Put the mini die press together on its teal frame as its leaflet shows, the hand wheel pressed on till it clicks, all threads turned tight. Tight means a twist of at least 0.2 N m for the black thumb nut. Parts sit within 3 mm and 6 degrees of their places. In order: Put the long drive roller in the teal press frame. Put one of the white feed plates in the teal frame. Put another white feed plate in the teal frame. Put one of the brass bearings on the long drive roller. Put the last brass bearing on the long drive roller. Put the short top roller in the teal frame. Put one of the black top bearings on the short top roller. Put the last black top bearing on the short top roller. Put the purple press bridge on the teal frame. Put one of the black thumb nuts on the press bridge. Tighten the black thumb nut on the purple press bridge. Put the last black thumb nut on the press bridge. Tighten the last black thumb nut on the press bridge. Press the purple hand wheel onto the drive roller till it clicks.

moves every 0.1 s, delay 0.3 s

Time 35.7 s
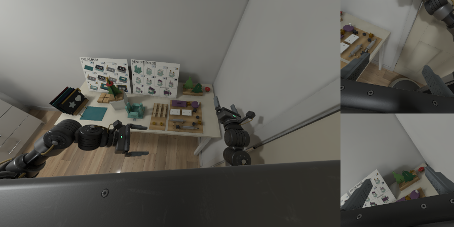C557 R573619348507513599589543488110e564640222 L474627297585551513516498401110e366609257 E497557

hold
B500500502
B500500507
B500500514
B500500522
B500500529
R499500500 B500500536
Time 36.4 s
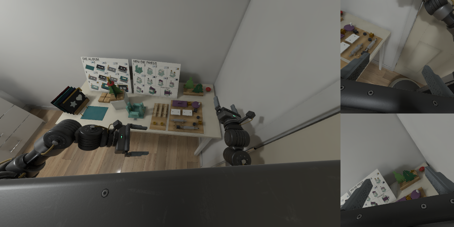C557 R573619348507513599589543488110e564640221 L474627297585551513516498401110e366609257 E497557

B500500542
R499500500 B500500548
B500500554
R499499500 L499500499 B500500559
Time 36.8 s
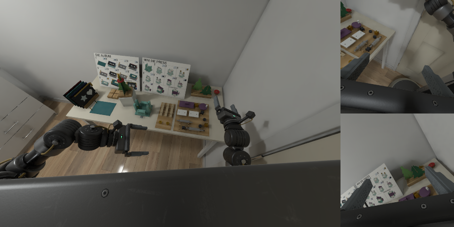C557 R573619348507513599589543488110e564640221 L474627297585551513516498401110e366609259 E497557

B500500564
B500500568
R500500500 B500500572
B500500577
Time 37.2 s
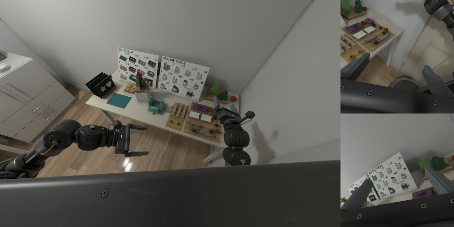C557 R572619348507513599589543488110e563640220 L473627297585551513516498401110e366609260 E497557

R500500500 B500500580
B500500581
B500500583
B500500584
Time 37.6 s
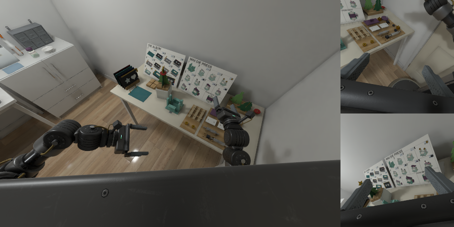C557 R572619348507513599589543488110e563641220 L473627297585551513516498401110e366609260 E497557

R500500500 B500500585
B500500585
B500500585
B500500582
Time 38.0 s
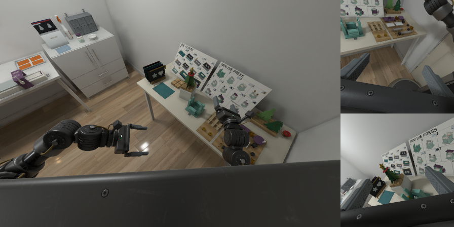C557 R572619348507513599589543488110e563641220 L474627297585551513516498401110e367609260 E497557

B500500579
B500500577
B500500575
B500500570
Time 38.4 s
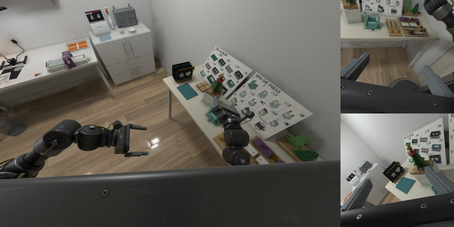C557 R572619349507513599589543488110e563641220 L474627297585551513516498401110e367609260 E497557

B500500566
B500500561
R501500499 B500500557
B500500550
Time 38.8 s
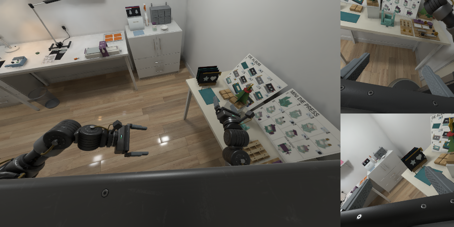C557 R572619349507513599589543487110e563641221 L474627297585551513516498401110e366609260 E497557

B500500544
R501500500 B500500538
B500500532
R501500500 B500500525
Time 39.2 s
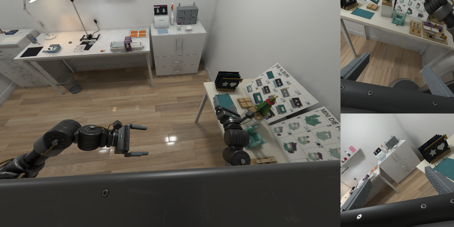C557 R572619348507513599589543487110e563641221 L474627297585551513516498401110e366609259 E497557

L501500501 B500500517
R501500499 B500500510
B501500504
B507500500
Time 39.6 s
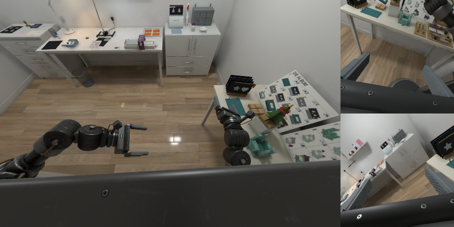C557 R573619348507513599589543487110e564641222 L474627297585551513516498401110e366609257 E497557

B517500499
B528500500
L500501505 B537500500
B546500500
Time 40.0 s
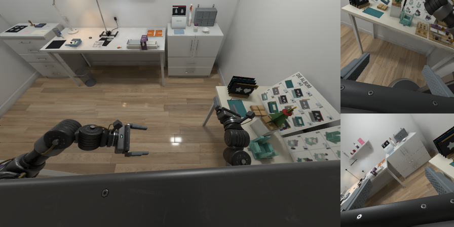C557 R573619349507513599589543488110e564641222 L474627298585551513516498401110e365609257 E497557

B554500500
B561500500
B564500500
B566500500
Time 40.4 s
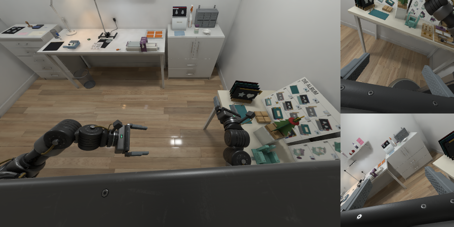C557 R573619348507513599589543488110e564640219 L474627297585551513516498401110e366609254 E497557

B567500500
B566500500
B564500500
B559500500
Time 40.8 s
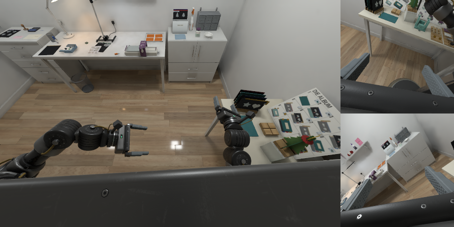C557 R573619348507513599589543488110e564640218 L474627297585551513516498401110e366609253 E497557

B553500500
B546500501
B537500501
B527500500
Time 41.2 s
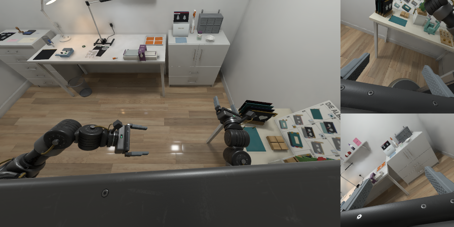C557 R573619348507513599589543487110e564640218 L474627297585551513516498401110e366609253 E497557

B517500500
B506500499
B501500495
B499500488
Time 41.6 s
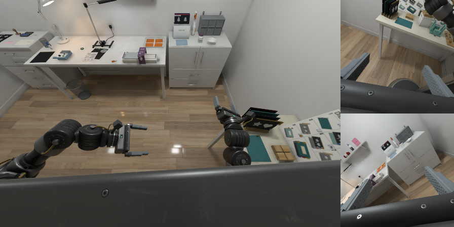C557 R573619348507513599589543487110e564640220 L474627297585551512516498401110e366609255 E497557

B499500480
R501501502 B500500471
R502501502 B500500463
L501500501 B500500456
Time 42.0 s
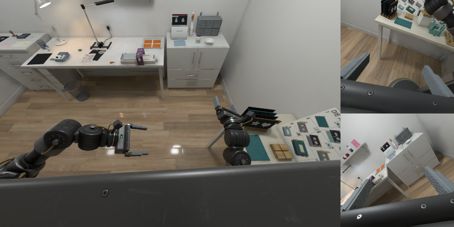C557 R573619348507513599589543488110e564641223 L474627298585551513516498401110e365609256 E497557

B500500449
R501499498 B500500443
L501500500 B500500438
B500500432
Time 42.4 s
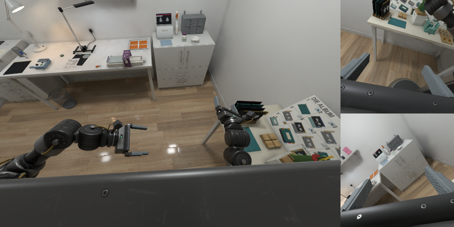C557 R573619348507513599589543487110e564640223 L474627297585551513516498401110e365609254 E497557

B500500428
B500500425
R501500499 B500500420
B500500419
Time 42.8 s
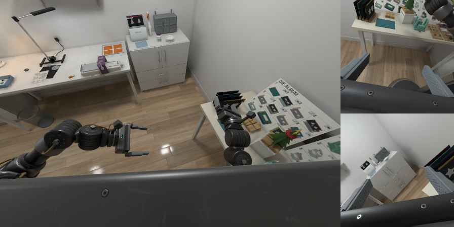C557 R573619348507513599589543488110e565640223 L474627297585551513516498401110e365610253 E497557

B500500417
B500500416
B500500418
B500500418
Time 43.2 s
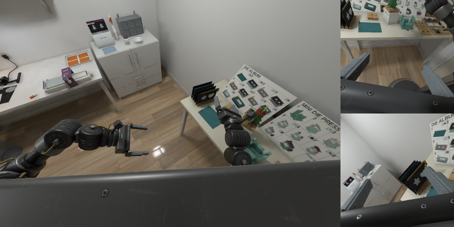C557 R573619348507513599589543488110e565640224 L474627297585551513516498401110e365610253 E497557

B500500420
B500500422
B500500426
B500500431
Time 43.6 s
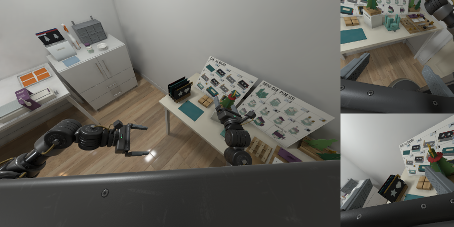C557 R573619348507513599589543488110e565640223 L474627297585551513516498401110e365610253 E497557

B500500436
B500500440
B500500447
R499500500 B500500454
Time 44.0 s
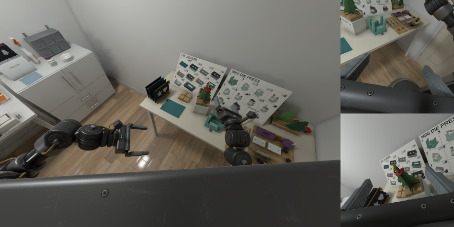C557 R573619348507513599589543488110e565640223 L474627297585551513516498401110e365610253 E497557

B500500461
B500500468
L499500499 B500500476
B500500485
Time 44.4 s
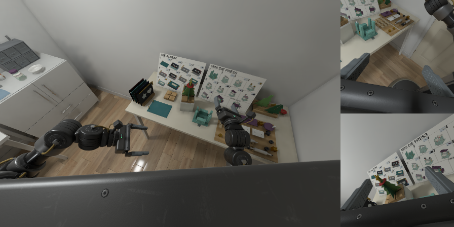C557 R573619348507513599589543488110e564640222 L474627297585551513516498401110e365610255 E497557

R499500500 B500500493
hold
L499500500
hold
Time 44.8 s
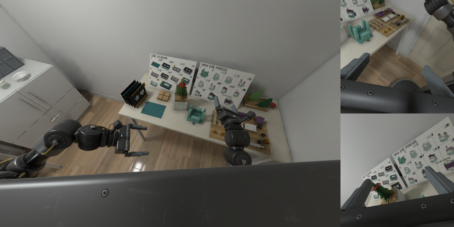C557 R573619348507513599589543488110e564640222 L474627297585551513516498401110e365609256 E497557

hold
R500499500
hold
hold
hold
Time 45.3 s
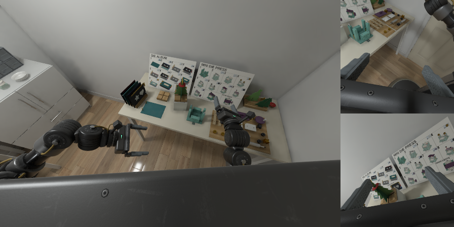C557 R573619348507513599589543488110e564640222 L474627297585551513516498401110e366609257 E497557

E488499
E462496
E429492
E400488
E386486
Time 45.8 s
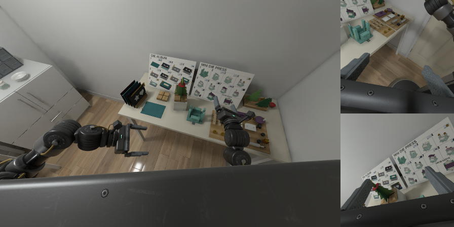C557 R572619349507513599589543488110e564640222 L473627297585551514517498401110e365609255 E496557

E392487
E416490
E450494
hold
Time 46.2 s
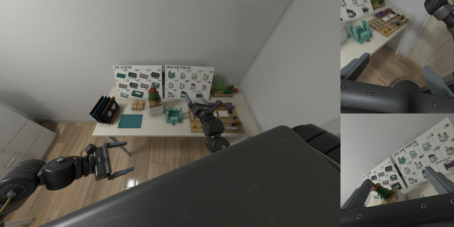C554 R527619366471513595588543521110e564641245 L453627283575551543551498414110e367610205 E476555

hold
hold
hold
hold
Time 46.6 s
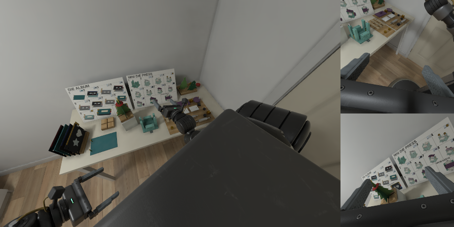C552 R488620368445513583578543545110e558642262 L441628267559551562573498432110e380611168 E459553

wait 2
R494497500501498500500
R482492500502494500500
R468485500504489500500
R456479498505484499500
R448476495507480497500
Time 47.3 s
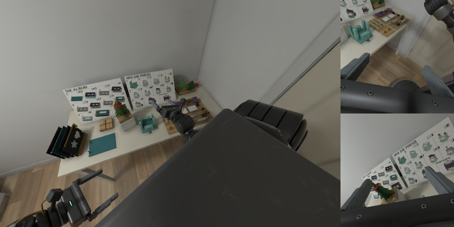C552 R486620367444513582577543547110e558642263 L440628266559551563574498432110e381611167 E459553

R445476492509478494500e505496573
R447480490510477491500e506489582
R454485491510478487500e507480588
R465493497511481483500e508471589
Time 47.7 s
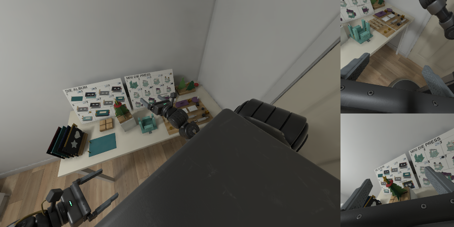C552 R469612366428508569566538565110e558643281 L440628266559551563574498432110e381611167 E459553

R477499505511485480500e510462586
R491504515511490479500e511455578
R503506524511494479500e513451568
R512506530510498480500e514451557
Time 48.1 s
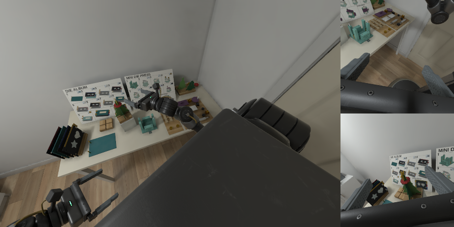C552 R450605363413514547549516586110e560636314 L440628266559551563574498432110e381611167 E459553

R517504531509501482500e513455545
R519501530507503485500e511462534
R516500524505503490500e509471523
R510500515503502494500
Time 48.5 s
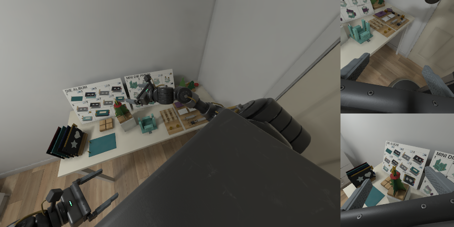C552 R449607372415533542541490591110e565618342 L440628266559551563574498432110e381611167 E459553

R505500506
R501499501
hold
hold
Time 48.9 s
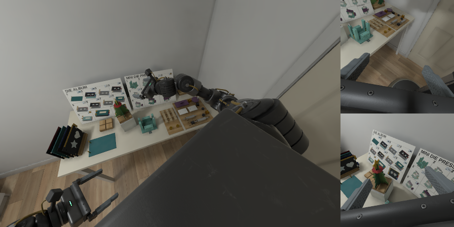C552 R455608382423542548542476588110e569606352 L440628266559551563574498432110e381611167 E459553

hold
R499500499
R498499498500499499500e500492506
R497498498500497498500e501484511
R497498498500496497500e502478515
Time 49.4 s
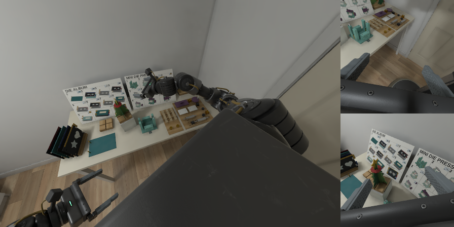C552 R456608383423542549542475587110e569606353 L440628266559551563574498432110e381611167 E459553

R499500499499496496500e502474516
R503501501498497495500e504468518
R508502504497498494500e507463518
R514504507497499492500e510459518
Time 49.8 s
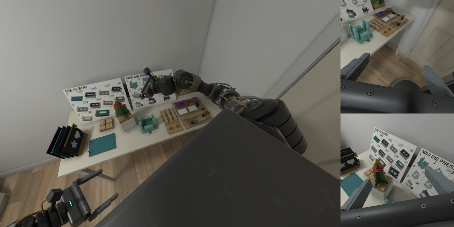C552 R454607382423544545538474589110e569601356 L440628266559551563574498432110e381611167 E459553

R522506512496501491500e513456515
R531508517494503491500e518453511
R540508521493506490500e520454507
R548508524492510490500e522458503
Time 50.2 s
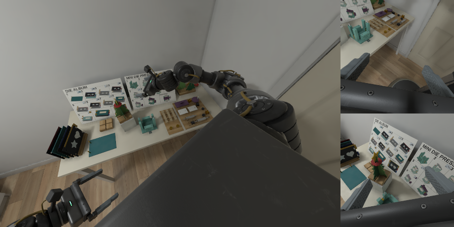C552 R458608384426553542533474591110e571586363 L440628266559551563574498432110e381611167 E459553

R555508525491513491500e524459498
R560509524490515492500e528463494
R563508521489516493500e528468490
R563509517489517494500e527475488
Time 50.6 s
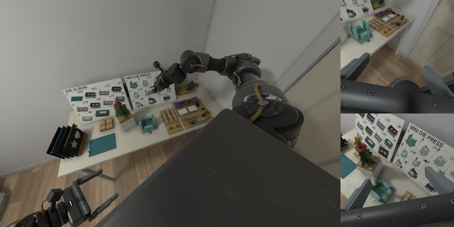C552 R476612393439567543540479589110e580568366 L440628266559551563574498432110e381611167 E459553

R562508513489518496500e526479485
R556509508490518497500e525485485
R550509504490517498500e521490487
R542509501491514499500e518493488
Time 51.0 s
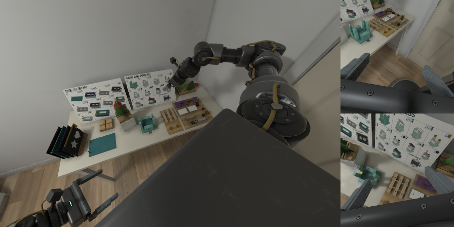C552 R502616401456578544559488580110e592554363 L440628266559551563574498432110e381611167 E459553

R534508499492512500500e516497490
R525506498494509500500e511499492
R516504498496506500500e507499495
R508502499498503500500
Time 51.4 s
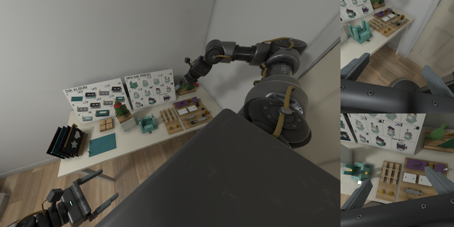C552 R522619403467585542575497566110e601550357 L440628266559551563574498432110e381611167 E459553

hold
hold
R500500500
hold
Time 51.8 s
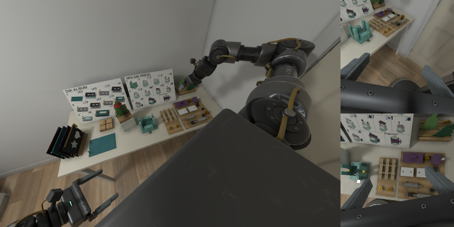C552 R527621402470587540580500560110e605549354 L440628266559551563574498432110e381611167 E459553

hold
R500504500e499504501 L500504500e499504500
R500511500e499511501 L500511500e499511500
R500518500e500518500 L500519500e500519500
R500524500e500522500 L500524500e502523499
R500528500e499524501 L500528500e503525498
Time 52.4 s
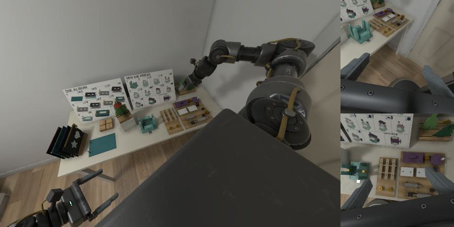C552 R528621402470587540580500560110e605549354 L440628266559551563574498432110e381611167 E459553

R500526500e499523501 L500526500e502524498
R500522500e499522500 L500522500e501522500
R500520499e500521500 L500520500e500521500
R500519499e500521500 L500520499e499520500
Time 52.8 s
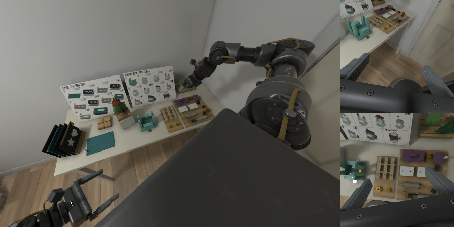C552 R528622402470587540580500560110e605549354 L440630266559551563574498432110e382611166 E459553

R500518500e500521500 L500519499e498520501
R500515500e500520500 L500514500e496518503
L500506500e497510503
hold
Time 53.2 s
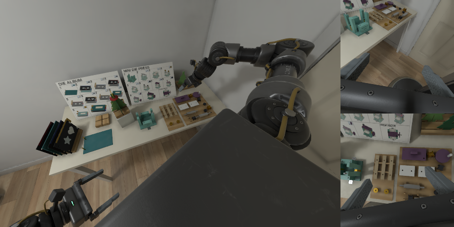C552 R528622402470587540580500560110e605549354 L441630266559551563574498432110e382611166 E459553

hold
hold
hold
hold
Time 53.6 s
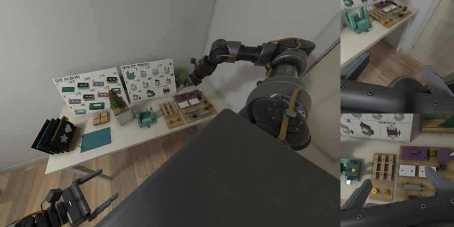C552 R528620402470587540580500560110e605549353 L441628266559551563574498432110e381610167 E459553

R506503499500499499500
R513506496500496499500
R518513494500491498500 L500500500
R520519493499487498500
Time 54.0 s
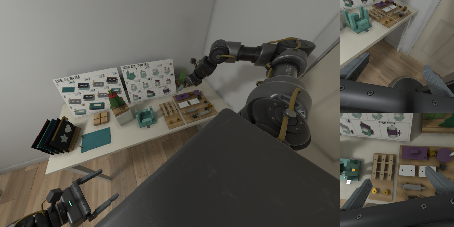C552 R528621402470587540580500560110e605549354 L441628266559551563574498432110e381611167 E459553

R521523494499484497500
R519523494499482497500
R516522494499481496500
R515520494499482496460
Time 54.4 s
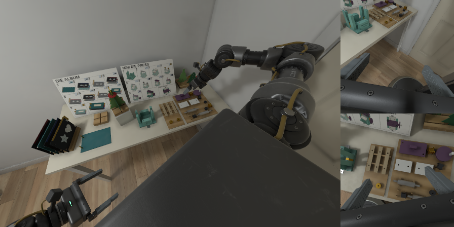C552 R535627400467588535570498571110e610550349 L440628266559551563574498432110e381611167 E459553

R514519494499482496460
R514519494499482497460
R514520495499481496460
R514519495499481496460
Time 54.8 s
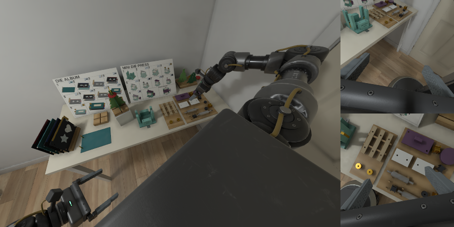C552 R542636397464590524549496587108e613551346 L440628266559551563574498432110e381611167 E459553

R514519495499482496466
R514519495499482496500
R514520494499482496500
R513520494499482496500
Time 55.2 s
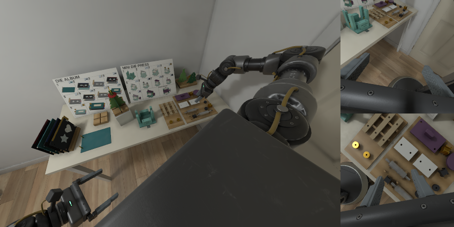C552 R548644395464592513524495597050e613552347 L440628266559551563574498432110e381611167 E459553

R514521495499482496500
R515522495499482496500
R516523495499482496500
R516525494499482496500
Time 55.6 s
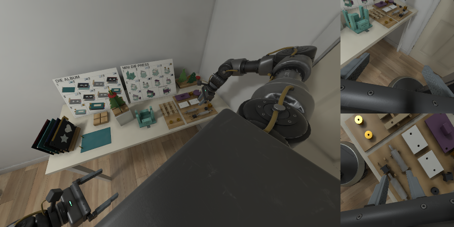C552 R554652393467594503497496600037e610553349 L440628266559551563574498432110e381611167 E459553

R516527494499483496500
R514527495499486497500e485506511
R510522497500491498500
R505517498500495499500
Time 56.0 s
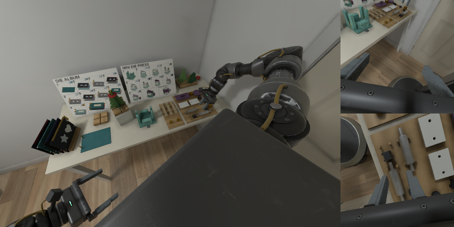C552 R560662390473596493471499596037e606556353 L440628266559551563574498432110e381611167 E459553

R503510498
R501503499
hold
hold
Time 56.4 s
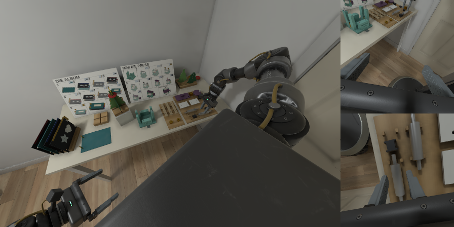C552 R564671389476597489460500591037e601559357 L440628266559551563574498432110e381611167 E459553

hold
R499506499500501500500
R498512498500503500500
R497517498500504500500
R497518498501503500500
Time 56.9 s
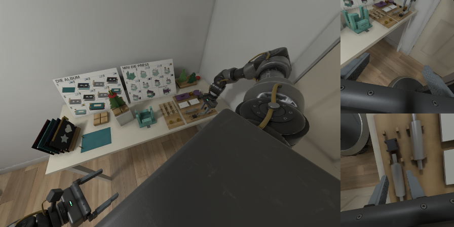C552 R564672389476597489460500592037e600559357 L440628266559551563574498432110e381611167 E459553

R498517498501502500500
R499513499
hold
R500502499
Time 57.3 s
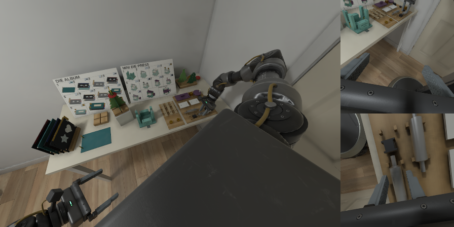C552 R563678388476597491464500593037e598562358 L440628266559551563574498432110e381611167 E459553

hold
R500500500500500500462
hold
hold
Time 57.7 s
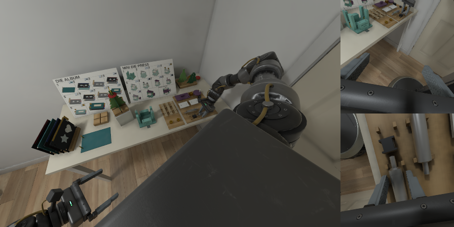C552 R563681388476597491465500594037e596564359 L440628266559551563574498432110e381611167 E459553

hold
hold
hold
hold
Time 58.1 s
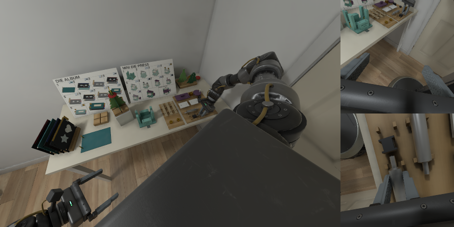C552 R563681388476597491465500594024e596564359 L440628266559551563574498432110e381611167 E459553

hold
R500489500
R498478500
R489467499
R476462497
R464463496
R455468495
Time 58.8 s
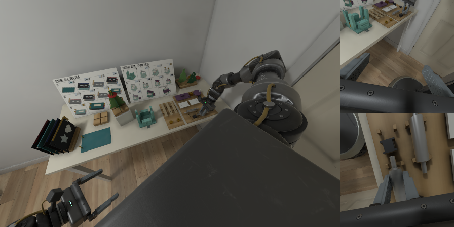C552 R562677388476597491465500594024e599561357 L440628266559551563574498432110e381611166 E459553

R449475495
R448479495e478496515
R447481495e472496518
R447482494e469496518
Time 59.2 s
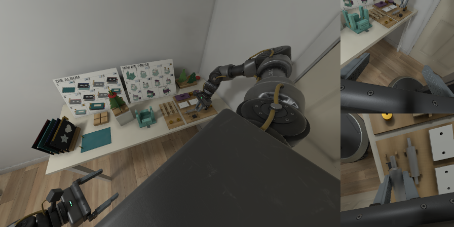C552 R549663387476597491465500594024e599557358 L440628266559551563574498432110e381611167 E459553

R446485494500500500500e465497518
R446487494
R446488495
R445489494
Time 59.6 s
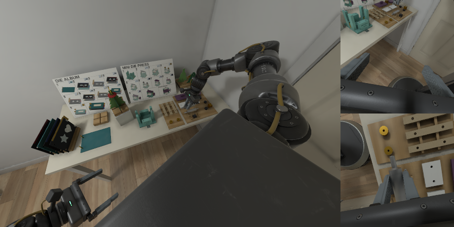C552 R527655384476597491465500594024e589555364 L440628266559551563574498432110e381611167 E459553

R445491494
R445492494
R445493494
R445494494
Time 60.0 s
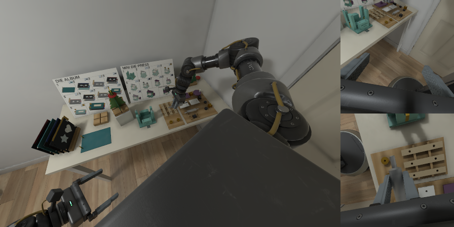C552 R504651382476597491465500594024e573555370 L440628266559551563574498432110e381611167 E459553

R444496494e446499504
R445498494
R445501494
R446504495
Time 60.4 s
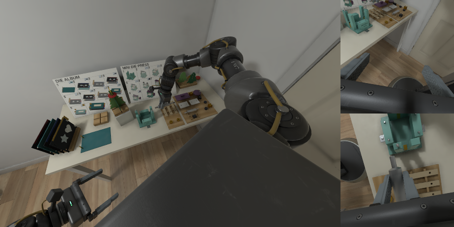C552 R482649380476597491465500594024e553556374 L440628266559551563574498432110e381611167 E459553

R453511495
R464516496
R480517498
R493515499
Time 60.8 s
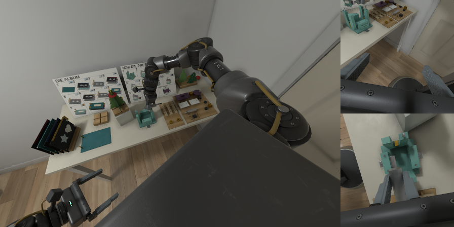C552 R459649378476597491465500594024e530557373 L440628266559551563574498432110e381611167 E459553

R501509500
hold
hold
hold
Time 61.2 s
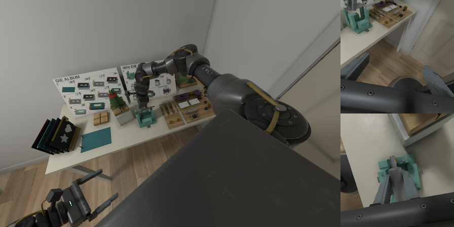C552 R448656377476597491465500594024e519562370 L441628266559551563574498432110e381611167 E459553

R501500499500501499500
R502502498
R502505498
R502507499
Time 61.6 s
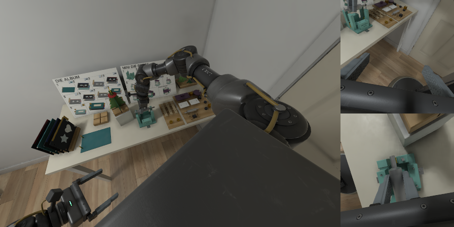C552 R448657377476597491465500594024e519562370 L440628266559551563574498432110e381611167 E459553

R501509500
R500511500
R500514500
R500516500
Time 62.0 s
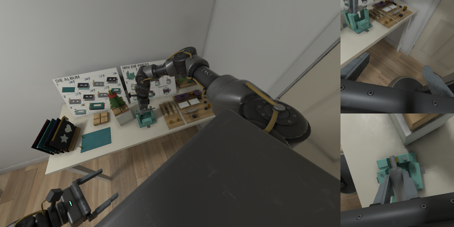C552 R449660376477597491466500594024e519564370 L440628266559551563574498432110e381611167 E459553

R500517500
R501517500
R501515499
R501512499
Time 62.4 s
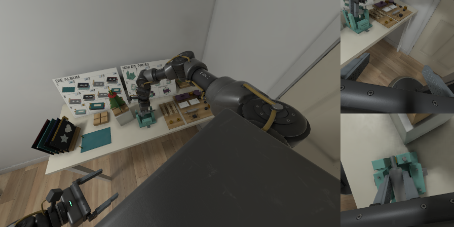C552 R449666376477597491466500594024e517568368 L440628266559551563574498432110e381611167 E459553

R500507499
hold
hold
R501500500500500500510
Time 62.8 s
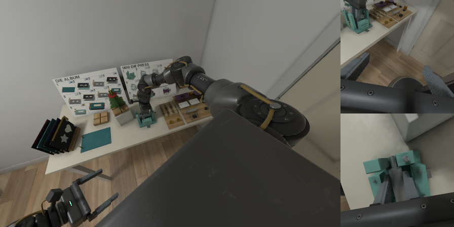C552 R449673376477597491466500594024e516572367 L440628266559551563574498432110e381611167 E459553

R501500500500500500508
hold
hold
R500500500
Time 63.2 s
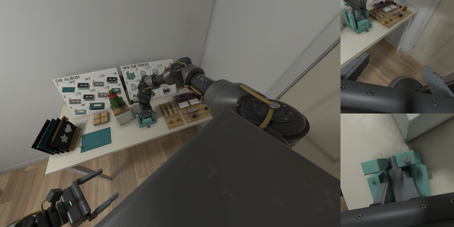C552 R449673376476597491466500594030e516573367 L440628266559551563574498432110e381611167 E459553

hold
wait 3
R501489500
R503478501
R504469502
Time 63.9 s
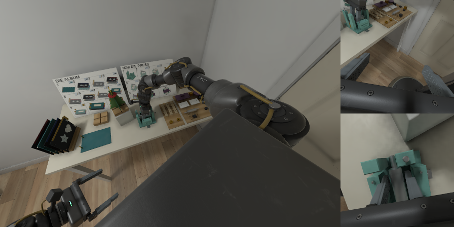C552 R449673376476597491466500594032e516573367 L440628266559551563574498432110e381611167 E459553

R507466502
R516462508500502500500
R527463512499505499500
R536470516499511499500
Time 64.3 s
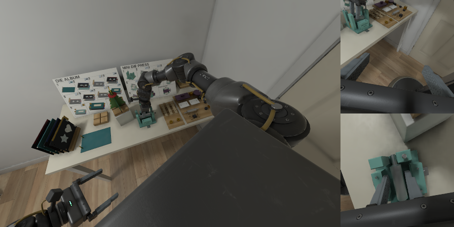C552 R450666376476597491466500594032e519568369 L440628266559551563574498432110e381611167 E459553

R539479518499517499500
R537488518499520499500
R534493517499520499540
R531496516500520499540
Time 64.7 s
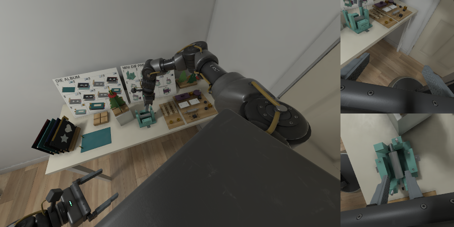C552 R460651381476597493473500596032e531558373 L440628266559551563574498432110e381611167 E459553

R529498514500520498540e525497500
R529500513499520498540e520497500
R528501514499520499531
R528502514500520499500
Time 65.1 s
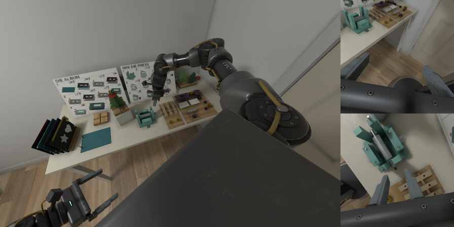C552 R474647388476597499502501600040e546557374 L440628266559551563574498432110e381611167 E459553

R527503513500521499500
R526503512499520499500
R526504512499520499500
R527505513500520498500
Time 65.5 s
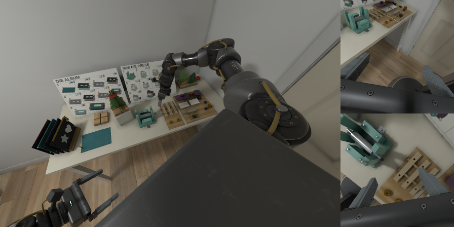C552 R486648394479598505531502595086e555557374 L440628266559551563574498432110e381611167 E459553

R528506513500520498500
R529507513500520499500
R529509513500520499500
R529510514500521499500
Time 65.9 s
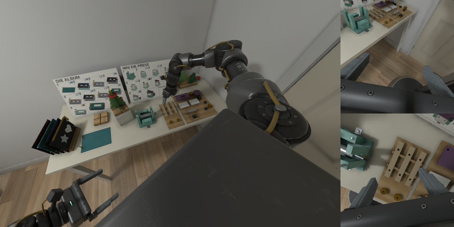C552 R497650399483598510557502582086e562558373 L440628266559551563574498432110e381611167 E459553

R530512515499521499500
R533516516499520499500
R535520516500519499500
R535527516500515499500
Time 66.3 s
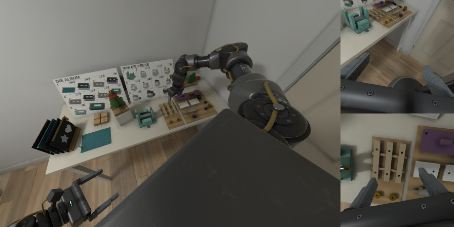C552 R509653405488598514579501562086e568560372 L440628266559551563574498432110e381611167 E459553

R531532514500510499500
R521530510500505499500
R510524506e496509499
R503513502501500500500e496504501
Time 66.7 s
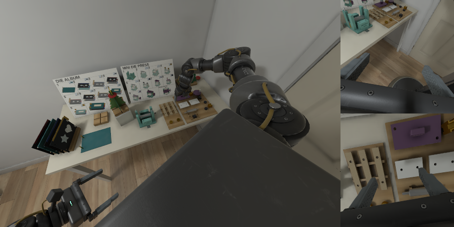C552 R523662411493599516592500539086e572564370 L440628266559551563574498432110e381611167 E459553

hold
hold
hold
hold
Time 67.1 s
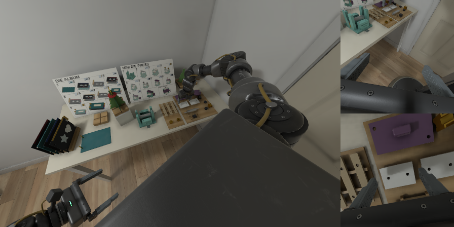C552 R529671414494599516594500535086e571567369 L440628266559551563574498432110e381611167 E459553

R499506501
R499513502
R499518501
R499518501
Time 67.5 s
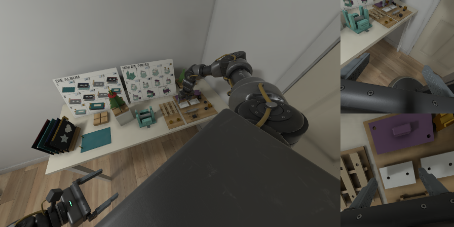C552 R529671414494599516594500535086e571567370 L440628266559551563574498432110e381611167 E459553

R499516501500500501500
R499512501
R500506500
hold
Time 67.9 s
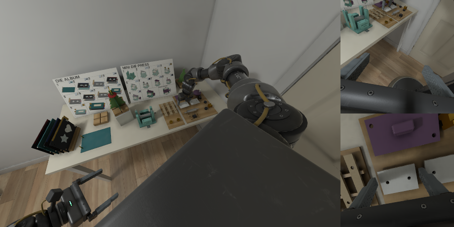C552 R529678415494599516594500535086e568571369 L440628266559551563574498432110e381611167 E459553

hold
R500500500500500500460
R500500500500500500460
R500500500500499500460
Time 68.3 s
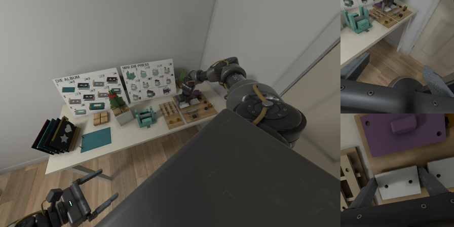C552 R528681415494599516594500535086e566574369 L440628266559551563574498432110e381611167 E459553

R500500500500500500460
R500500500500500500490
R500500500500500500490
R500500500500500500490
hold
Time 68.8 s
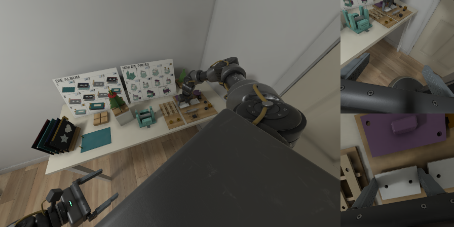C552 R528681415493599516594501535079e566574369 L440628266559551563574498432110e381611167 E459553

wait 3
R500489500
R496479499
R481475498
R464478495
R451481494
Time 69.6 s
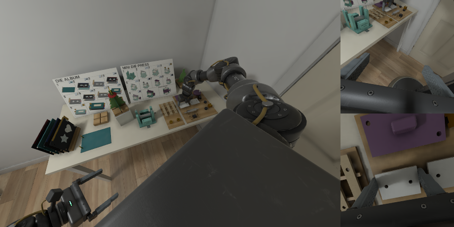C552 R528680415494599516594500535079e567573369 L440628266559551563574498432110e381611167 E459553

R446484494
R445487494
R446488493
R445488493
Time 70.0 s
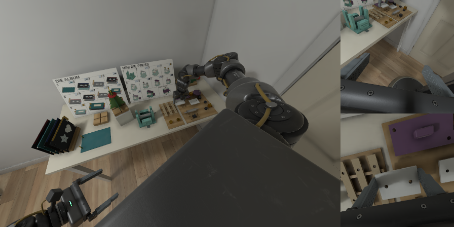C552 R516671413493598516594501535079e562569371 L440628266559551563574498432110e381611167 E459553

R446489493
R445490492500500499500
R445491492
R444491492
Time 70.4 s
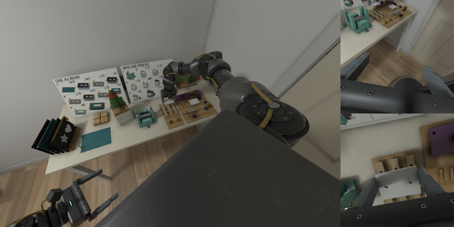C552 R493665411493599516594501535079e544569373 L440628266559551563574498432110e381611167 E459553

R445493491
R446494489
R447497487
R460504483
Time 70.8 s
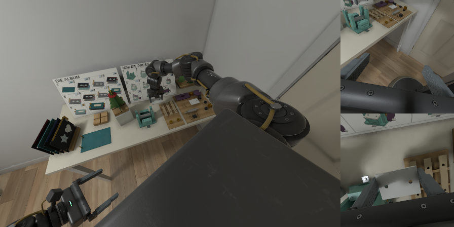C552 R470662408494599515594500535079e523568370 L440628266559551563574498432110e381611167 E459553

R475511478
R493515478
R503516479
R508513484e515506506
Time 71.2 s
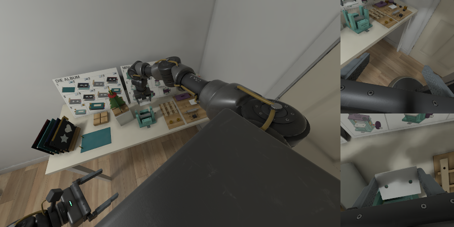C552 R449661402495599515594500535079e501570361 L441628266559551563574498432110e381611167 E459553

R505510487e510502504
R503506492
hold
hold
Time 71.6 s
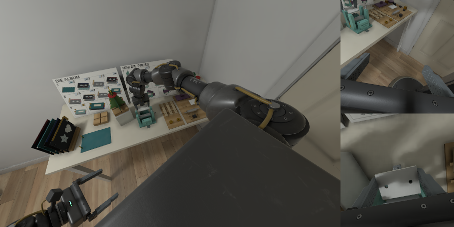C552 R448667394494599516594500535079e503573361 L440628266559551563574498432110e381611167 E459553

hold
hold
hold
R499501498500501500500
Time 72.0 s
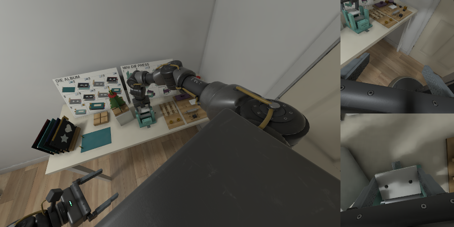C552 R449668392494599516594500535079e505573362 L441628266559551563574498432110e381611167 E459553

R499503497
R500506498
R500507500
hold
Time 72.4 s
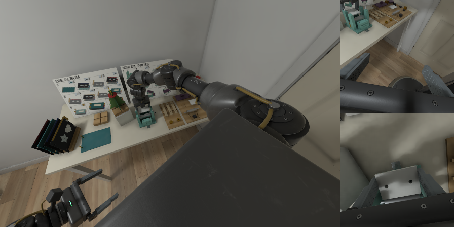C552 R449669392494599516594500535079e504574362 L440628266559551563574498432110e381611167 E459553

R500501500
hold
hold
R500501500500500500510
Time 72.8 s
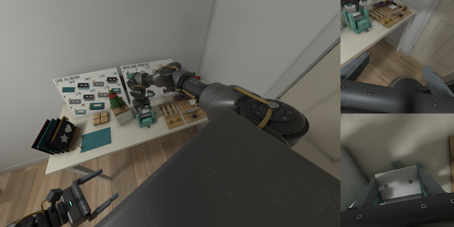C552 R449671391494599516594500534079e504575361 L440628266559551563574498432110e381611167 E459553

R500501500500500500508
hold
R500500500
hold
hold
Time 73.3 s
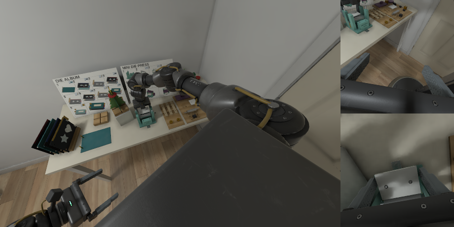C552 R449671391494599516594500534087e504575361 L440628266559551563574498432110e381611167 E459553

R500490499
R501480499
R502472499
R507471499500500500500
R520471502501500500500
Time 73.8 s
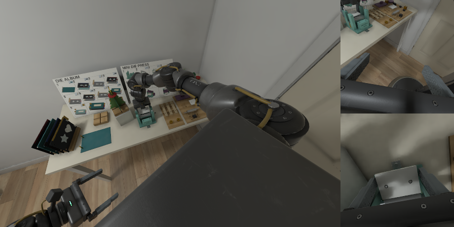C552 R449670391494599516594500534087e504574361 L440628266559551563574498432110e381611167 E459553

R536475506502500500500
R547482510503500501500
R552489512504500502506
R554494513506500503500
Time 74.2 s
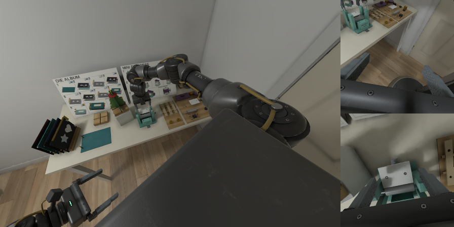C552 R453658391494598517594500534087e512567367 L441628266559551563574498432110e381611167 E459553

R552497512507500503500
R552499512507500503500
R552500512508500503500
R552502513509500503500
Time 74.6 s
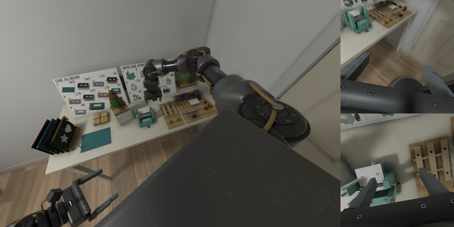C552 R473652395491597523594500534087e535564373 L440628266559551563574498432110e381611167 E459553

R553504513509500503500e557498491
R552505513509500503500e556497488
R552506513510500503500e556498484
R551506513510500504500
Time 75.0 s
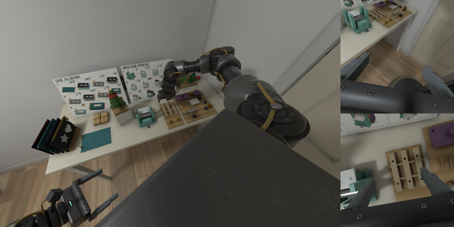C552 R494652401487593535594500534093e560564373 L440628266559551563574498432110e381611167 E459553

R552507513509500504500
R552509514508499503500
R551511514508499503500
R550513514508500503500
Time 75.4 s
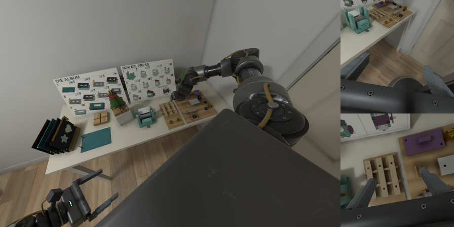C552 R516655406483587547594500534093e582563366 L440628266559551563574498432110e381611167 E459553

R548515513507500503500
R545519512505500502500
R539521512503500502500
R527521509
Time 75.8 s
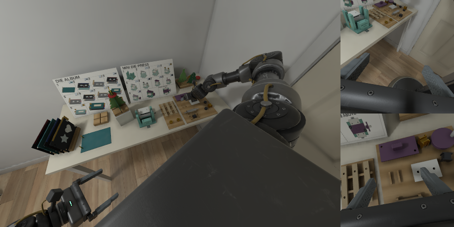C552 R537659412480580556594499535093e599562357 L440628266559551563574498432110e381611167 E459553

R514517506
R504511502
hold
hold
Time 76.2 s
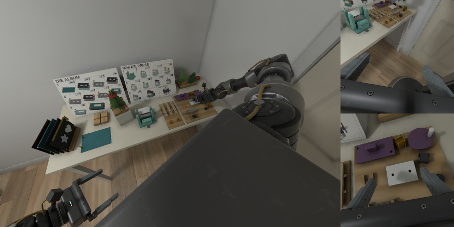C552 R553667417478577560594500534093e603564354 L440628266559551563574498432110e381611167 E459553

hold
hold
R498506504
R497512507500499499500
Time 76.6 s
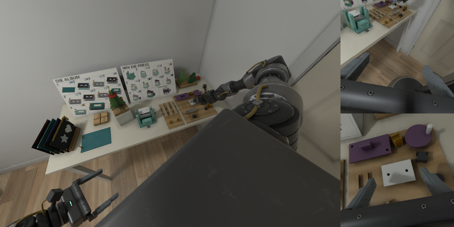C552 R555670417478577560594500535093e602565354 L440628266559551563574498432110e381611167 E459553

R496517508
R496518508e484512508
R497517506
R498513504
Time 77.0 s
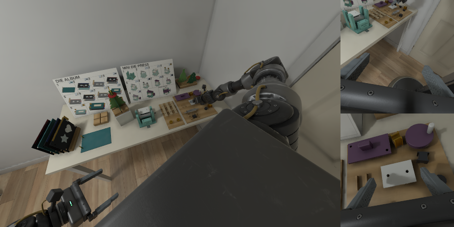C552 R554673419478577560594500535093e600567356 L440628266559551563574498432110e381611167 E459553

R500507501
R500502500
hold
R500500499500500500460
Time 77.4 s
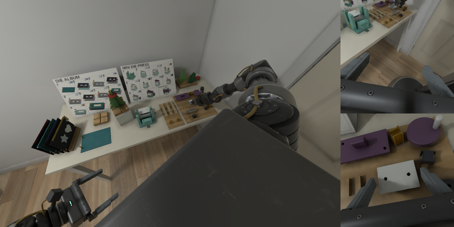C552 R553680421478577560594500535093e595572358 L440628266559551563574498432110e381611167 E459553

R500500500500500500460
R500500500500500500460
R500499500500500500460
R500499500500500500460
R500499500501500500490
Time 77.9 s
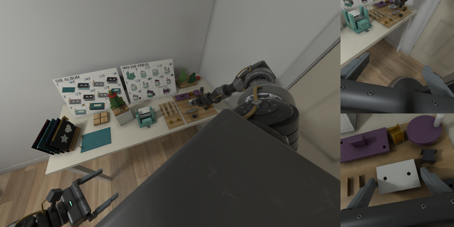C552 R553680421478577560594499535090e594573358 L440628266559551563574498432110e381611167 E459553

R500500500500500500490
R500500499500500500490
hold
R500500500
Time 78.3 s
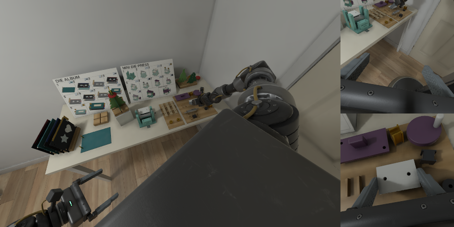C552 R553680421478577560594499535079e594572358 L440628266559551563574498432110e381611167 E459553

hold
hold
hold
R500489500
R498479498
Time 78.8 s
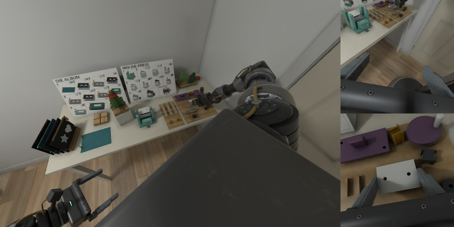C552 R553680421478577560594499535079e594573358 L440628266559551563574498432110e381611167 E459553

R488471493
R475469486
R464471480
R459476477
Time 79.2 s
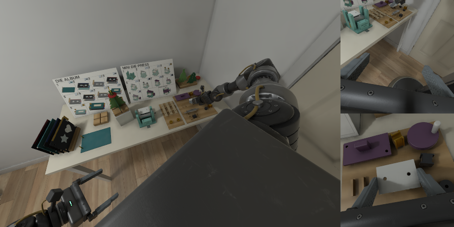C552 R552675420478577560594499535079e597570357 L440628266559551563574498432110e381611167 E459553

R455480476
R454483475
R453484474e479501513
R454485474
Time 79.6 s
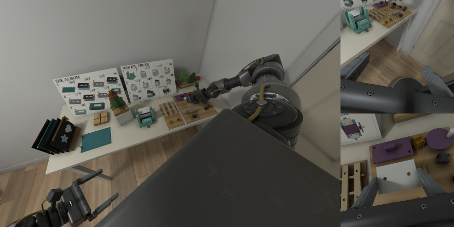C552 R537663412478577560594499535079e599565357 L440628266559551563574498432110e381611167 E459553

R453486474
R453488474
R452489474
R453490473499501500500e445507518
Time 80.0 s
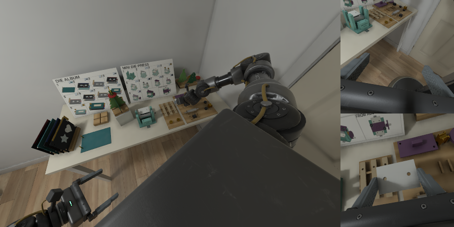C552 R518657402478577560594499535079e591566362 L440628266559551563574498432110e381611167 E459553

R452491473e436507517
R452491474e429507513
R452493474e424507508
R452494473e416496504
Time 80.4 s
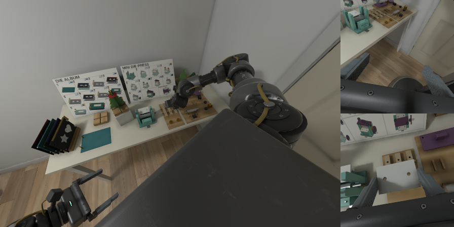C552 R498652390477577560594500535079e573569368 L440628266559551563574498432110e381611167 E459553

R452496472e411485499
R452497473e411478491
R452502473e415478483
R456508475e429487478
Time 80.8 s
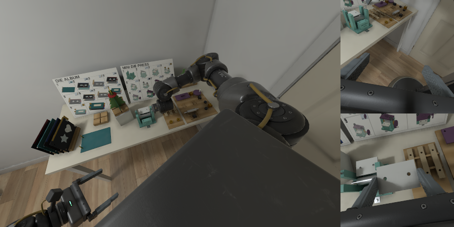C552 R478649379477577560594501535079e543570372 L440628266559551563574498432110e381611167 E459553

R471521483e457505481
R487532492
R498534498
R501529500
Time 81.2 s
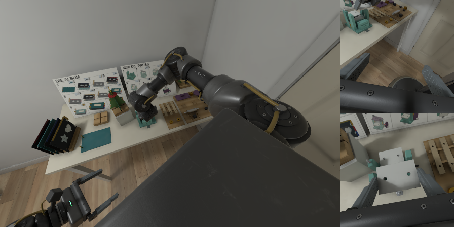C552 R460651369478577560594500535079e510563367 L441628266559551563574498432110e381611167 E459553

R501523500
R501517499
R500508499
hold
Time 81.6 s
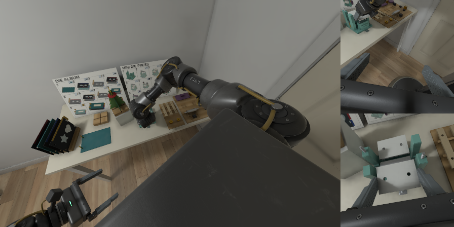C552 R457664368478577560594500534079e505571363 L440628266559551563574498432110e381611167 E459553

hold
hold
R500500500
R500501500
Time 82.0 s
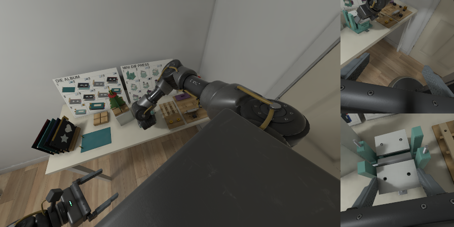C552 R458667368478577560594500535079e507574363 L440628266559551563574498432110e381611167 E459553

R500504500501500500500
R500506500
R500507500
R500506500
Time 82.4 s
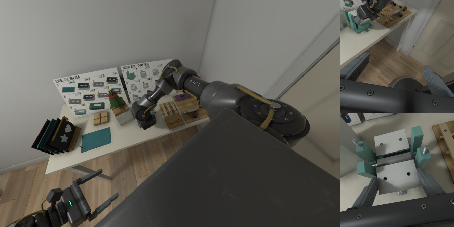C552 R458667368478577560594500535079e507574363 L440628266559551563574498432110e381611167 E459553

hold
hold
hold
R500501501500500500510
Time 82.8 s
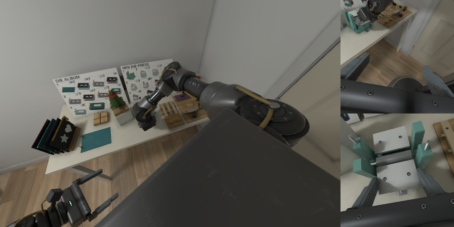C552 R457670368478576561594500535079e506576362 L440628266559551563574498432110e381611167 E459553

R500501501500500500508
hold
R501501500
hold
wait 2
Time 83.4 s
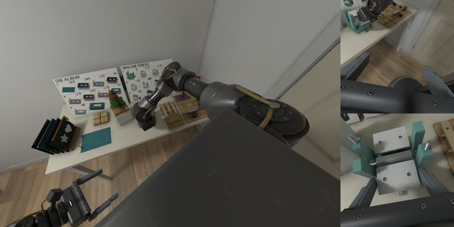C552 R457670368478576561594499535087e506576362 L440628266559551563574498432110e381611167 E459553

hold
R501489498
R504478497
R512467503
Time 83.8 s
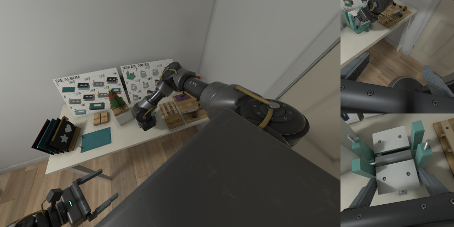C552 R458670368478576561594500535087e506576362 L440628266559551563574498432110e381611167 E459553

R521463512e520472517
R531466522500499500500e536469521
R538473528500498500500e552472522
R543481532500498500500e566478520
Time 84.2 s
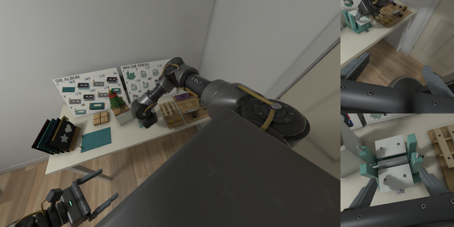C552 R461660368478576561594500535087e508572364 L441628266559551563574498432110e381611167 E459553

R543485533501497501460e574481514
R544489534501497501460e582486509
R543491534501496501460e584490500
R543494535501495501467
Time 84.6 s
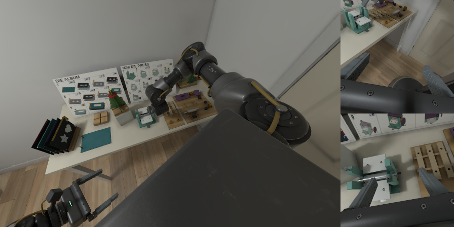C552 R477650380476576560593500537087e528560372 L440628266559551563574498432110e381611167 E459553

R543496535502495501500e580502485
R544497536502495501500e572504480
R544499536502495501500
R543501536502495502500
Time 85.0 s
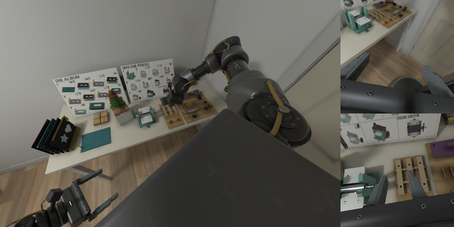C552 R495646394472575560590500543035e561556373 L440628266559551563574498432110e381611167 E459553

R543503536502495501500
R542505536501495501500
R542507536501495501500
R543509536501496501500
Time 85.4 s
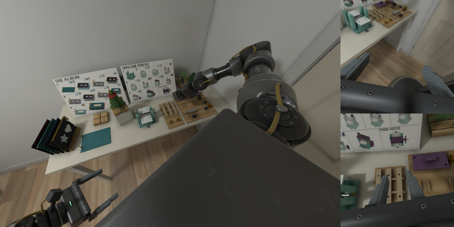C552 R513646409467573560587500548035e587557365 L440628266559551563574498432110e381611167 E459553

R542511535502496501500
R540513535502497501500
R540517535501498500500
R536522533500499500500
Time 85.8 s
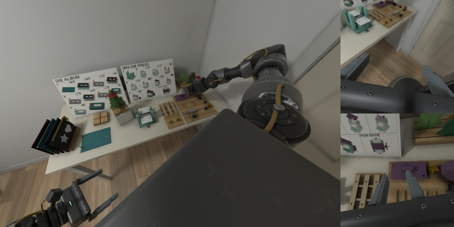C552 R530650424462572558584500554035e597557359 L440628266559551563574498432110e381611167 E459553

R531526529500499500500
R519525519
R509521510
R502513504
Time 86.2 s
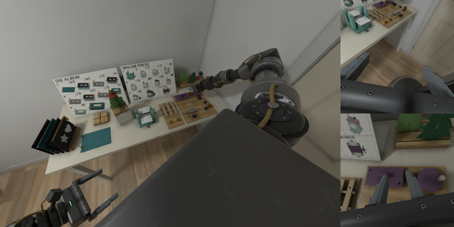C552 R546657438460571558582500557035e596561360 L440628266559551563574498432110e381611167 E459553

hold
hold
hold
R498506503
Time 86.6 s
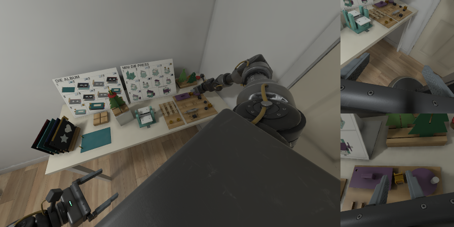C552 R550665442460571558582500557035e590568362 L440628266559551563574498432110e381611167 E459553

R496513506
R493517508
R494518508
R495517506
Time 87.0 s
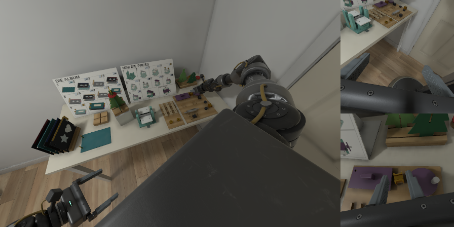C552 R549666443460571558582500557035e589569362 L440628266559551563574498432110e381611167 E459553

R498513503
R499507501
R500502500
hold
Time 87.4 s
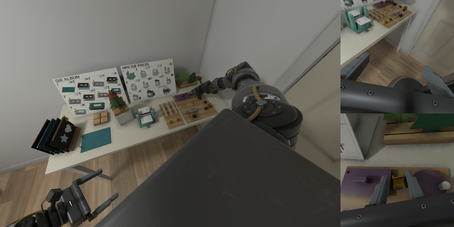C552 R547674446460571558582500557035e582576363 L440628266559551563574498432110e381611167 E459553

R500500500500500500465
hold
hold
hold
hold
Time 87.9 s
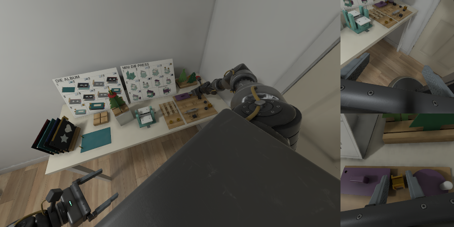C552 R547675446460571558582500557035e580579363 L440628266559551563574498432110e381611167 E459553

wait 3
R500489499
R498479498
R488471492
R475470483500501500500
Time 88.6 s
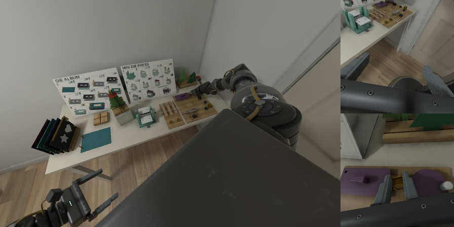C552 R547675446460571558582500557022e580579363 L440628266559551563574498432110e381611167 E459553

R465472476e513474500
R459476473500502500500e506479501
R456481472500502501500
R455483471500503501500
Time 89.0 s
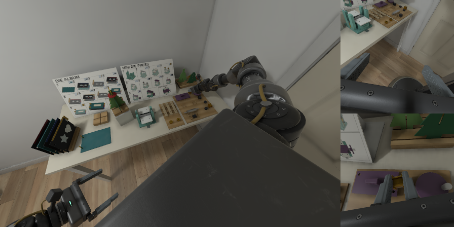C552 R542665443461571558583500556022e586568363 L440628266559551563574498432110e381611167 E459553

R456486471500503500500
R455486471500503500500
R455487470500503500500e481498509
R455488470499504500500e475497511
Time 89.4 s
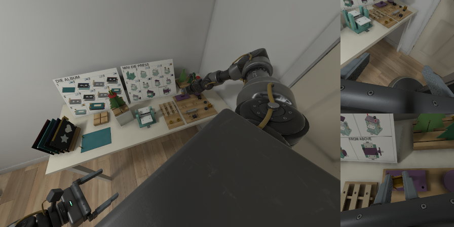C552 R525657431462571560585500553022e588562364 L440628266559551563574498432110e381611167 E459553

R455489470499504500500e470498512
R455490471500504500500e465500512
R455491471500504500500
R455491470500504500500
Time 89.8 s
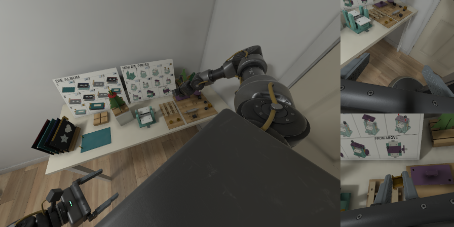C552 R506651419465571562587500549022e581561367 L440628266559551563574498432110e381611167 E459553

R454492469500504500500
R454492470500504499500
R454493470500504499500e436505504
R455494470500504500500e433505499
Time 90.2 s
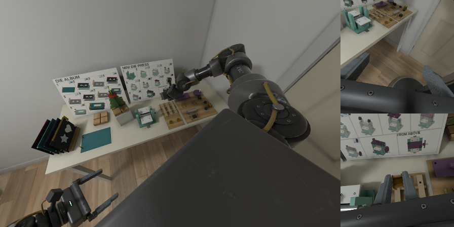C552 R488647407469571563590500544022e565562372 L440628266559551563574498432110e381611167 E459553

R454495470500504500500
R455497470500504499500
R455499469499503499500e431503483
R455501469499503500500e430492479
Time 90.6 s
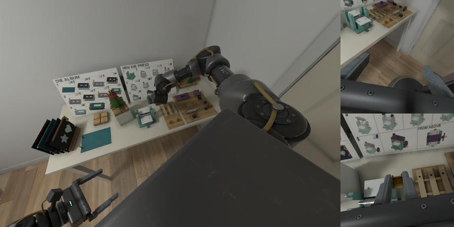C552 R469644394472571565592500540022e540564373 L440628266559551563574498432110e381611167 E459553

R460505473500502500500e436486477
R467509478e448489476
R480512487e470499483
R493513495e489504493
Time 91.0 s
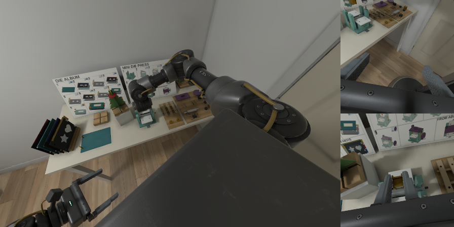C552 R450644381475571565593500535022e512565367 L440628266559551563574498432110e381611167 E459553

R501509500e499506497
R502503500500500500500
hold
hold
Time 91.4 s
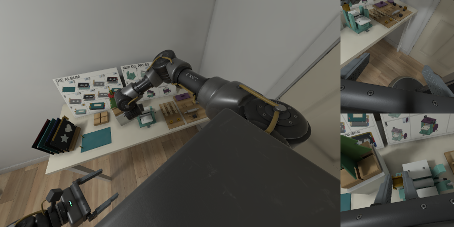C552 R441648376476571566594500535022e498563361 L441628266559551563574498432110e381611167 E459553

hold
R500500500
hold
R500502499
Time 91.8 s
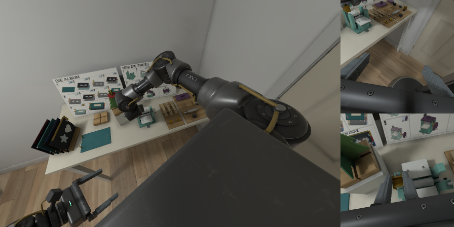C552 R441649375476571566594500535022e498564360 L440628266559551563574498432110e381611167 E459553

R499505498
R499507498500499500500
R499509500
R500514500
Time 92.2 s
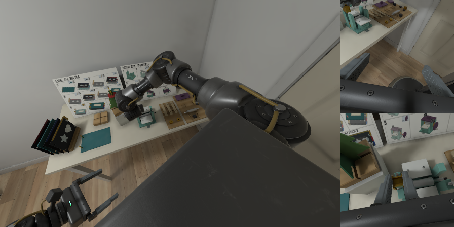C552 R440649375476571566594500535022e497564360 L440628266559551563574498432110e381611167 E459553

R500517500499500501500
R500519499
R500519500
R500518500
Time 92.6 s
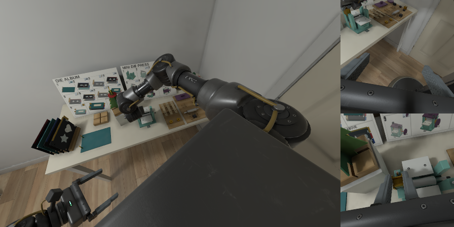C552 R440654375476571566594499535022e497567360 L440628266559551563574498432110e381611167 E459553

R500515499
R500508500
R500503499
hold
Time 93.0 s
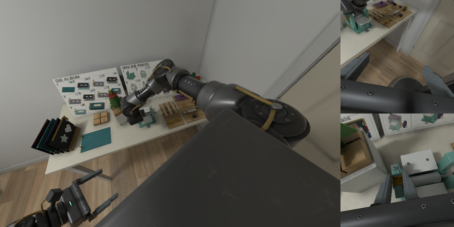C552 R440662375475572565594500535022e498572359 L440628266559551563574498432110e381611167 E459553

hold
R500501500500500500510
R500501500500500500508
hold
hold
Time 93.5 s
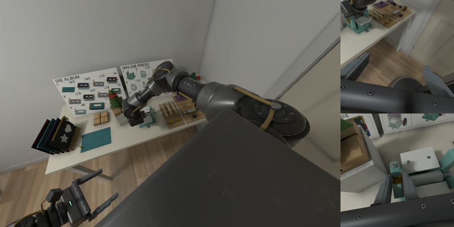C552 R440664375475571566594500535022e498573358 L440628266559551563574498432110e381611167 E459553

hold
hold
hold
hold
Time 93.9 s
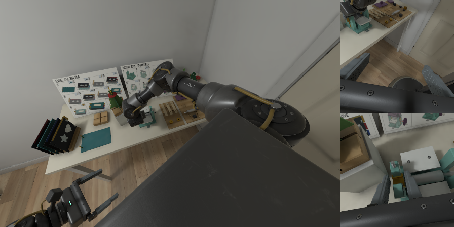C552 R440664375475571566594500535030e498573358 L440628266559551563574498432110e381611167 E459553

R501491496
R503481493
R506474492e500485504
R511472494
R524474499e508477510
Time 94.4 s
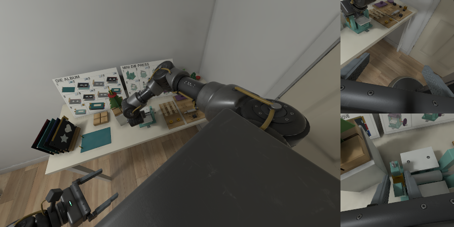C552 R440662374475571566594500535030e498573358 L440628266559551563574498432110e381611167 E459553

R540479505e519475516
R550485510e530480519
R554490512e539487520
R555495512e545493520
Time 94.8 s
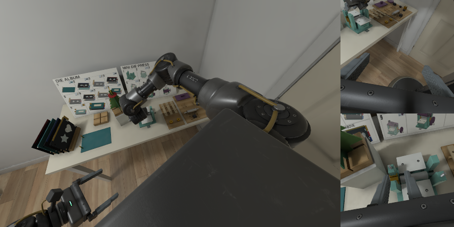C552 R448651373475571566593500536030e500566361 L441628266559551563574498432110e381611167 E459553

R555497512e549494518
R554499512e554495515
R554499513
R554501512e579502508
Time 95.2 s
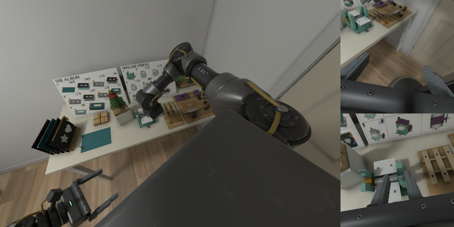C552 R470647377475571566593500536030e515560369 L440628266559551563574498432110e381611167 E459553

R554503512e594505501
R554503512
R552503512500499500500e600502480
R550502511e595508469
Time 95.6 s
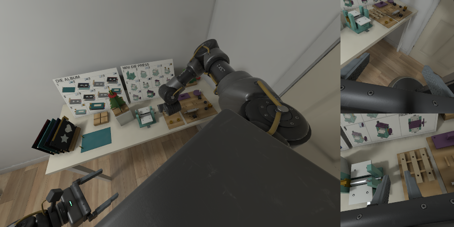C552 R492648382475571566594500535030e542559374 L440628266559551563574498432110e381611167 E459553

R552502513e586507464
R553502514
R552503514
R553505515501499501500
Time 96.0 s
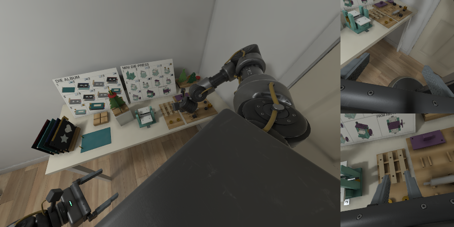C552 R514649387476572565594499535030e580560367 L440628266559551563574498432110e381611167 E459553

R552507515
R553508514
R552509513
R552510513
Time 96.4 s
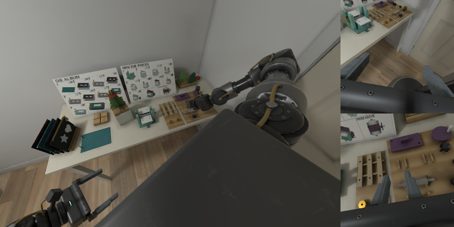C552 R536651393475571566593500536030e604559354 L440628266559551563574498432110e381611167 E459553

R552511513
R552512514
R551514514
R548517514
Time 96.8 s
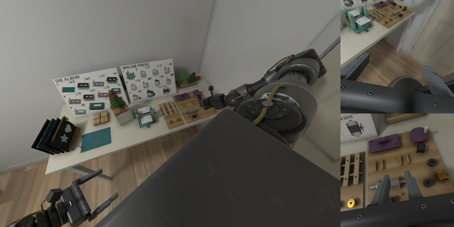C552 R558655398475571566593500536030e615555344 L440628266559551563574498432110e381611167 E459553

R543519513
R530519510
R517517507
R507511504
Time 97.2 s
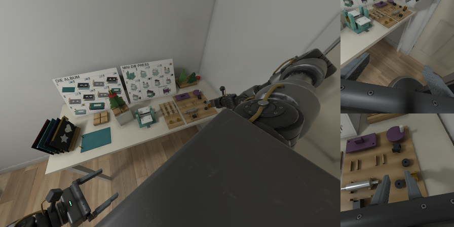C552 R578661404474571566593500536030e618554342 L440628266559551563574498432110e381611167 E459553

hold
hold
hold
hold
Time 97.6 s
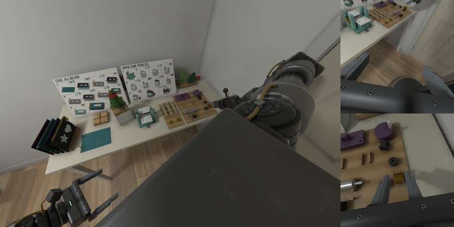C552 R585667407474571566593500536030e614558345 L440628266559551563574498432110e381611167 E459553

R498506503
R496513507
R495518509500501500500
R495518509e488518508
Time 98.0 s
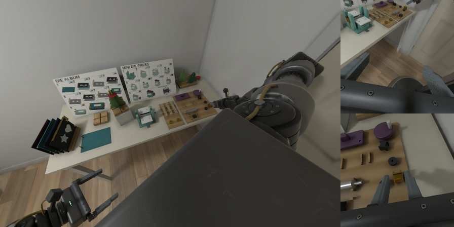C552 R585667407475571566593500536030e614558345 L440628266559551563574498432110e381611167 E459553

R497517507e491518505
R499514502
R499507501
hold
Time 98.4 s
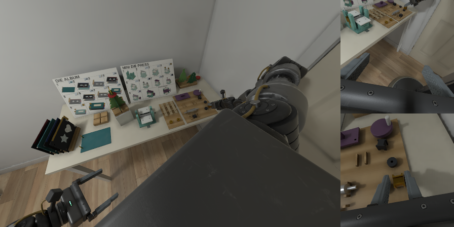C552 R583674410475571566594500535030e609563349 L440628266559551563574498432110e381611167 E459553

hold
R499500500500500500470
hold
hold
hold
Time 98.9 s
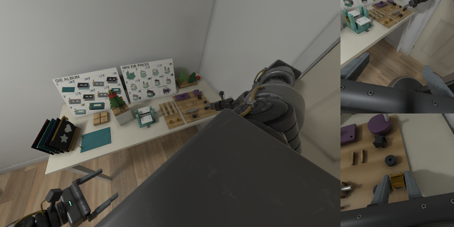C552 R583677411475571566594500535030e607567350 L440628266559551563574498432110e381611167 E459553

hold
hold
R500490500
R496480499
R482475496
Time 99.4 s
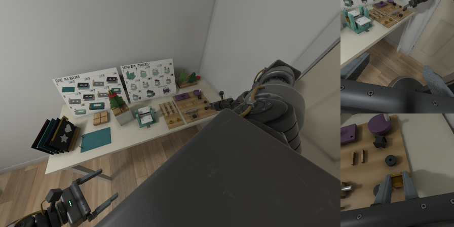C552 R583677411475571566594500535022e607567350 L440628266559551563574498432110e381611167 E459553

R465477492
R454480489
R449482489500500500500
R448485489
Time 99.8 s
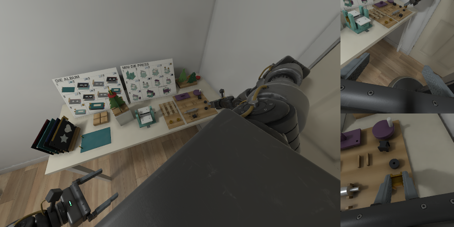C552 R580671410475571566594500535022e610562348 L440628266559551563574498432110e381611167 E459553

R448486489
R447486488
R447487488
R447488488
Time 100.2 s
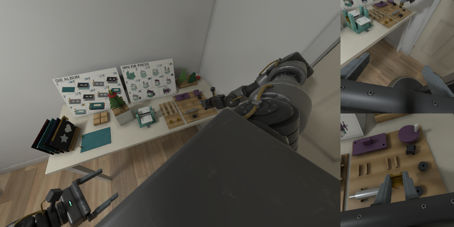C552 R561663406476571566594499535022e611560348 L440628266559551563574498432110e381611167 E459553

R447488488
R446488488e471509519
R447489488e466508521
R446489488
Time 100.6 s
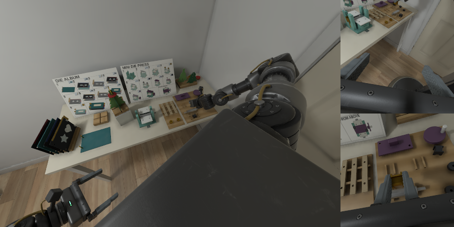C552 R539658401476571566594500535022e604563353 L440628266559551563574498432110e381611167 E459553

R446490488
R447491488
R447491488
R447491488
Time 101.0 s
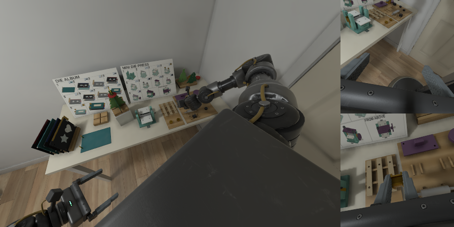C552 R516654396475571566594500535022e591567361 L440628266559551563574498432110e381611167 E459553

R447492488e428513512
R447494488e427512508
R446495489
R451499489
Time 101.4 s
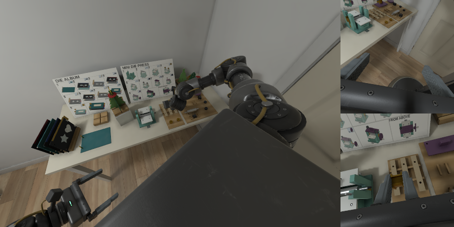C552 R494650391475571566593500535022e569572369 L440628266559551563574498432110e381611167 E459553

R459503490
R476508493
R490511497
R499508499
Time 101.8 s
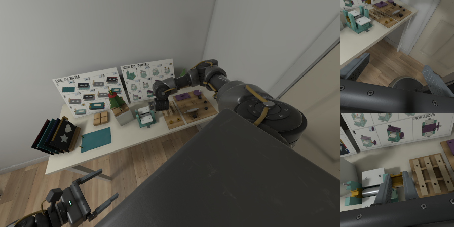C552 R472648386475571566594500535022e542577370 L441628266559551563574498432110e381611167 E459553

R501503500
hold
hold
hold
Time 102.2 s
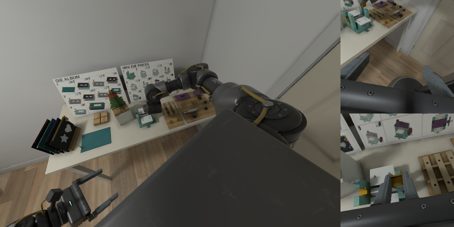C552 R466651385476571566594500535022e534580369 L440628266559551563574498432110e381611167 E459553

R500503500
R501506500
R501508500
R500510500
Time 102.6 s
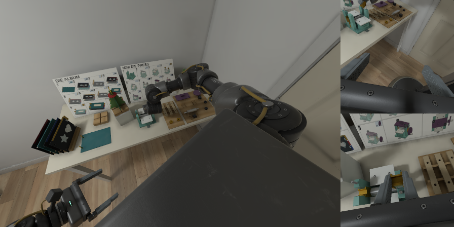C552 R466651385475571566594500535022e535580369 L440628266559551563574498432110e381611167 E459553

R500514500
R500517500
R500518500
R500518500
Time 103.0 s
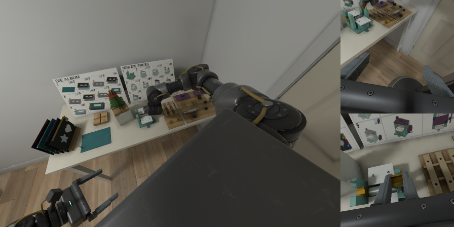C552 R466655385476571566594500535022e535581369 L440628266559551563574498432110e381611167 E459553

R500517500
R500515500
R500509500
hold
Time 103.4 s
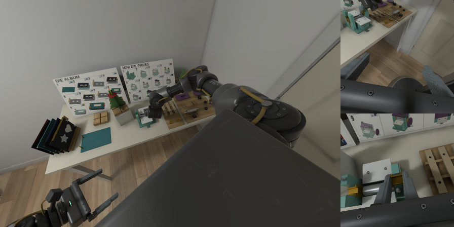C552 R466662385476571566594500535022e535583368 L440628266559551563574498432110e381611167 E459553

hold
R500500500500500500510
R500500500500500500508
hold
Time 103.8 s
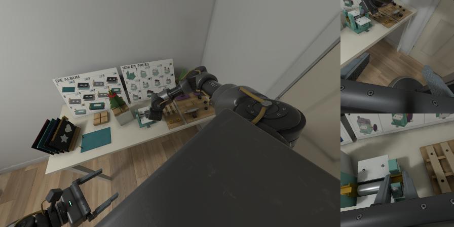C552 R466666385475571566594500535022e535583368 L440628266559551563574498432110e381611167 E459553

hold
hold
R500500500
hold
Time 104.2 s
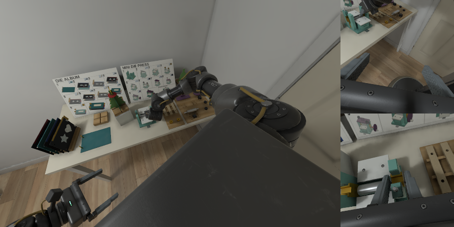C552 R466666385475571566594500535030e535584368 L440628266559551563574498432110e381611167 E459553

hold
R501491496
R503481493e502499500
R504474492
R506471493
R515466498e504491505
R525465504500498499500
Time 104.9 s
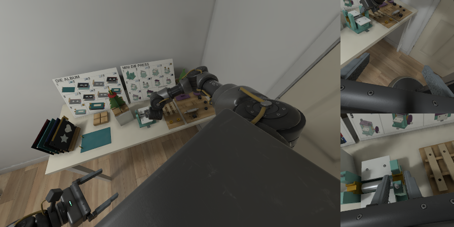C552 R466661383475571566594500535030e536583368 L440628266559551563574498432110e381611167 E459553

R533472508500492499500
R537483508499486499500
R536489507499483500500
R532492507500482501508
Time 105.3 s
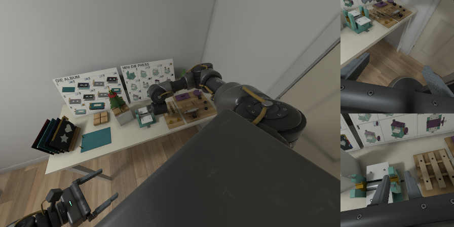C552 R473647382473571565592500538030e540580370 L441628266559551563574498432110e381611167 E459553

R528495506500482501500
R526496506500481501500
R525498506500480501500
R526500506501479501500
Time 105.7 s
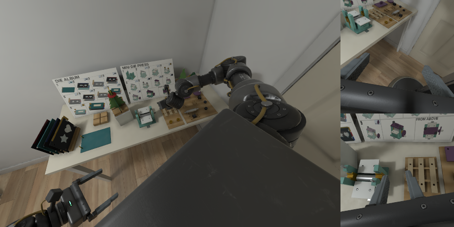C552 R487644385460572557582500558038e571571368 L440628266559551563574498432110e380611167 E459553

R525502505501480501500
R525503505500480501500
R524504505500480501500
R524504505500480500500
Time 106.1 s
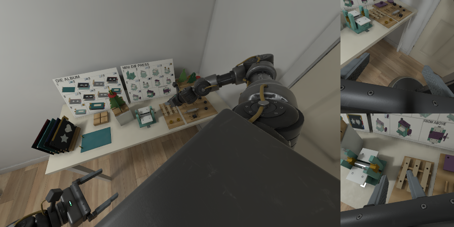C552 R498643388446571544562500578038e592566361 L440628266559551563574498432110e381611167 E459553

R524505504500481500500
R524506504500481500500
R525507504500481500500
R525507504499481500500
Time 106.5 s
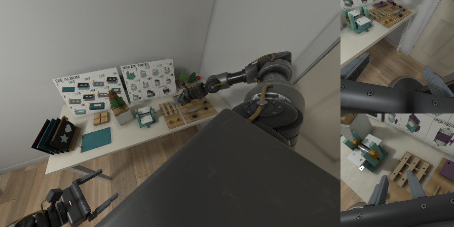C552 R508645390435571527538500592038e602561355 L440628266559551563574498432110e381611167 E459553

R526509504499481500500
R526510504500481500500
R527511504500481500500
R528513505500481500500
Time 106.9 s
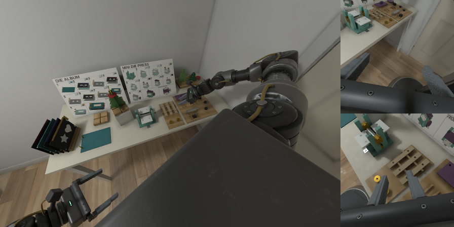C552 R518648391430571508512500599038e605559353 L440628266559551563574498432110e381611167 E459553

R531517505500481500500
R533521506500481500500
R532526507499485500500
R528531507500490500500
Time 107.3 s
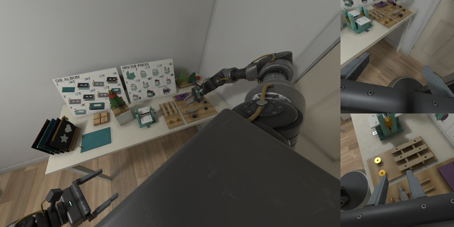C552 R530653393430571489484500599038e603561355 L440628266559551563574498432110e381611167 E459553

R520531504500495499500
R510526502
R503516500
hold
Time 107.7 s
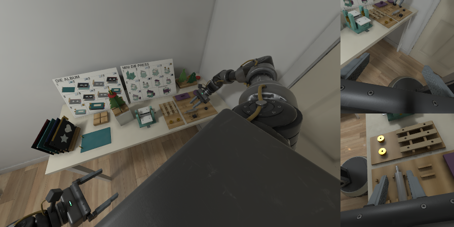C552 R543664396433571476466500594038e594568359 L440628266559551563574498432110e381611167 E459553

R500501499500500500500
hold
hold
R496506499
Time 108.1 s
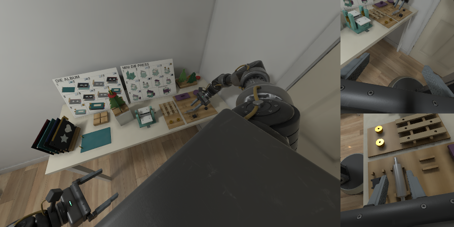C552 R544670396434571475465500594038e590573360 L440628266559551563574498432110e381611167 E459553

R492513498
R490517496
R491518496
R493517497
R497514499501500500500
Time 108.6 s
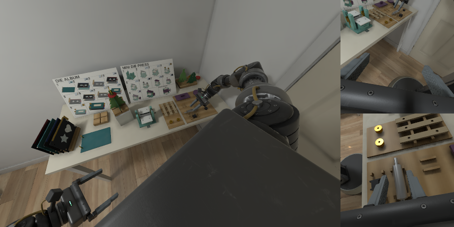C552 R542672395434571475465500594038e588575360 L440628266559551563574498432110e381611167 E459553

R498508499
hold
hold
R500500500500500500462
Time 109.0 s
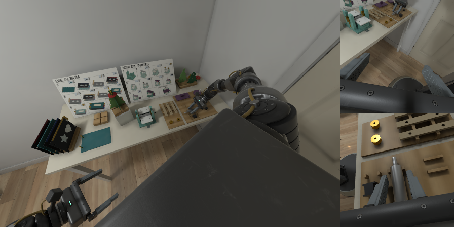C552 R540679394434571475465500594038e585581360 L440628266559551563574498432110e381611167 E459553

hold
hold
hold
hold
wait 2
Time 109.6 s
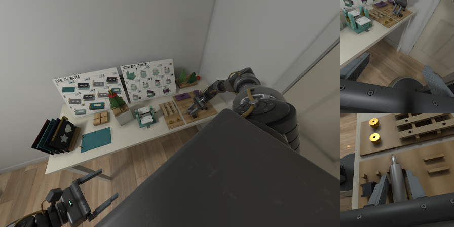C552 R539680394434571475465500594038e585581360 L440628266559551563574498432110e381611167 E459553

R500499500
hold
hold
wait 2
R500498501
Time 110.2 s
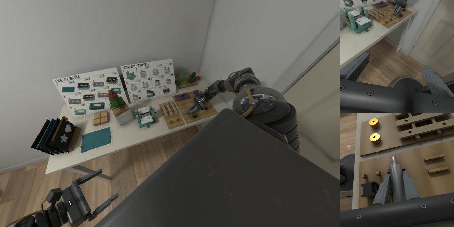C552 R539680394434571475465500594024e585581360 L440628266559551563574498432110e381611167 E459553

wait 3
R500488500
R498477499
R491466498
R480460495
R467460493
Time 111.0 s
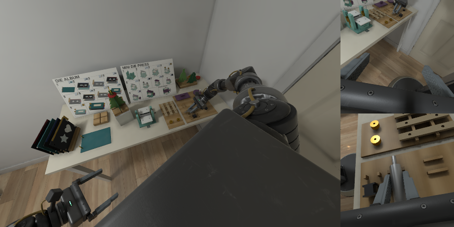C552 R539677394434571475465500594024e586580360 L440628266559551563574498432110e381611167 E459553

R458466491
R451471490
R450475491e491491507
R448479490e485494510
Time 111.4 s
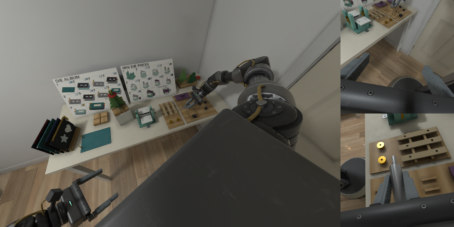C552 R529662392434571476465500594024e592569361 L440628266559551563574498432110e381611167 E459553

R448482489
R447484489
R446486489
R445488489
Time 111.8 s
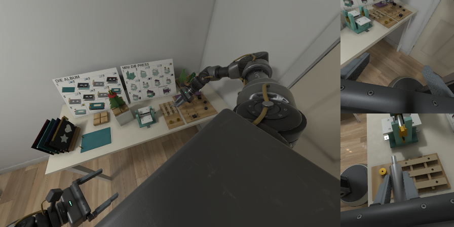C552 R508653388434571475465500594024e588565363 L440628266559551563574498432110e381611167 E459553

R445491489500501500500
R446493489
R446495489
R446499489
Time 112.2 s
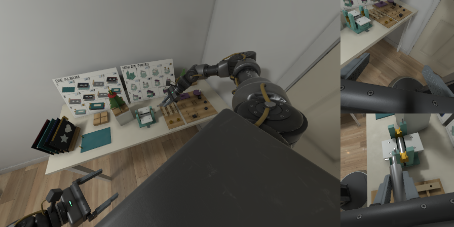C552 R485648384434571475465500594024e578566367 L440628266559551563574498432110e381611167 E459553

R446503490
R453510491
R464517493
R480519495
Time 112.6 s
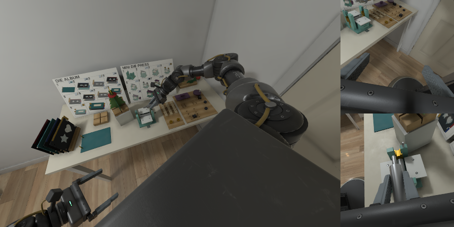C552 R463647379434571475465500594024e563569371 L440628266559551563574498432110e381611167 E459553

R494516498
R502509500
hold
hold
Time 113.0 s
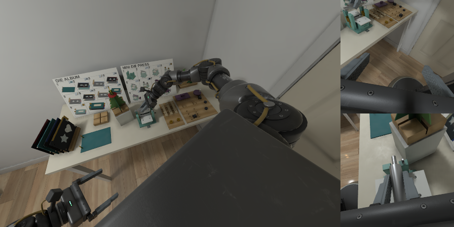C552 R450654377434571475465500594024e548575371 L441628266559551563574498432110e381611167 E459553

hold
hold
hold
hold
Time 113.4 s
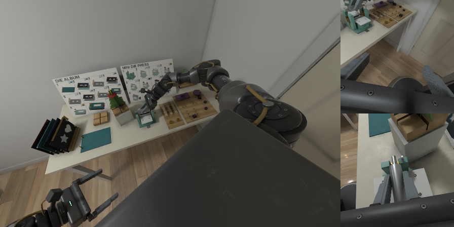C552 R450656377434571476466500594024e547577371 L440628266559551563574498432110e381611167 E459553

hold
hold
R500502499
R500505498
R501507498
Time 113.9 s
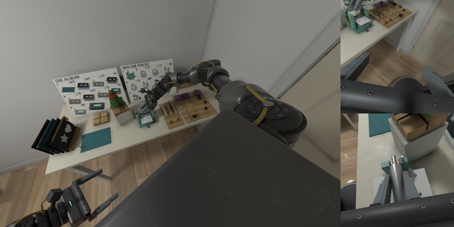C552 R450656377434571476465500594024e547576371 L440628266559551563574498432110e381611167 E459553

R501507500
R501509500
R500511500
R500512499
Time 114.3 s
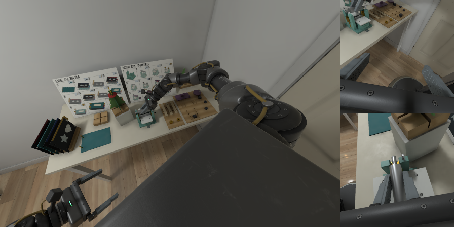C552 R450658376434571476465500594024e547578370 L440628266559551563574498432110e381611167 E459553

R500511500
R500506500
hold
R501499500500500500500
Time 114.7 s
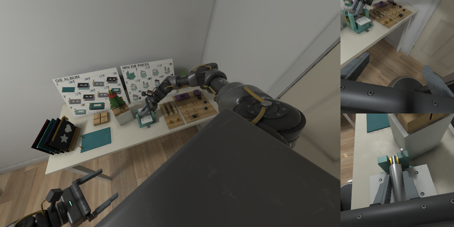C552 R450663377434571476465500594024e546580369 L440628266559551563574498432110e381611167 E459553

hold
hold
R500500500500500500510
R500500500500500500508
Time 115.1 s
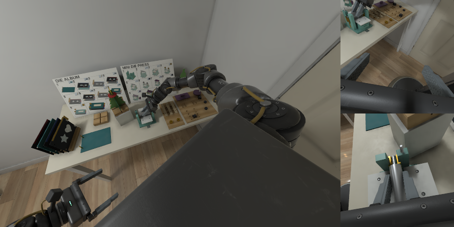C552 R450665377434571475465500594024e545581369 L440628266559551563574498432110e381611167 E459553

hold
hold
hold
hold
hold
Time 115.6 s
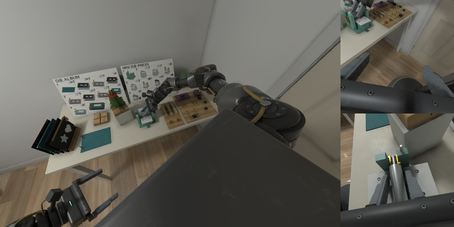C552 R450665377434571475465500594032e545582369 L440628266559551563574498432110e381611167 E459553

hold
R504490501
R508480502
R513473503
R519473503
R532478502499505499500
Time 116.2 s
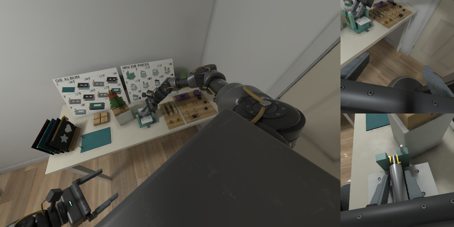C552 R450663377434571475465500594032e546581369 L440628266559551563574498432110e381611167 E459553

R543485501499512499500
R548493501499517499500e556489492
R546496501500519499504
R542500501499520499500
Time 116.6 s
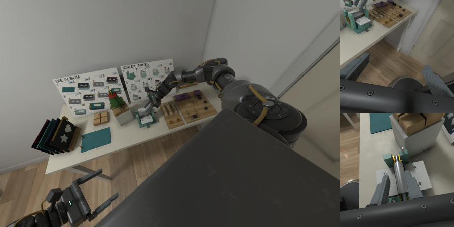C552 R459653378434571477468500595032e557574371 L440628266559551563574498432110e381611167 E459553

R538502502499520499500
R535502502499520499500
R535502502500520499500
R535503502500520499500
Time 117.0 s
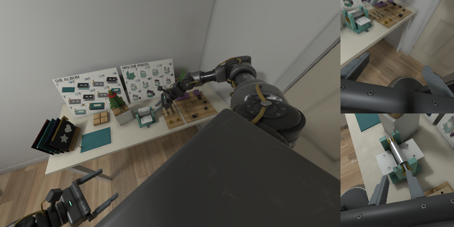C552 R477651379431572495494501600036e578570366 L440628266559551563574498432110e381611167 E459553

R535504502500520499500
R533504502499520499500
R533504501499520499500
R533505501500520499500
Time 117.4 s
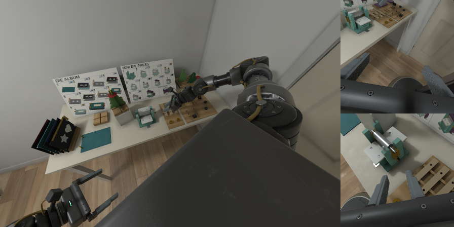C552 R492652379434573514523502597036e592568361 L440628266559551563574498432110e381611167 E459553

R534506502500520499500
R535506502500520499500
R536506501500520499500
R538508501500520498500
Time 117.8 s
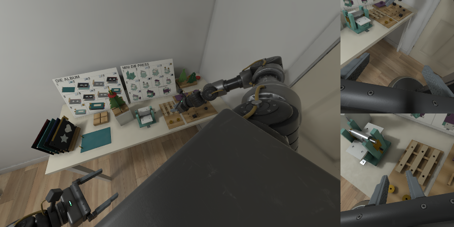C552 R506654380442575532550502587036e600566356 L440628266559551563574498432110e381611167 E459553

R539509501499520498500
R542511501499521499500
R545513501500520499500
R544515501500517499500
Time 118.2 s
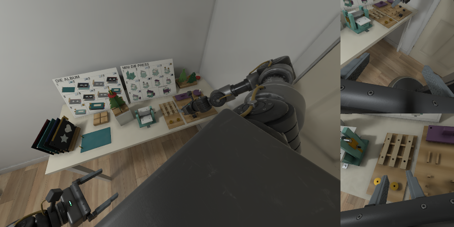C552 R521656381454576547573501569036e606564352 L440628266559551563574498432110e381611167 E459553

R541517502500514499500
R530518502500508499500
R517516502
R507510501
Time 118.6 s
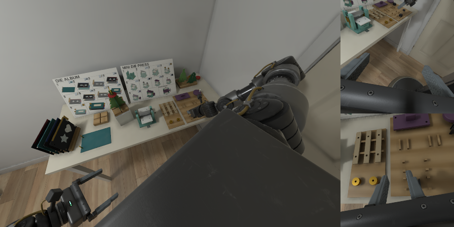C552 R539662381470577557589501546036e609563349 L440628266559551563574498432110e381611167 E459553

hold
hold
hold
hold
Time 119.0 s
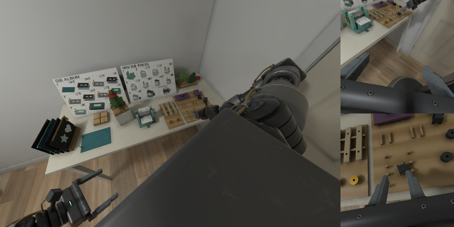C552 R548668382475577559592500540036e610565348 L440628266559551563574498432110e381611167 E459553

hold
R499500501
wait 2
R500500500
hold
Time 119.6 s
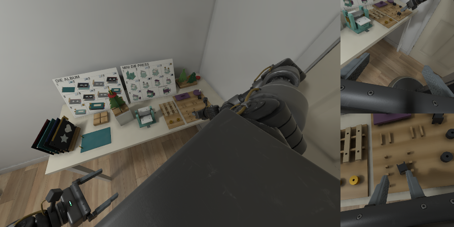C552 R548668382475577559592500540036e609565348 L440628266559551563574498432110e381611167 E459553

hold
R499498501498499499500
R499496503494498497500
R500495506490497495500
R501497506487496493500
R502499506486495492500
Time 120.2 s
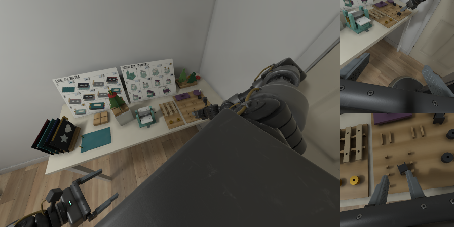C552 R548668382475578557591500541036e609565348 L440628266559551563574498432110e381611167 E459553

R502500506485494491500
R502500506485494491500
R502500507484495491500
R501501506485495492500
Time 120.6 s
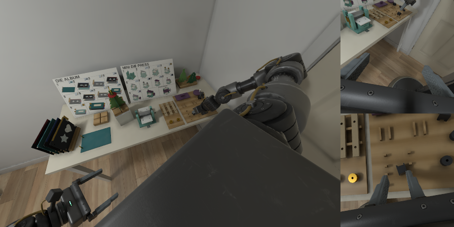C552 R548667385480589541589499546036e609560349 L440628266559551563574498432110e381611167 E459553

R501502507487495493500e479505515
R500503505490497494500
R499504504494498496500
R500503501497499498500
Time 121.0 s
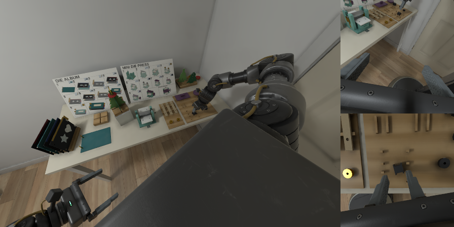C552 R549667388488597520585499553036e604562354 L440628266559551563574498432110e381611167 E459553

hold
hold
R500500500
hold
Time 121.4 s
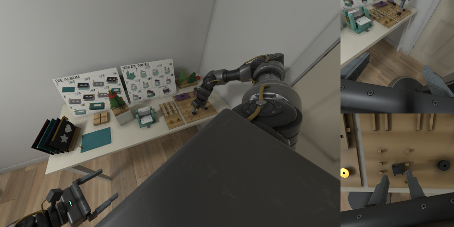C552 R549668389493599512583500556036e599563357 L440628266559551563574498432110e381611167 E459553

hold
hold
R501501500
hold
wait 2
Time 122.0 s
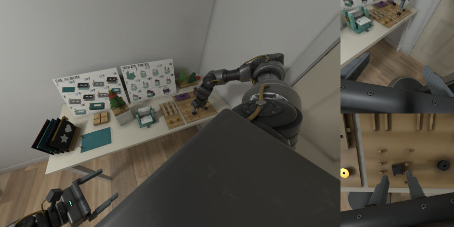C552 R549668389493599512583500556036e598563357 L440628266559551563574498432110e381611167 E459553

R499506501
R499513501
R499518501499501500500
R499519501
R499516501
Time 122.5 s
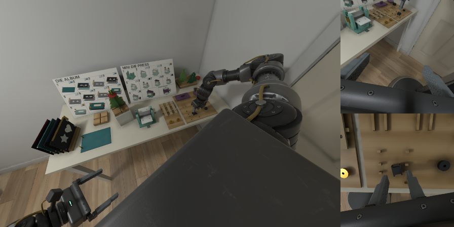C552 R549669389493599512583500556036e598564358 L440628266559551563574498432110e381611167 E459553

R500512500
R500506500
R500502499
hold
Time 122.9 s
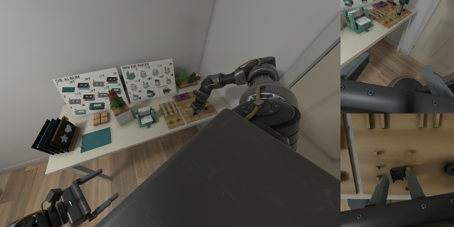C552 R549677390493599511584500555036e595568359 L440628266559551563574498432110e381611167 E459553

R500500500500500500464
hold
hold
hold
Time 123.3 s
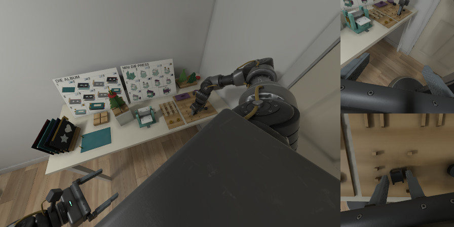C552 R549678390493599511584500555036e594569359 L440628266559551563574498432110e381611167 E459553

hold
hold
hold
hold
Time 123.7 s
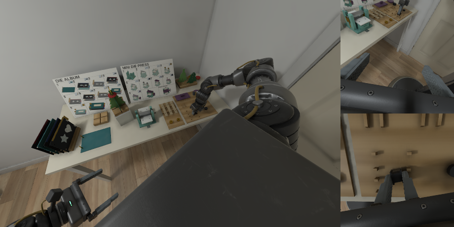C552 R549678390493599511584500555022e594569359 L440628266559551563574498432110e381611167 E459553

hold
hold
R500499499
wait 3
R500490500
R498479500
R491469499
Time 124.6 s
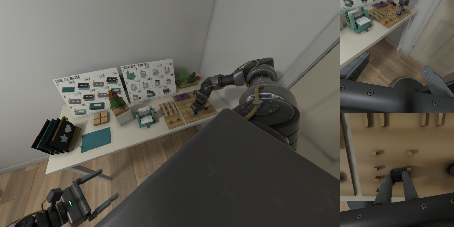C552 R549678389493599511584500555022e594569359 L440628266559551563574498432110e381611167 E459553

R481465497
R468465495500501500500
R459469494500502500500
R453475493500503500500
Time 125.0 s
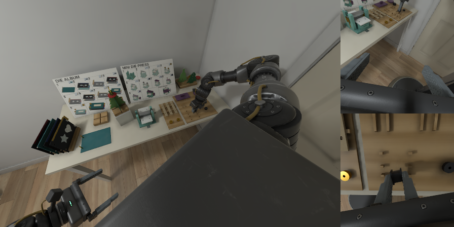C552 R546669389492599511584500555022e596565358 L440628266559551563574498432110e381611167 E459553

R451478493499503500500
R450481493499503499500
R449483492500503499500e455501518
R448486492500504500500e451492518
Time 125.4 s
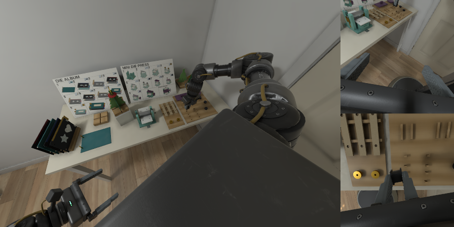C552 R529657387492599512585500552022e590564362 L440628266559551563574498432110e381611167 E459553

R448487492500504500500e447483517
R448488492500504500500e445482514
R448489492500504500500e444482510
R448491492500504500500e443485506
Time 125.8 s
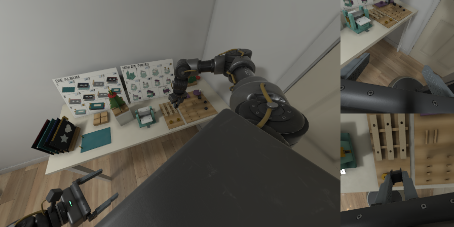C552 R508650384493599511588500547022e572564370 L440628266559551563574498432110e381611167 E459553

R448491492500504500500e444483503
R448493491500504500500e443486499 Le499501500
R447494492500504500500e445491495
R446496492500504500500e445498491
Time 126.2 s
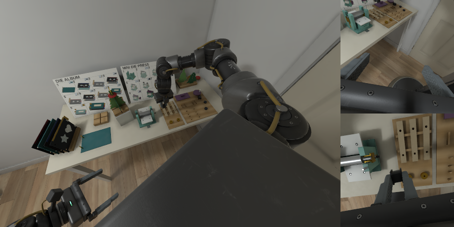C552 R486646380495599512591500542022e549557374 L440628266559551563574498432110e381611167 E459553

R447499492500503500500
R447501492500502500500
R449506491500502500500
R456512493
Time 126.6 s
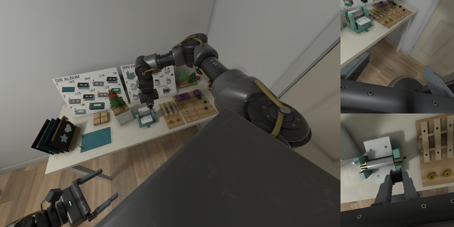C552 R464644377496599512593500537022e526553373 L440628266559551563574498432110e381611167 E459553

R466517495
R481518497501500501500
R494516499
R501509501
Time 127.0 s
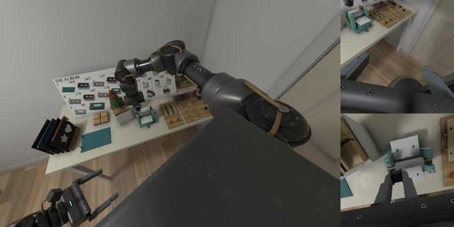C552 R445647374496599511594499535022e505556365 L441628266559551563574498432110e381611167 E459553

hold
hold
hold
R500503499
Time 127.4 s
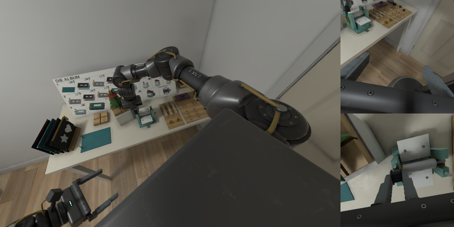C552 R441653374496599512594500535022e499560362 L440628266559551563574498432110e381611167 E459553

R500506500499500500500
R500509500
R499510500
R500513500
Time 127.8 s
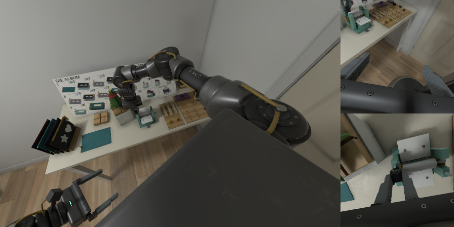C552 R441653373496599512594500535022e500560362 L440628266559551563574498432110e381611167 E459553

R500514501
R500509501
hold
hold
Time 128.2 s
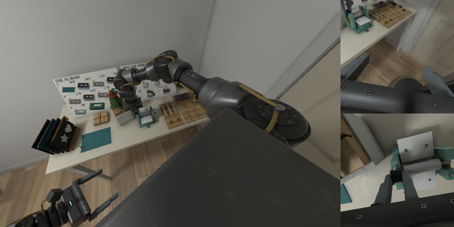C552 R441658373496599511594500535022e499563361 L440628266559551563574498432110e381611167 E459553

R500500501501500500510
R500500501500500500508
hold
hold
hold
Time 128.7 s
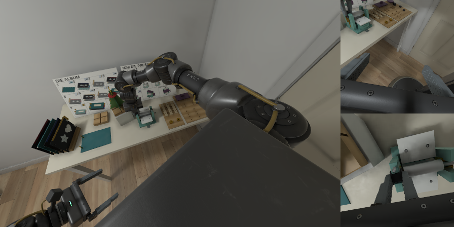C552 R441660373496599512594500535022e499565361 L440628266559551563574498432110e381611167 E459553

hold
R503490500
R508481502501501500500
R522479510501504500500
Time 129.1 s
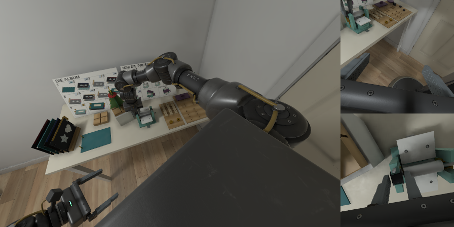C552 R441660373496599511594500535030e499565361 L440628266559551563574498432110e381611167 E459553

R537485517501508499500
R547488524501513499500
R551490525501517499500e541490517
R550492524502519498500
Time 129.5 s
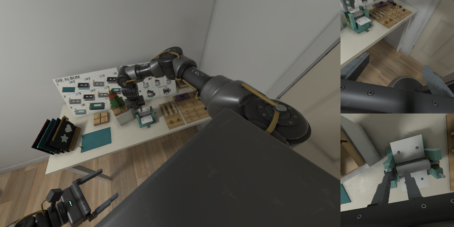C552 R447653376496599513595500531030e504561364 L441628266559551563574498432110e381611167 E459553

R548493523502520498500e532489510
R544494522502520498500e526487508
R542495520502520498500e525489506 Le500500500
R540496519502520498500e523489504
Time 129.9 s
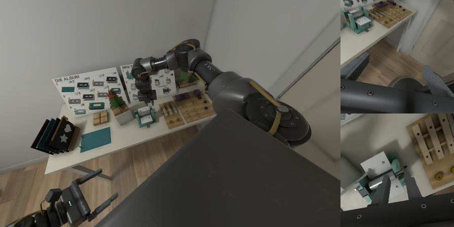C552 R467649386501599515600498507030e520557371 L440627266559551563574498432110e380611167 E459553

R539495519502520498500e519489504
R539497518502520498500
R537496517502520498500
R536495518503520498500e517494502
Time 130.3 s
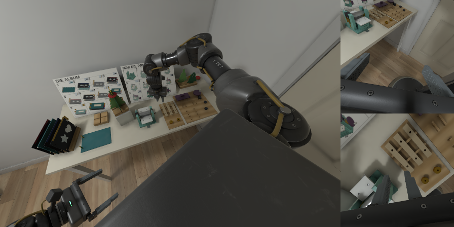C552 R485648395508598517597495478030e531553373 L440628266559551563574498432110e381611167 E459553

R537496518503519498500e516490501
R536496517502519498500e515493502
R536497516502520498500e515497501
R536497517502520498500
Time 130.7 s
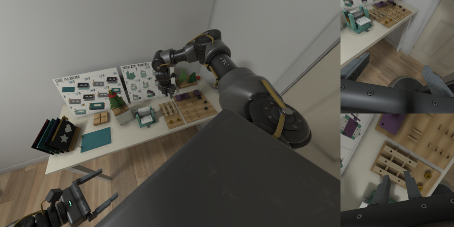C552 R501646402516597517587494451030e539550374 L440628266559551563574498432110e381611167 E459553

R537497518503520498500
R538497517503520498500
R539497517502520498500
R539497518502520498500
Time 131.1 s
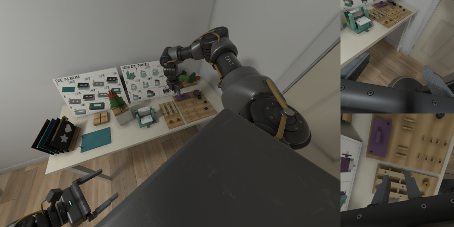C552 R516644409523596514569494428030e546548375 L440628266559551563574498432110e381611167 E459553

R540497519502520498500
R542497520503520498500
R545496521503520498500
R548497522503519498500
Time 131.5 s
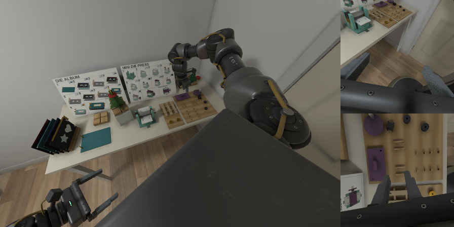C552 R532643417529595510546495411030e551549375 L440628266559551563574498432110e381611167 E459553

R550497523502518498500
R547498522502516499500
R542498520502513499500
R533499516501507499500
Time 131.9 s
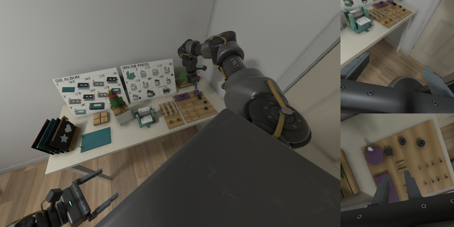C552 R551642425533594504519498402030e554551374 L440628266559551563574498432110e381611167 E459553

R522500512501502499500e480516500
R510500507
hold
hold
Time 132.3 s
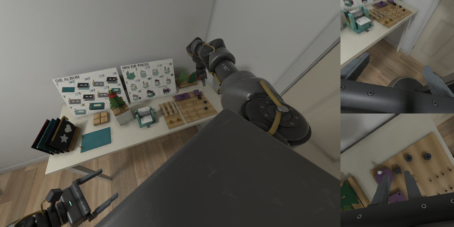C552 R567641433534594500503499400030e548558374 L440628266559551563574498432110e381611167 E459553

R501500500
hold
hold
hold
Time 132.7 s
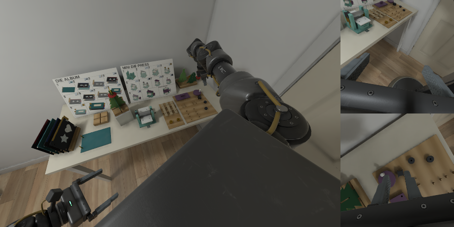C552 R569641434534594501503500400030e545560374 L440628266559551563574498432110e381611167 E459553

R500503500e499505500 L500504500e500504500
R500510500e499512500 L500511500e500511500
R500519500e499520500 L500519500e501519500
R500525500e498525500 L500524500e502523498
R500527500e497526499 L500526500e502524498
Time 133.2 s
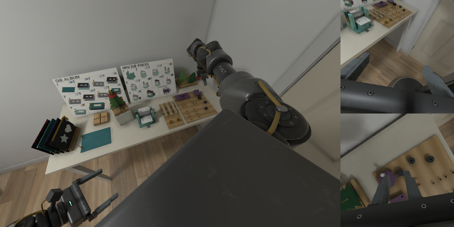C552 R569641434534594501503500400030e545560374 L440628266559551563574498432110e381611167 E459553

R500525500e498525500 L500525500e502523499
R500521500e499522500 L500522499e500522500
R500520500e500521500 L500521499e500522500
R500521500e500521500 L500522500e500522500
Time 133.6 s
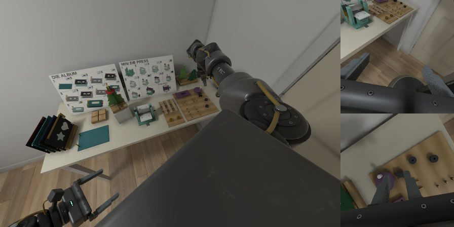C552 R569643434535594501503500400030e545562374 L440629266559551563574498432110e382611166 E459553

R500521500e500520500 L500521500e500521500
R500521500e500521500 L500521500e499521500
R500519500e501519500 L500519500e498520501
R500514500e503515501 L500514500e496518503
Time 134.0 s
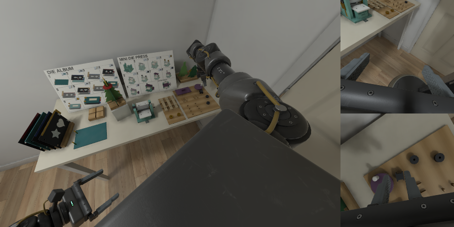C552 R569643434535594501503500400030e544562374 L440630266559551563574498432110e382612166 E459553

Re503507501 Le497510502
hold
hold
hold
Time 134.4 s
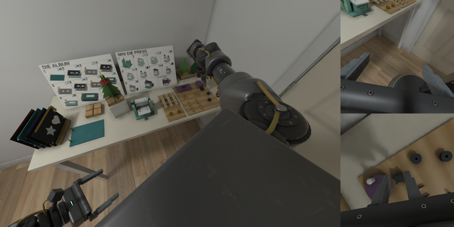C552 R569642434535594501503500400030e545561374 L440629266559551563574498432110e381611167 E459553

L500501500
hold
R500504500
R502510499
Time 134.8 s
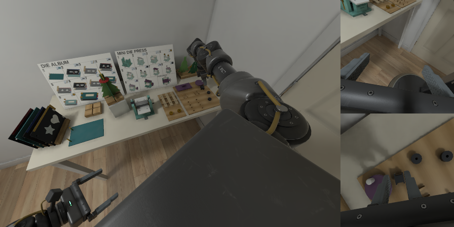C552 R569641434535594501503500400030e545560374 L440628266559551563574498432110e381611167 E459553

R503515499
R503518500
R502519500
R501516500
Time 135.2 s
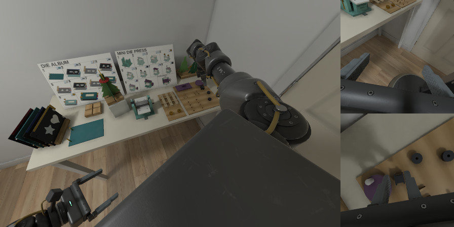C552 R569643434535594501504500400030e545562374 L440628266559551563574498432110e381611167 E459553

R501510500500500501500
hold
R500501500
hold
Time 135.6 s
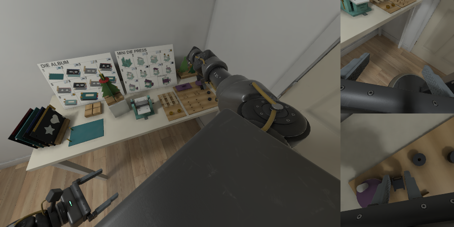C552 R570650434535594501503500400030e543569373 L440628266559551563574498432110e381611167 E459553

R500500500500500500470
hold
hold
hold
hold
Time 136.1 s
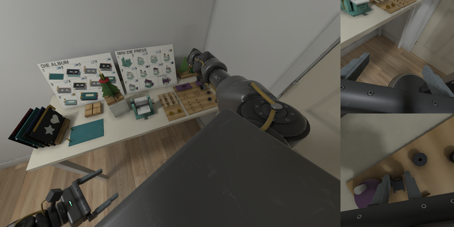C552 R570651434534594501503500400030e543570372 L440628266559551563574498432110e381611167 E459553

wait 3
R499490499
R497481498e512476505
R488478494500497500500e528462506
R478481489500494500500e533462505
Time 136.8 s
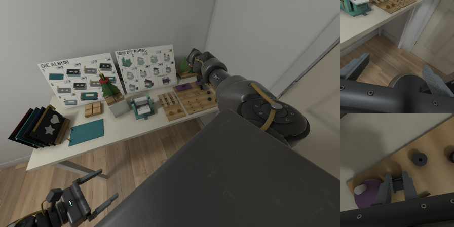C552 R570651434534594501503500400022e543570372 L440628266559551563574498432110e381611167 E459553

R470482486500491500500e529468500
R463484483500486500500e523474500
R458485481500481500500e518477498
R460487481499480500500
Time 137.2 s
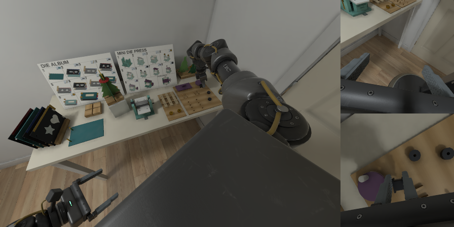C552 R565644432534594503508500400022e552557374 L440628266559551563574498432110e381611167 E459553

R462489483499480500500
R465491484499480500500
R466492485499480501500
R467492486500480501500
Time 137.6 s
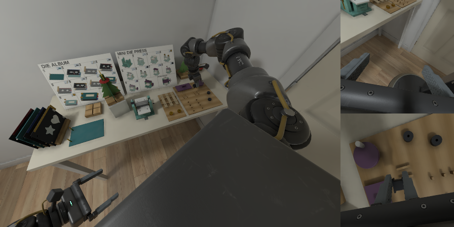C552 R550638425533594511531500405022e560548374 L440629266559551563574498432110e381611167 E459553

R469492487500480500500
R469492487500480500500
R469493487499480500500
R469493487499479500500e493492500
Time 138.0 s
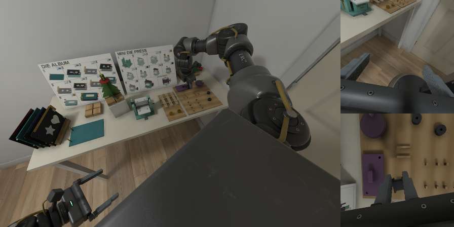C552 R535634418528594520557500418022e560545373 L440629266559551563574498432110e381611167 E459553

R470493486500480500500e492491500
R469493486500480500500e492493500
R469493486500480501500e492493500
R469494487500480501500
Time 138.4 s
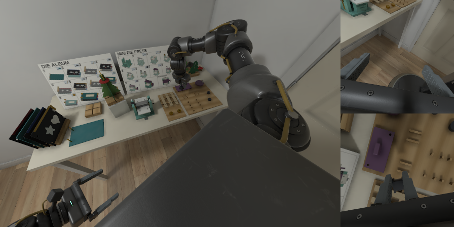C552 R522631413521594527579499438022e558541374 L440628266559551563574498432110e381611167 E459553

R469494486500480500500
R467494486500480500500
R467494485499480500500
R466494484499480500500
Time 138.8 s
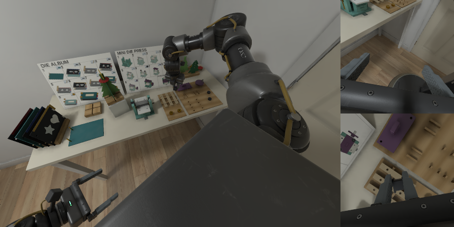C552 R510627407512594532593500463022e554538374 L440628266559551563574498432110e381611167 E459553

R464493483500479500500
R462493482500479501500
R459494481500480501500e479494499
R456495479500481500500e473494498
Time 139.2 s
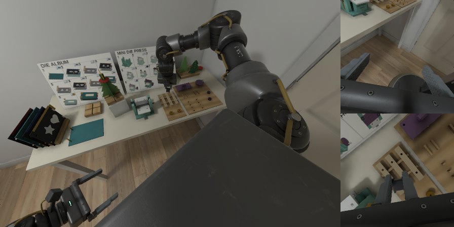C552 R496625401503594533600500492022e548536374 L440628266559551563574498432110e381611167 E459553

R455496479500482500500e469496497
R459499480500486500500e470498496
R468503484500492500500
R482509491500496500500
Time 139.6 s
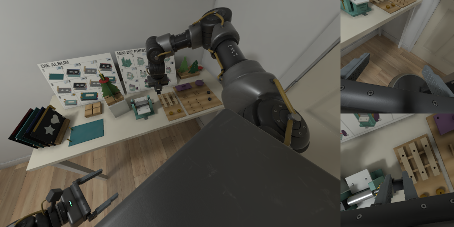C552 R479623393493594533598500521022e539534373 L440628266559551563574498432110e381611167 E459553

R493511497
hold
hold
hold
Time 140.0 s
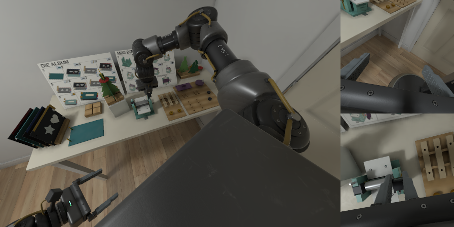C552 R465624387489594532594499535022e528534372 L441628266559551563574498432110e381611167 E459553

hold
R500503499
R500507499
R500509499
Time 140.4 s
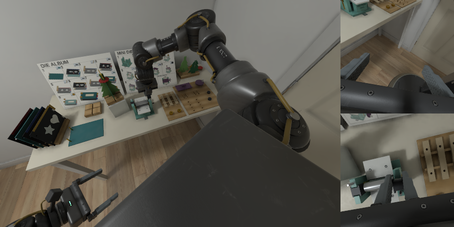C552 R465626387488594532594500535022e528536372 L440628266559551563574498432110e381611167 E459553

R500510500
R500512500
R500513500
R500509500
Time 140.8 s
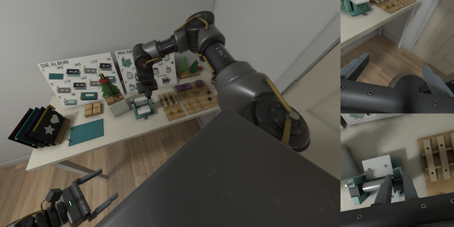C552 R465628386488594532594500535022e527537372 L440628266559551563574498432110e381611167 E459553

hold
hold
R500501499499500500510
R500501499499500500508
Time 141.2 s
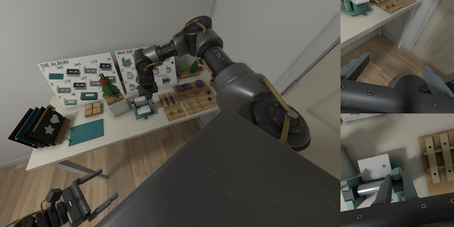C552 R465632387488594532594500535022e527540372 L440628266559551563574498432110e381611167 E459553

hold
hold
hold
hold
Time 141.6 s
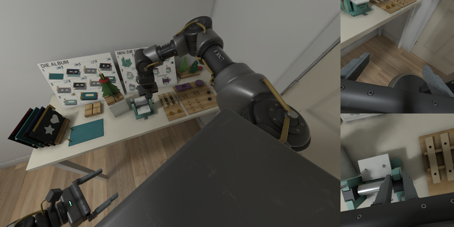C552 R465632386488594531594500535028e527540372 L440628266559551563574498432110e381611167 E459553

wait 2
R503491500
R507483501
R519483510502500501500
R534490520504500501500
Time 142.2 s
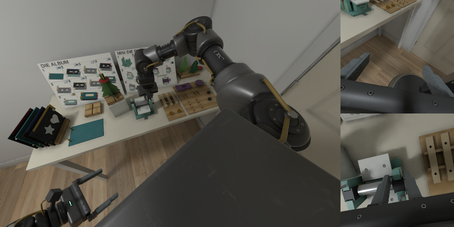C552 R465632386488594531594500535030e527540372 L440628266559551563574498432110e381611167 E459553

R543497529506500502500e547498504
R545501532507500503517e551501502
R544503533509500504500
R544504532510500504500
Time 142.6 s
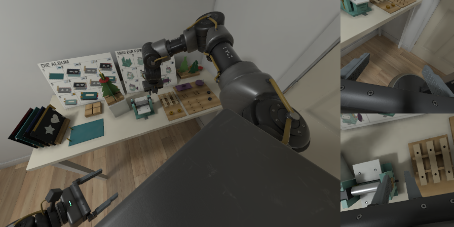C552 R475626392487593535594500535030e536537374 L440628266559551563574498432110e381611167 E459553

R544506532510500503500
R543506533510500504500
R543507533511500504500e550514489
R544508533511500504500e549513485
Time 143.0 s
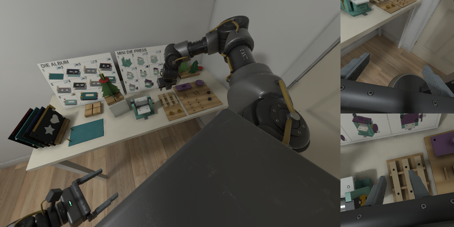C552 R493628405483587546594500535047e558540374 L440628266559551563574498432110e381611167 E459553

R542509533510500504500
R541510533509500504500
R538512531507500503500
R534513529506500502500
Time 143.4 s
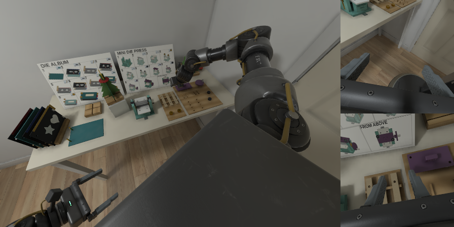C552 R511631419478578558594500535047e578545369 L440628266559551563574498432110e381611167 E459553

R523512522504500502500
R513510514
R505506507
R501503502
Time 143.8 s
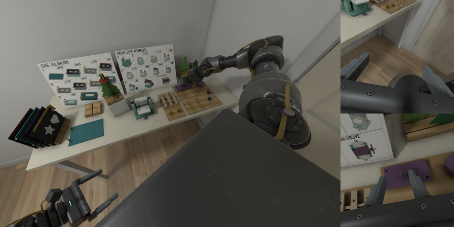C552 R526637432476572566594500535047e591551363 L440628266559551563574498432110e381611167 E459553

hold
hold
hold
R499506503
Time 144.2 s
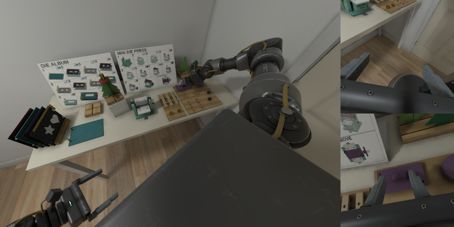C552 R529639434475571566594500535047e592553363 L440628266559551563574498432110e381611167 E459553

R498512507
R497517509
R497518509501499499500
R498516506
R500512503500500500500
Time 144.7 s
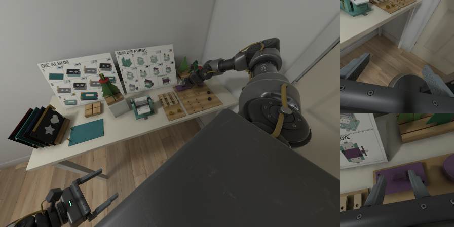C552 R528641436475571566594500535047e590554364 L440628266559551563574498432110e381611167 E459553

R500507501
R500502500
hold
R500500500500500500460
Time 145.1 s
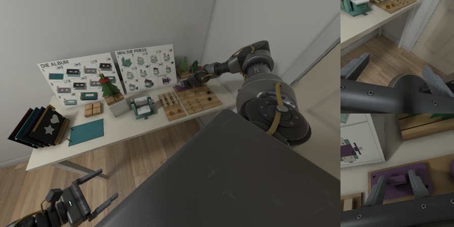C552 R528648438475571566594499535047e585557366 L440628266559551563574498432110e381611167 E459553

R500500500500500500460
R500500500500500500460
R500500499500500500460
hold
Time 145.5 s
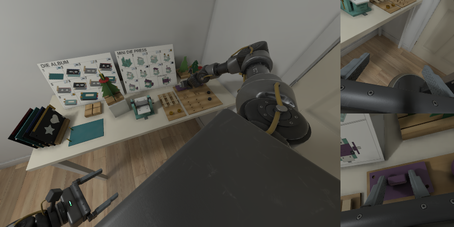C552 R527649439475571566594500535046e585557366 L440628266559551563574498432110e381611167 E459553

hold
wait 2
R500490500
R498480498
R486473490
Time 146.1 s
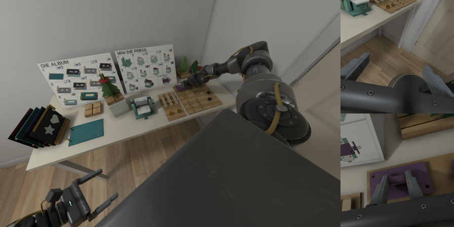C552 R527649438475571566594500535033e585557366 L440628266559551563574498432110e381611167 E459553

R474474480
R464476473
R461479470
R459481468
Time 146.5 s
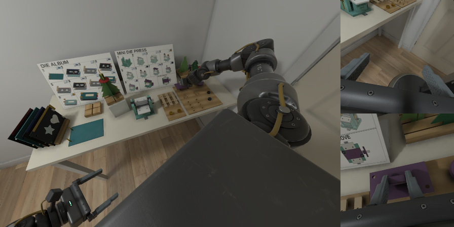C552 R524641436475571566594500535033e587555365 L440628266559551563574498432110e381611167 E459553

R458482468
R458484467e466490514
R458484467e460489514
R457484467e453489513
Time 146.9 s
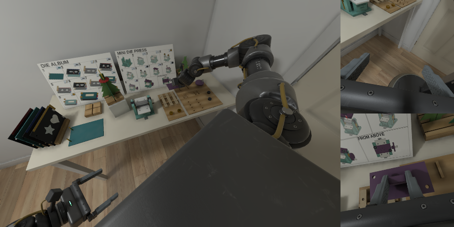C552 R508632423475571566594500535033e583552367 L440628266559551563574498432110e381611167 E459553

R457486467e446488512
R457486467
R457487466
R457488467e433485500
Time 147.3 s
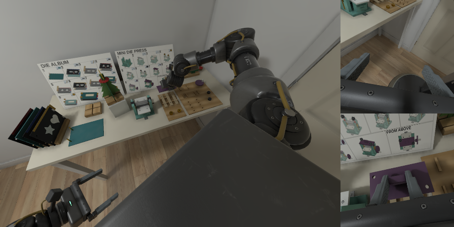C552 R491626409475571566593500536033e568548372 L440628266559551563574498432110e381611167 E459553

R456488466e426476494
R457489466500501500500e424468486
R458491466e425469479
R462495469e435475476
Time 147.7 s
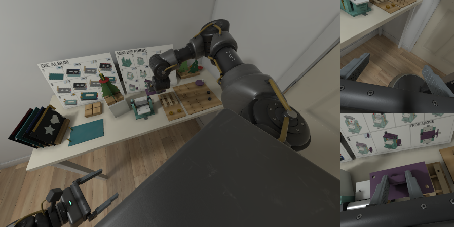C552 R473621396475571566593500536033e543542374 L440628266559551563574498432110e381611167 E459553

R468499474e448483477
R481506484e466493484
R492511494e483500492
R499509499e493503497
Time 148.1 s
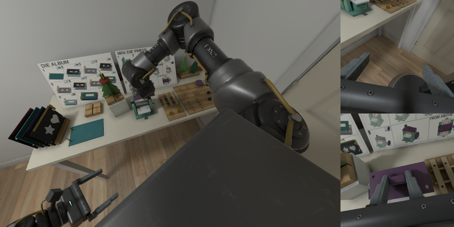C552 R457618383475571566594500535033e514531367 L441628266559551563574498432110e381611167 E459553

hold
hold
hold
R500502500
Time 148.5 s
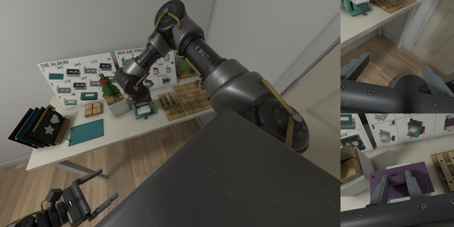C552 R453621380475571566594500535033e503529362 L440628266559551563574498432110e381611167 E459553

R500506500
R500508500
R500508500
R500509500
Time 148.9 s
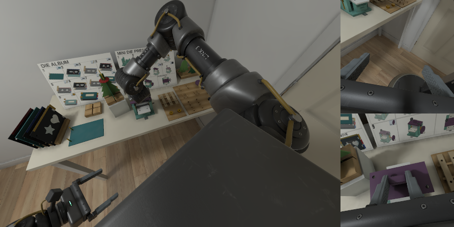C552 R453622380475571566594500535033e504530363 L440628266559551563574498432110e381611167 E459553

R500509500
R500506500
R501503500
hold
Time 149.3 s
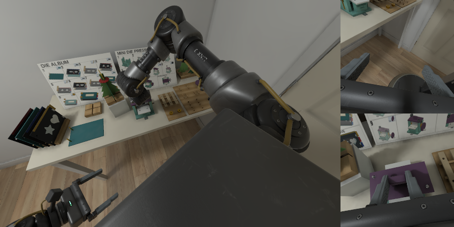C552 R453625380475571566594500535033e503533363 L440628266559551563574498432110e381611167 E459553

hold
R500501500500500500510
R500501500500500500508
hold
hold
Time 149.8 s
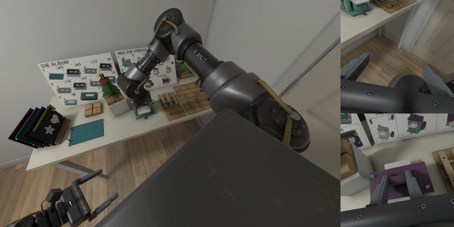C552 R453626380475571566594500535033e503534363 L440628266559551563574498432110e381611167 E459553

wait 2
R503490497
R508481495
R522480498499500500500
R539485504498501500500
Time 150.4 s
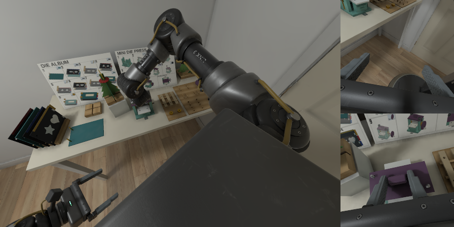C552 R453627380475571566594500535041e502534363 L440628266559551563574498432110e381611167 E459553

R555494512496503498500e548487516
R557499513493504499500
R555503512491505498500
R553505510490505498500
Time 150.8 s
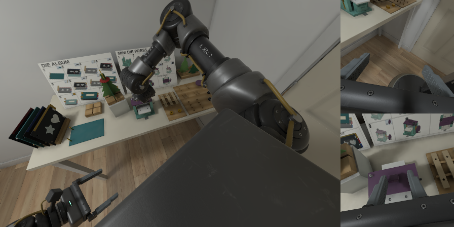C552 R462620380475572565594500535041e511528366 L441628266559551563574498432110e382611168 E459553

R553506510489505498500e577510509
R554507511488505498500e579516503
R555508511487506498500e576517497
R554509511487506498500e572518491
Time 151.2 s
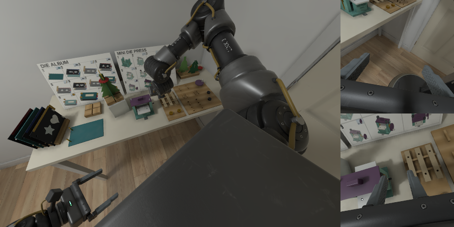C552 R484620384481579558596502529041e536527371 L440628266559551563574498432110e381611167 E459553

R553508511487506498500e565520487
R553509510487506497500
R553510510487507497500
R553511511487507498500
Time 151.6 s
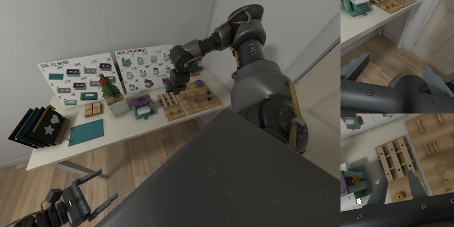C552 R506623388487589544598504520041e567533371 L440628266559551563574498432110e380611167 E459553

R553511511487506498500
R553512511488506498500
R552513511489506498500
R552513511489505498500
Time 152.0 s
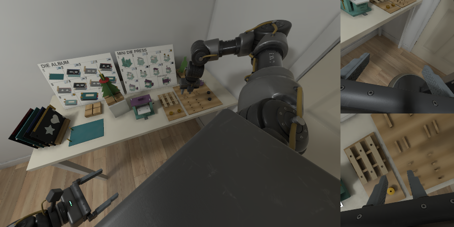C552 R529628393494596527599504510041e589541364 L440628266559551563574498432110e381611167 E459553

R552514511490505498500
R550516511492504498500
R547518511494503498500
R541518510495502498500
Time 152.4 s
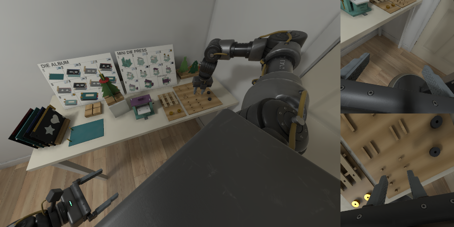C552 R551633397497599511600503502041e600545358 L440628266559551563574498432110e381611167 E459553

R529517507
R517515504
R508509502
hold
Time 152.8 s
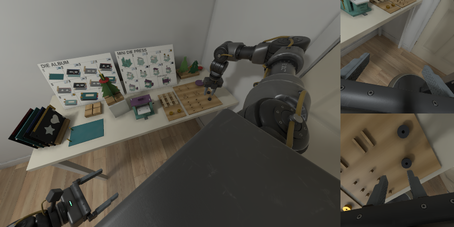C552 R570640402500600500600501497041e603548356 L440628266559551563574498432110e381611167 E459553

hold
hold
R499506500500501500500
R499513500
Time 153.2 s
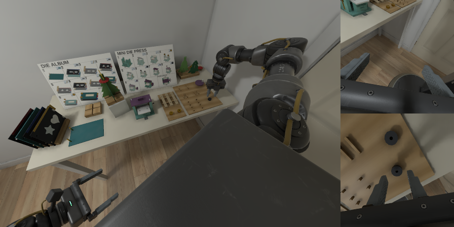C552 R575645403500600500600500497041e603549356 L440628266559551563574498432110e381611167 E459553

R500518499
R500519500
R500516500
R500512500
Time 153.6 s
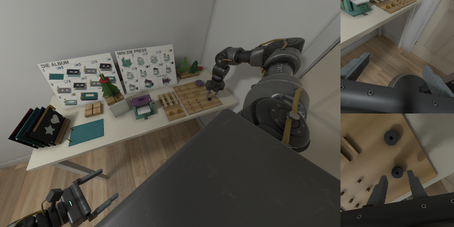C552 R575648403500600500600500496041e602550356 L440628266559551563574498432110e381611167 E459553

R500506499
hold
R500500500
R500500500500500501460
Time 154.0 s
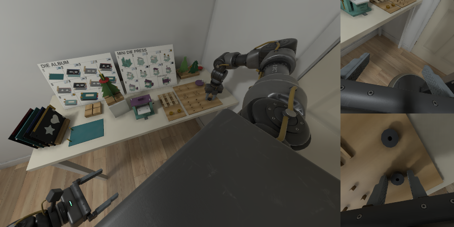C552 R575654403500600500600500496041e600551358 L440628266559551563574498432110e381611167 E459553

hold
R500500500500500500500
hold
hold
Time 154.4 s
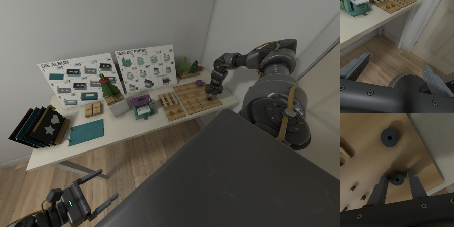C552 R575654403500600500600500496041e600551358 L440628266559551563574498432110e381611167 E459553

hold
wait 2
R500489500
R498479500
R486472497
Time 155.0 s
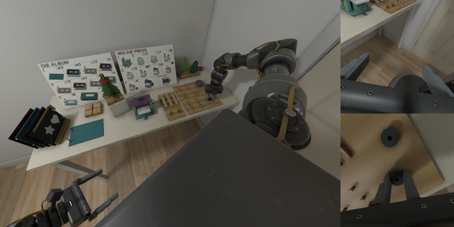C552 R575654403500600500600500496025e600551358 L440628266559551563574498432110e381611167 E459553

R471471494500498500500
R459474492500496500500
R453477492499494500500
R450480492499492500500
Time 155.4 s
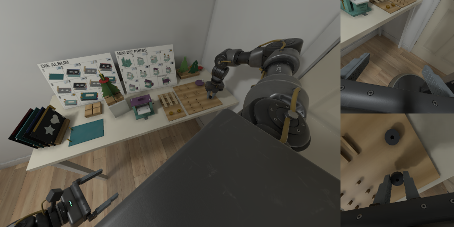C552 R572647402499600500600501496025e601550356 L440628266559551563574498432110e381611167 E459553

R450483491499491500500
R449485490500490500500
R448486490500489500500
R447486490500488500500
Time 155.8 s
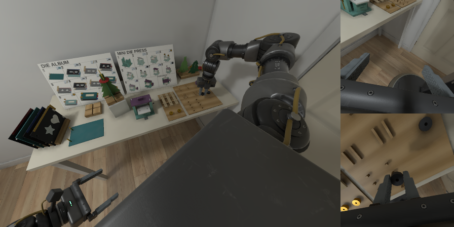C552 R554637399500600500600500504025e596547361 L440628266559551563574498432110e381611167 E459553

R447487490500488500500
R447488490500488500500e458481513
R448489490499488500500e456479511
R448488491500487500500
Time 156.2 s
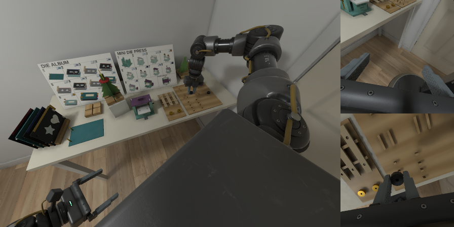C552 R533631395500600500598500520025e582543367 L440628266559551563574498432110e381611167 E459553

R448489491500487500500
R448490491500487500500
R447491490500487500500
R447491490500487501500
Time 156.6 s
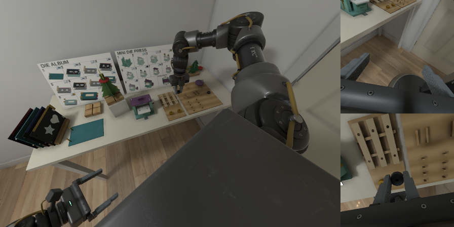C552 R511626391500600500593500537025e564536372 L440628266559551563574498432110e381611167 E459553

R447491490500488501500
R446492490500488500500
R447493490500489500500e447492491
R447495491500490500500
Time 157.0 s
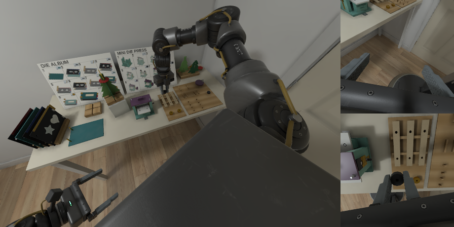C552 R489622387500600500584500554025e544533373 L440628266559551563574498432110e381611167 E459553

R446495491500491501500
R447497490500492501500
R448499490500493500500
R453504491501495500500
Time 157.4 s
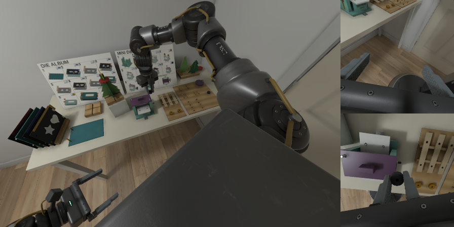C552 R467619383501600499575500567025e523531370 L440628266559551563574498432110e381611167 E459553

R461508493
R477512496
R491513499500499501500
R499509501
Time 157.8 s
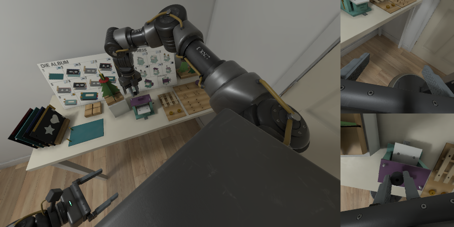C552 R445619379501600499567500574025e501532362 L440628266559551563574498432110e381611167 E459553

R501503501500500500500
R501500500
hold
hold
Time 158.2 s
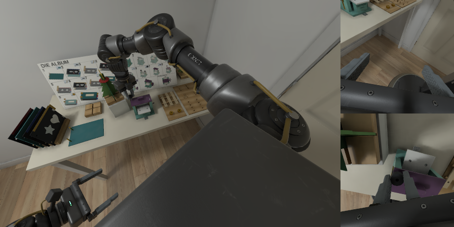C552 R439624378500600500567500575025e494536359 L440628266559551563574498432110e381611167 E459553

R501502499
R501505498
R500508498
R500508499
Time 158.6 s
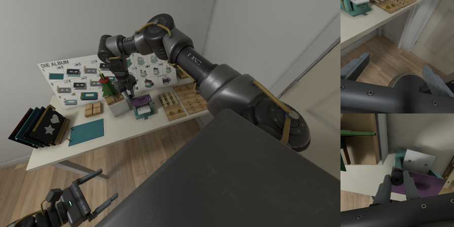C552 R439624379500600500567500574025e495536359 L440628266559551563574498432110e381611167 E459553

R500506500
hold
hold
R500501500500522500500
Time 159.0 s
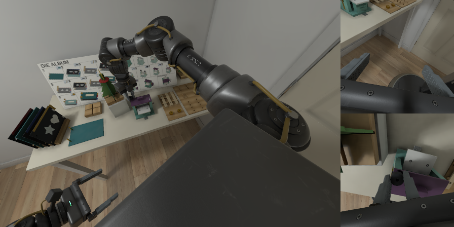C552 R439627378500600500567500574025e494538359 L440628266559551563574498432110e381611167 E459553

R500501500500545500500e499505500
R500501500500556500500e498503499
R500501500500558499500e498502499
R500501500500558499500e500500500
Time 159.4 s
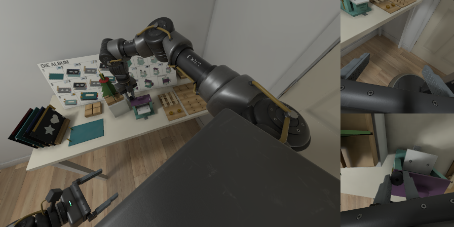C552 R439627378500600500575500567024e494539359 L440628266559551563574498432110e381611167 E459553

R501501500500557500500e500500500
R501500500500557499500e500500500
R501500500500558499500e500500500
R501500500500558499500e500499500
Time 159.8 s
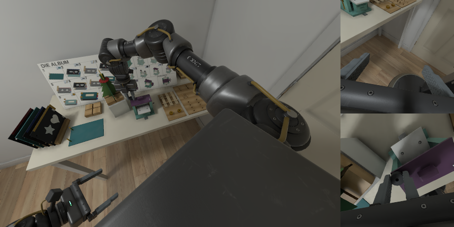C552 R439627378500600500600500492024e494540359 L440628266559551563574498432110e381611167 E459553

R501500500500557499500e498502499
R501500500500558499500e498502499
R501500500500557499500e499498499
R501500500500557499500e499498499
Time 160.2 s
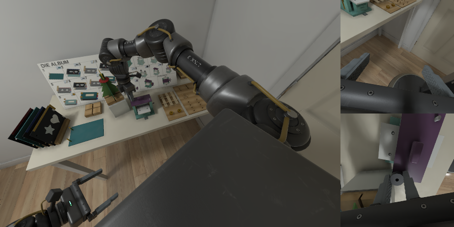C552 R439627378500600500562500421024e495539359 L440628266559551563574498432110e381611167 E459553

R501500499500557499500e500500500
R501500499500557499500e500500500
R501500499500557500500
R501500499500557500500e502507502
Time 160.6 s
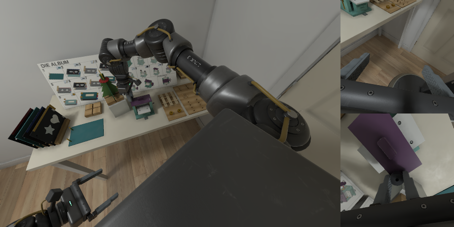C552 R439627378500600500484500401024e494539359 L440628266559551563574498432110e381611167 E459553

R501500499500554500500
R501500499500534500500
R501500499499513500500
hold
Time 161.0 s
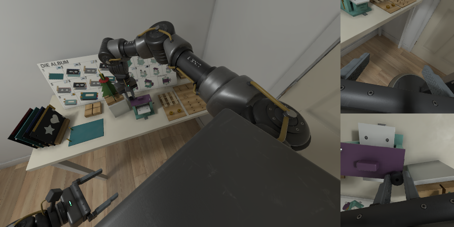C552 R439627378500600500417500445024e495541359 L440628266559551563574498432110e381611167 E459553

R501500499500500499500
hold
hold
R501500499500497500510
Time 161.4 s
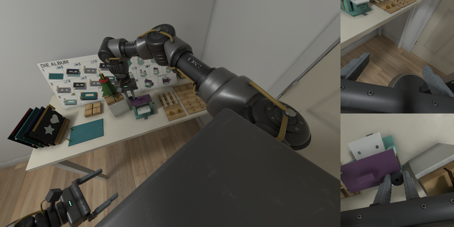C552 R439627378500600500404500472024e495542360 L440628266559551563574498432110e381611167 E459553

R501500499500490500500
R501500499499472500500
R500499500499454500500e497489497
R499499500500445500500
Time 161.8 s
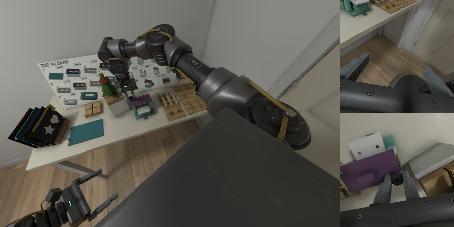C552 R439627378500600500404500472024e495542359 L440628266559551563574498432110e381611167 E459553

R500499500500442500500
R500500499500442501500
R500500500500442501500
R501500500500442500500
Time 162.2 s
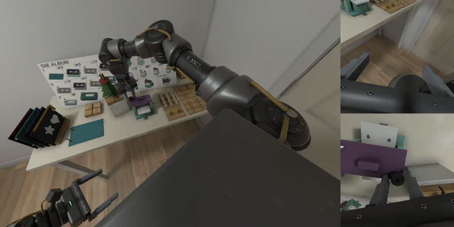C552 R439628378501600499434500425034e494539359 L440628266559551563574498432110e381611167 E459553

R500500500500443500500e499494498
R500500500500443500500e499498499
R500500500499443500500e501499500
R500499500499442500500e500501500
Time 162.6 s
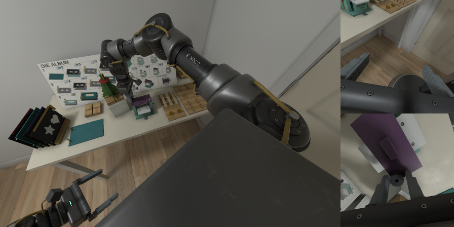C552 R439628378500600500511500401034e493535358 L440628266559551563574498432110e381611167 E459553

R500500500500442501500
R500500500500442501500e500499500
R500500500500442500500e500501500
R500500500500443500500e500501500
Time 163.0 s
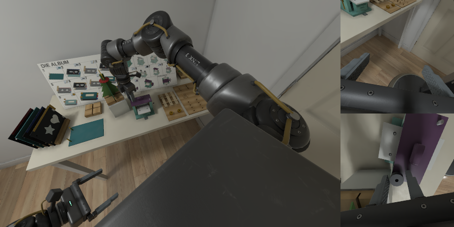C552 R439627378501600499580499441034e493535358 L440628266559551563574498432110e381611167 E459553

R500500500500443500500e500500500
R500499500500443501500e500499500
R500500500500448501480e501501501
R501500500500468500500
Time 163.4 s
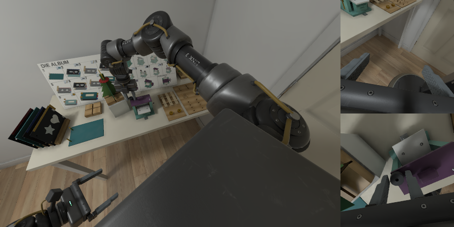C552 R439628378501600499598499520034e493535358 L440628266559551563574498432110e381611167 E459553

R500500500500495500500
R500500500500523500500
R500500500500543500500
R500500500500552500500
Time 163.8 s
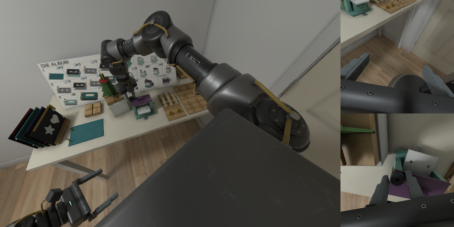C552 R439628378500600500564500577029e493535358 L440628266559551563574498432110e381611167 E459553

R500500500500553500500
R500500500500553500500e500508501
R500500501500553499500e500500500
R501500501500553499500
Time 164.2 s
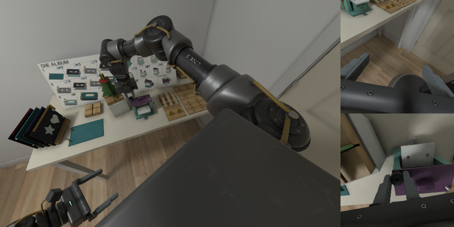C552 R439628378500600499593500538025e494538359 L440628266559551563574498432110e381611167 E459553

R501500500500553499500e499499499
R501500500500553499500
R501499500500553499500e499497499
R501499500500552499500e499496499
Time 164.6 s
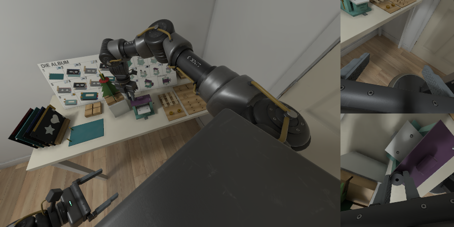C552 R439628378500600499593500463025e494540359 L440628266559551563574498432110e381611167 E459553

R501499500500553499500
R502499500500553499500e500500500
R502499500500553499500e500499500
R502499499500553499500e499498499
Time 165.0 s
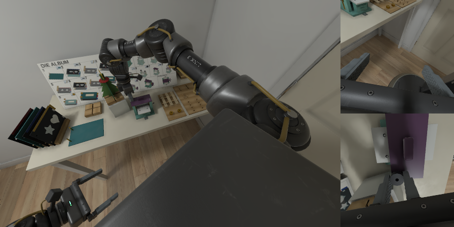C552 R439628378500600500542500409025e495539359 L440628266559551563574498432110e381611167 E459553

R502499499500553499500e499498499
R501499499500552499500
R501499499500553499500
R501499499500553500500e502507502
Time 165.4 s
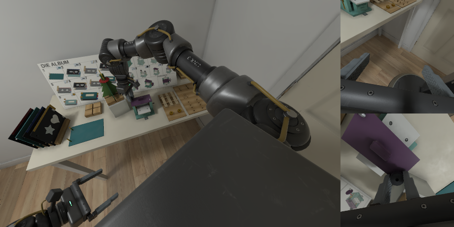C552 R439628378500600500467500406025e494540359 L441628266559551563574498432110e381611167 E459553

R501499499500549500500
R501499499500532499500
hold
R501499499500502500500
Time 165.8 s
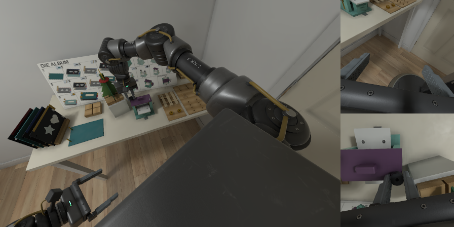C552 R439628378500600499411500454025e495542359 L440628266559551563574498432110e381611167 E459553

hold
hold
hold
R501499498500497500510
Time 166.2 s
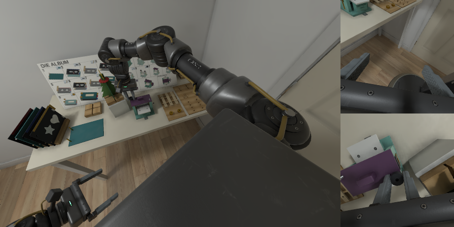C552 R439628378500600499402500481025e495543359 L440628266559551563574498432110e381611167 E459553

R501499498500491500509
R501499499500474500500e499488498
R500499499500457500500
R500499500500449500500
R500500500499447500500
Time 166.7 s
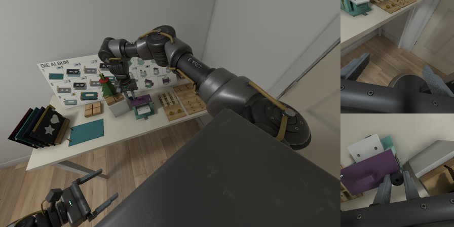C552 R439628378500600500403500476030e495543360 L440628266559551563574498432110e381611167 E459553

R501500500500447500500
R501500500500447500500
R500500500500447500500
R500500500500447500500
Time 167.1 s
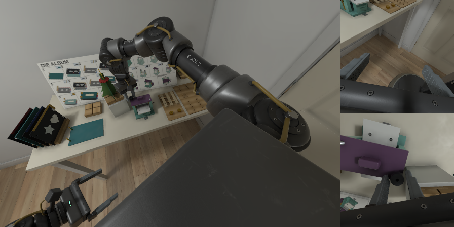C552 R439627378500600499438500421034e494538359 L440627266559551563574498432110e381611167 E459553

R500500500500447500500e499496499
R500499500499448501500e500501501
R500500500499447500500e501503501
R500500500500447500500
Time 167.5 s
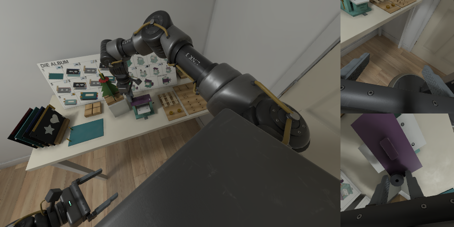C552 R439627378501600500511499401034e493534357 L440627266559551563574498432110e381611167 E459553

R500500500500447500500e499499499
R500499500500447501500e500502501
R501500500500447501500e502502502
R500500500500447501500
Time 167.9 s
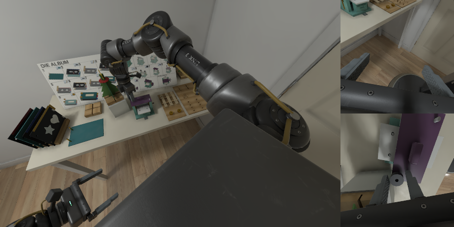C552 R439627378501600499576499435034e493534357 L440628266559551563574498432110e381611167 E459553

R500500500500447500500e499499499
R500499500500447500500e501502501
R500500500500448500500
R500500500500451500480e500500500
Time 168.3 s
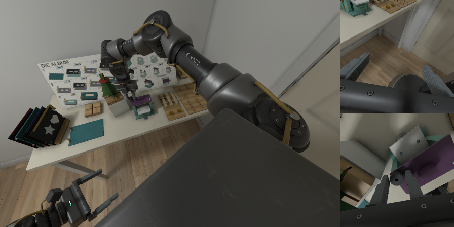C552 R439628378500600499600500506034e493534357 L440628266559551563574498432110e381611167 E459553

R500500500500471500500
R501500500499496500500
R500500500500523500500
R500500500500543500500
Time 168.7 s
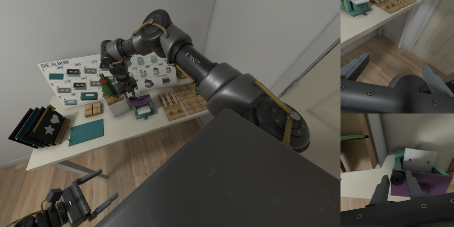C552 R439627378501600500570500572034e493534357 L440628266559551563574498432110e381611167 E459553

R500500500500552500500
R500500500500553500500
R500500500500553500500e502505502
R500500500500553500500
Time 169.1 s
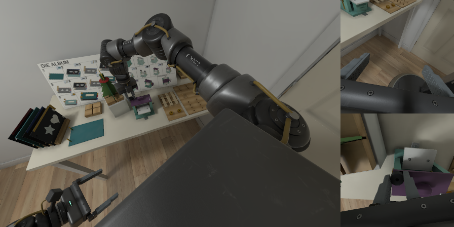C552 R439628378501600499584500554025e494537358 L440628266559551563574498432110e381611167 E459553

R501500500501553499500e500500500
R501500500500553499500e499498499
R501500500500553499500e499498499
R501500500500554499500e500500500
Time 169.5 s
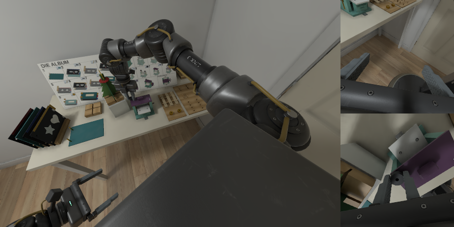C552 R439628378500600499598500481025e494540359 L440628266559551563574498432110e381611167 E459553

R501499500500553499500e500499500
R501499500500553499500
R501499500500553499500e500500500
R502499500500553499500e499497499
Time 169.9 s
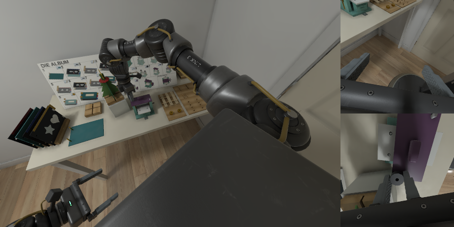C552 R439627378500600499557499418025e494539359 L441628266559551563574498432110e381611167 E459553

R502499499500553499500e499497499
R502499499500553499500e500500500
R501499499500554499500
R501499499500553499500e499505500
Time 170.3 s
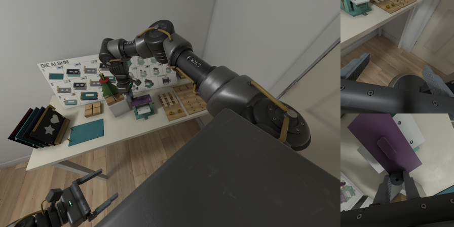C552 R439628378500600499485499401025e494540359 L440628266559551563574498432110e381611167 E459553

R501499499500552499500e501501501
R501499499500549499500
R501499499500532499500
R501499499500513500500
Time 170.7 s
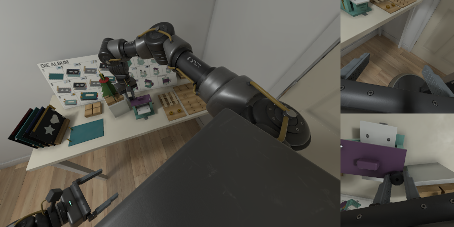C552 R439628378500600499420500440025e494541359 L440628266559551563574498432110e381611167 E459553

hold
hold
R501499499500496500510
R501499499500490500509
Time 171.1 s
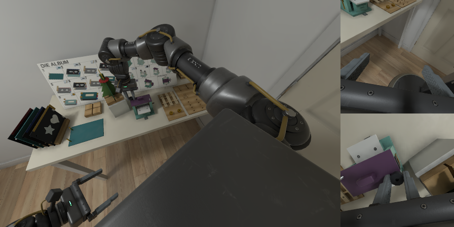C552 R439628378500600499402500482025e495542359 L440628266559551563574498432110e381611167 E459553

R501499499500474500500e498493498
R500500499500458500500
R499500500500449500500
R500500500500447500500e496489496
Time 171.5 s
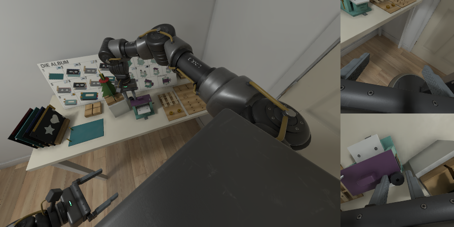C552 R439627378500600500403500477035e495542360 L440628266559551563574498432110e381611167 E459553

R500500500500447500500
R500499500500447500500
R500499500499447500500
R500499500499447501500e501496500
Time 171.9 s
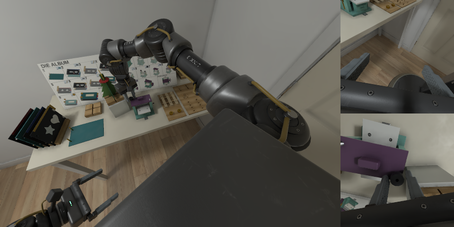C552 R439628378501600500438500422034e494538359 L440628266559551563574498432110e381611167 E459553

R500500499500447501500
R501500500500447500500e501498500
R500500500500447500500e500501500
R500500500500447500500e499503500
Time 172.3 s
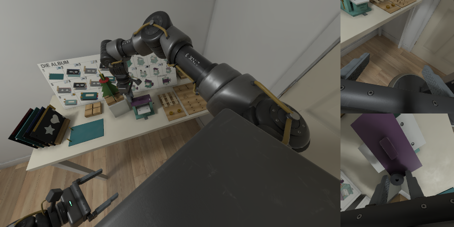C552 R439627378500600499510499400034e493535358 L440628266559551563574498432110e381611167 E459553

R500500500500447500500
R500500500500447500500e500501500
R500499500500447501500
R500500500499447501500e501501501
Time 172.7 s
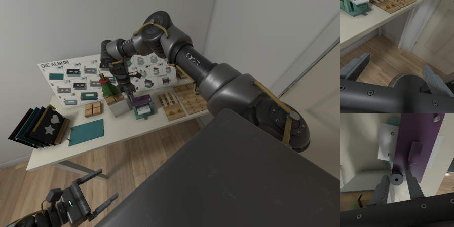C552 R439628378501600499576499435034e493535358 L440628266559551563574498432110e381611167 E459553

R500500500500447500500e500500500
R500501500500447500500e499503500
R500500500500447500500
R500499500500451500480e502500501
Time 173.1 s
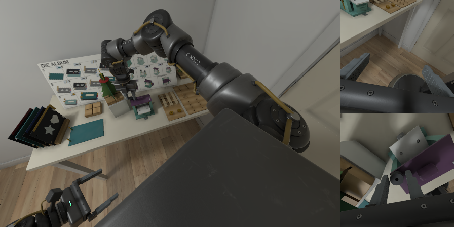C552 R439627378500600499600500506034e493534358 L440628266559551563574498432110e381611167 E459553

R500499500500471500500
R501500501500496500500
R501500500500523500500
R500500500500543500500
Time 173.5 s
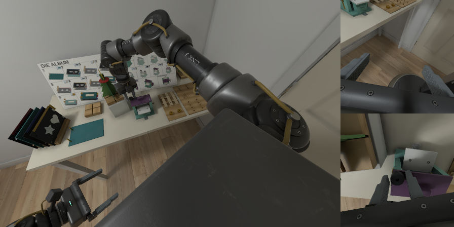C552 R439627378501600500569500572034e493534357 L440628266559551563574498432110e381611167 E459553

R500500500500552500500
R500500500500554500500
R500500500500553500500e502506502
R501500500500553500500e501503501
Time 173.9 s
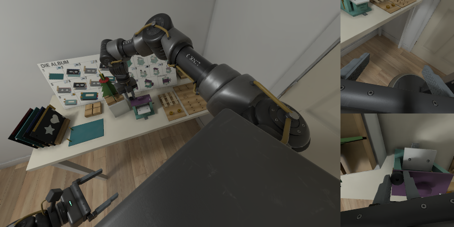C552 R439627378501600500584500555026e494537358 L440628266559551563574498432110e381611167 E459553

R501500500500553500500e500500500
R501500500500553499500e499497499
R501500500500553499500
R501500500500553499500e500500500
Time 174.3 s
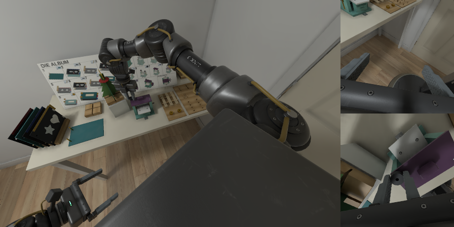C552 R439627378500600499598500481026e494540359 L440628266559551563574498432110e381611167 E459553

R501500500500553499500e500499500
R501500500500553499500e499498499
R501500500500553499500e497500498
R501500500500553499500e497500498
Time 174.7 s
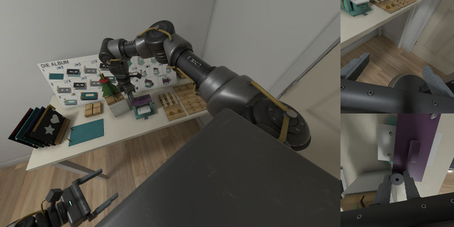C552 R439627378500600499557499418026e495540359 L440628266559551563574498432110e381611167 E459553

R501500499500553499500
R501500499500553499500e500500500
R501500499500553499500
R501500499500553499500e500499500
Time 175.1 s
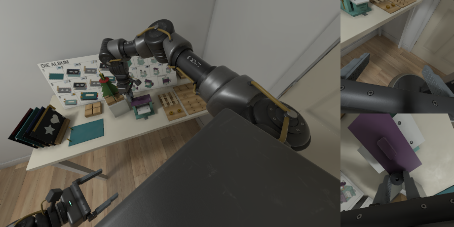C552 R439628378500600499485500401026e494540359 L440628266559551563574498432110e381611167 E459553

R501500499500553499500
R501500499500550499500
R501500499500532499500
hold
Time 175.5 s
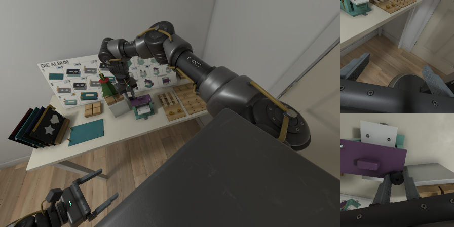C552 R439628378500600499421500439026e494540359 L440628266559551563574498432110e381611167 E459553

R501500499500502500500
hold
hold
hold
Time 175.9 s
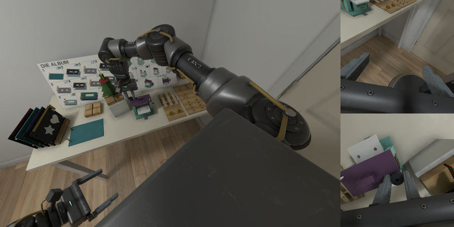C552 R439628378500600499402500482026e495543359 L440628266559551563574498432110e381611167 E459553

R501500499500497500510
R501500499500491500508
R500500499500474500500e498493498
R500499500500457500500
R500499500500448500500
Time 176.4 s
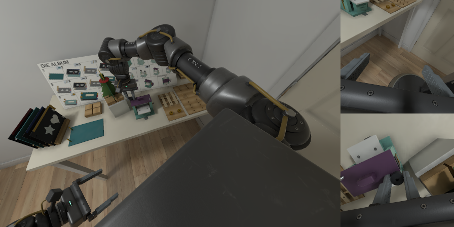C552 R439628378500600499402500481031e495543360 L440628266559551563574498432110e381611167 E459553

R500500500500448500500
R500500500499447500500e497487496
R500499500499447500500
R500499500500447500500
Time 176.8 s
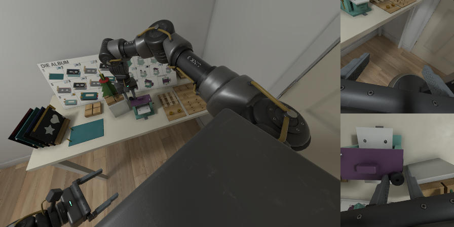C552 R439628378501600500424500435034e494539359 L440628266559551563574498432110e381611167 E459553

R500500500500448501500e501496500
R500500500500447501500e501501501
R500500500500446500500e501503501
R500500500500447500500
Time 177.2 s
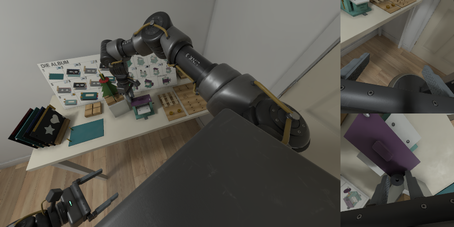C552 R439628378501600499491499400034e493535357 L440628266559551563574498432110e381611167 E459553

R500500500500447500500e499498499
R500499500500447500500e500500500
R500499500500447500500e502500501
R501500500499447500500e502500501
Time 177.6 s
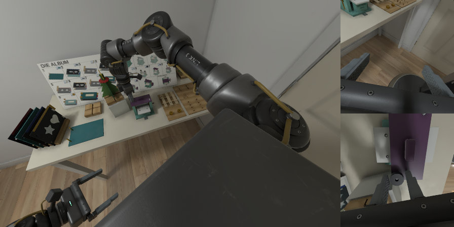C552 R439628378501600499562499422034e493534357 L440628266559551563574498432110e381611167 E459553

R501500500499448500500e500500500
R500500500500447501500e501501501
R499500500500447501500
R500500500500447500500e499499499
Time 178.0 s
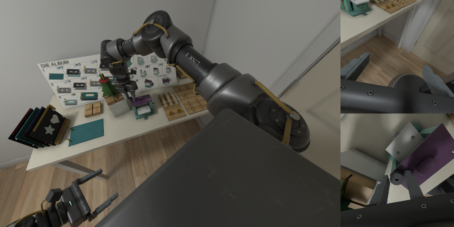C552 R439627378501600499599499487034e493534358 L440628266559551563574498432110e381611167 E459553

R500499500500451500480e501502501
R501500500500471500500
R500500501500496500500
R500500500500523500500
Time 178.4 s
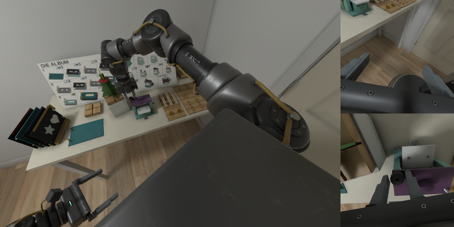C552 R439627378501600500581500559034e493534357 L440628266559551563574498432110e381611167 E459553

R500500500500543500500
R500500500500552500500
R500500500500553500500
R500500500500553500500e499506500
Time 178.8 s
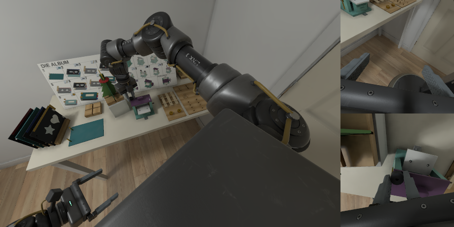C552 R439627378501600500573500568026e493536358 L440628266559551563574498432110e381611167 E459553

R500500500500553500500e500500500
R501500500500553499500
R501500500500553499500e500499500
R501500500500553499500
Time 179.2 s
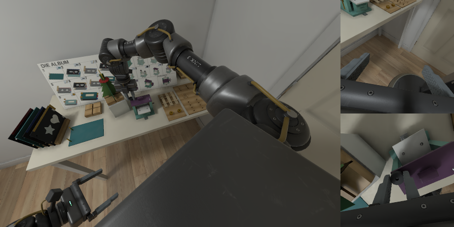C552 R439627378500600499600500500026e494539359 L440628266559551563574498432110e381611167 E459553

R501500500500553499500e497500498
R501500500500553499500e499498499
R501500500500553499500e499497499
R502500500500553499500e497500498
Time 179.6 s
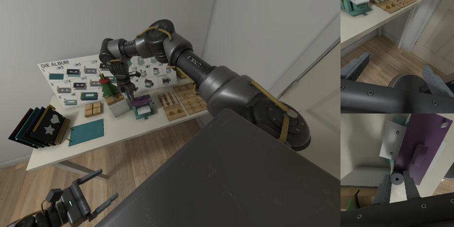C552 R439628378500600499572500430026e495540359 L440628266559551563574498432110e381611167 E459553

R502500500500553499500e498502499
R502500499500553499500e497501498
R502500499500553499500e499498499
R502500499500553499500
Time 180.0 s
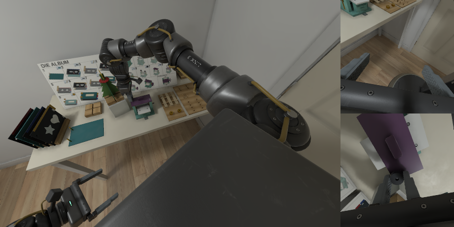C552 R439628378500600500504500400026e495540359 L440628266559551563574498432110e381611167 E459553

R501500499500554499500e498502499
R501500499500554499500
R501500499500549499500
R501500499500532499500
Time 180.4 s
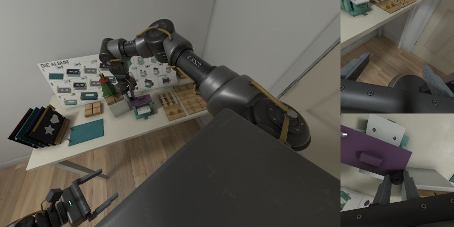C552 R439627378500600500434500425026e495540359 L441628266559551563574498432110e381611167 E459553

hold
hold
hold
R501500499500497500510
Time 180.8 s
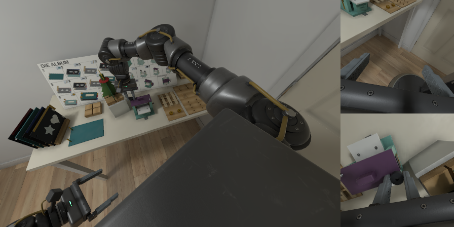C552 R439628378500600500402500481026e495543359 L440628266559551563574498432110e381611167 E459553

R501500499500491500508
R501500498499474500500
R500499499500457500500e497490497
R500499500500448500500
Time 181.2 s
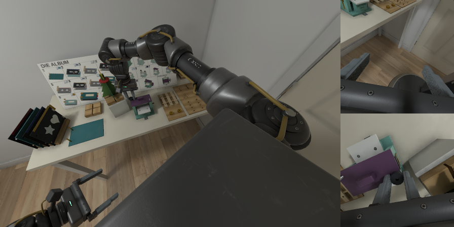C552 R439628378500600500402500480033e495543360 L440628266559551563574498432110e381611167 E459553

R500499500500447500500
R500500500500447500500e497487496
R500500500500447500500
R501500500500448500500
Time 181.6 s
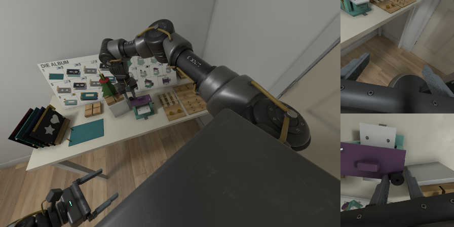C552 R439628378501600500431500428034e494539359 L440628266559551563574498432110e381611167 E459553

R500499500499447500500e500496499
R500499500499446500500
R500500500500447501500e499500500
R500500500500447501500e501501501
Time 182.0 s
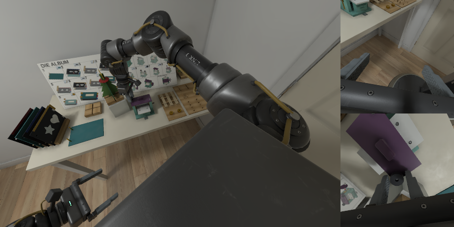C552 R439627378501600500500500400034e493534358 L440628266559551563574498432110e381611167 E459553

R501500500500447500500e501502501
R500500500500447500500e500501500
R499500500500447501500e499501500
R500500500500446501500
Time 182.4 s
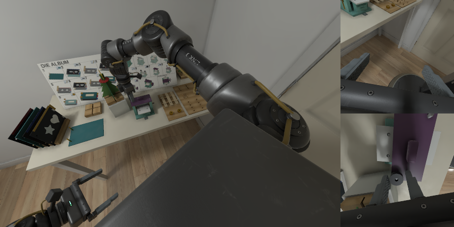C552 R439627378501600499569499428034e493534358 L440628266559551563574498432110e381611167 E459553

R500499500500447500500e501498500
R500499500500447500500e500501500
R500501500500447500500e499503500
R500500501500447500500e500501500
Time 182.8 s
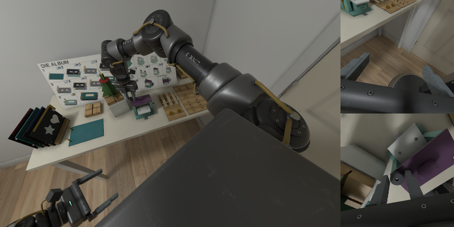C552 R439628378500600500600500496034e493534358 L440628266559551563574498432110e381611167 E459553

R500500500499451500480e501503501
R500499500499471500500
R501500500500496500500
R500500500500523500500
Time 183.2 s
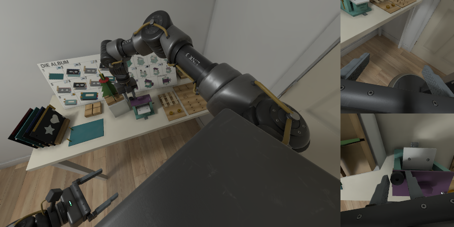C552 R439627378501600500575500566034e493534357 L440628266559551563574498432110e381611167 E459553

R500500500500543500500
R500500500501552500500
R500500500501553500500
R501500500500553500500e502505502
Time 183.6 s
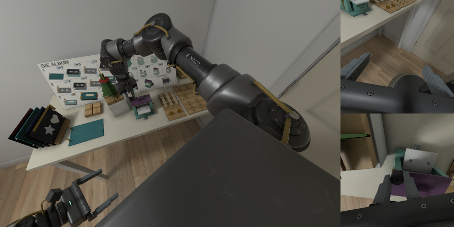C552 R439627378501600499579500562026e493536358 L440628266559551563574498432110e381611167 E459553

R501500500500553499500e500500500
R501500500500553499500e499498499
R501500500500553499500e499498499
R501500500500553499500e497500498
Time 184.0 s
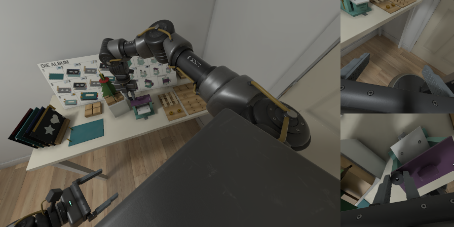C552 R439628378500600499600500490026e495540359 L440628266559551563574498432110e381611167 E459553

R501500500500553499500
R501500500500554499500e498502499
R501500500500553499500e499497499
R501500500500553499500e499497499
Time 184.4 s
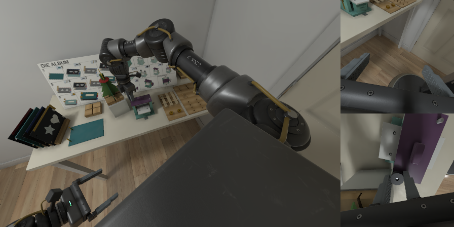C552 R439627378500600500565500424026e495539359 L440628266559551563574498432110e381611167 E459553

R501500499500553499500e497499498
R501500499499553499500
R501500499500553500500e500500500
R501500499500553500500e500500500
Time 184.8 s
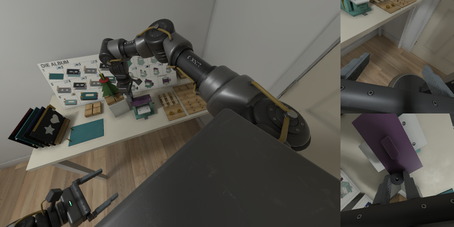C552 R439627378500600500494500400026e495539359 L440628266559551563574498432110e381611167 E459553

R501500499500552500500e500501500
R501500499500553500500
R501500499500550499500
R501500499500532500500
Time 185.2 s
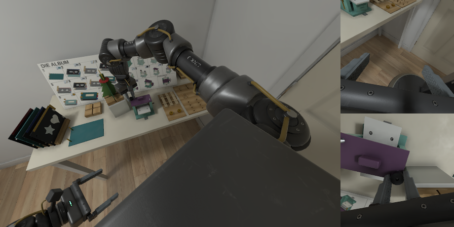C552 R439628378500600500427500432025e494540359 L440628266559551563574498432110e381611167 E459553

R501500499500512500500
hold
hold
R501500499499497500510
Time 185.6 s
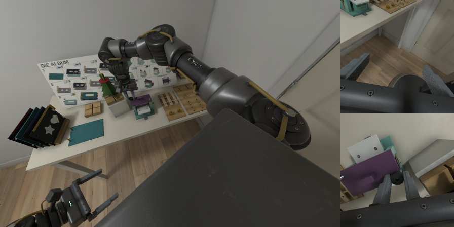C552 R439628378500600500402500482025e495543359 L440628266559551563574498432110e381611167 E459553

R501500499499491500508
R501500499500474500500
R500499500500457500500e499487498
R500499500500448500500
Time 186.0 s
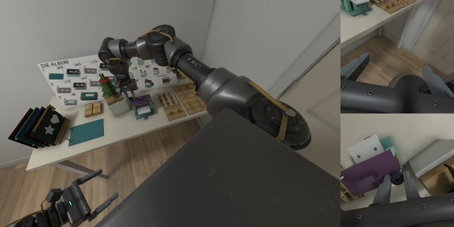C552 R439628378500600499402500480028e495543360 L440628266559551563574498432110e381611167 E459553

R500499500500447500500
R500500500499447500500
R500500500499447500500
R500500500500447501500
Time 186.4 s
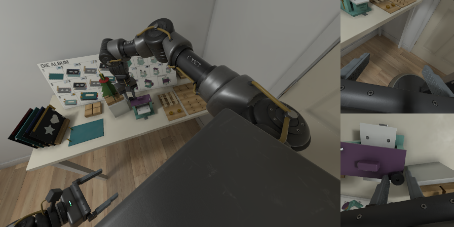C552 R439627378501600500431500428033e494539359 L440628266559551563574498432110e381611167 E459553

R500499500500447501500
R500500500500447500500e500496499
R500500500500447500500e498501499
R500500500500447500500e501502501
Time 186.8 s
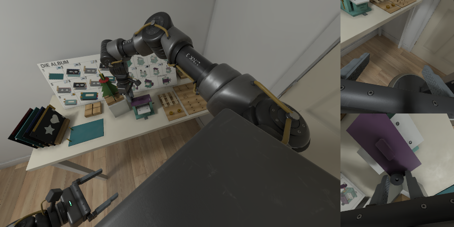C552 R439628378500600500500500400033e494535358 L440628266559551563574498432110e381611167 E459553

R500499500500447500500
R500500500500447500500e500500500
R500500500500447501500
R500500500499447500500e502501501
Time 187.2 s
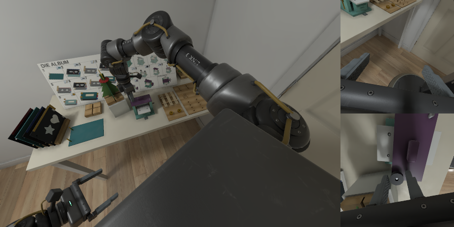C552 R439628378500600500569499428033e493535358 L440628266559551563574498432110e381611167 E459553

R500499500500447500500e499503500
R500500500500447500500
R500500500500448500500e501498500
R500500500500447500500e502501501
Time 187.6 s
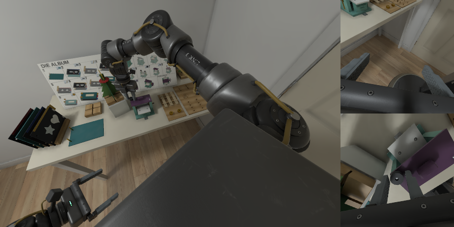C552 R439628378501600499600499496033e493534358 L440628266559551563574498432110e381611167 E459553

R501500500499451500480
R500500500499471500500
R499499500500496500500e501502501
R500500500500524500500
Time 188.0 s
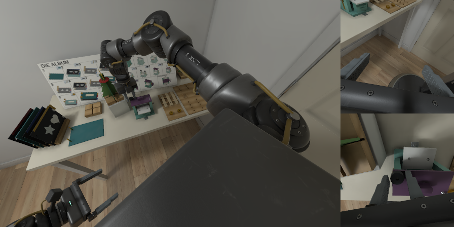C552 R439627378501600500575500566033e493534358 L440628266559551563574498432110e381611167 E459553

R500500500500544500500
R500500500500553500500
R500500500501555500500
R500500500501555500500e502505502
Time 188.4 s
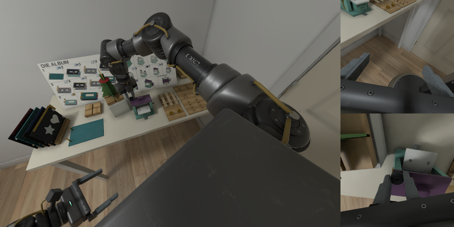C552 R439628378501600499579500561025e493535358 L440628266559551563574498432110e381611167 E459553

R501500500500555500500
R501500500500555499500e500500500
R501500500500555499500e499498499
R501500500500555499500e499498499
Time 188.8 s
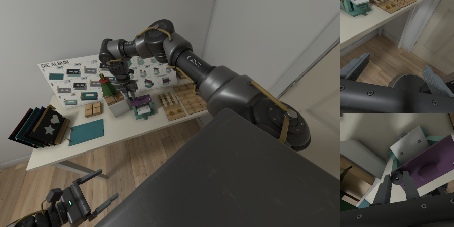C552 R439628378500600500599500488025e494540359 L440628266559551563574498432110e381611167 E459553

R501500499500554499500e500500500
R501500499500554499500e500499500
R501500499500555499500e500500500
R501500499500555499500e498502499
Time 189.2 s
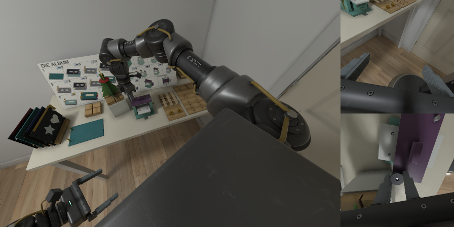C552 R439627378500600499561499421024e494539359 L440628266559551563574498432110e381611167 E459553

R501500499500555499500e499498499
R501500499500555499500
R501500499500555500500e500501500
R500500499500555500500
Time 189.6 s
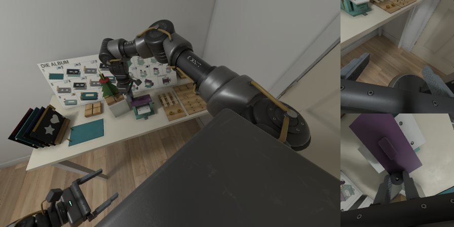C552 R439628378500600500487500401024e495540359 L440628266559551563574498432110e381611167 E459553

R500500500500552500500
R500500500500535500500
R500500500500516500500
hold
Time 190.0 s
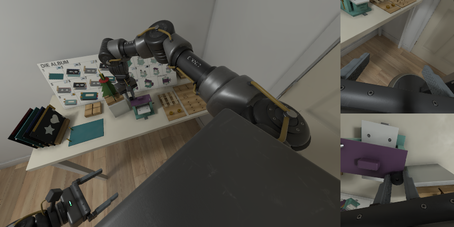C552 R439627378501600500422500437024e494540359 L440628266559551563574498432110e381611167 E459553

hold
R500500500500501500510
hold
hold
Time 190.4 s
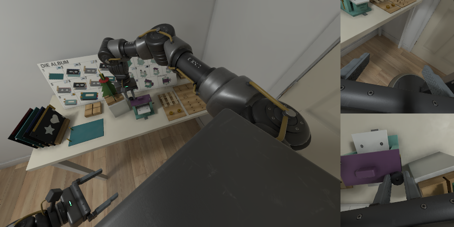C552 R439627378501600500411500455025e494542359 L440628266559551563574498432110e381611167 E459553

hold
hold
hold
R502490500e502488500
R506481501e505478501
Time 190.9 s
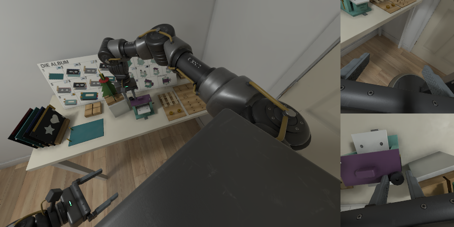C552 R439627378501600500410500455035e494542359 L440628266559551563574498432110e381611167 E459553

R520479506500499500500
R537484511500498500500
R548491516500494500500
R552496518499491500500e548486518
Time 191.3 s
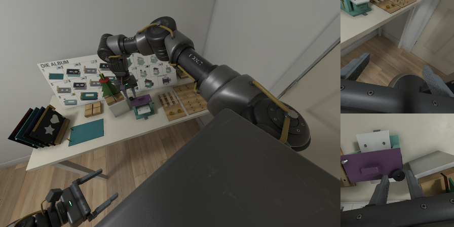C552 R441623378501600500411501455035e496538360 L440628266559551563574498432110e381611167 E459553

R551501516499488500500e547485514
R551501515500487500500e547490512
R551503515500485500500e546495510
R552504517500484500504
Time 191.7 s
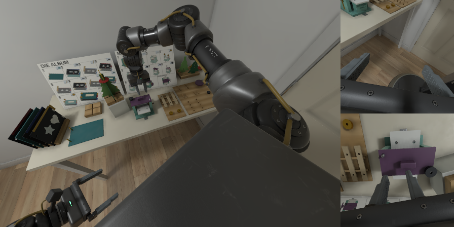C552 R460620385500600500415500447035e513532367 L440628266559551563574498432110e381611167 E459553

R552505517499483500500
R552506516500483500500
R552506515500482500500
R551506515500482500500
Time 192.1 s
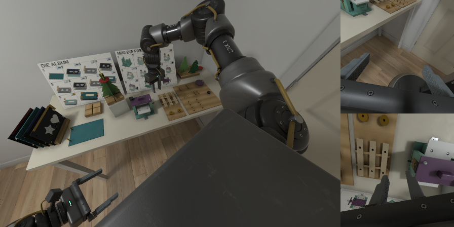C552 R482621391500600500429500430036e533529372 L440628266559551563574498432110e381611167 E459553

R550507516500481500500
R551508516500481499500
R550508516500481499500
R550508516501481500500
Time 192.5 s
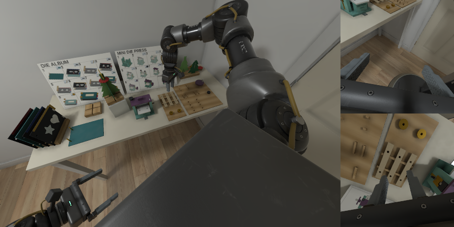C552 R503623398500600500450499414039e552530373 L440628266559551563574498432110e381611167 E459553

R551509516501481500500e536515494
R551510516500482500500
R551511516500483500500
R550511516500483500500e527514492
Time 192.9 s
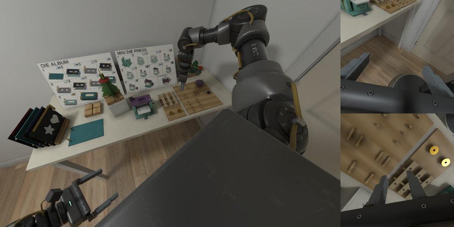C552 R524627405500600500475500403039e567533371 L440628266559551563574498432110e381611167 E459553

R550512516501484499500e524512492
R551513516501485499500e520513493
R550513516500486500500e517513494
R549515515500488500500e513515495
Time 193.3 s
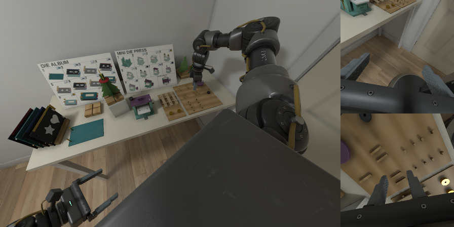C552 R545632411500600499500499400039e580539368 L440628266559551563574498432110e381611167 E459553

R546517515500491500500e507514498
R540517513501494500500
R529516509501497500500
R518514505
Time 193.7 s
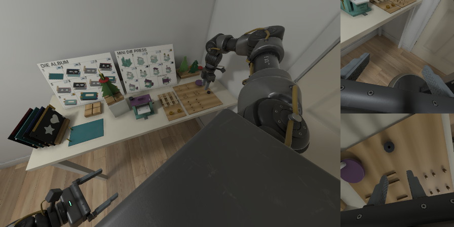C552 R566637418499600500519500402039e587544365 L440627266559551563574498432110e381611167 E459553

R508508503e498509500
R502503501500500499500
hold
hold
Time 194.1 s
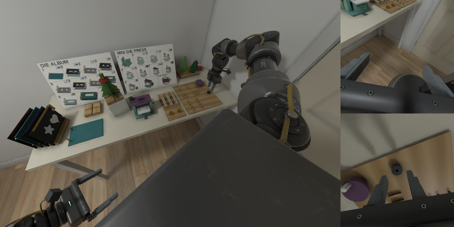C552 R577643421499600500523500403039e587548365 L440627266559551563574498432110e381611167 E459553

hold
R499506499
R499513499
R499517500
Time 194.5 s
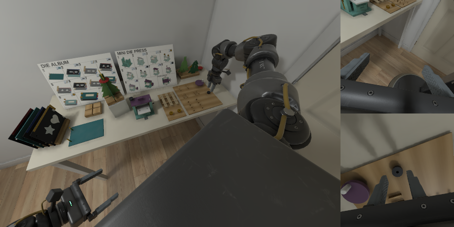C552 R577645421500600500523500403039e587551365 L440628266559551563574498432110e381611167 E459553

R498518500
R498516500
R499512500
hold
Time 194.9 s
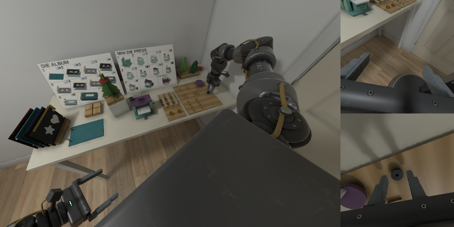C552 R577650421500600500523500403039e585553366 L440628266559551563574498432110e381611167 E459553

R500502499
hold
R500500500500500500461
hold
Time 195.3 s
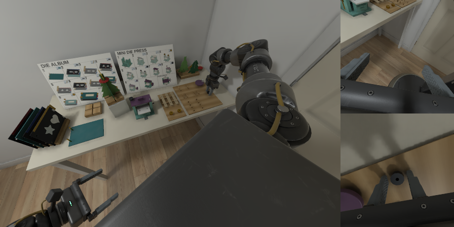C552 R576654421500600500523500403039e584556366 L440628266559551563574498432110e381611167 E459553

hold
hold
hold
hold
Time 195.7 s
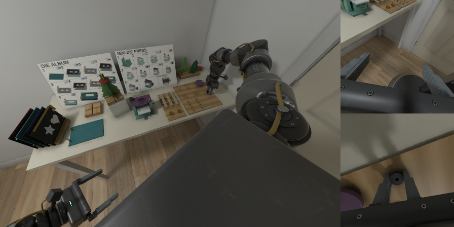C552 R576654421500600500523500403026e584556366 L440628266559551563574498432110e381611167 E459553

R500490499
R497480498
R484475493500498500500
R469477487500496500500
R459479484500494500500
R454481482500492500500
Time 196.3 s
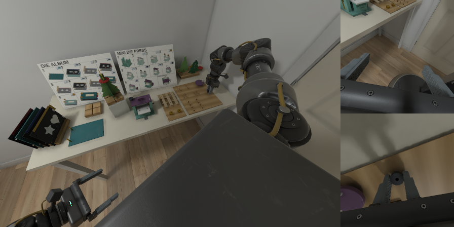C552 R576650421500600500523500403025e586554366 L440628266559551563574498432110e381611167 E459553

R451482481500489500500e493488503
R452484480499488500500
R452485480499488501500
R451486480499487501500
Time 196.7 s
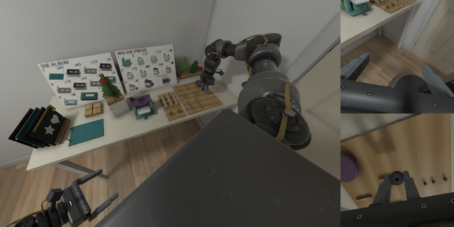C552 R561641415500600501531501405025e588549365 L440628266559551563574498432110e381611167 E459553

R451486481500486500500
R451486481500486500500
R451486480499486500500e470488509
R451487480499485500500e467480508
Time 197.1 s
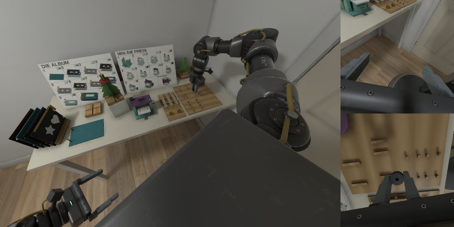C552 R541636407500600500547500412025e582546367 L440629266559551563574498432110e382611167 E459553

R451487480500485500500e465481507
R451487480500486500500
R451489480499486500500
R451490480499486500500
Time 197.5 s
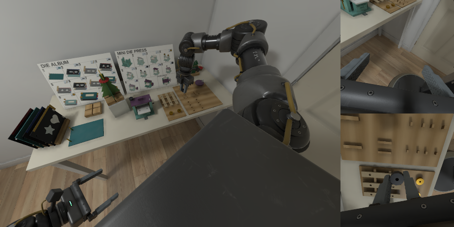C552 R520629398500600500564500423025e570540371 L440628266559551563574498432110e381611167 E459553

R450490480500487501500e457484501
R450490480500488500500e455481498
R451490480500490500500e454486496
R451493480500491500500e455493495
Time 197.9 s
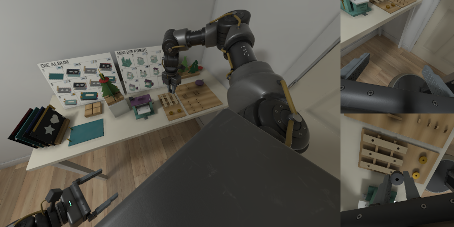C552 R499624390500600500579500438025e554535373 L440628266559551563574498432110e381611167 E459553

R455495483500493501500
R464501485500496500500
R478507490
R490510496
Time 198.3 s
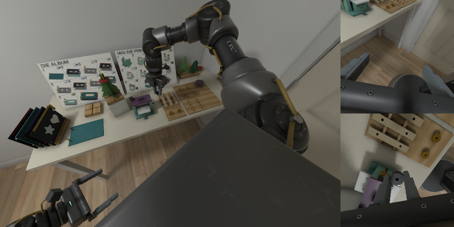C552 R479621382500600500587500451025e535530372 L440628266559551563574498432110e381611167 E459553

R498508500500500501500
hold
hold
hold
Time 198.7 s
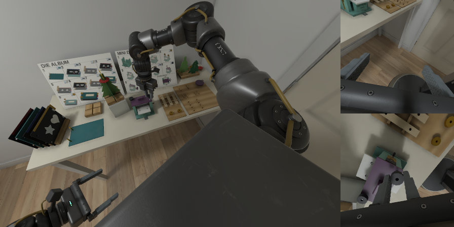C552 R468623378501600500589499454025e525531371 L441628266559551563574498432110e381611167 E459553

hold
R499503500500499500500
R499506500
R500509500
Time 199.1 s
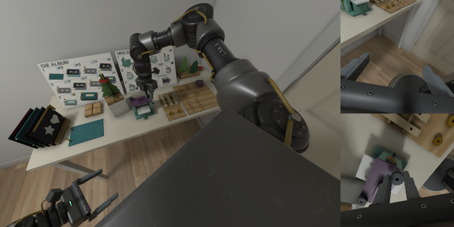C552 R468624378500600500589500454025e525532371 L440628266559551563574498432110e381611167 E459553

R500508500
R500505500
R500502500
R500501500500500500500
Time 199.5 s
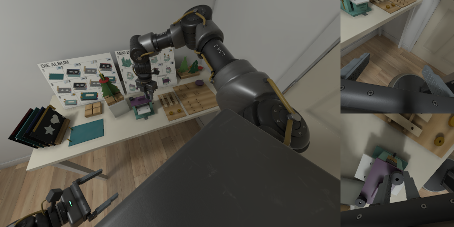C552 R468626378500600500589500455025e524533371 L440628266559551563574498432110e381611167 E459553

hold
hold
R500501500500521500500
R500501500500542500500
R500501500500552500500e501506501
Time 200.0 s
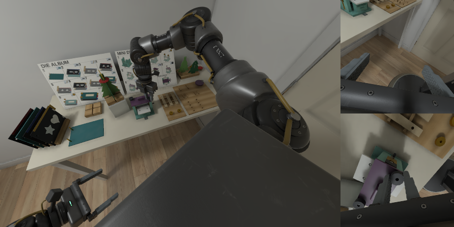C552 R468627378500600500589500455025e524534371 L440628266559551563574498432110e381611167 E459553

R500501500500553500500e498497499
R500501500500554500500
R500501500500554500500e500500500
R501501499500553500500e500500500
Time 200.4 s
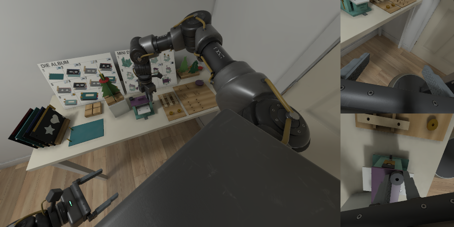C552 R468627378500600500560500420025e524536371 L440628266559551563574498432110e381611167 E459553

R501501499500553500500
R501501499500553500500e500500500
R500501499500553500500
R500501499500553500500e499502500
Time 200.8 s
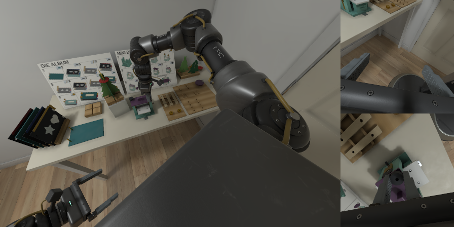C552 R468627378500600500487500401025e524535371 L440628266559551563574498432110e381611167 E459553

R500501498500549500500
R500501498500531500500
R500500498500512500500
hold
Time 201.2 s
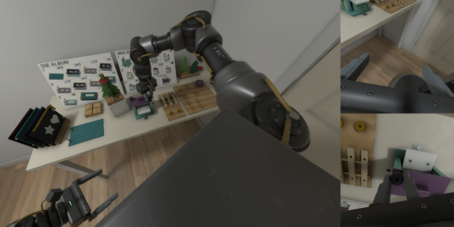C552 R468627378500600500422500437025e524536371 L440628266559551563574498432110e381611167 E459553

hold
R500501498499497500510
R500501498499491500509
R500501498500473500500
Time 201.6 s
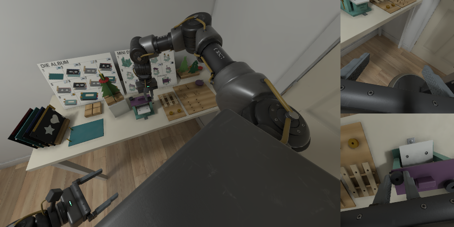C552 R468627378500600500408500461025e525537371 L440628266559551563574498432110e381611167 E459553

R500500499500454500500
R500499500500445500500e497490498
R500499500500444500500
R500499500500443500500
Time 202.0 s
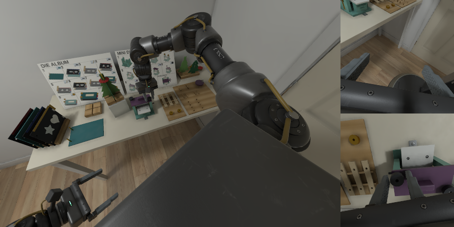C552 R468628378500600500416500446034e525537372 L440628266559551563574498432110e381611167 E459553

R500500500500443500500e496490497
R500500500500443500500
R500500500500443500500
R500500500500443500500
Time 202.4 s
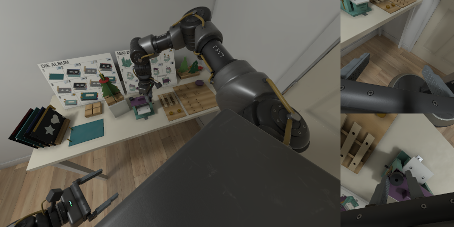C552 R468628378500600500480500402034e523534371 L440628266559551563574498432110e381611167 E459553

R500499500500443500500
R500499500500443500500e502502501
R501500500500443500500
R501501500500444500500e501502501
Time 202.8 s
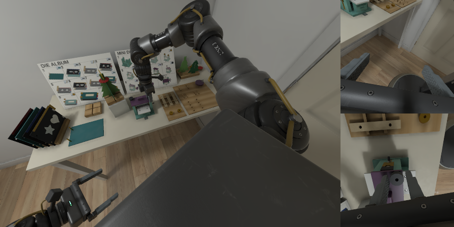C552 R468627378500600500558500419034e522530370 L440628266559551563574498432110e381611167 E459553

R500500500500443500500
R500500500500443500500e500501500
R500499500500443500500
R500500500500443500500e501500500
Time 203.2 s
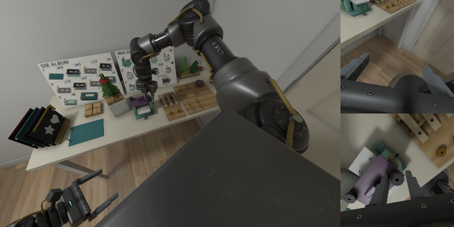C552 R468628378500600500599500487034e522530370 L440628266559551563574498432110e381611167 E459553

R499500500500444500500e501502501
R501501500500443500500
R500500500499443500500e500500500
R500499500499443500500
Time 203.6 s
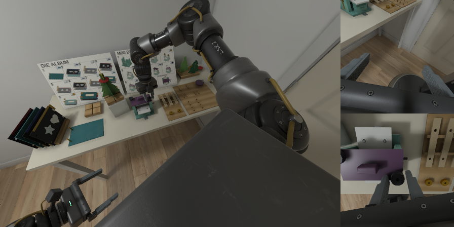C552 R468627378500600500577500564034e522529369 L440628266559551563574498432110e381611167 E459553

R500500500500443500500e502503501
R500500500500443501500
R501500500500443500500e502502501
R500499500500443500500
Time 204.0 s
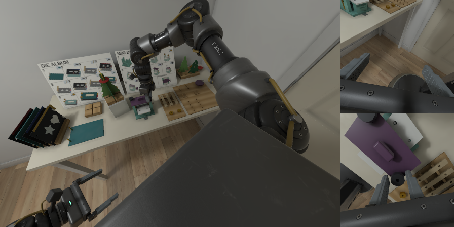C552 R468627378501600500507500600034e522529369 L440628266559551563574498432110e381611167 E459553

R500500499500443500500
R499500500500443500500
R500500500500448500480
R500499500500469500500
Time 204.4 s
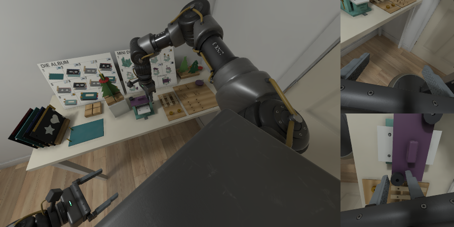C552 R468627378500600500432500573034e522529370 L440628266559551563574498432110e381611167 E459553

R501500500500495500500
R500500500500524500500
R500500500500546500500
R500500500500556500500
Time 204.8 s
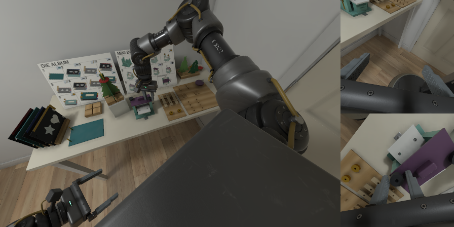C552 R468627378500600500401500514029e521526369 L440628266559551563574498432110e381611167 E459553

R500500500500557500500
R500500500500557500500
R500500500500557500500
R500500500500557500500
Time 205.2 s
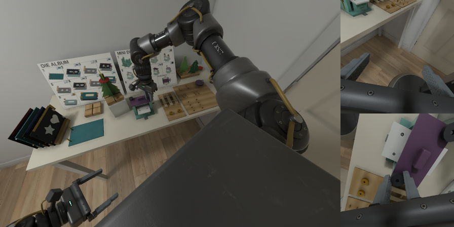C552 R468627378500600500421500562026e522529369 L440628266559551563574498432110e381611167 E459553

R500500499500557500500
R501500499500558500500e503508502
R501500499500557500500e500500500
R500500499500557500500
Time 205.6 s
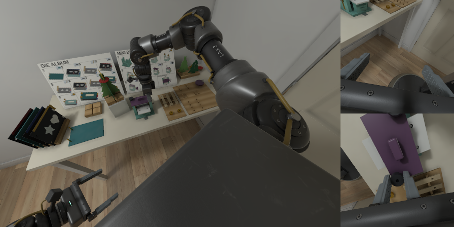C552 R468627378500600500492500600026e524534371 L440628266559551563574498432110e381611167 E459553

R500500499500557500500e498497499
R500500498500557500500
R500500498500557500500e500500500
R500500498500558500500e498497499
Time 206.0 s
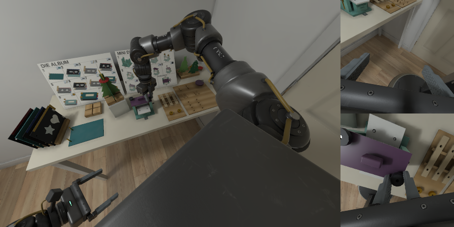C552 R468628378500600500568500573026e524536371 L440628266559551563574498432110e381611167 E459553

R500499498500557500500
R500499498500557500500e499501500
R499499498499557500500e499501500
R499499498500557500500e499501500
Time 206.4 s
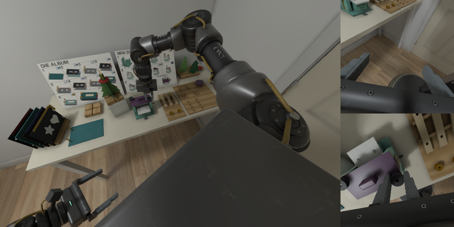C552 R468627378500600500600500500026e524535371 L440628266559551563574498432110e381611167 E459553

R499499498500557500500e498498499
R499499498499558500500
R499499498500558500500e500500500
R498499499500557500500e500499500
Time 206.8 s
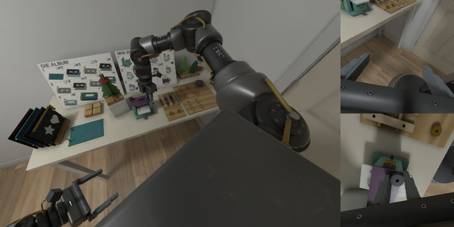C552 R468628378500600500569500427026e524536371 L440628266559551563574498432110e381611167 E459553

R498499499500556500500e500499500
R498499499500556500500e500499500
R498499499500557500500e500500500
R498499500500557500500
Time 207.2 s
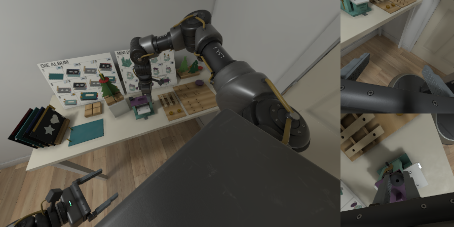C552 R468628378501600500492500400026e524536371 L440628266559551563574498432110e381611167 E459553

R499499500500554500500
R499499500500534500500
R499499500500513500500
hold
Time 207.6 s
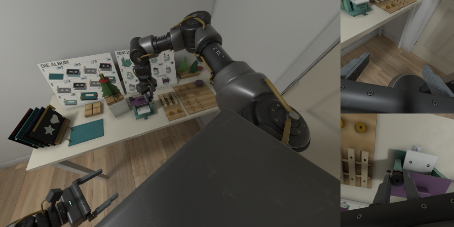C552 R468628378501600500422500437026e524537371 L440628266559551563574498432110e381611167 E459553

hold
R499499500500497500510
R499499500501491500508
R500499500500473500500e499493499
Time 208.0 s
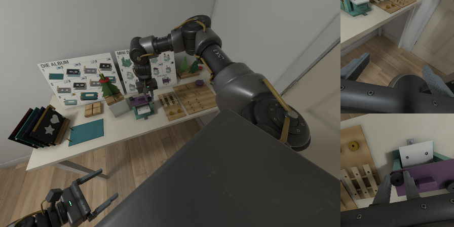C552 R468628378501600499407500464026e525539372 L440628266559551563574498432110e381611167 E459553

R500500500500454500500
R500500500500444500500e498488498
R500500500500442500500
R500500500500443500500
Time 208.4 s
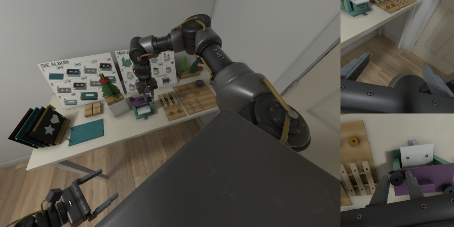C552 R468627378501600500414500449034e524538372 L440628266559551563574498432110e381611167 E459553

R500500500500444500500e497488497
R500500500500443500500
R500499500500443500500
R501499499499443500500
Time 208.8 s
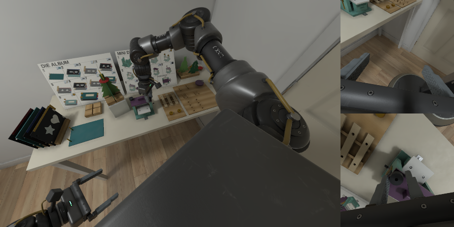C552 R468628378500600500478500402034e523534371 L440628266559551563574498432110e381611167 E459553

R501499500500443500500e499497499
R500500500500443500500
R500501500500443500500e502502501
R500500500500443500500
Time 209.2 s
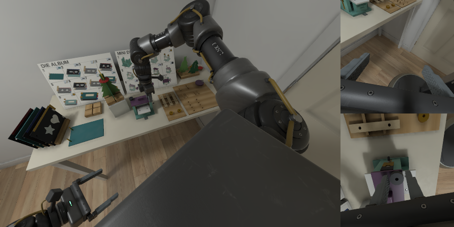C552 R468627378500600500556500417034e522530370 L440628266559551563574498432110e381611167 E459553

R501500500500443500500e502502501
R500499500500444500500
R500500500500443500500e502502501
R499500500500442500500
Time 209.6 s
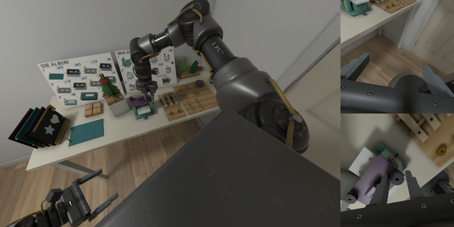C552 R468628378501600500599499486034e522529370 L440628266559551563574498432110e381611167 E459553

R500500500499443500500e500500500
R500500500500444500500e500500500
R500500500500444500500e502502501
R500500500500442500500
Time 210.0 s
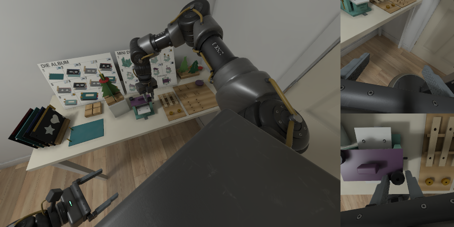C552 R468628378500600500578500563034e522530370 L440628266559551563574498432110e381611167 E459553

R500500500499443500500e501499500
R500500500499442500500e502503501
R501500500500443500500
R500500500500443500500e501499500
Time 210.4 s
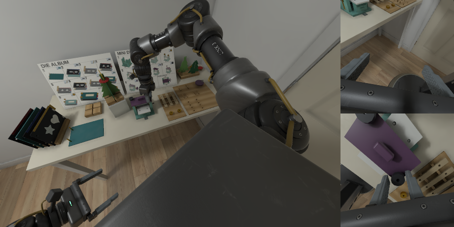C552 R468628378500600500508500600034e522529370 L440628266559551563574498432110e381611167 E459553

R500499500500443500500
R500500500500443500500
R500500500500447500480
R500500500500469500500
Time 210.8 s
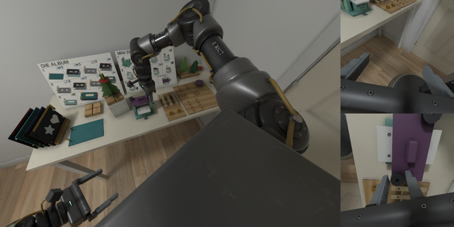C552 R468627378500600500432500573034e522529369 L440628266559551563574498432110e381611167 E459553

R500499500500496500500
R500499500500525500500
R500499500500545500500
R500499500500555500500
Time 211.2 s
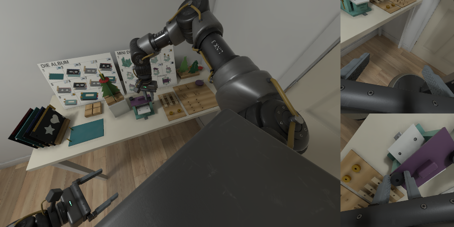C552 R468628378501600500401500515025e521527369 L440628266559551563574498432110e381611167 E459553

R500499500500557500500
R500499500500557500500
R500499500500557500500
R500499499500557500500
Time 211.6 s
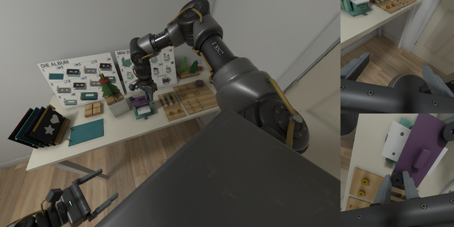C552 R468627378501600500422501563024e522530370 L440628266559551563574498432110e381611167 E459553

R500499499500557500500
R500499499500557500500e500500500
R500499499500557500500
R500499499501558500500e500501500
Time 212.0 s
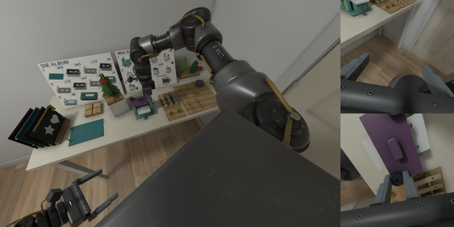C552 R468628378500600500493500600024e524535371 L440628266559551563574498432110e381611167 E459553

R500499499500558500500e500500500
R500499499500557500500e500500500
R500499499500557499500e497498499
R500499498500558500500e498497499
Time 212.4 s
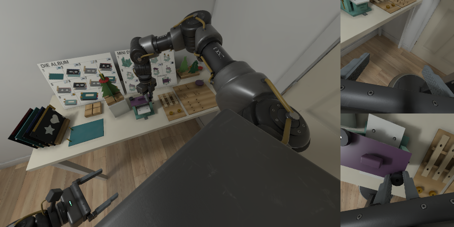C552 R468627378500600500569500573024e524536371 L440628266559551563574498432110e381611167 E459553

R500499498500557500500
R500499498500557500500e500500500
R499499498500557500500
R499499498500557500500e497498499
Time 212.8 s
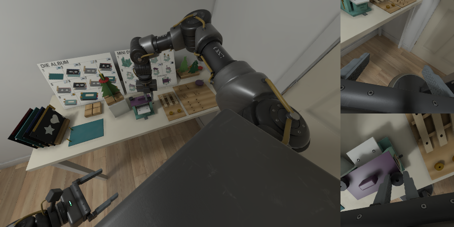C552 R468628378500600500600500499024e524535371 L440628266559551563574498432110e381611167 E459553

R499499499500557500500e497498499
R499499499500558500500e500500500
R499499499500557500500e500500500
R499499499500557500500e500500500
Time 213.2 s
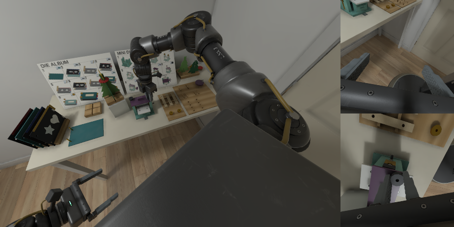C552 R468628378500600500568500427024e524536371 L440628266559551563574498432110e381611167 E459553

R499499499500557500500e498497499
R499499499500557500500
R499499499500557500500e501505501
R499499499500557500500
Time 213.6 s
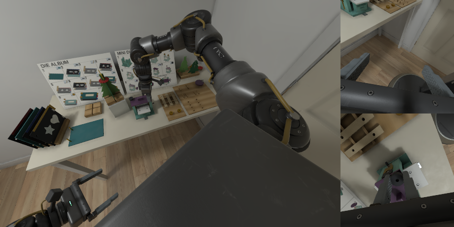C552 R468628378500600500492500400024e524536371 L440628266559551563574498432110e381611167 E459553

R499499500500553500500e499502500
R499499500500535500500
R499499500500514500500
hold
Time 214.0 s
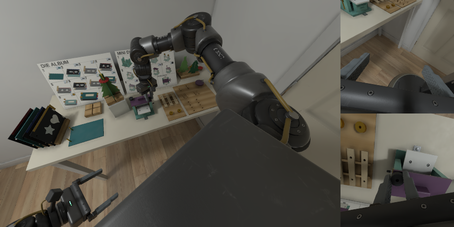C552 R468628378500600500422500438024e525538371 L440628266559551563574498432110e381611167 E459553

hold
R499499500500497500510
R499499500500490500500
R499499500500472500500
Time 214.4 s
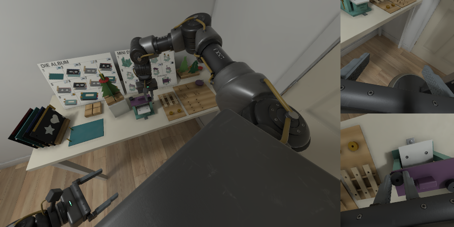C552 R468628378500600500406500465024e524538372 L440628266559551563574498432110e381611167 E459553

R500499500500454500500
R501500500500445500500e498489498
R501500500500442500500
R500500500500443500500
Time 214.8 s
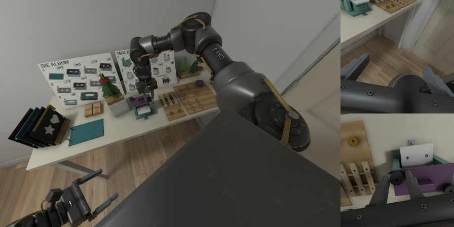C552 R468627378500600500414500449034e524537372 L440628266559551563574498432110e381611167 E459553

R500500499500443500500e496489497
R501500500500442500500
R500499500500443500500
R500500500500443500500e499497499
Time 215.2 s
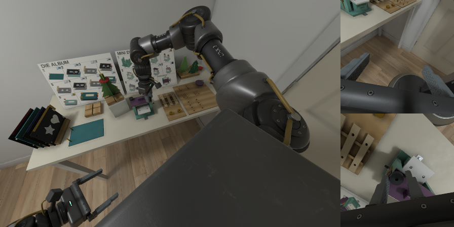C552 R468628378500600500477500403034e523533371 L440628266559551563574498432110e381611167 E459553

R500500500500443500500
R500500500500442500500e502503501
R500499500500442500500
R501500500500442500500e502502501
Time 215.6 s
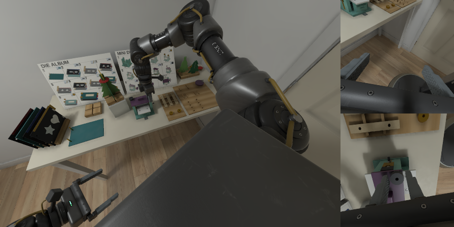C552 R468627378500600500556500417034e522530370 L440628266559551563574498432110e381611167 E459553

R500500500500442500500
R500500500500443500500e501499500
R500499500500443500500
R500500500500442500500e502502501
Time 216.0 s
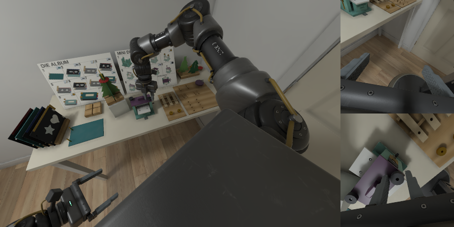C552 R468627378500600500599500485034e522530370 L440628266559551563574498432110e381611167 E459553

R500500500500443500500
R501500500499443500500e500500500
R500500500500443500500e500500500
R500500500500442500500
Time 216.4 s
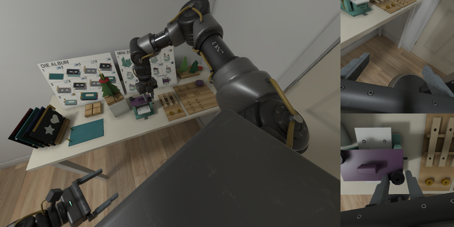C552 R468627378500600500578500563034e522529370 L440628266559551563574498432110e381611167 E459553

R500500500500443500500e502502501
R500499500500442500500
R501500500499442500500e502502501
R500500500499442500500
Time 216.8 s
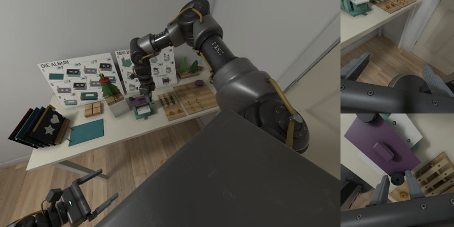C552 R468628378500600500507500600034e522529369 L440628266559551563574498432110e381611167 E459553

R500500500500443500500
R499500499500443500500
R500500499500447500480
R500499500500469500500
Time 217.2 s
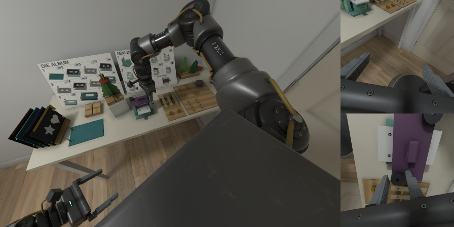C552 R468628378500600500431501572034e522529370 L440628266559551563574498432110e381611167 E459553

R501499500500495500500
R500500500500525500500
R500500500500546500500
R500500500500556500500
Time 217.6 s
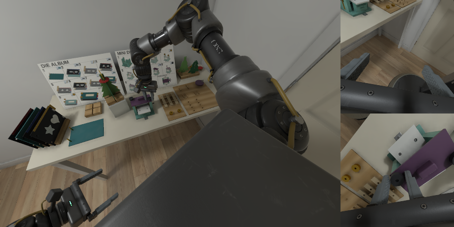C552 R468628378501600500401501513026e520526368 L440628266559551563574498432110e381611167 E459553

R500500500500557500500
R500500500500557500500
R500499500500557500500
R501499500500557500500
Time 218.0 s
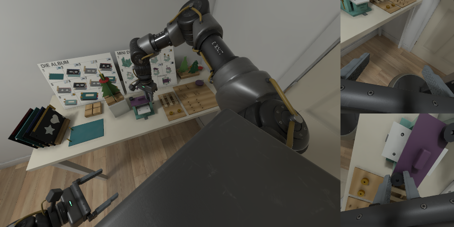C552 R468628378501600500421501562026e522529369 L440628266559551563574498432110e381611167 E459553

R501499500500557500500e503508502
R501499499501557500500
R501499499501558500500e499502500
R501499499500558500500e500500500
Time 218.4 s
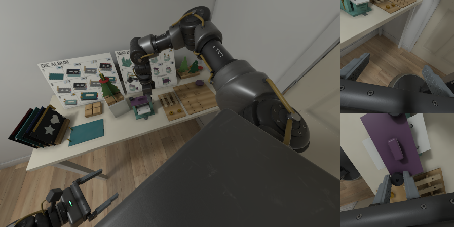C552 R468628378500600499492501600026e524534371 L440628266559551563574498432110e381611167 E459553

R500499498500557500500e500500500
R500499498500557500500e498497499
R500499498500557500500
R500499498500557500500e499501500
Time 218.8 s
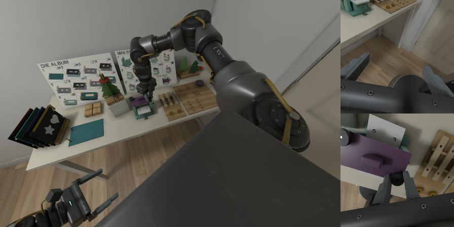C552 R468628378500600500568500574026e524536371 L440628266559551563574498432110e381611167 E459553

R500499498500557500500e500500500
R500499498500557500500e499501500
R499499498500557500500e498498499
R499499498499557500500
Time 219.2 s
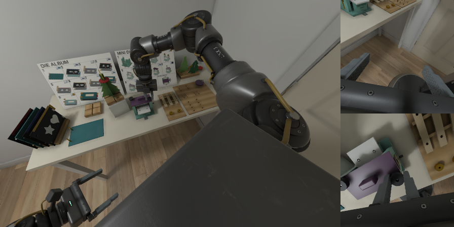C552 R468628378500600500600500500026e524536371 L440628266559551563574498432110e381611167 E459553

R499499498499558500500e498497499
R499499498500557500500
R498499498500556500500e499501500
R498499499500557500500e500500500
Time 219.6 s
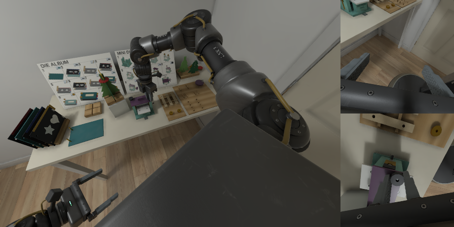C552 R468627378500600500568500427026e524536371 L440628266559551563574498432110e381611167 E459553

R498499499500558500500e500500500
R498499499500557500500e498497499
R498499499500558500500
R498499500500557501500e502503501
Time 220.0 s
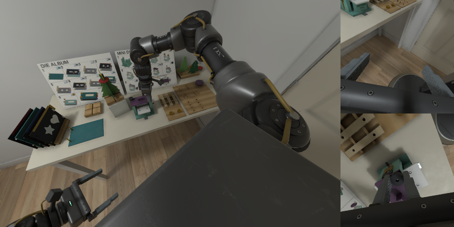C552 R468628378501600500492500400025e524536371 L440628266559551563574498432110e381611167 E459553

R498499500500553501500
R499499500500534500500
R499499500500514500500
hold
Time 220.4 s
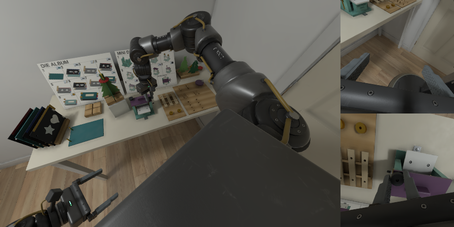C552 R468628377501600500421500438025e524537371 L440628266559551563574498432110e381611167 E459553

hold
R499499500501497500510
R499499500501491501508
R499499500500472501500
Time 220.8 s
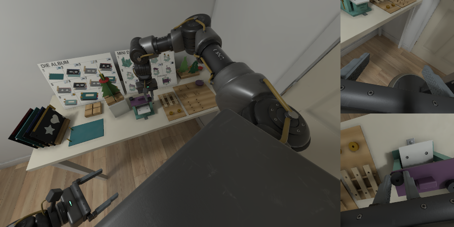C552 R468628378501600499406500465025e524538372 L440628266559551563574498432110e381611167 E459553

R500500500500454500500e497491498
R500500500500445500500
R500500500500443500500
R500499500500442500500
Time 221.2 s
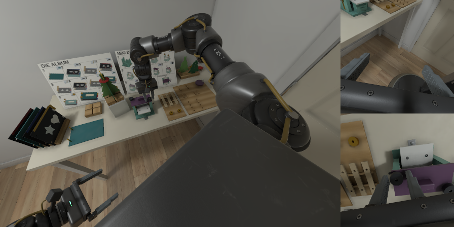C552 R468628378500600500414500449033e525538372 L440628266559551563574498432110e381611167 E459553

R501499500500443500500e496488497
R501500500500443500500
R500500500500443500500
R500500500500443500500
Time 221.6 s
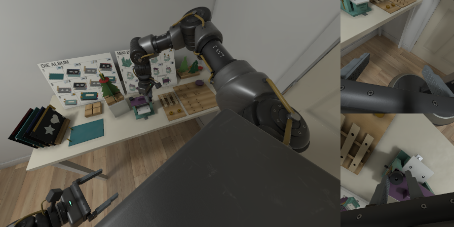C552 R468627378500600500478500403033e524534371 L440628266559551563574498432110e381611167 E459553

R500499500500443500500e499497499
R500500500500443500500
R500500500500443500500e500501500
R500500500500443500500e501503501
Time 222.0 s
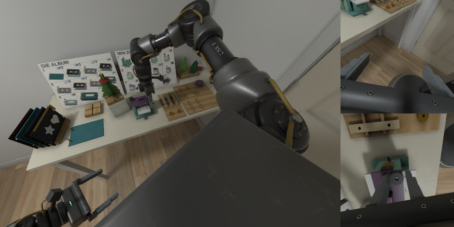C552 R468628378500600500556500417033e522530370 L440628266559551563574498432110e381611167 E459553

R501500500500443500500
R500500500500442500500e501498500
R500500500500443500500e500500500
R500500500500442500500
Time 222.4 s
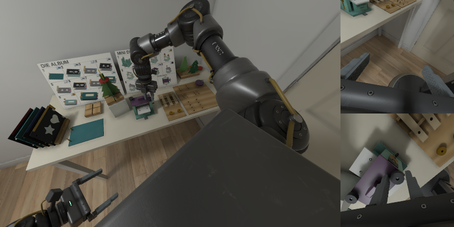C552 R468627378500600500599500484033e522530370 L440628266559551563574498432110e381611167 E459553

R500500500500442500500e500500500
R500499500500442500500
R501500500500444500500e501504501
R500500500499444500500
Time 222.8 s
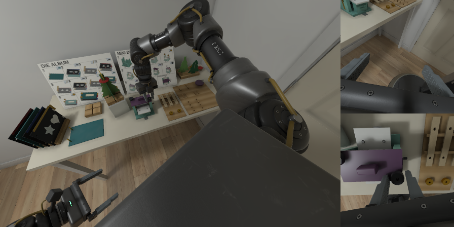C552 R468628378500600500579500562033e522529369 L440628266559551563574498432110e381611167 E459553

R500500500499443500500e502502501
R499499500500442501500
R500500499500443500500e502502501
R500500500500443500500
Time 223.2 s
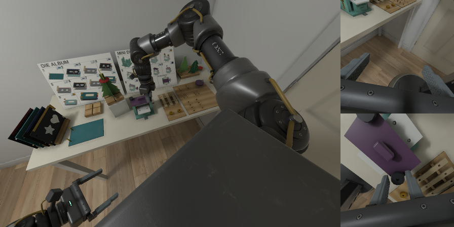C552 R468627378501600500508500600033e522529370 L440628266559551563574498432110e381611167 E459553

R501500500500443500500
R500500500500443500500
R500500500500447500480
R500499500500468500500
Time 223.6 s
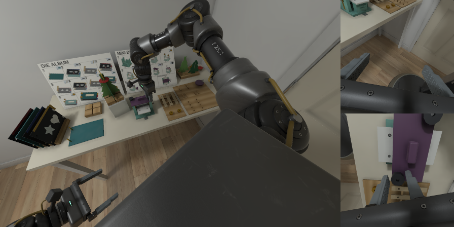C552 R468627378500600500432500573033e522530370 L440628266559551563574498432110e381611167 E459553

R500500500500496500500
R500500500500525500500
R500500500500546500500
R500500500500556500500
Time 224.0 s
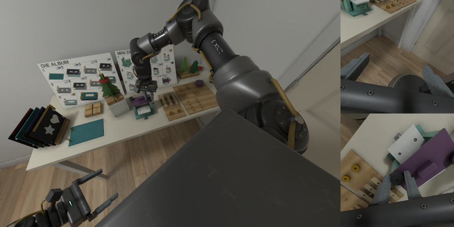C552 R468627378500600500401500513026e521526369 L440628266559551563574498432110e381611167 E459553

R500500500500557500500
R500500500500557500500
R500500500500558500500
R500500500500558500500
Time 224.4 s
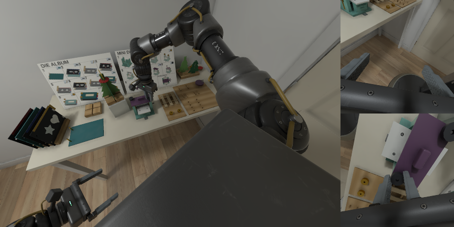C552 R468627378500600500422500562025e522529369 L440628266559551563574498432110e381611167 E459553

R500500499500558500500
R500500499500557500500e501505501
R500499499500557500500e501498500
R500499499500556500500
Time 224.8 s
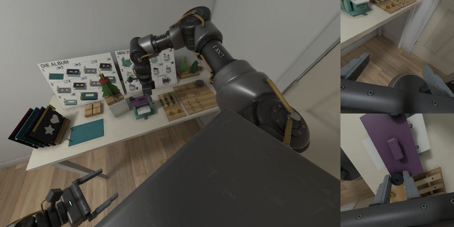C552 R468627378500600500493500600025e524534371 L440628266559551563574498432110e381611167 E459553

R500499499500558500500e500500500
R500499498500558500500e498497499
R500499498500557499500
R500499498500557499500e500500500
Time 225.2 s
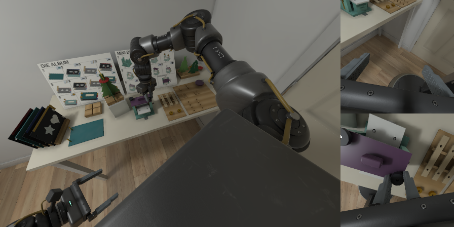C552 R468628378500600500568500574025e524536371 L440628266559551563574498432110e381611167 E459553

R500499498500557500500e500500500
R500499498500557500500e498496499
R499499498500558500500
R499499498500558500500e499502500
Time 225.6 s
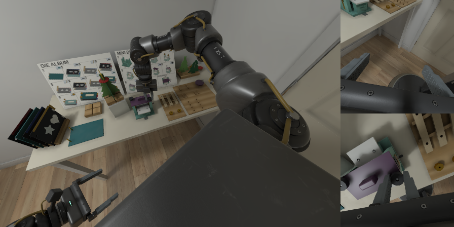C552 R468627378500600500600500500025e524536371 L440628266559551563574498432110e381611167 E459553

R499499498500557500500e498498499
R499499498500558500500
R499499499500557500500e500499500
R499499499500558500500e500499500
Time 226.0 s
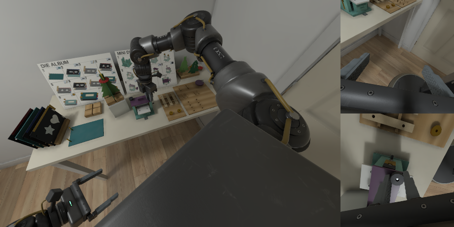C552 R468628378500600500568500427025e524536371 L440628266559551563574498432110e381611167 E459553

R498499499500557500500e498496499
R498499499500558500500e500500500
R499499499500557500500
R499499500500558500500e501506501
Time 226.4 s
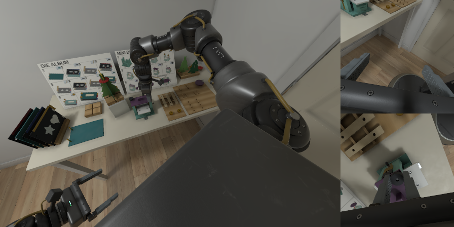C552 R468628378501600500492500400025e524536371 L440628266559551563574498432110e381611167 E459553

R499499500500554500500
R499499500501534500500
R499499500501514500500
hold
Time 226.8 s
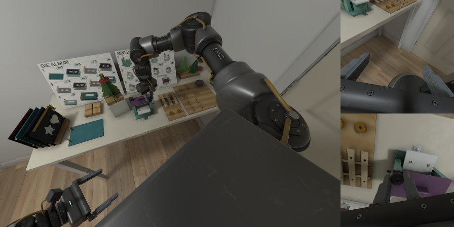C552 R468628377501600499421500438025e524537371 L440628266559551563574498432110e381611167 E459553

hold
R499499500500497500510
R499499500500491500509
R499499500500473500500
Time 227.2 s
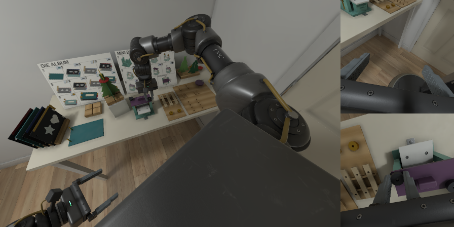C552 R468628378501600500406500465025e524538372 L440628266559551563574498432110e381611167 E459553

R500500500500455500500
R501500500500444500500e498489498
R501500500500443500500
R500500500500443500500
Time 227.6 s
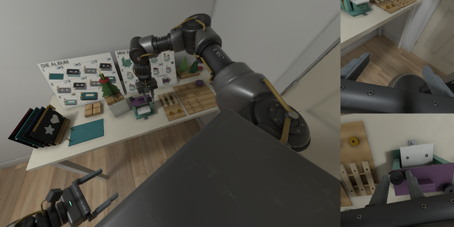C552 R468627378500600500414500449034e524538372 L440628266559551563574498432110e381611167 E459553

R500499500500443500500e499489498
R500500500500443500500
R500500500500443500500e497489497
R500500499500443500500
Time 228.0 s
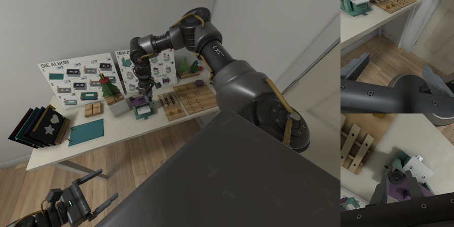C552 R468627378501600500478500403034e523534371 L440628266559551563574498432110e381611167 E459553

R500499500500442500500e500496499
R500499500500442500500
R501500500499443500500e502502501
R500500500499444500500
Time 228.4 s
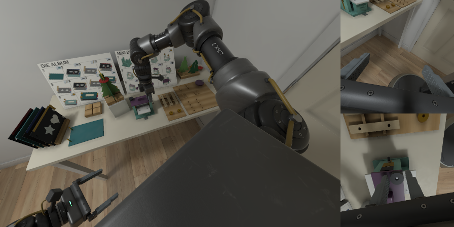C552 R468627378500600500556500417034e522530370 L440628266559551563574498432110e381611167 E459553

R500501500500444500500e502502501
R500500500500443500500
R500500500500443500500e503501501
R500499500500443501500
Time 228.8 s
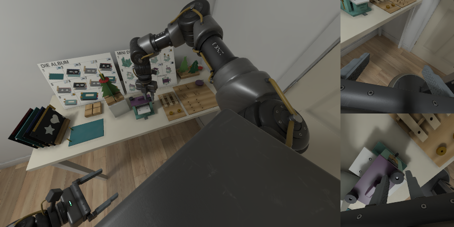C552 R468627378501600499599499484034e522530370 L440628266559551563574498432110e381611167 E459553

R501500500500442500500e501499500
R500500500500442500500e501499500
R500500500500443500500
R500500500500443500500e500500500
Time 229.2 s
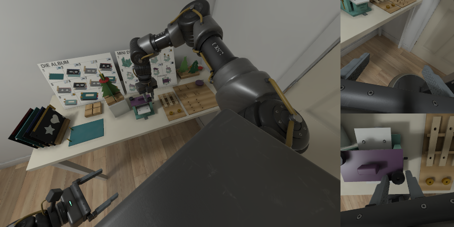C552 R468628378500600500579500562034e522530370 L440628266559551563574498432110e381611167 E459553

R500499500500443500500
R500500500499443500500e501503501
R500500500500443500500
R501500500500443500500e501503501
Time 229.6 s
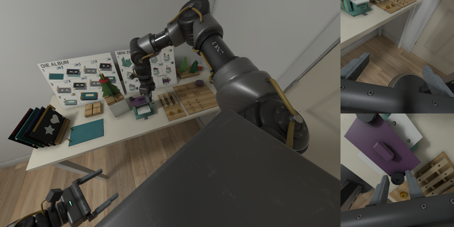C552 R468627378500600500508500600034e522529369 L440628266559551563574498432110e381611167 E459553

R500499500500443500500
R500500500500443500500
R500500500500447500480
R500500500500469500500
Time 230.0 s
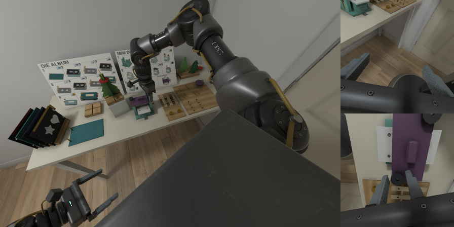C552 R468627378500600500432500574034e522529370 L440628266559551563574498432110e381611167 E459553

R500500500500494500500
R500500500500520500500
R500500500500538500500
R500500500500547500500
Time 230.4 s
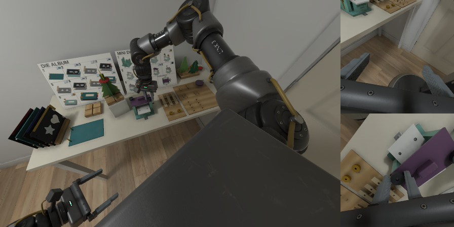C552 R468628378500600500401500515025e521527369 L440628266559551563574498432110e381611167 E459553

R500500500500548500500
R500500500500548500500
R500500500500545500500
R500500500500530500500
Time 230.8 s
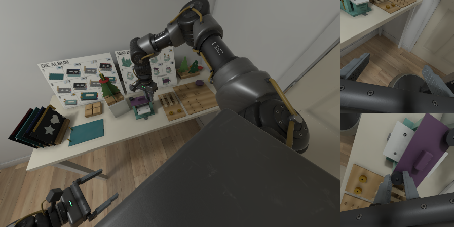C552 R468628378501600500416500554024e522530370 L440628266559551563574498432110e381611167 E459553

R500500500500513500500
hold
hold
R500500500500513500500
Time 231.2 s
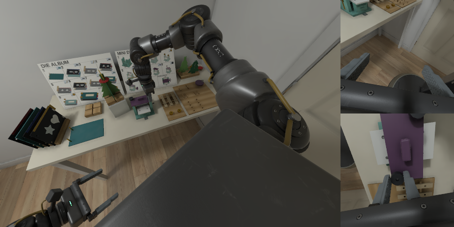C552 R468628378500600500458500591026e523533371 L440628266559551563574498432110e381611167 E459553

R500500500500524500500
R501500500500519500500
R501500499500508500500
hold
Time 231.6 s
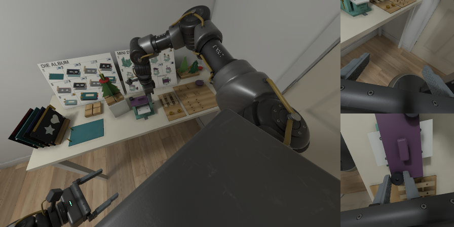C552 R468628378500600500466500594026e523534371 L440628266559551563574498432110e381611167 E459553

hold
R500500499500512500500
R500500499500523500500
R501500499500519500500
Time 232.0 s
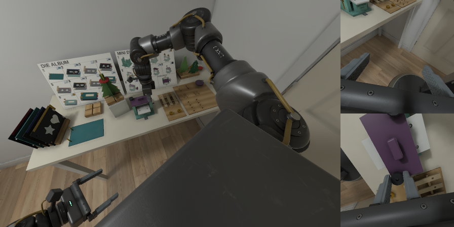C552 R468628378500600500483500599025e524535371 L440628266559551563574498432110e381611167 E459553

hold
R501500499
hold
hold
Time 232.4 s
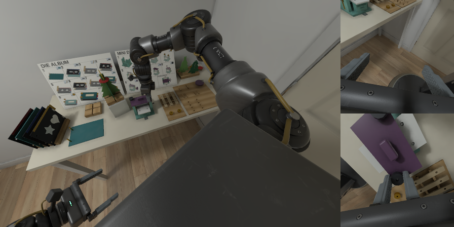C552 R468627378500600500503500600024e524536371 L440628266559551563574498432110e381611167 E459553

R501500499500502500511
hold
hold
hold
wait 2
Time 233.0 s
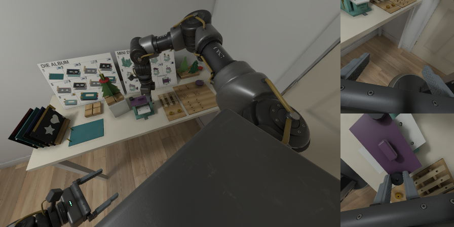C552 R468628378500600500504500600025e524536371 L440628266559551563574498432110e381611167 E459553

hold
hold
R502490501
R507482504e507485499
R521485514501503502500
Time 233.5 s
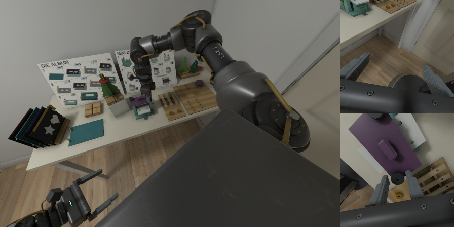C552 R468628378500600500506500600035e524536371 L440628266559551563574498432110e381611167 E459553

R535494522503506504500
R544501529505510507500
R546505532506513509500
R545506532507514509500
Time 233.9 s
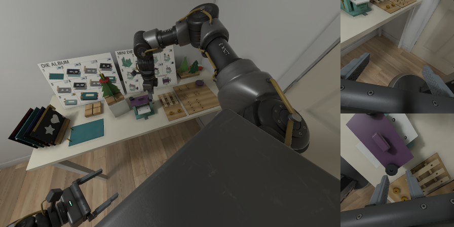C552 R474622382498600502509499600035e529532372 L441628266559551563574498432110e382611168 E459553

R542506530508515510540
R540506528508515510540
R539506527508516510540
R537506527508516510540e549511487
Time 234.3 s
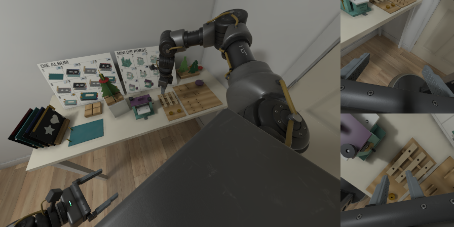C552 R492624394488599512527492596035e553535373 L440628266559551563574498432110e381611167 E459553

R537507527508516511531
R536506526508515511500
R536507525508515510500
R535506525508515510500
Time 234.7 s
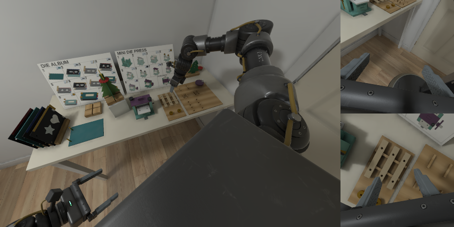C552 R508627406478594527549487586075e576541369 L440628266559551563574498432110e381611167 E459553

R536507526508516511500
R537507527508516511500
R538508528508516510500
R539508529509515510500
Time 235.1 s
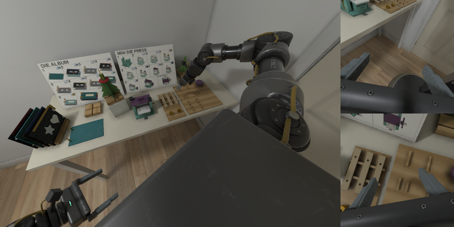C552 R523630416472586542569487571084e593547362 L440628266559551563574498432110e381611167 E459553

R542509530509515511500
R544511531508515510500
R545512531507514509500
R542513530506512508500
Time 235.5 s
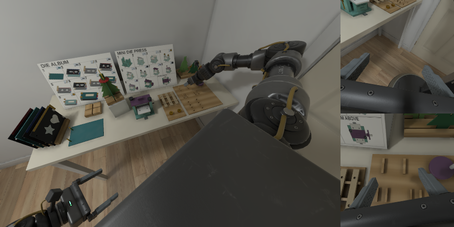C552 R539633428471576558585491553084e604551355 L440628266559551563574498432110e381611167 E459553

R537514528505509507500
R526513522504505504500
R516512514
R506507507
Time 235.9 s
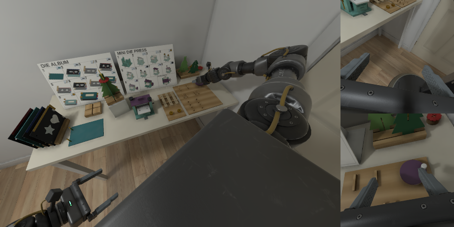C552 R557638441475567570594499535084e607554352 L440628266559551563574498432110e381611167 E459553

R501502502500501500500
hold
R499500500500500500500
hold
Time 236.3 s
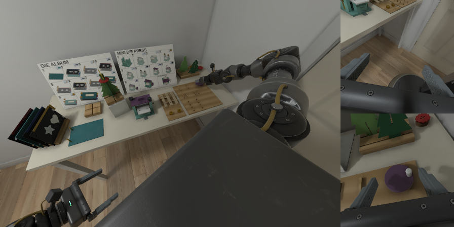C552 R563642446475564573595500532084e605556354 L440628266559551563574498432110e381611167 E459553

hold
R498506503
R497512507
R496517509
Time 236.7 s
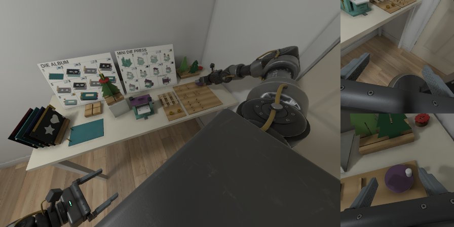C552 R563642446476564573595500532084e605556354 L440628266559551563574498432110e381611167 E459553

R497519509
R498516507
R499512504
R500507501
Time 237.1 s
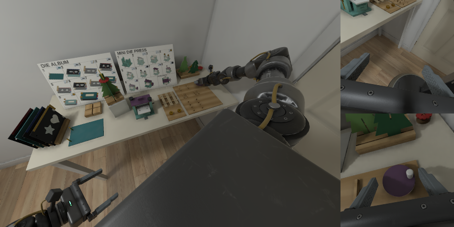C552 R562647449475564573595500532084e601559357 L440628266559551563574498432110e381611167 E459553

hold
hold
R500500500500499500460
R500500500500499500460
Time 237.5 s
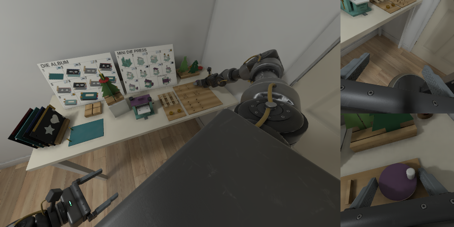C552 R562652451475564573595500532084e596562359 L440628266559551563574498432110e381611167 E459553

R500500499500500500460
hold
R500500500500500500460
R500500500500500500490
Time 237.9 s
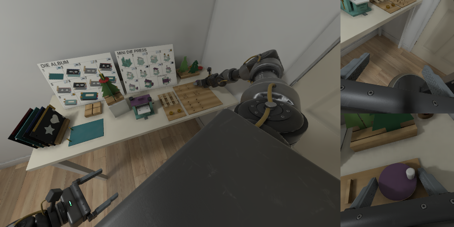C552 R562652451475564572594500533076e596562359 L440628266559551563574498432110e381611167 E459553

R500500500500500500490
R500500500500500500490
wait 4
R500489500
R499477499
R493465494
R484460488499501501500
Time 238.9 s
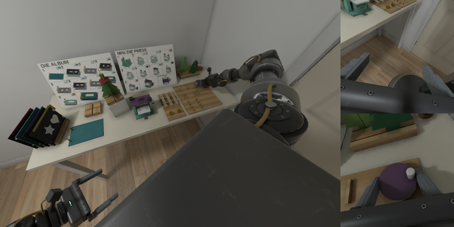C552 R562652451475564572595500533070e596562359 L440628266559551563574498432110e381611167 E459553

R475463481495503503500
R469472476491505507500
R467482475488508509500
R469489476486509510500
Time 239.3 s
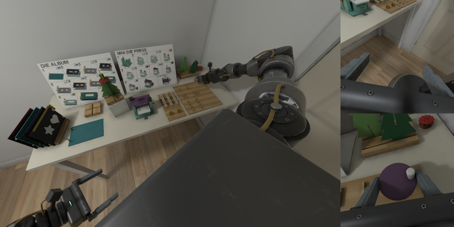C552 R559640448475564572595500532070e603556355 L440628266559551563574498432110e381611167 E459553

R471493478485509511500
R473496479485509511500
R474498480485510511500
R475498480486510511500e490496508
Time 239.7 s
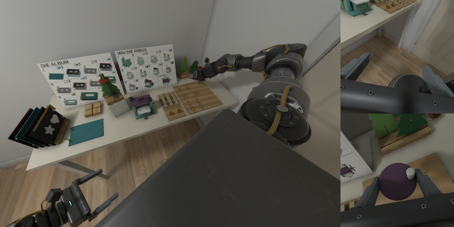C552 R546631438474572565597516521070e605553354 L440628266559551563574498432110e381611167 E459553

R475499481486509511500e491495507
R477499481486509511500e491496507
R477500481485509511500
R477500482486509511500
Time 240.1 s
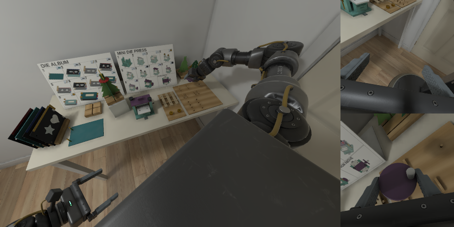C552 R535630430470580553594534502070e601552357 L440628266559551563574498432110e381611167 E459553

R477501482486509511500
R477501482486509511500
R478502482485509511500
R478502483486509511500
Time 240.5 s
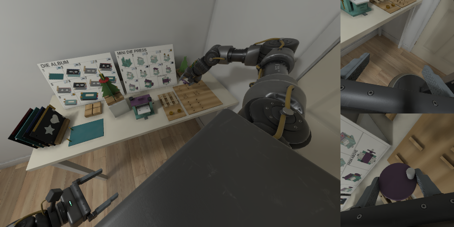C552 R526630422463584540587547482070e598551359 L440628266559551563574498432110e381611167 E459553

R477502483486509511500
R477502482486509511500
R476502481486509511500
R476504481486509511500
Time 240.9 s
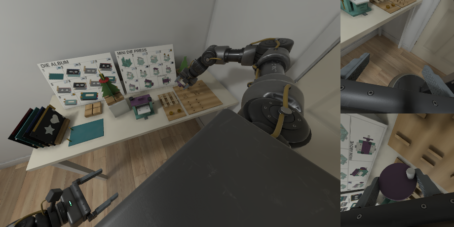C552 R516630415454584529574554460070e595551361 L440628266559551563574498432110e381611167 E459553

R475504481486509511500
R473505481486509511500
R471506480486509511500
R470508478486509511500e490507505
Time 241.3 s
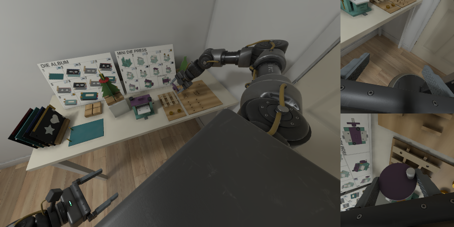C552 R506632407445581519559554440070e593553362 L440628266559551563574498432110e381611167 E459553

R466512476487509511500
R464515475489508510500
R467521477493505506500
R471524481
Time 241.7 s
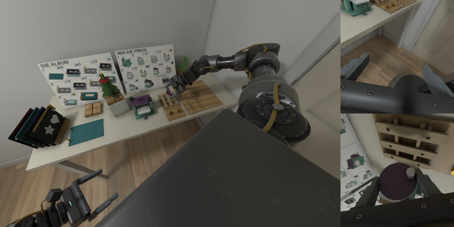C552 R494635399434575511542548423070e590557363 L440628266559551563574498432110e381611167 E459553

R478519487
R485510492500500500500
R493503497
R498500499
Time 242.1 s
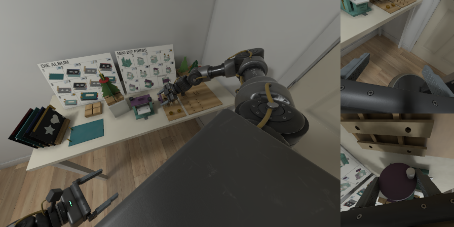C552 R480643390428569508531542415070e582563366 L440628266559551563574498432110e381611167 E459553

hold
hold
R497500499
R495500498
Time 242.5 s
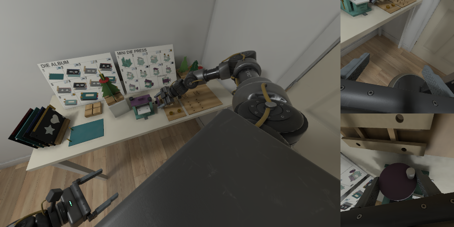C552 R476646388428569508531542415070e579566367 L440628266559551563574498432110e381611167 E459553

R493500497
R492499497
R492499497
R493499497
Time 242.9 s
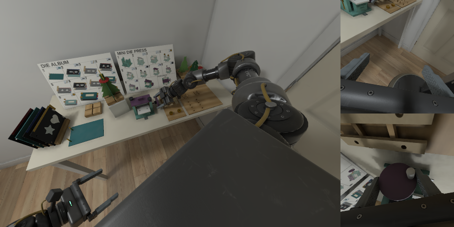C552 R475646387428569508531542415070e578566368 L440628266559551563574498432110e381611167 E459553

hold
R498499499
hold
hold
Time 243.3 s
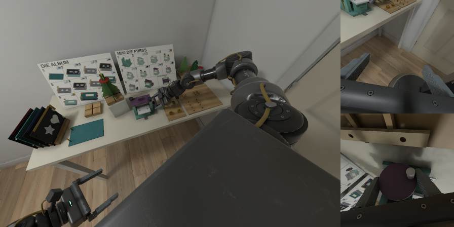C552 R472646386429570508531542415070e576566368 L440628266559551563574498432110e381611167 E459553

R497499498
R494499497
R491499496
R488499495e491499503
R486499494
R483499493
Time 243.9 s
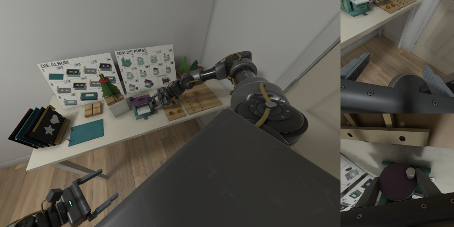C552 R471646386429570508532542415070e575567368 L440628266559551563574498432110e381611167 E459553

hold
R483499494 L497501498
R483499494499498502500
hold
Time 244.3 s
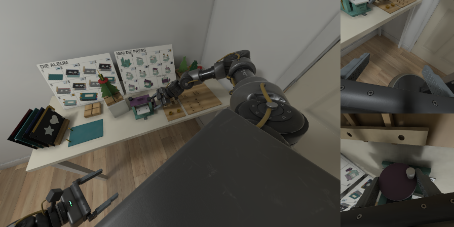C552 R470646385430570509531542415071e572566369 L440628266559551563574498432110e380611167 E459553

hold
hold
R487499495
R491499496 L497501500
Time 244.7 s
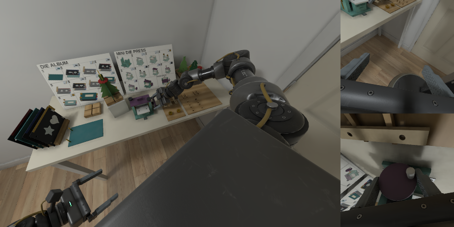C552 R470646386430571509532542415070e572566369 L440628266559551563574498432110e380611166 E459553

R496499498
R500499499
R503499501
R507499502500500501500 L500500500
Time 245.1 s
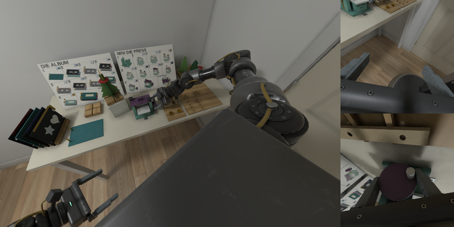C552 R471646386430571508532542415070e573566369 L440628266559551563574498432110e381611167 E459553

R507499502
R505499501 L501499501
R505499502
hold
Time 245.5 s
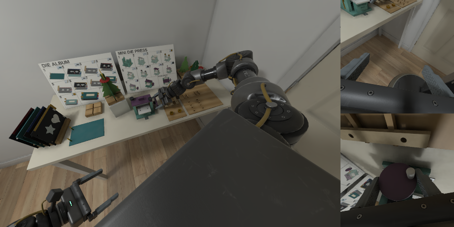C552 R473646386429570508532542415071e576566368 L441628266559551563574498432110e382611167 E459553

hold
R502499500
R499499499500501500513 L501500499
R499499499500500500500
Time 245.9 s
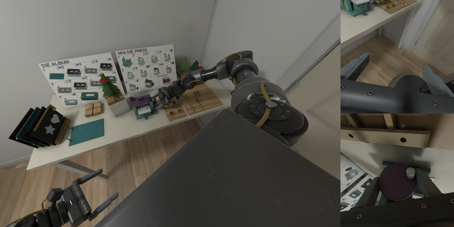C552 R473646386428569507532542415070e576566368 L441628266559551563574498432110e382611168 E459553

R498499499
L499500499
hold
R500501500
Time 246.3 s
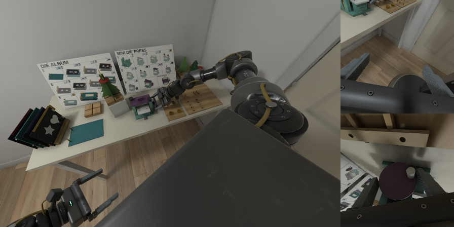C552 R472646386428569508532542415084e575566368 L440628266559551563574498432110e381611167 E459553

hold
hold
hold
R504492500
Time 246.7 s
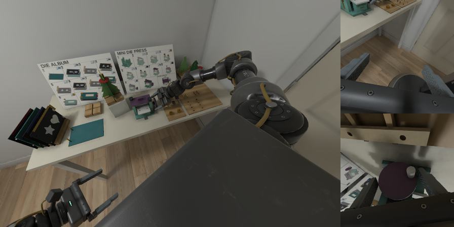C552 R472646386428569508532542415083e575566368 L440628266559551563574498432110e381611167 E459553

R507484499
R509478499
R510476499500500500526
R510474499
R510471499
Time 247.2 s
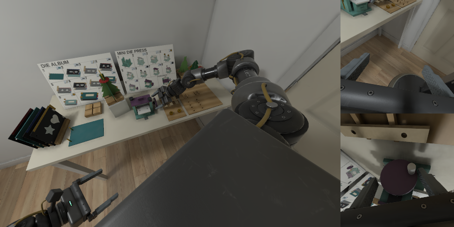C552 R473643386428569508532542415083e577565368 L440628266559551563574498432110e381611167 E459553

R511465499
R511459498e517481494
R509458499e514479495
R507462499
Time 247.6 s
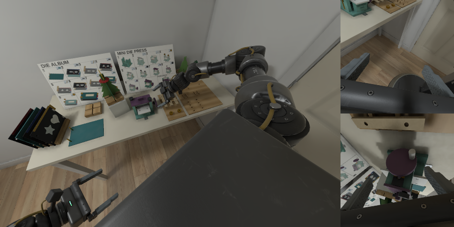C552 R477632385428569508532542415109e583559366 L440628266559551563574498432110e381611167 E459553

R503470500
R501480500
R500490500
hold
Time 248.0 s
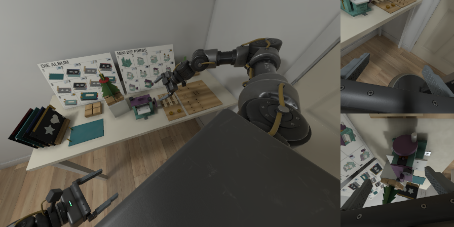C552 R481615385428569508532542415109e590552364 L440628266559551563574498432110e381611167 E459553

hold
hold
hold
hold
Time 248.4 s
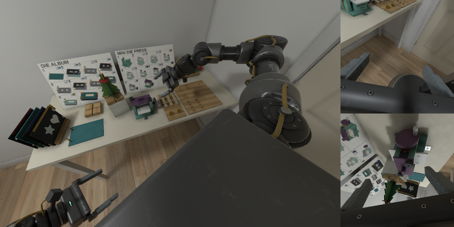C552 R482610385429570508532542415109e591550363 L440628266559551563574498432110e381611167 E459553

hold
hold
hold
hold
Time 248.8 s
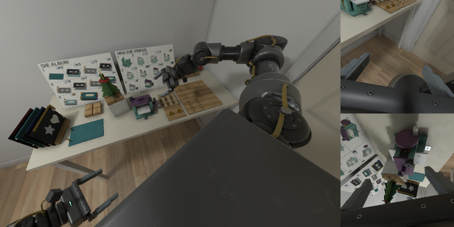C552 R482610385428569508532542415109e591550363 L440628266559551563574498432110e381611167 E459553

hold
hold
hold
hold
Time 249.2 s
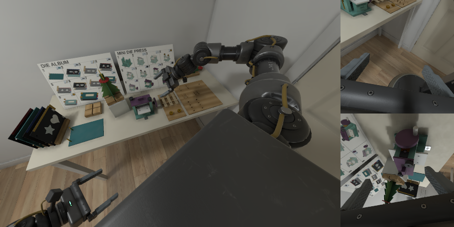C552 R482610385428569508532542415109e591550363 L440628266559551563574498432110e381611167 E459553

done
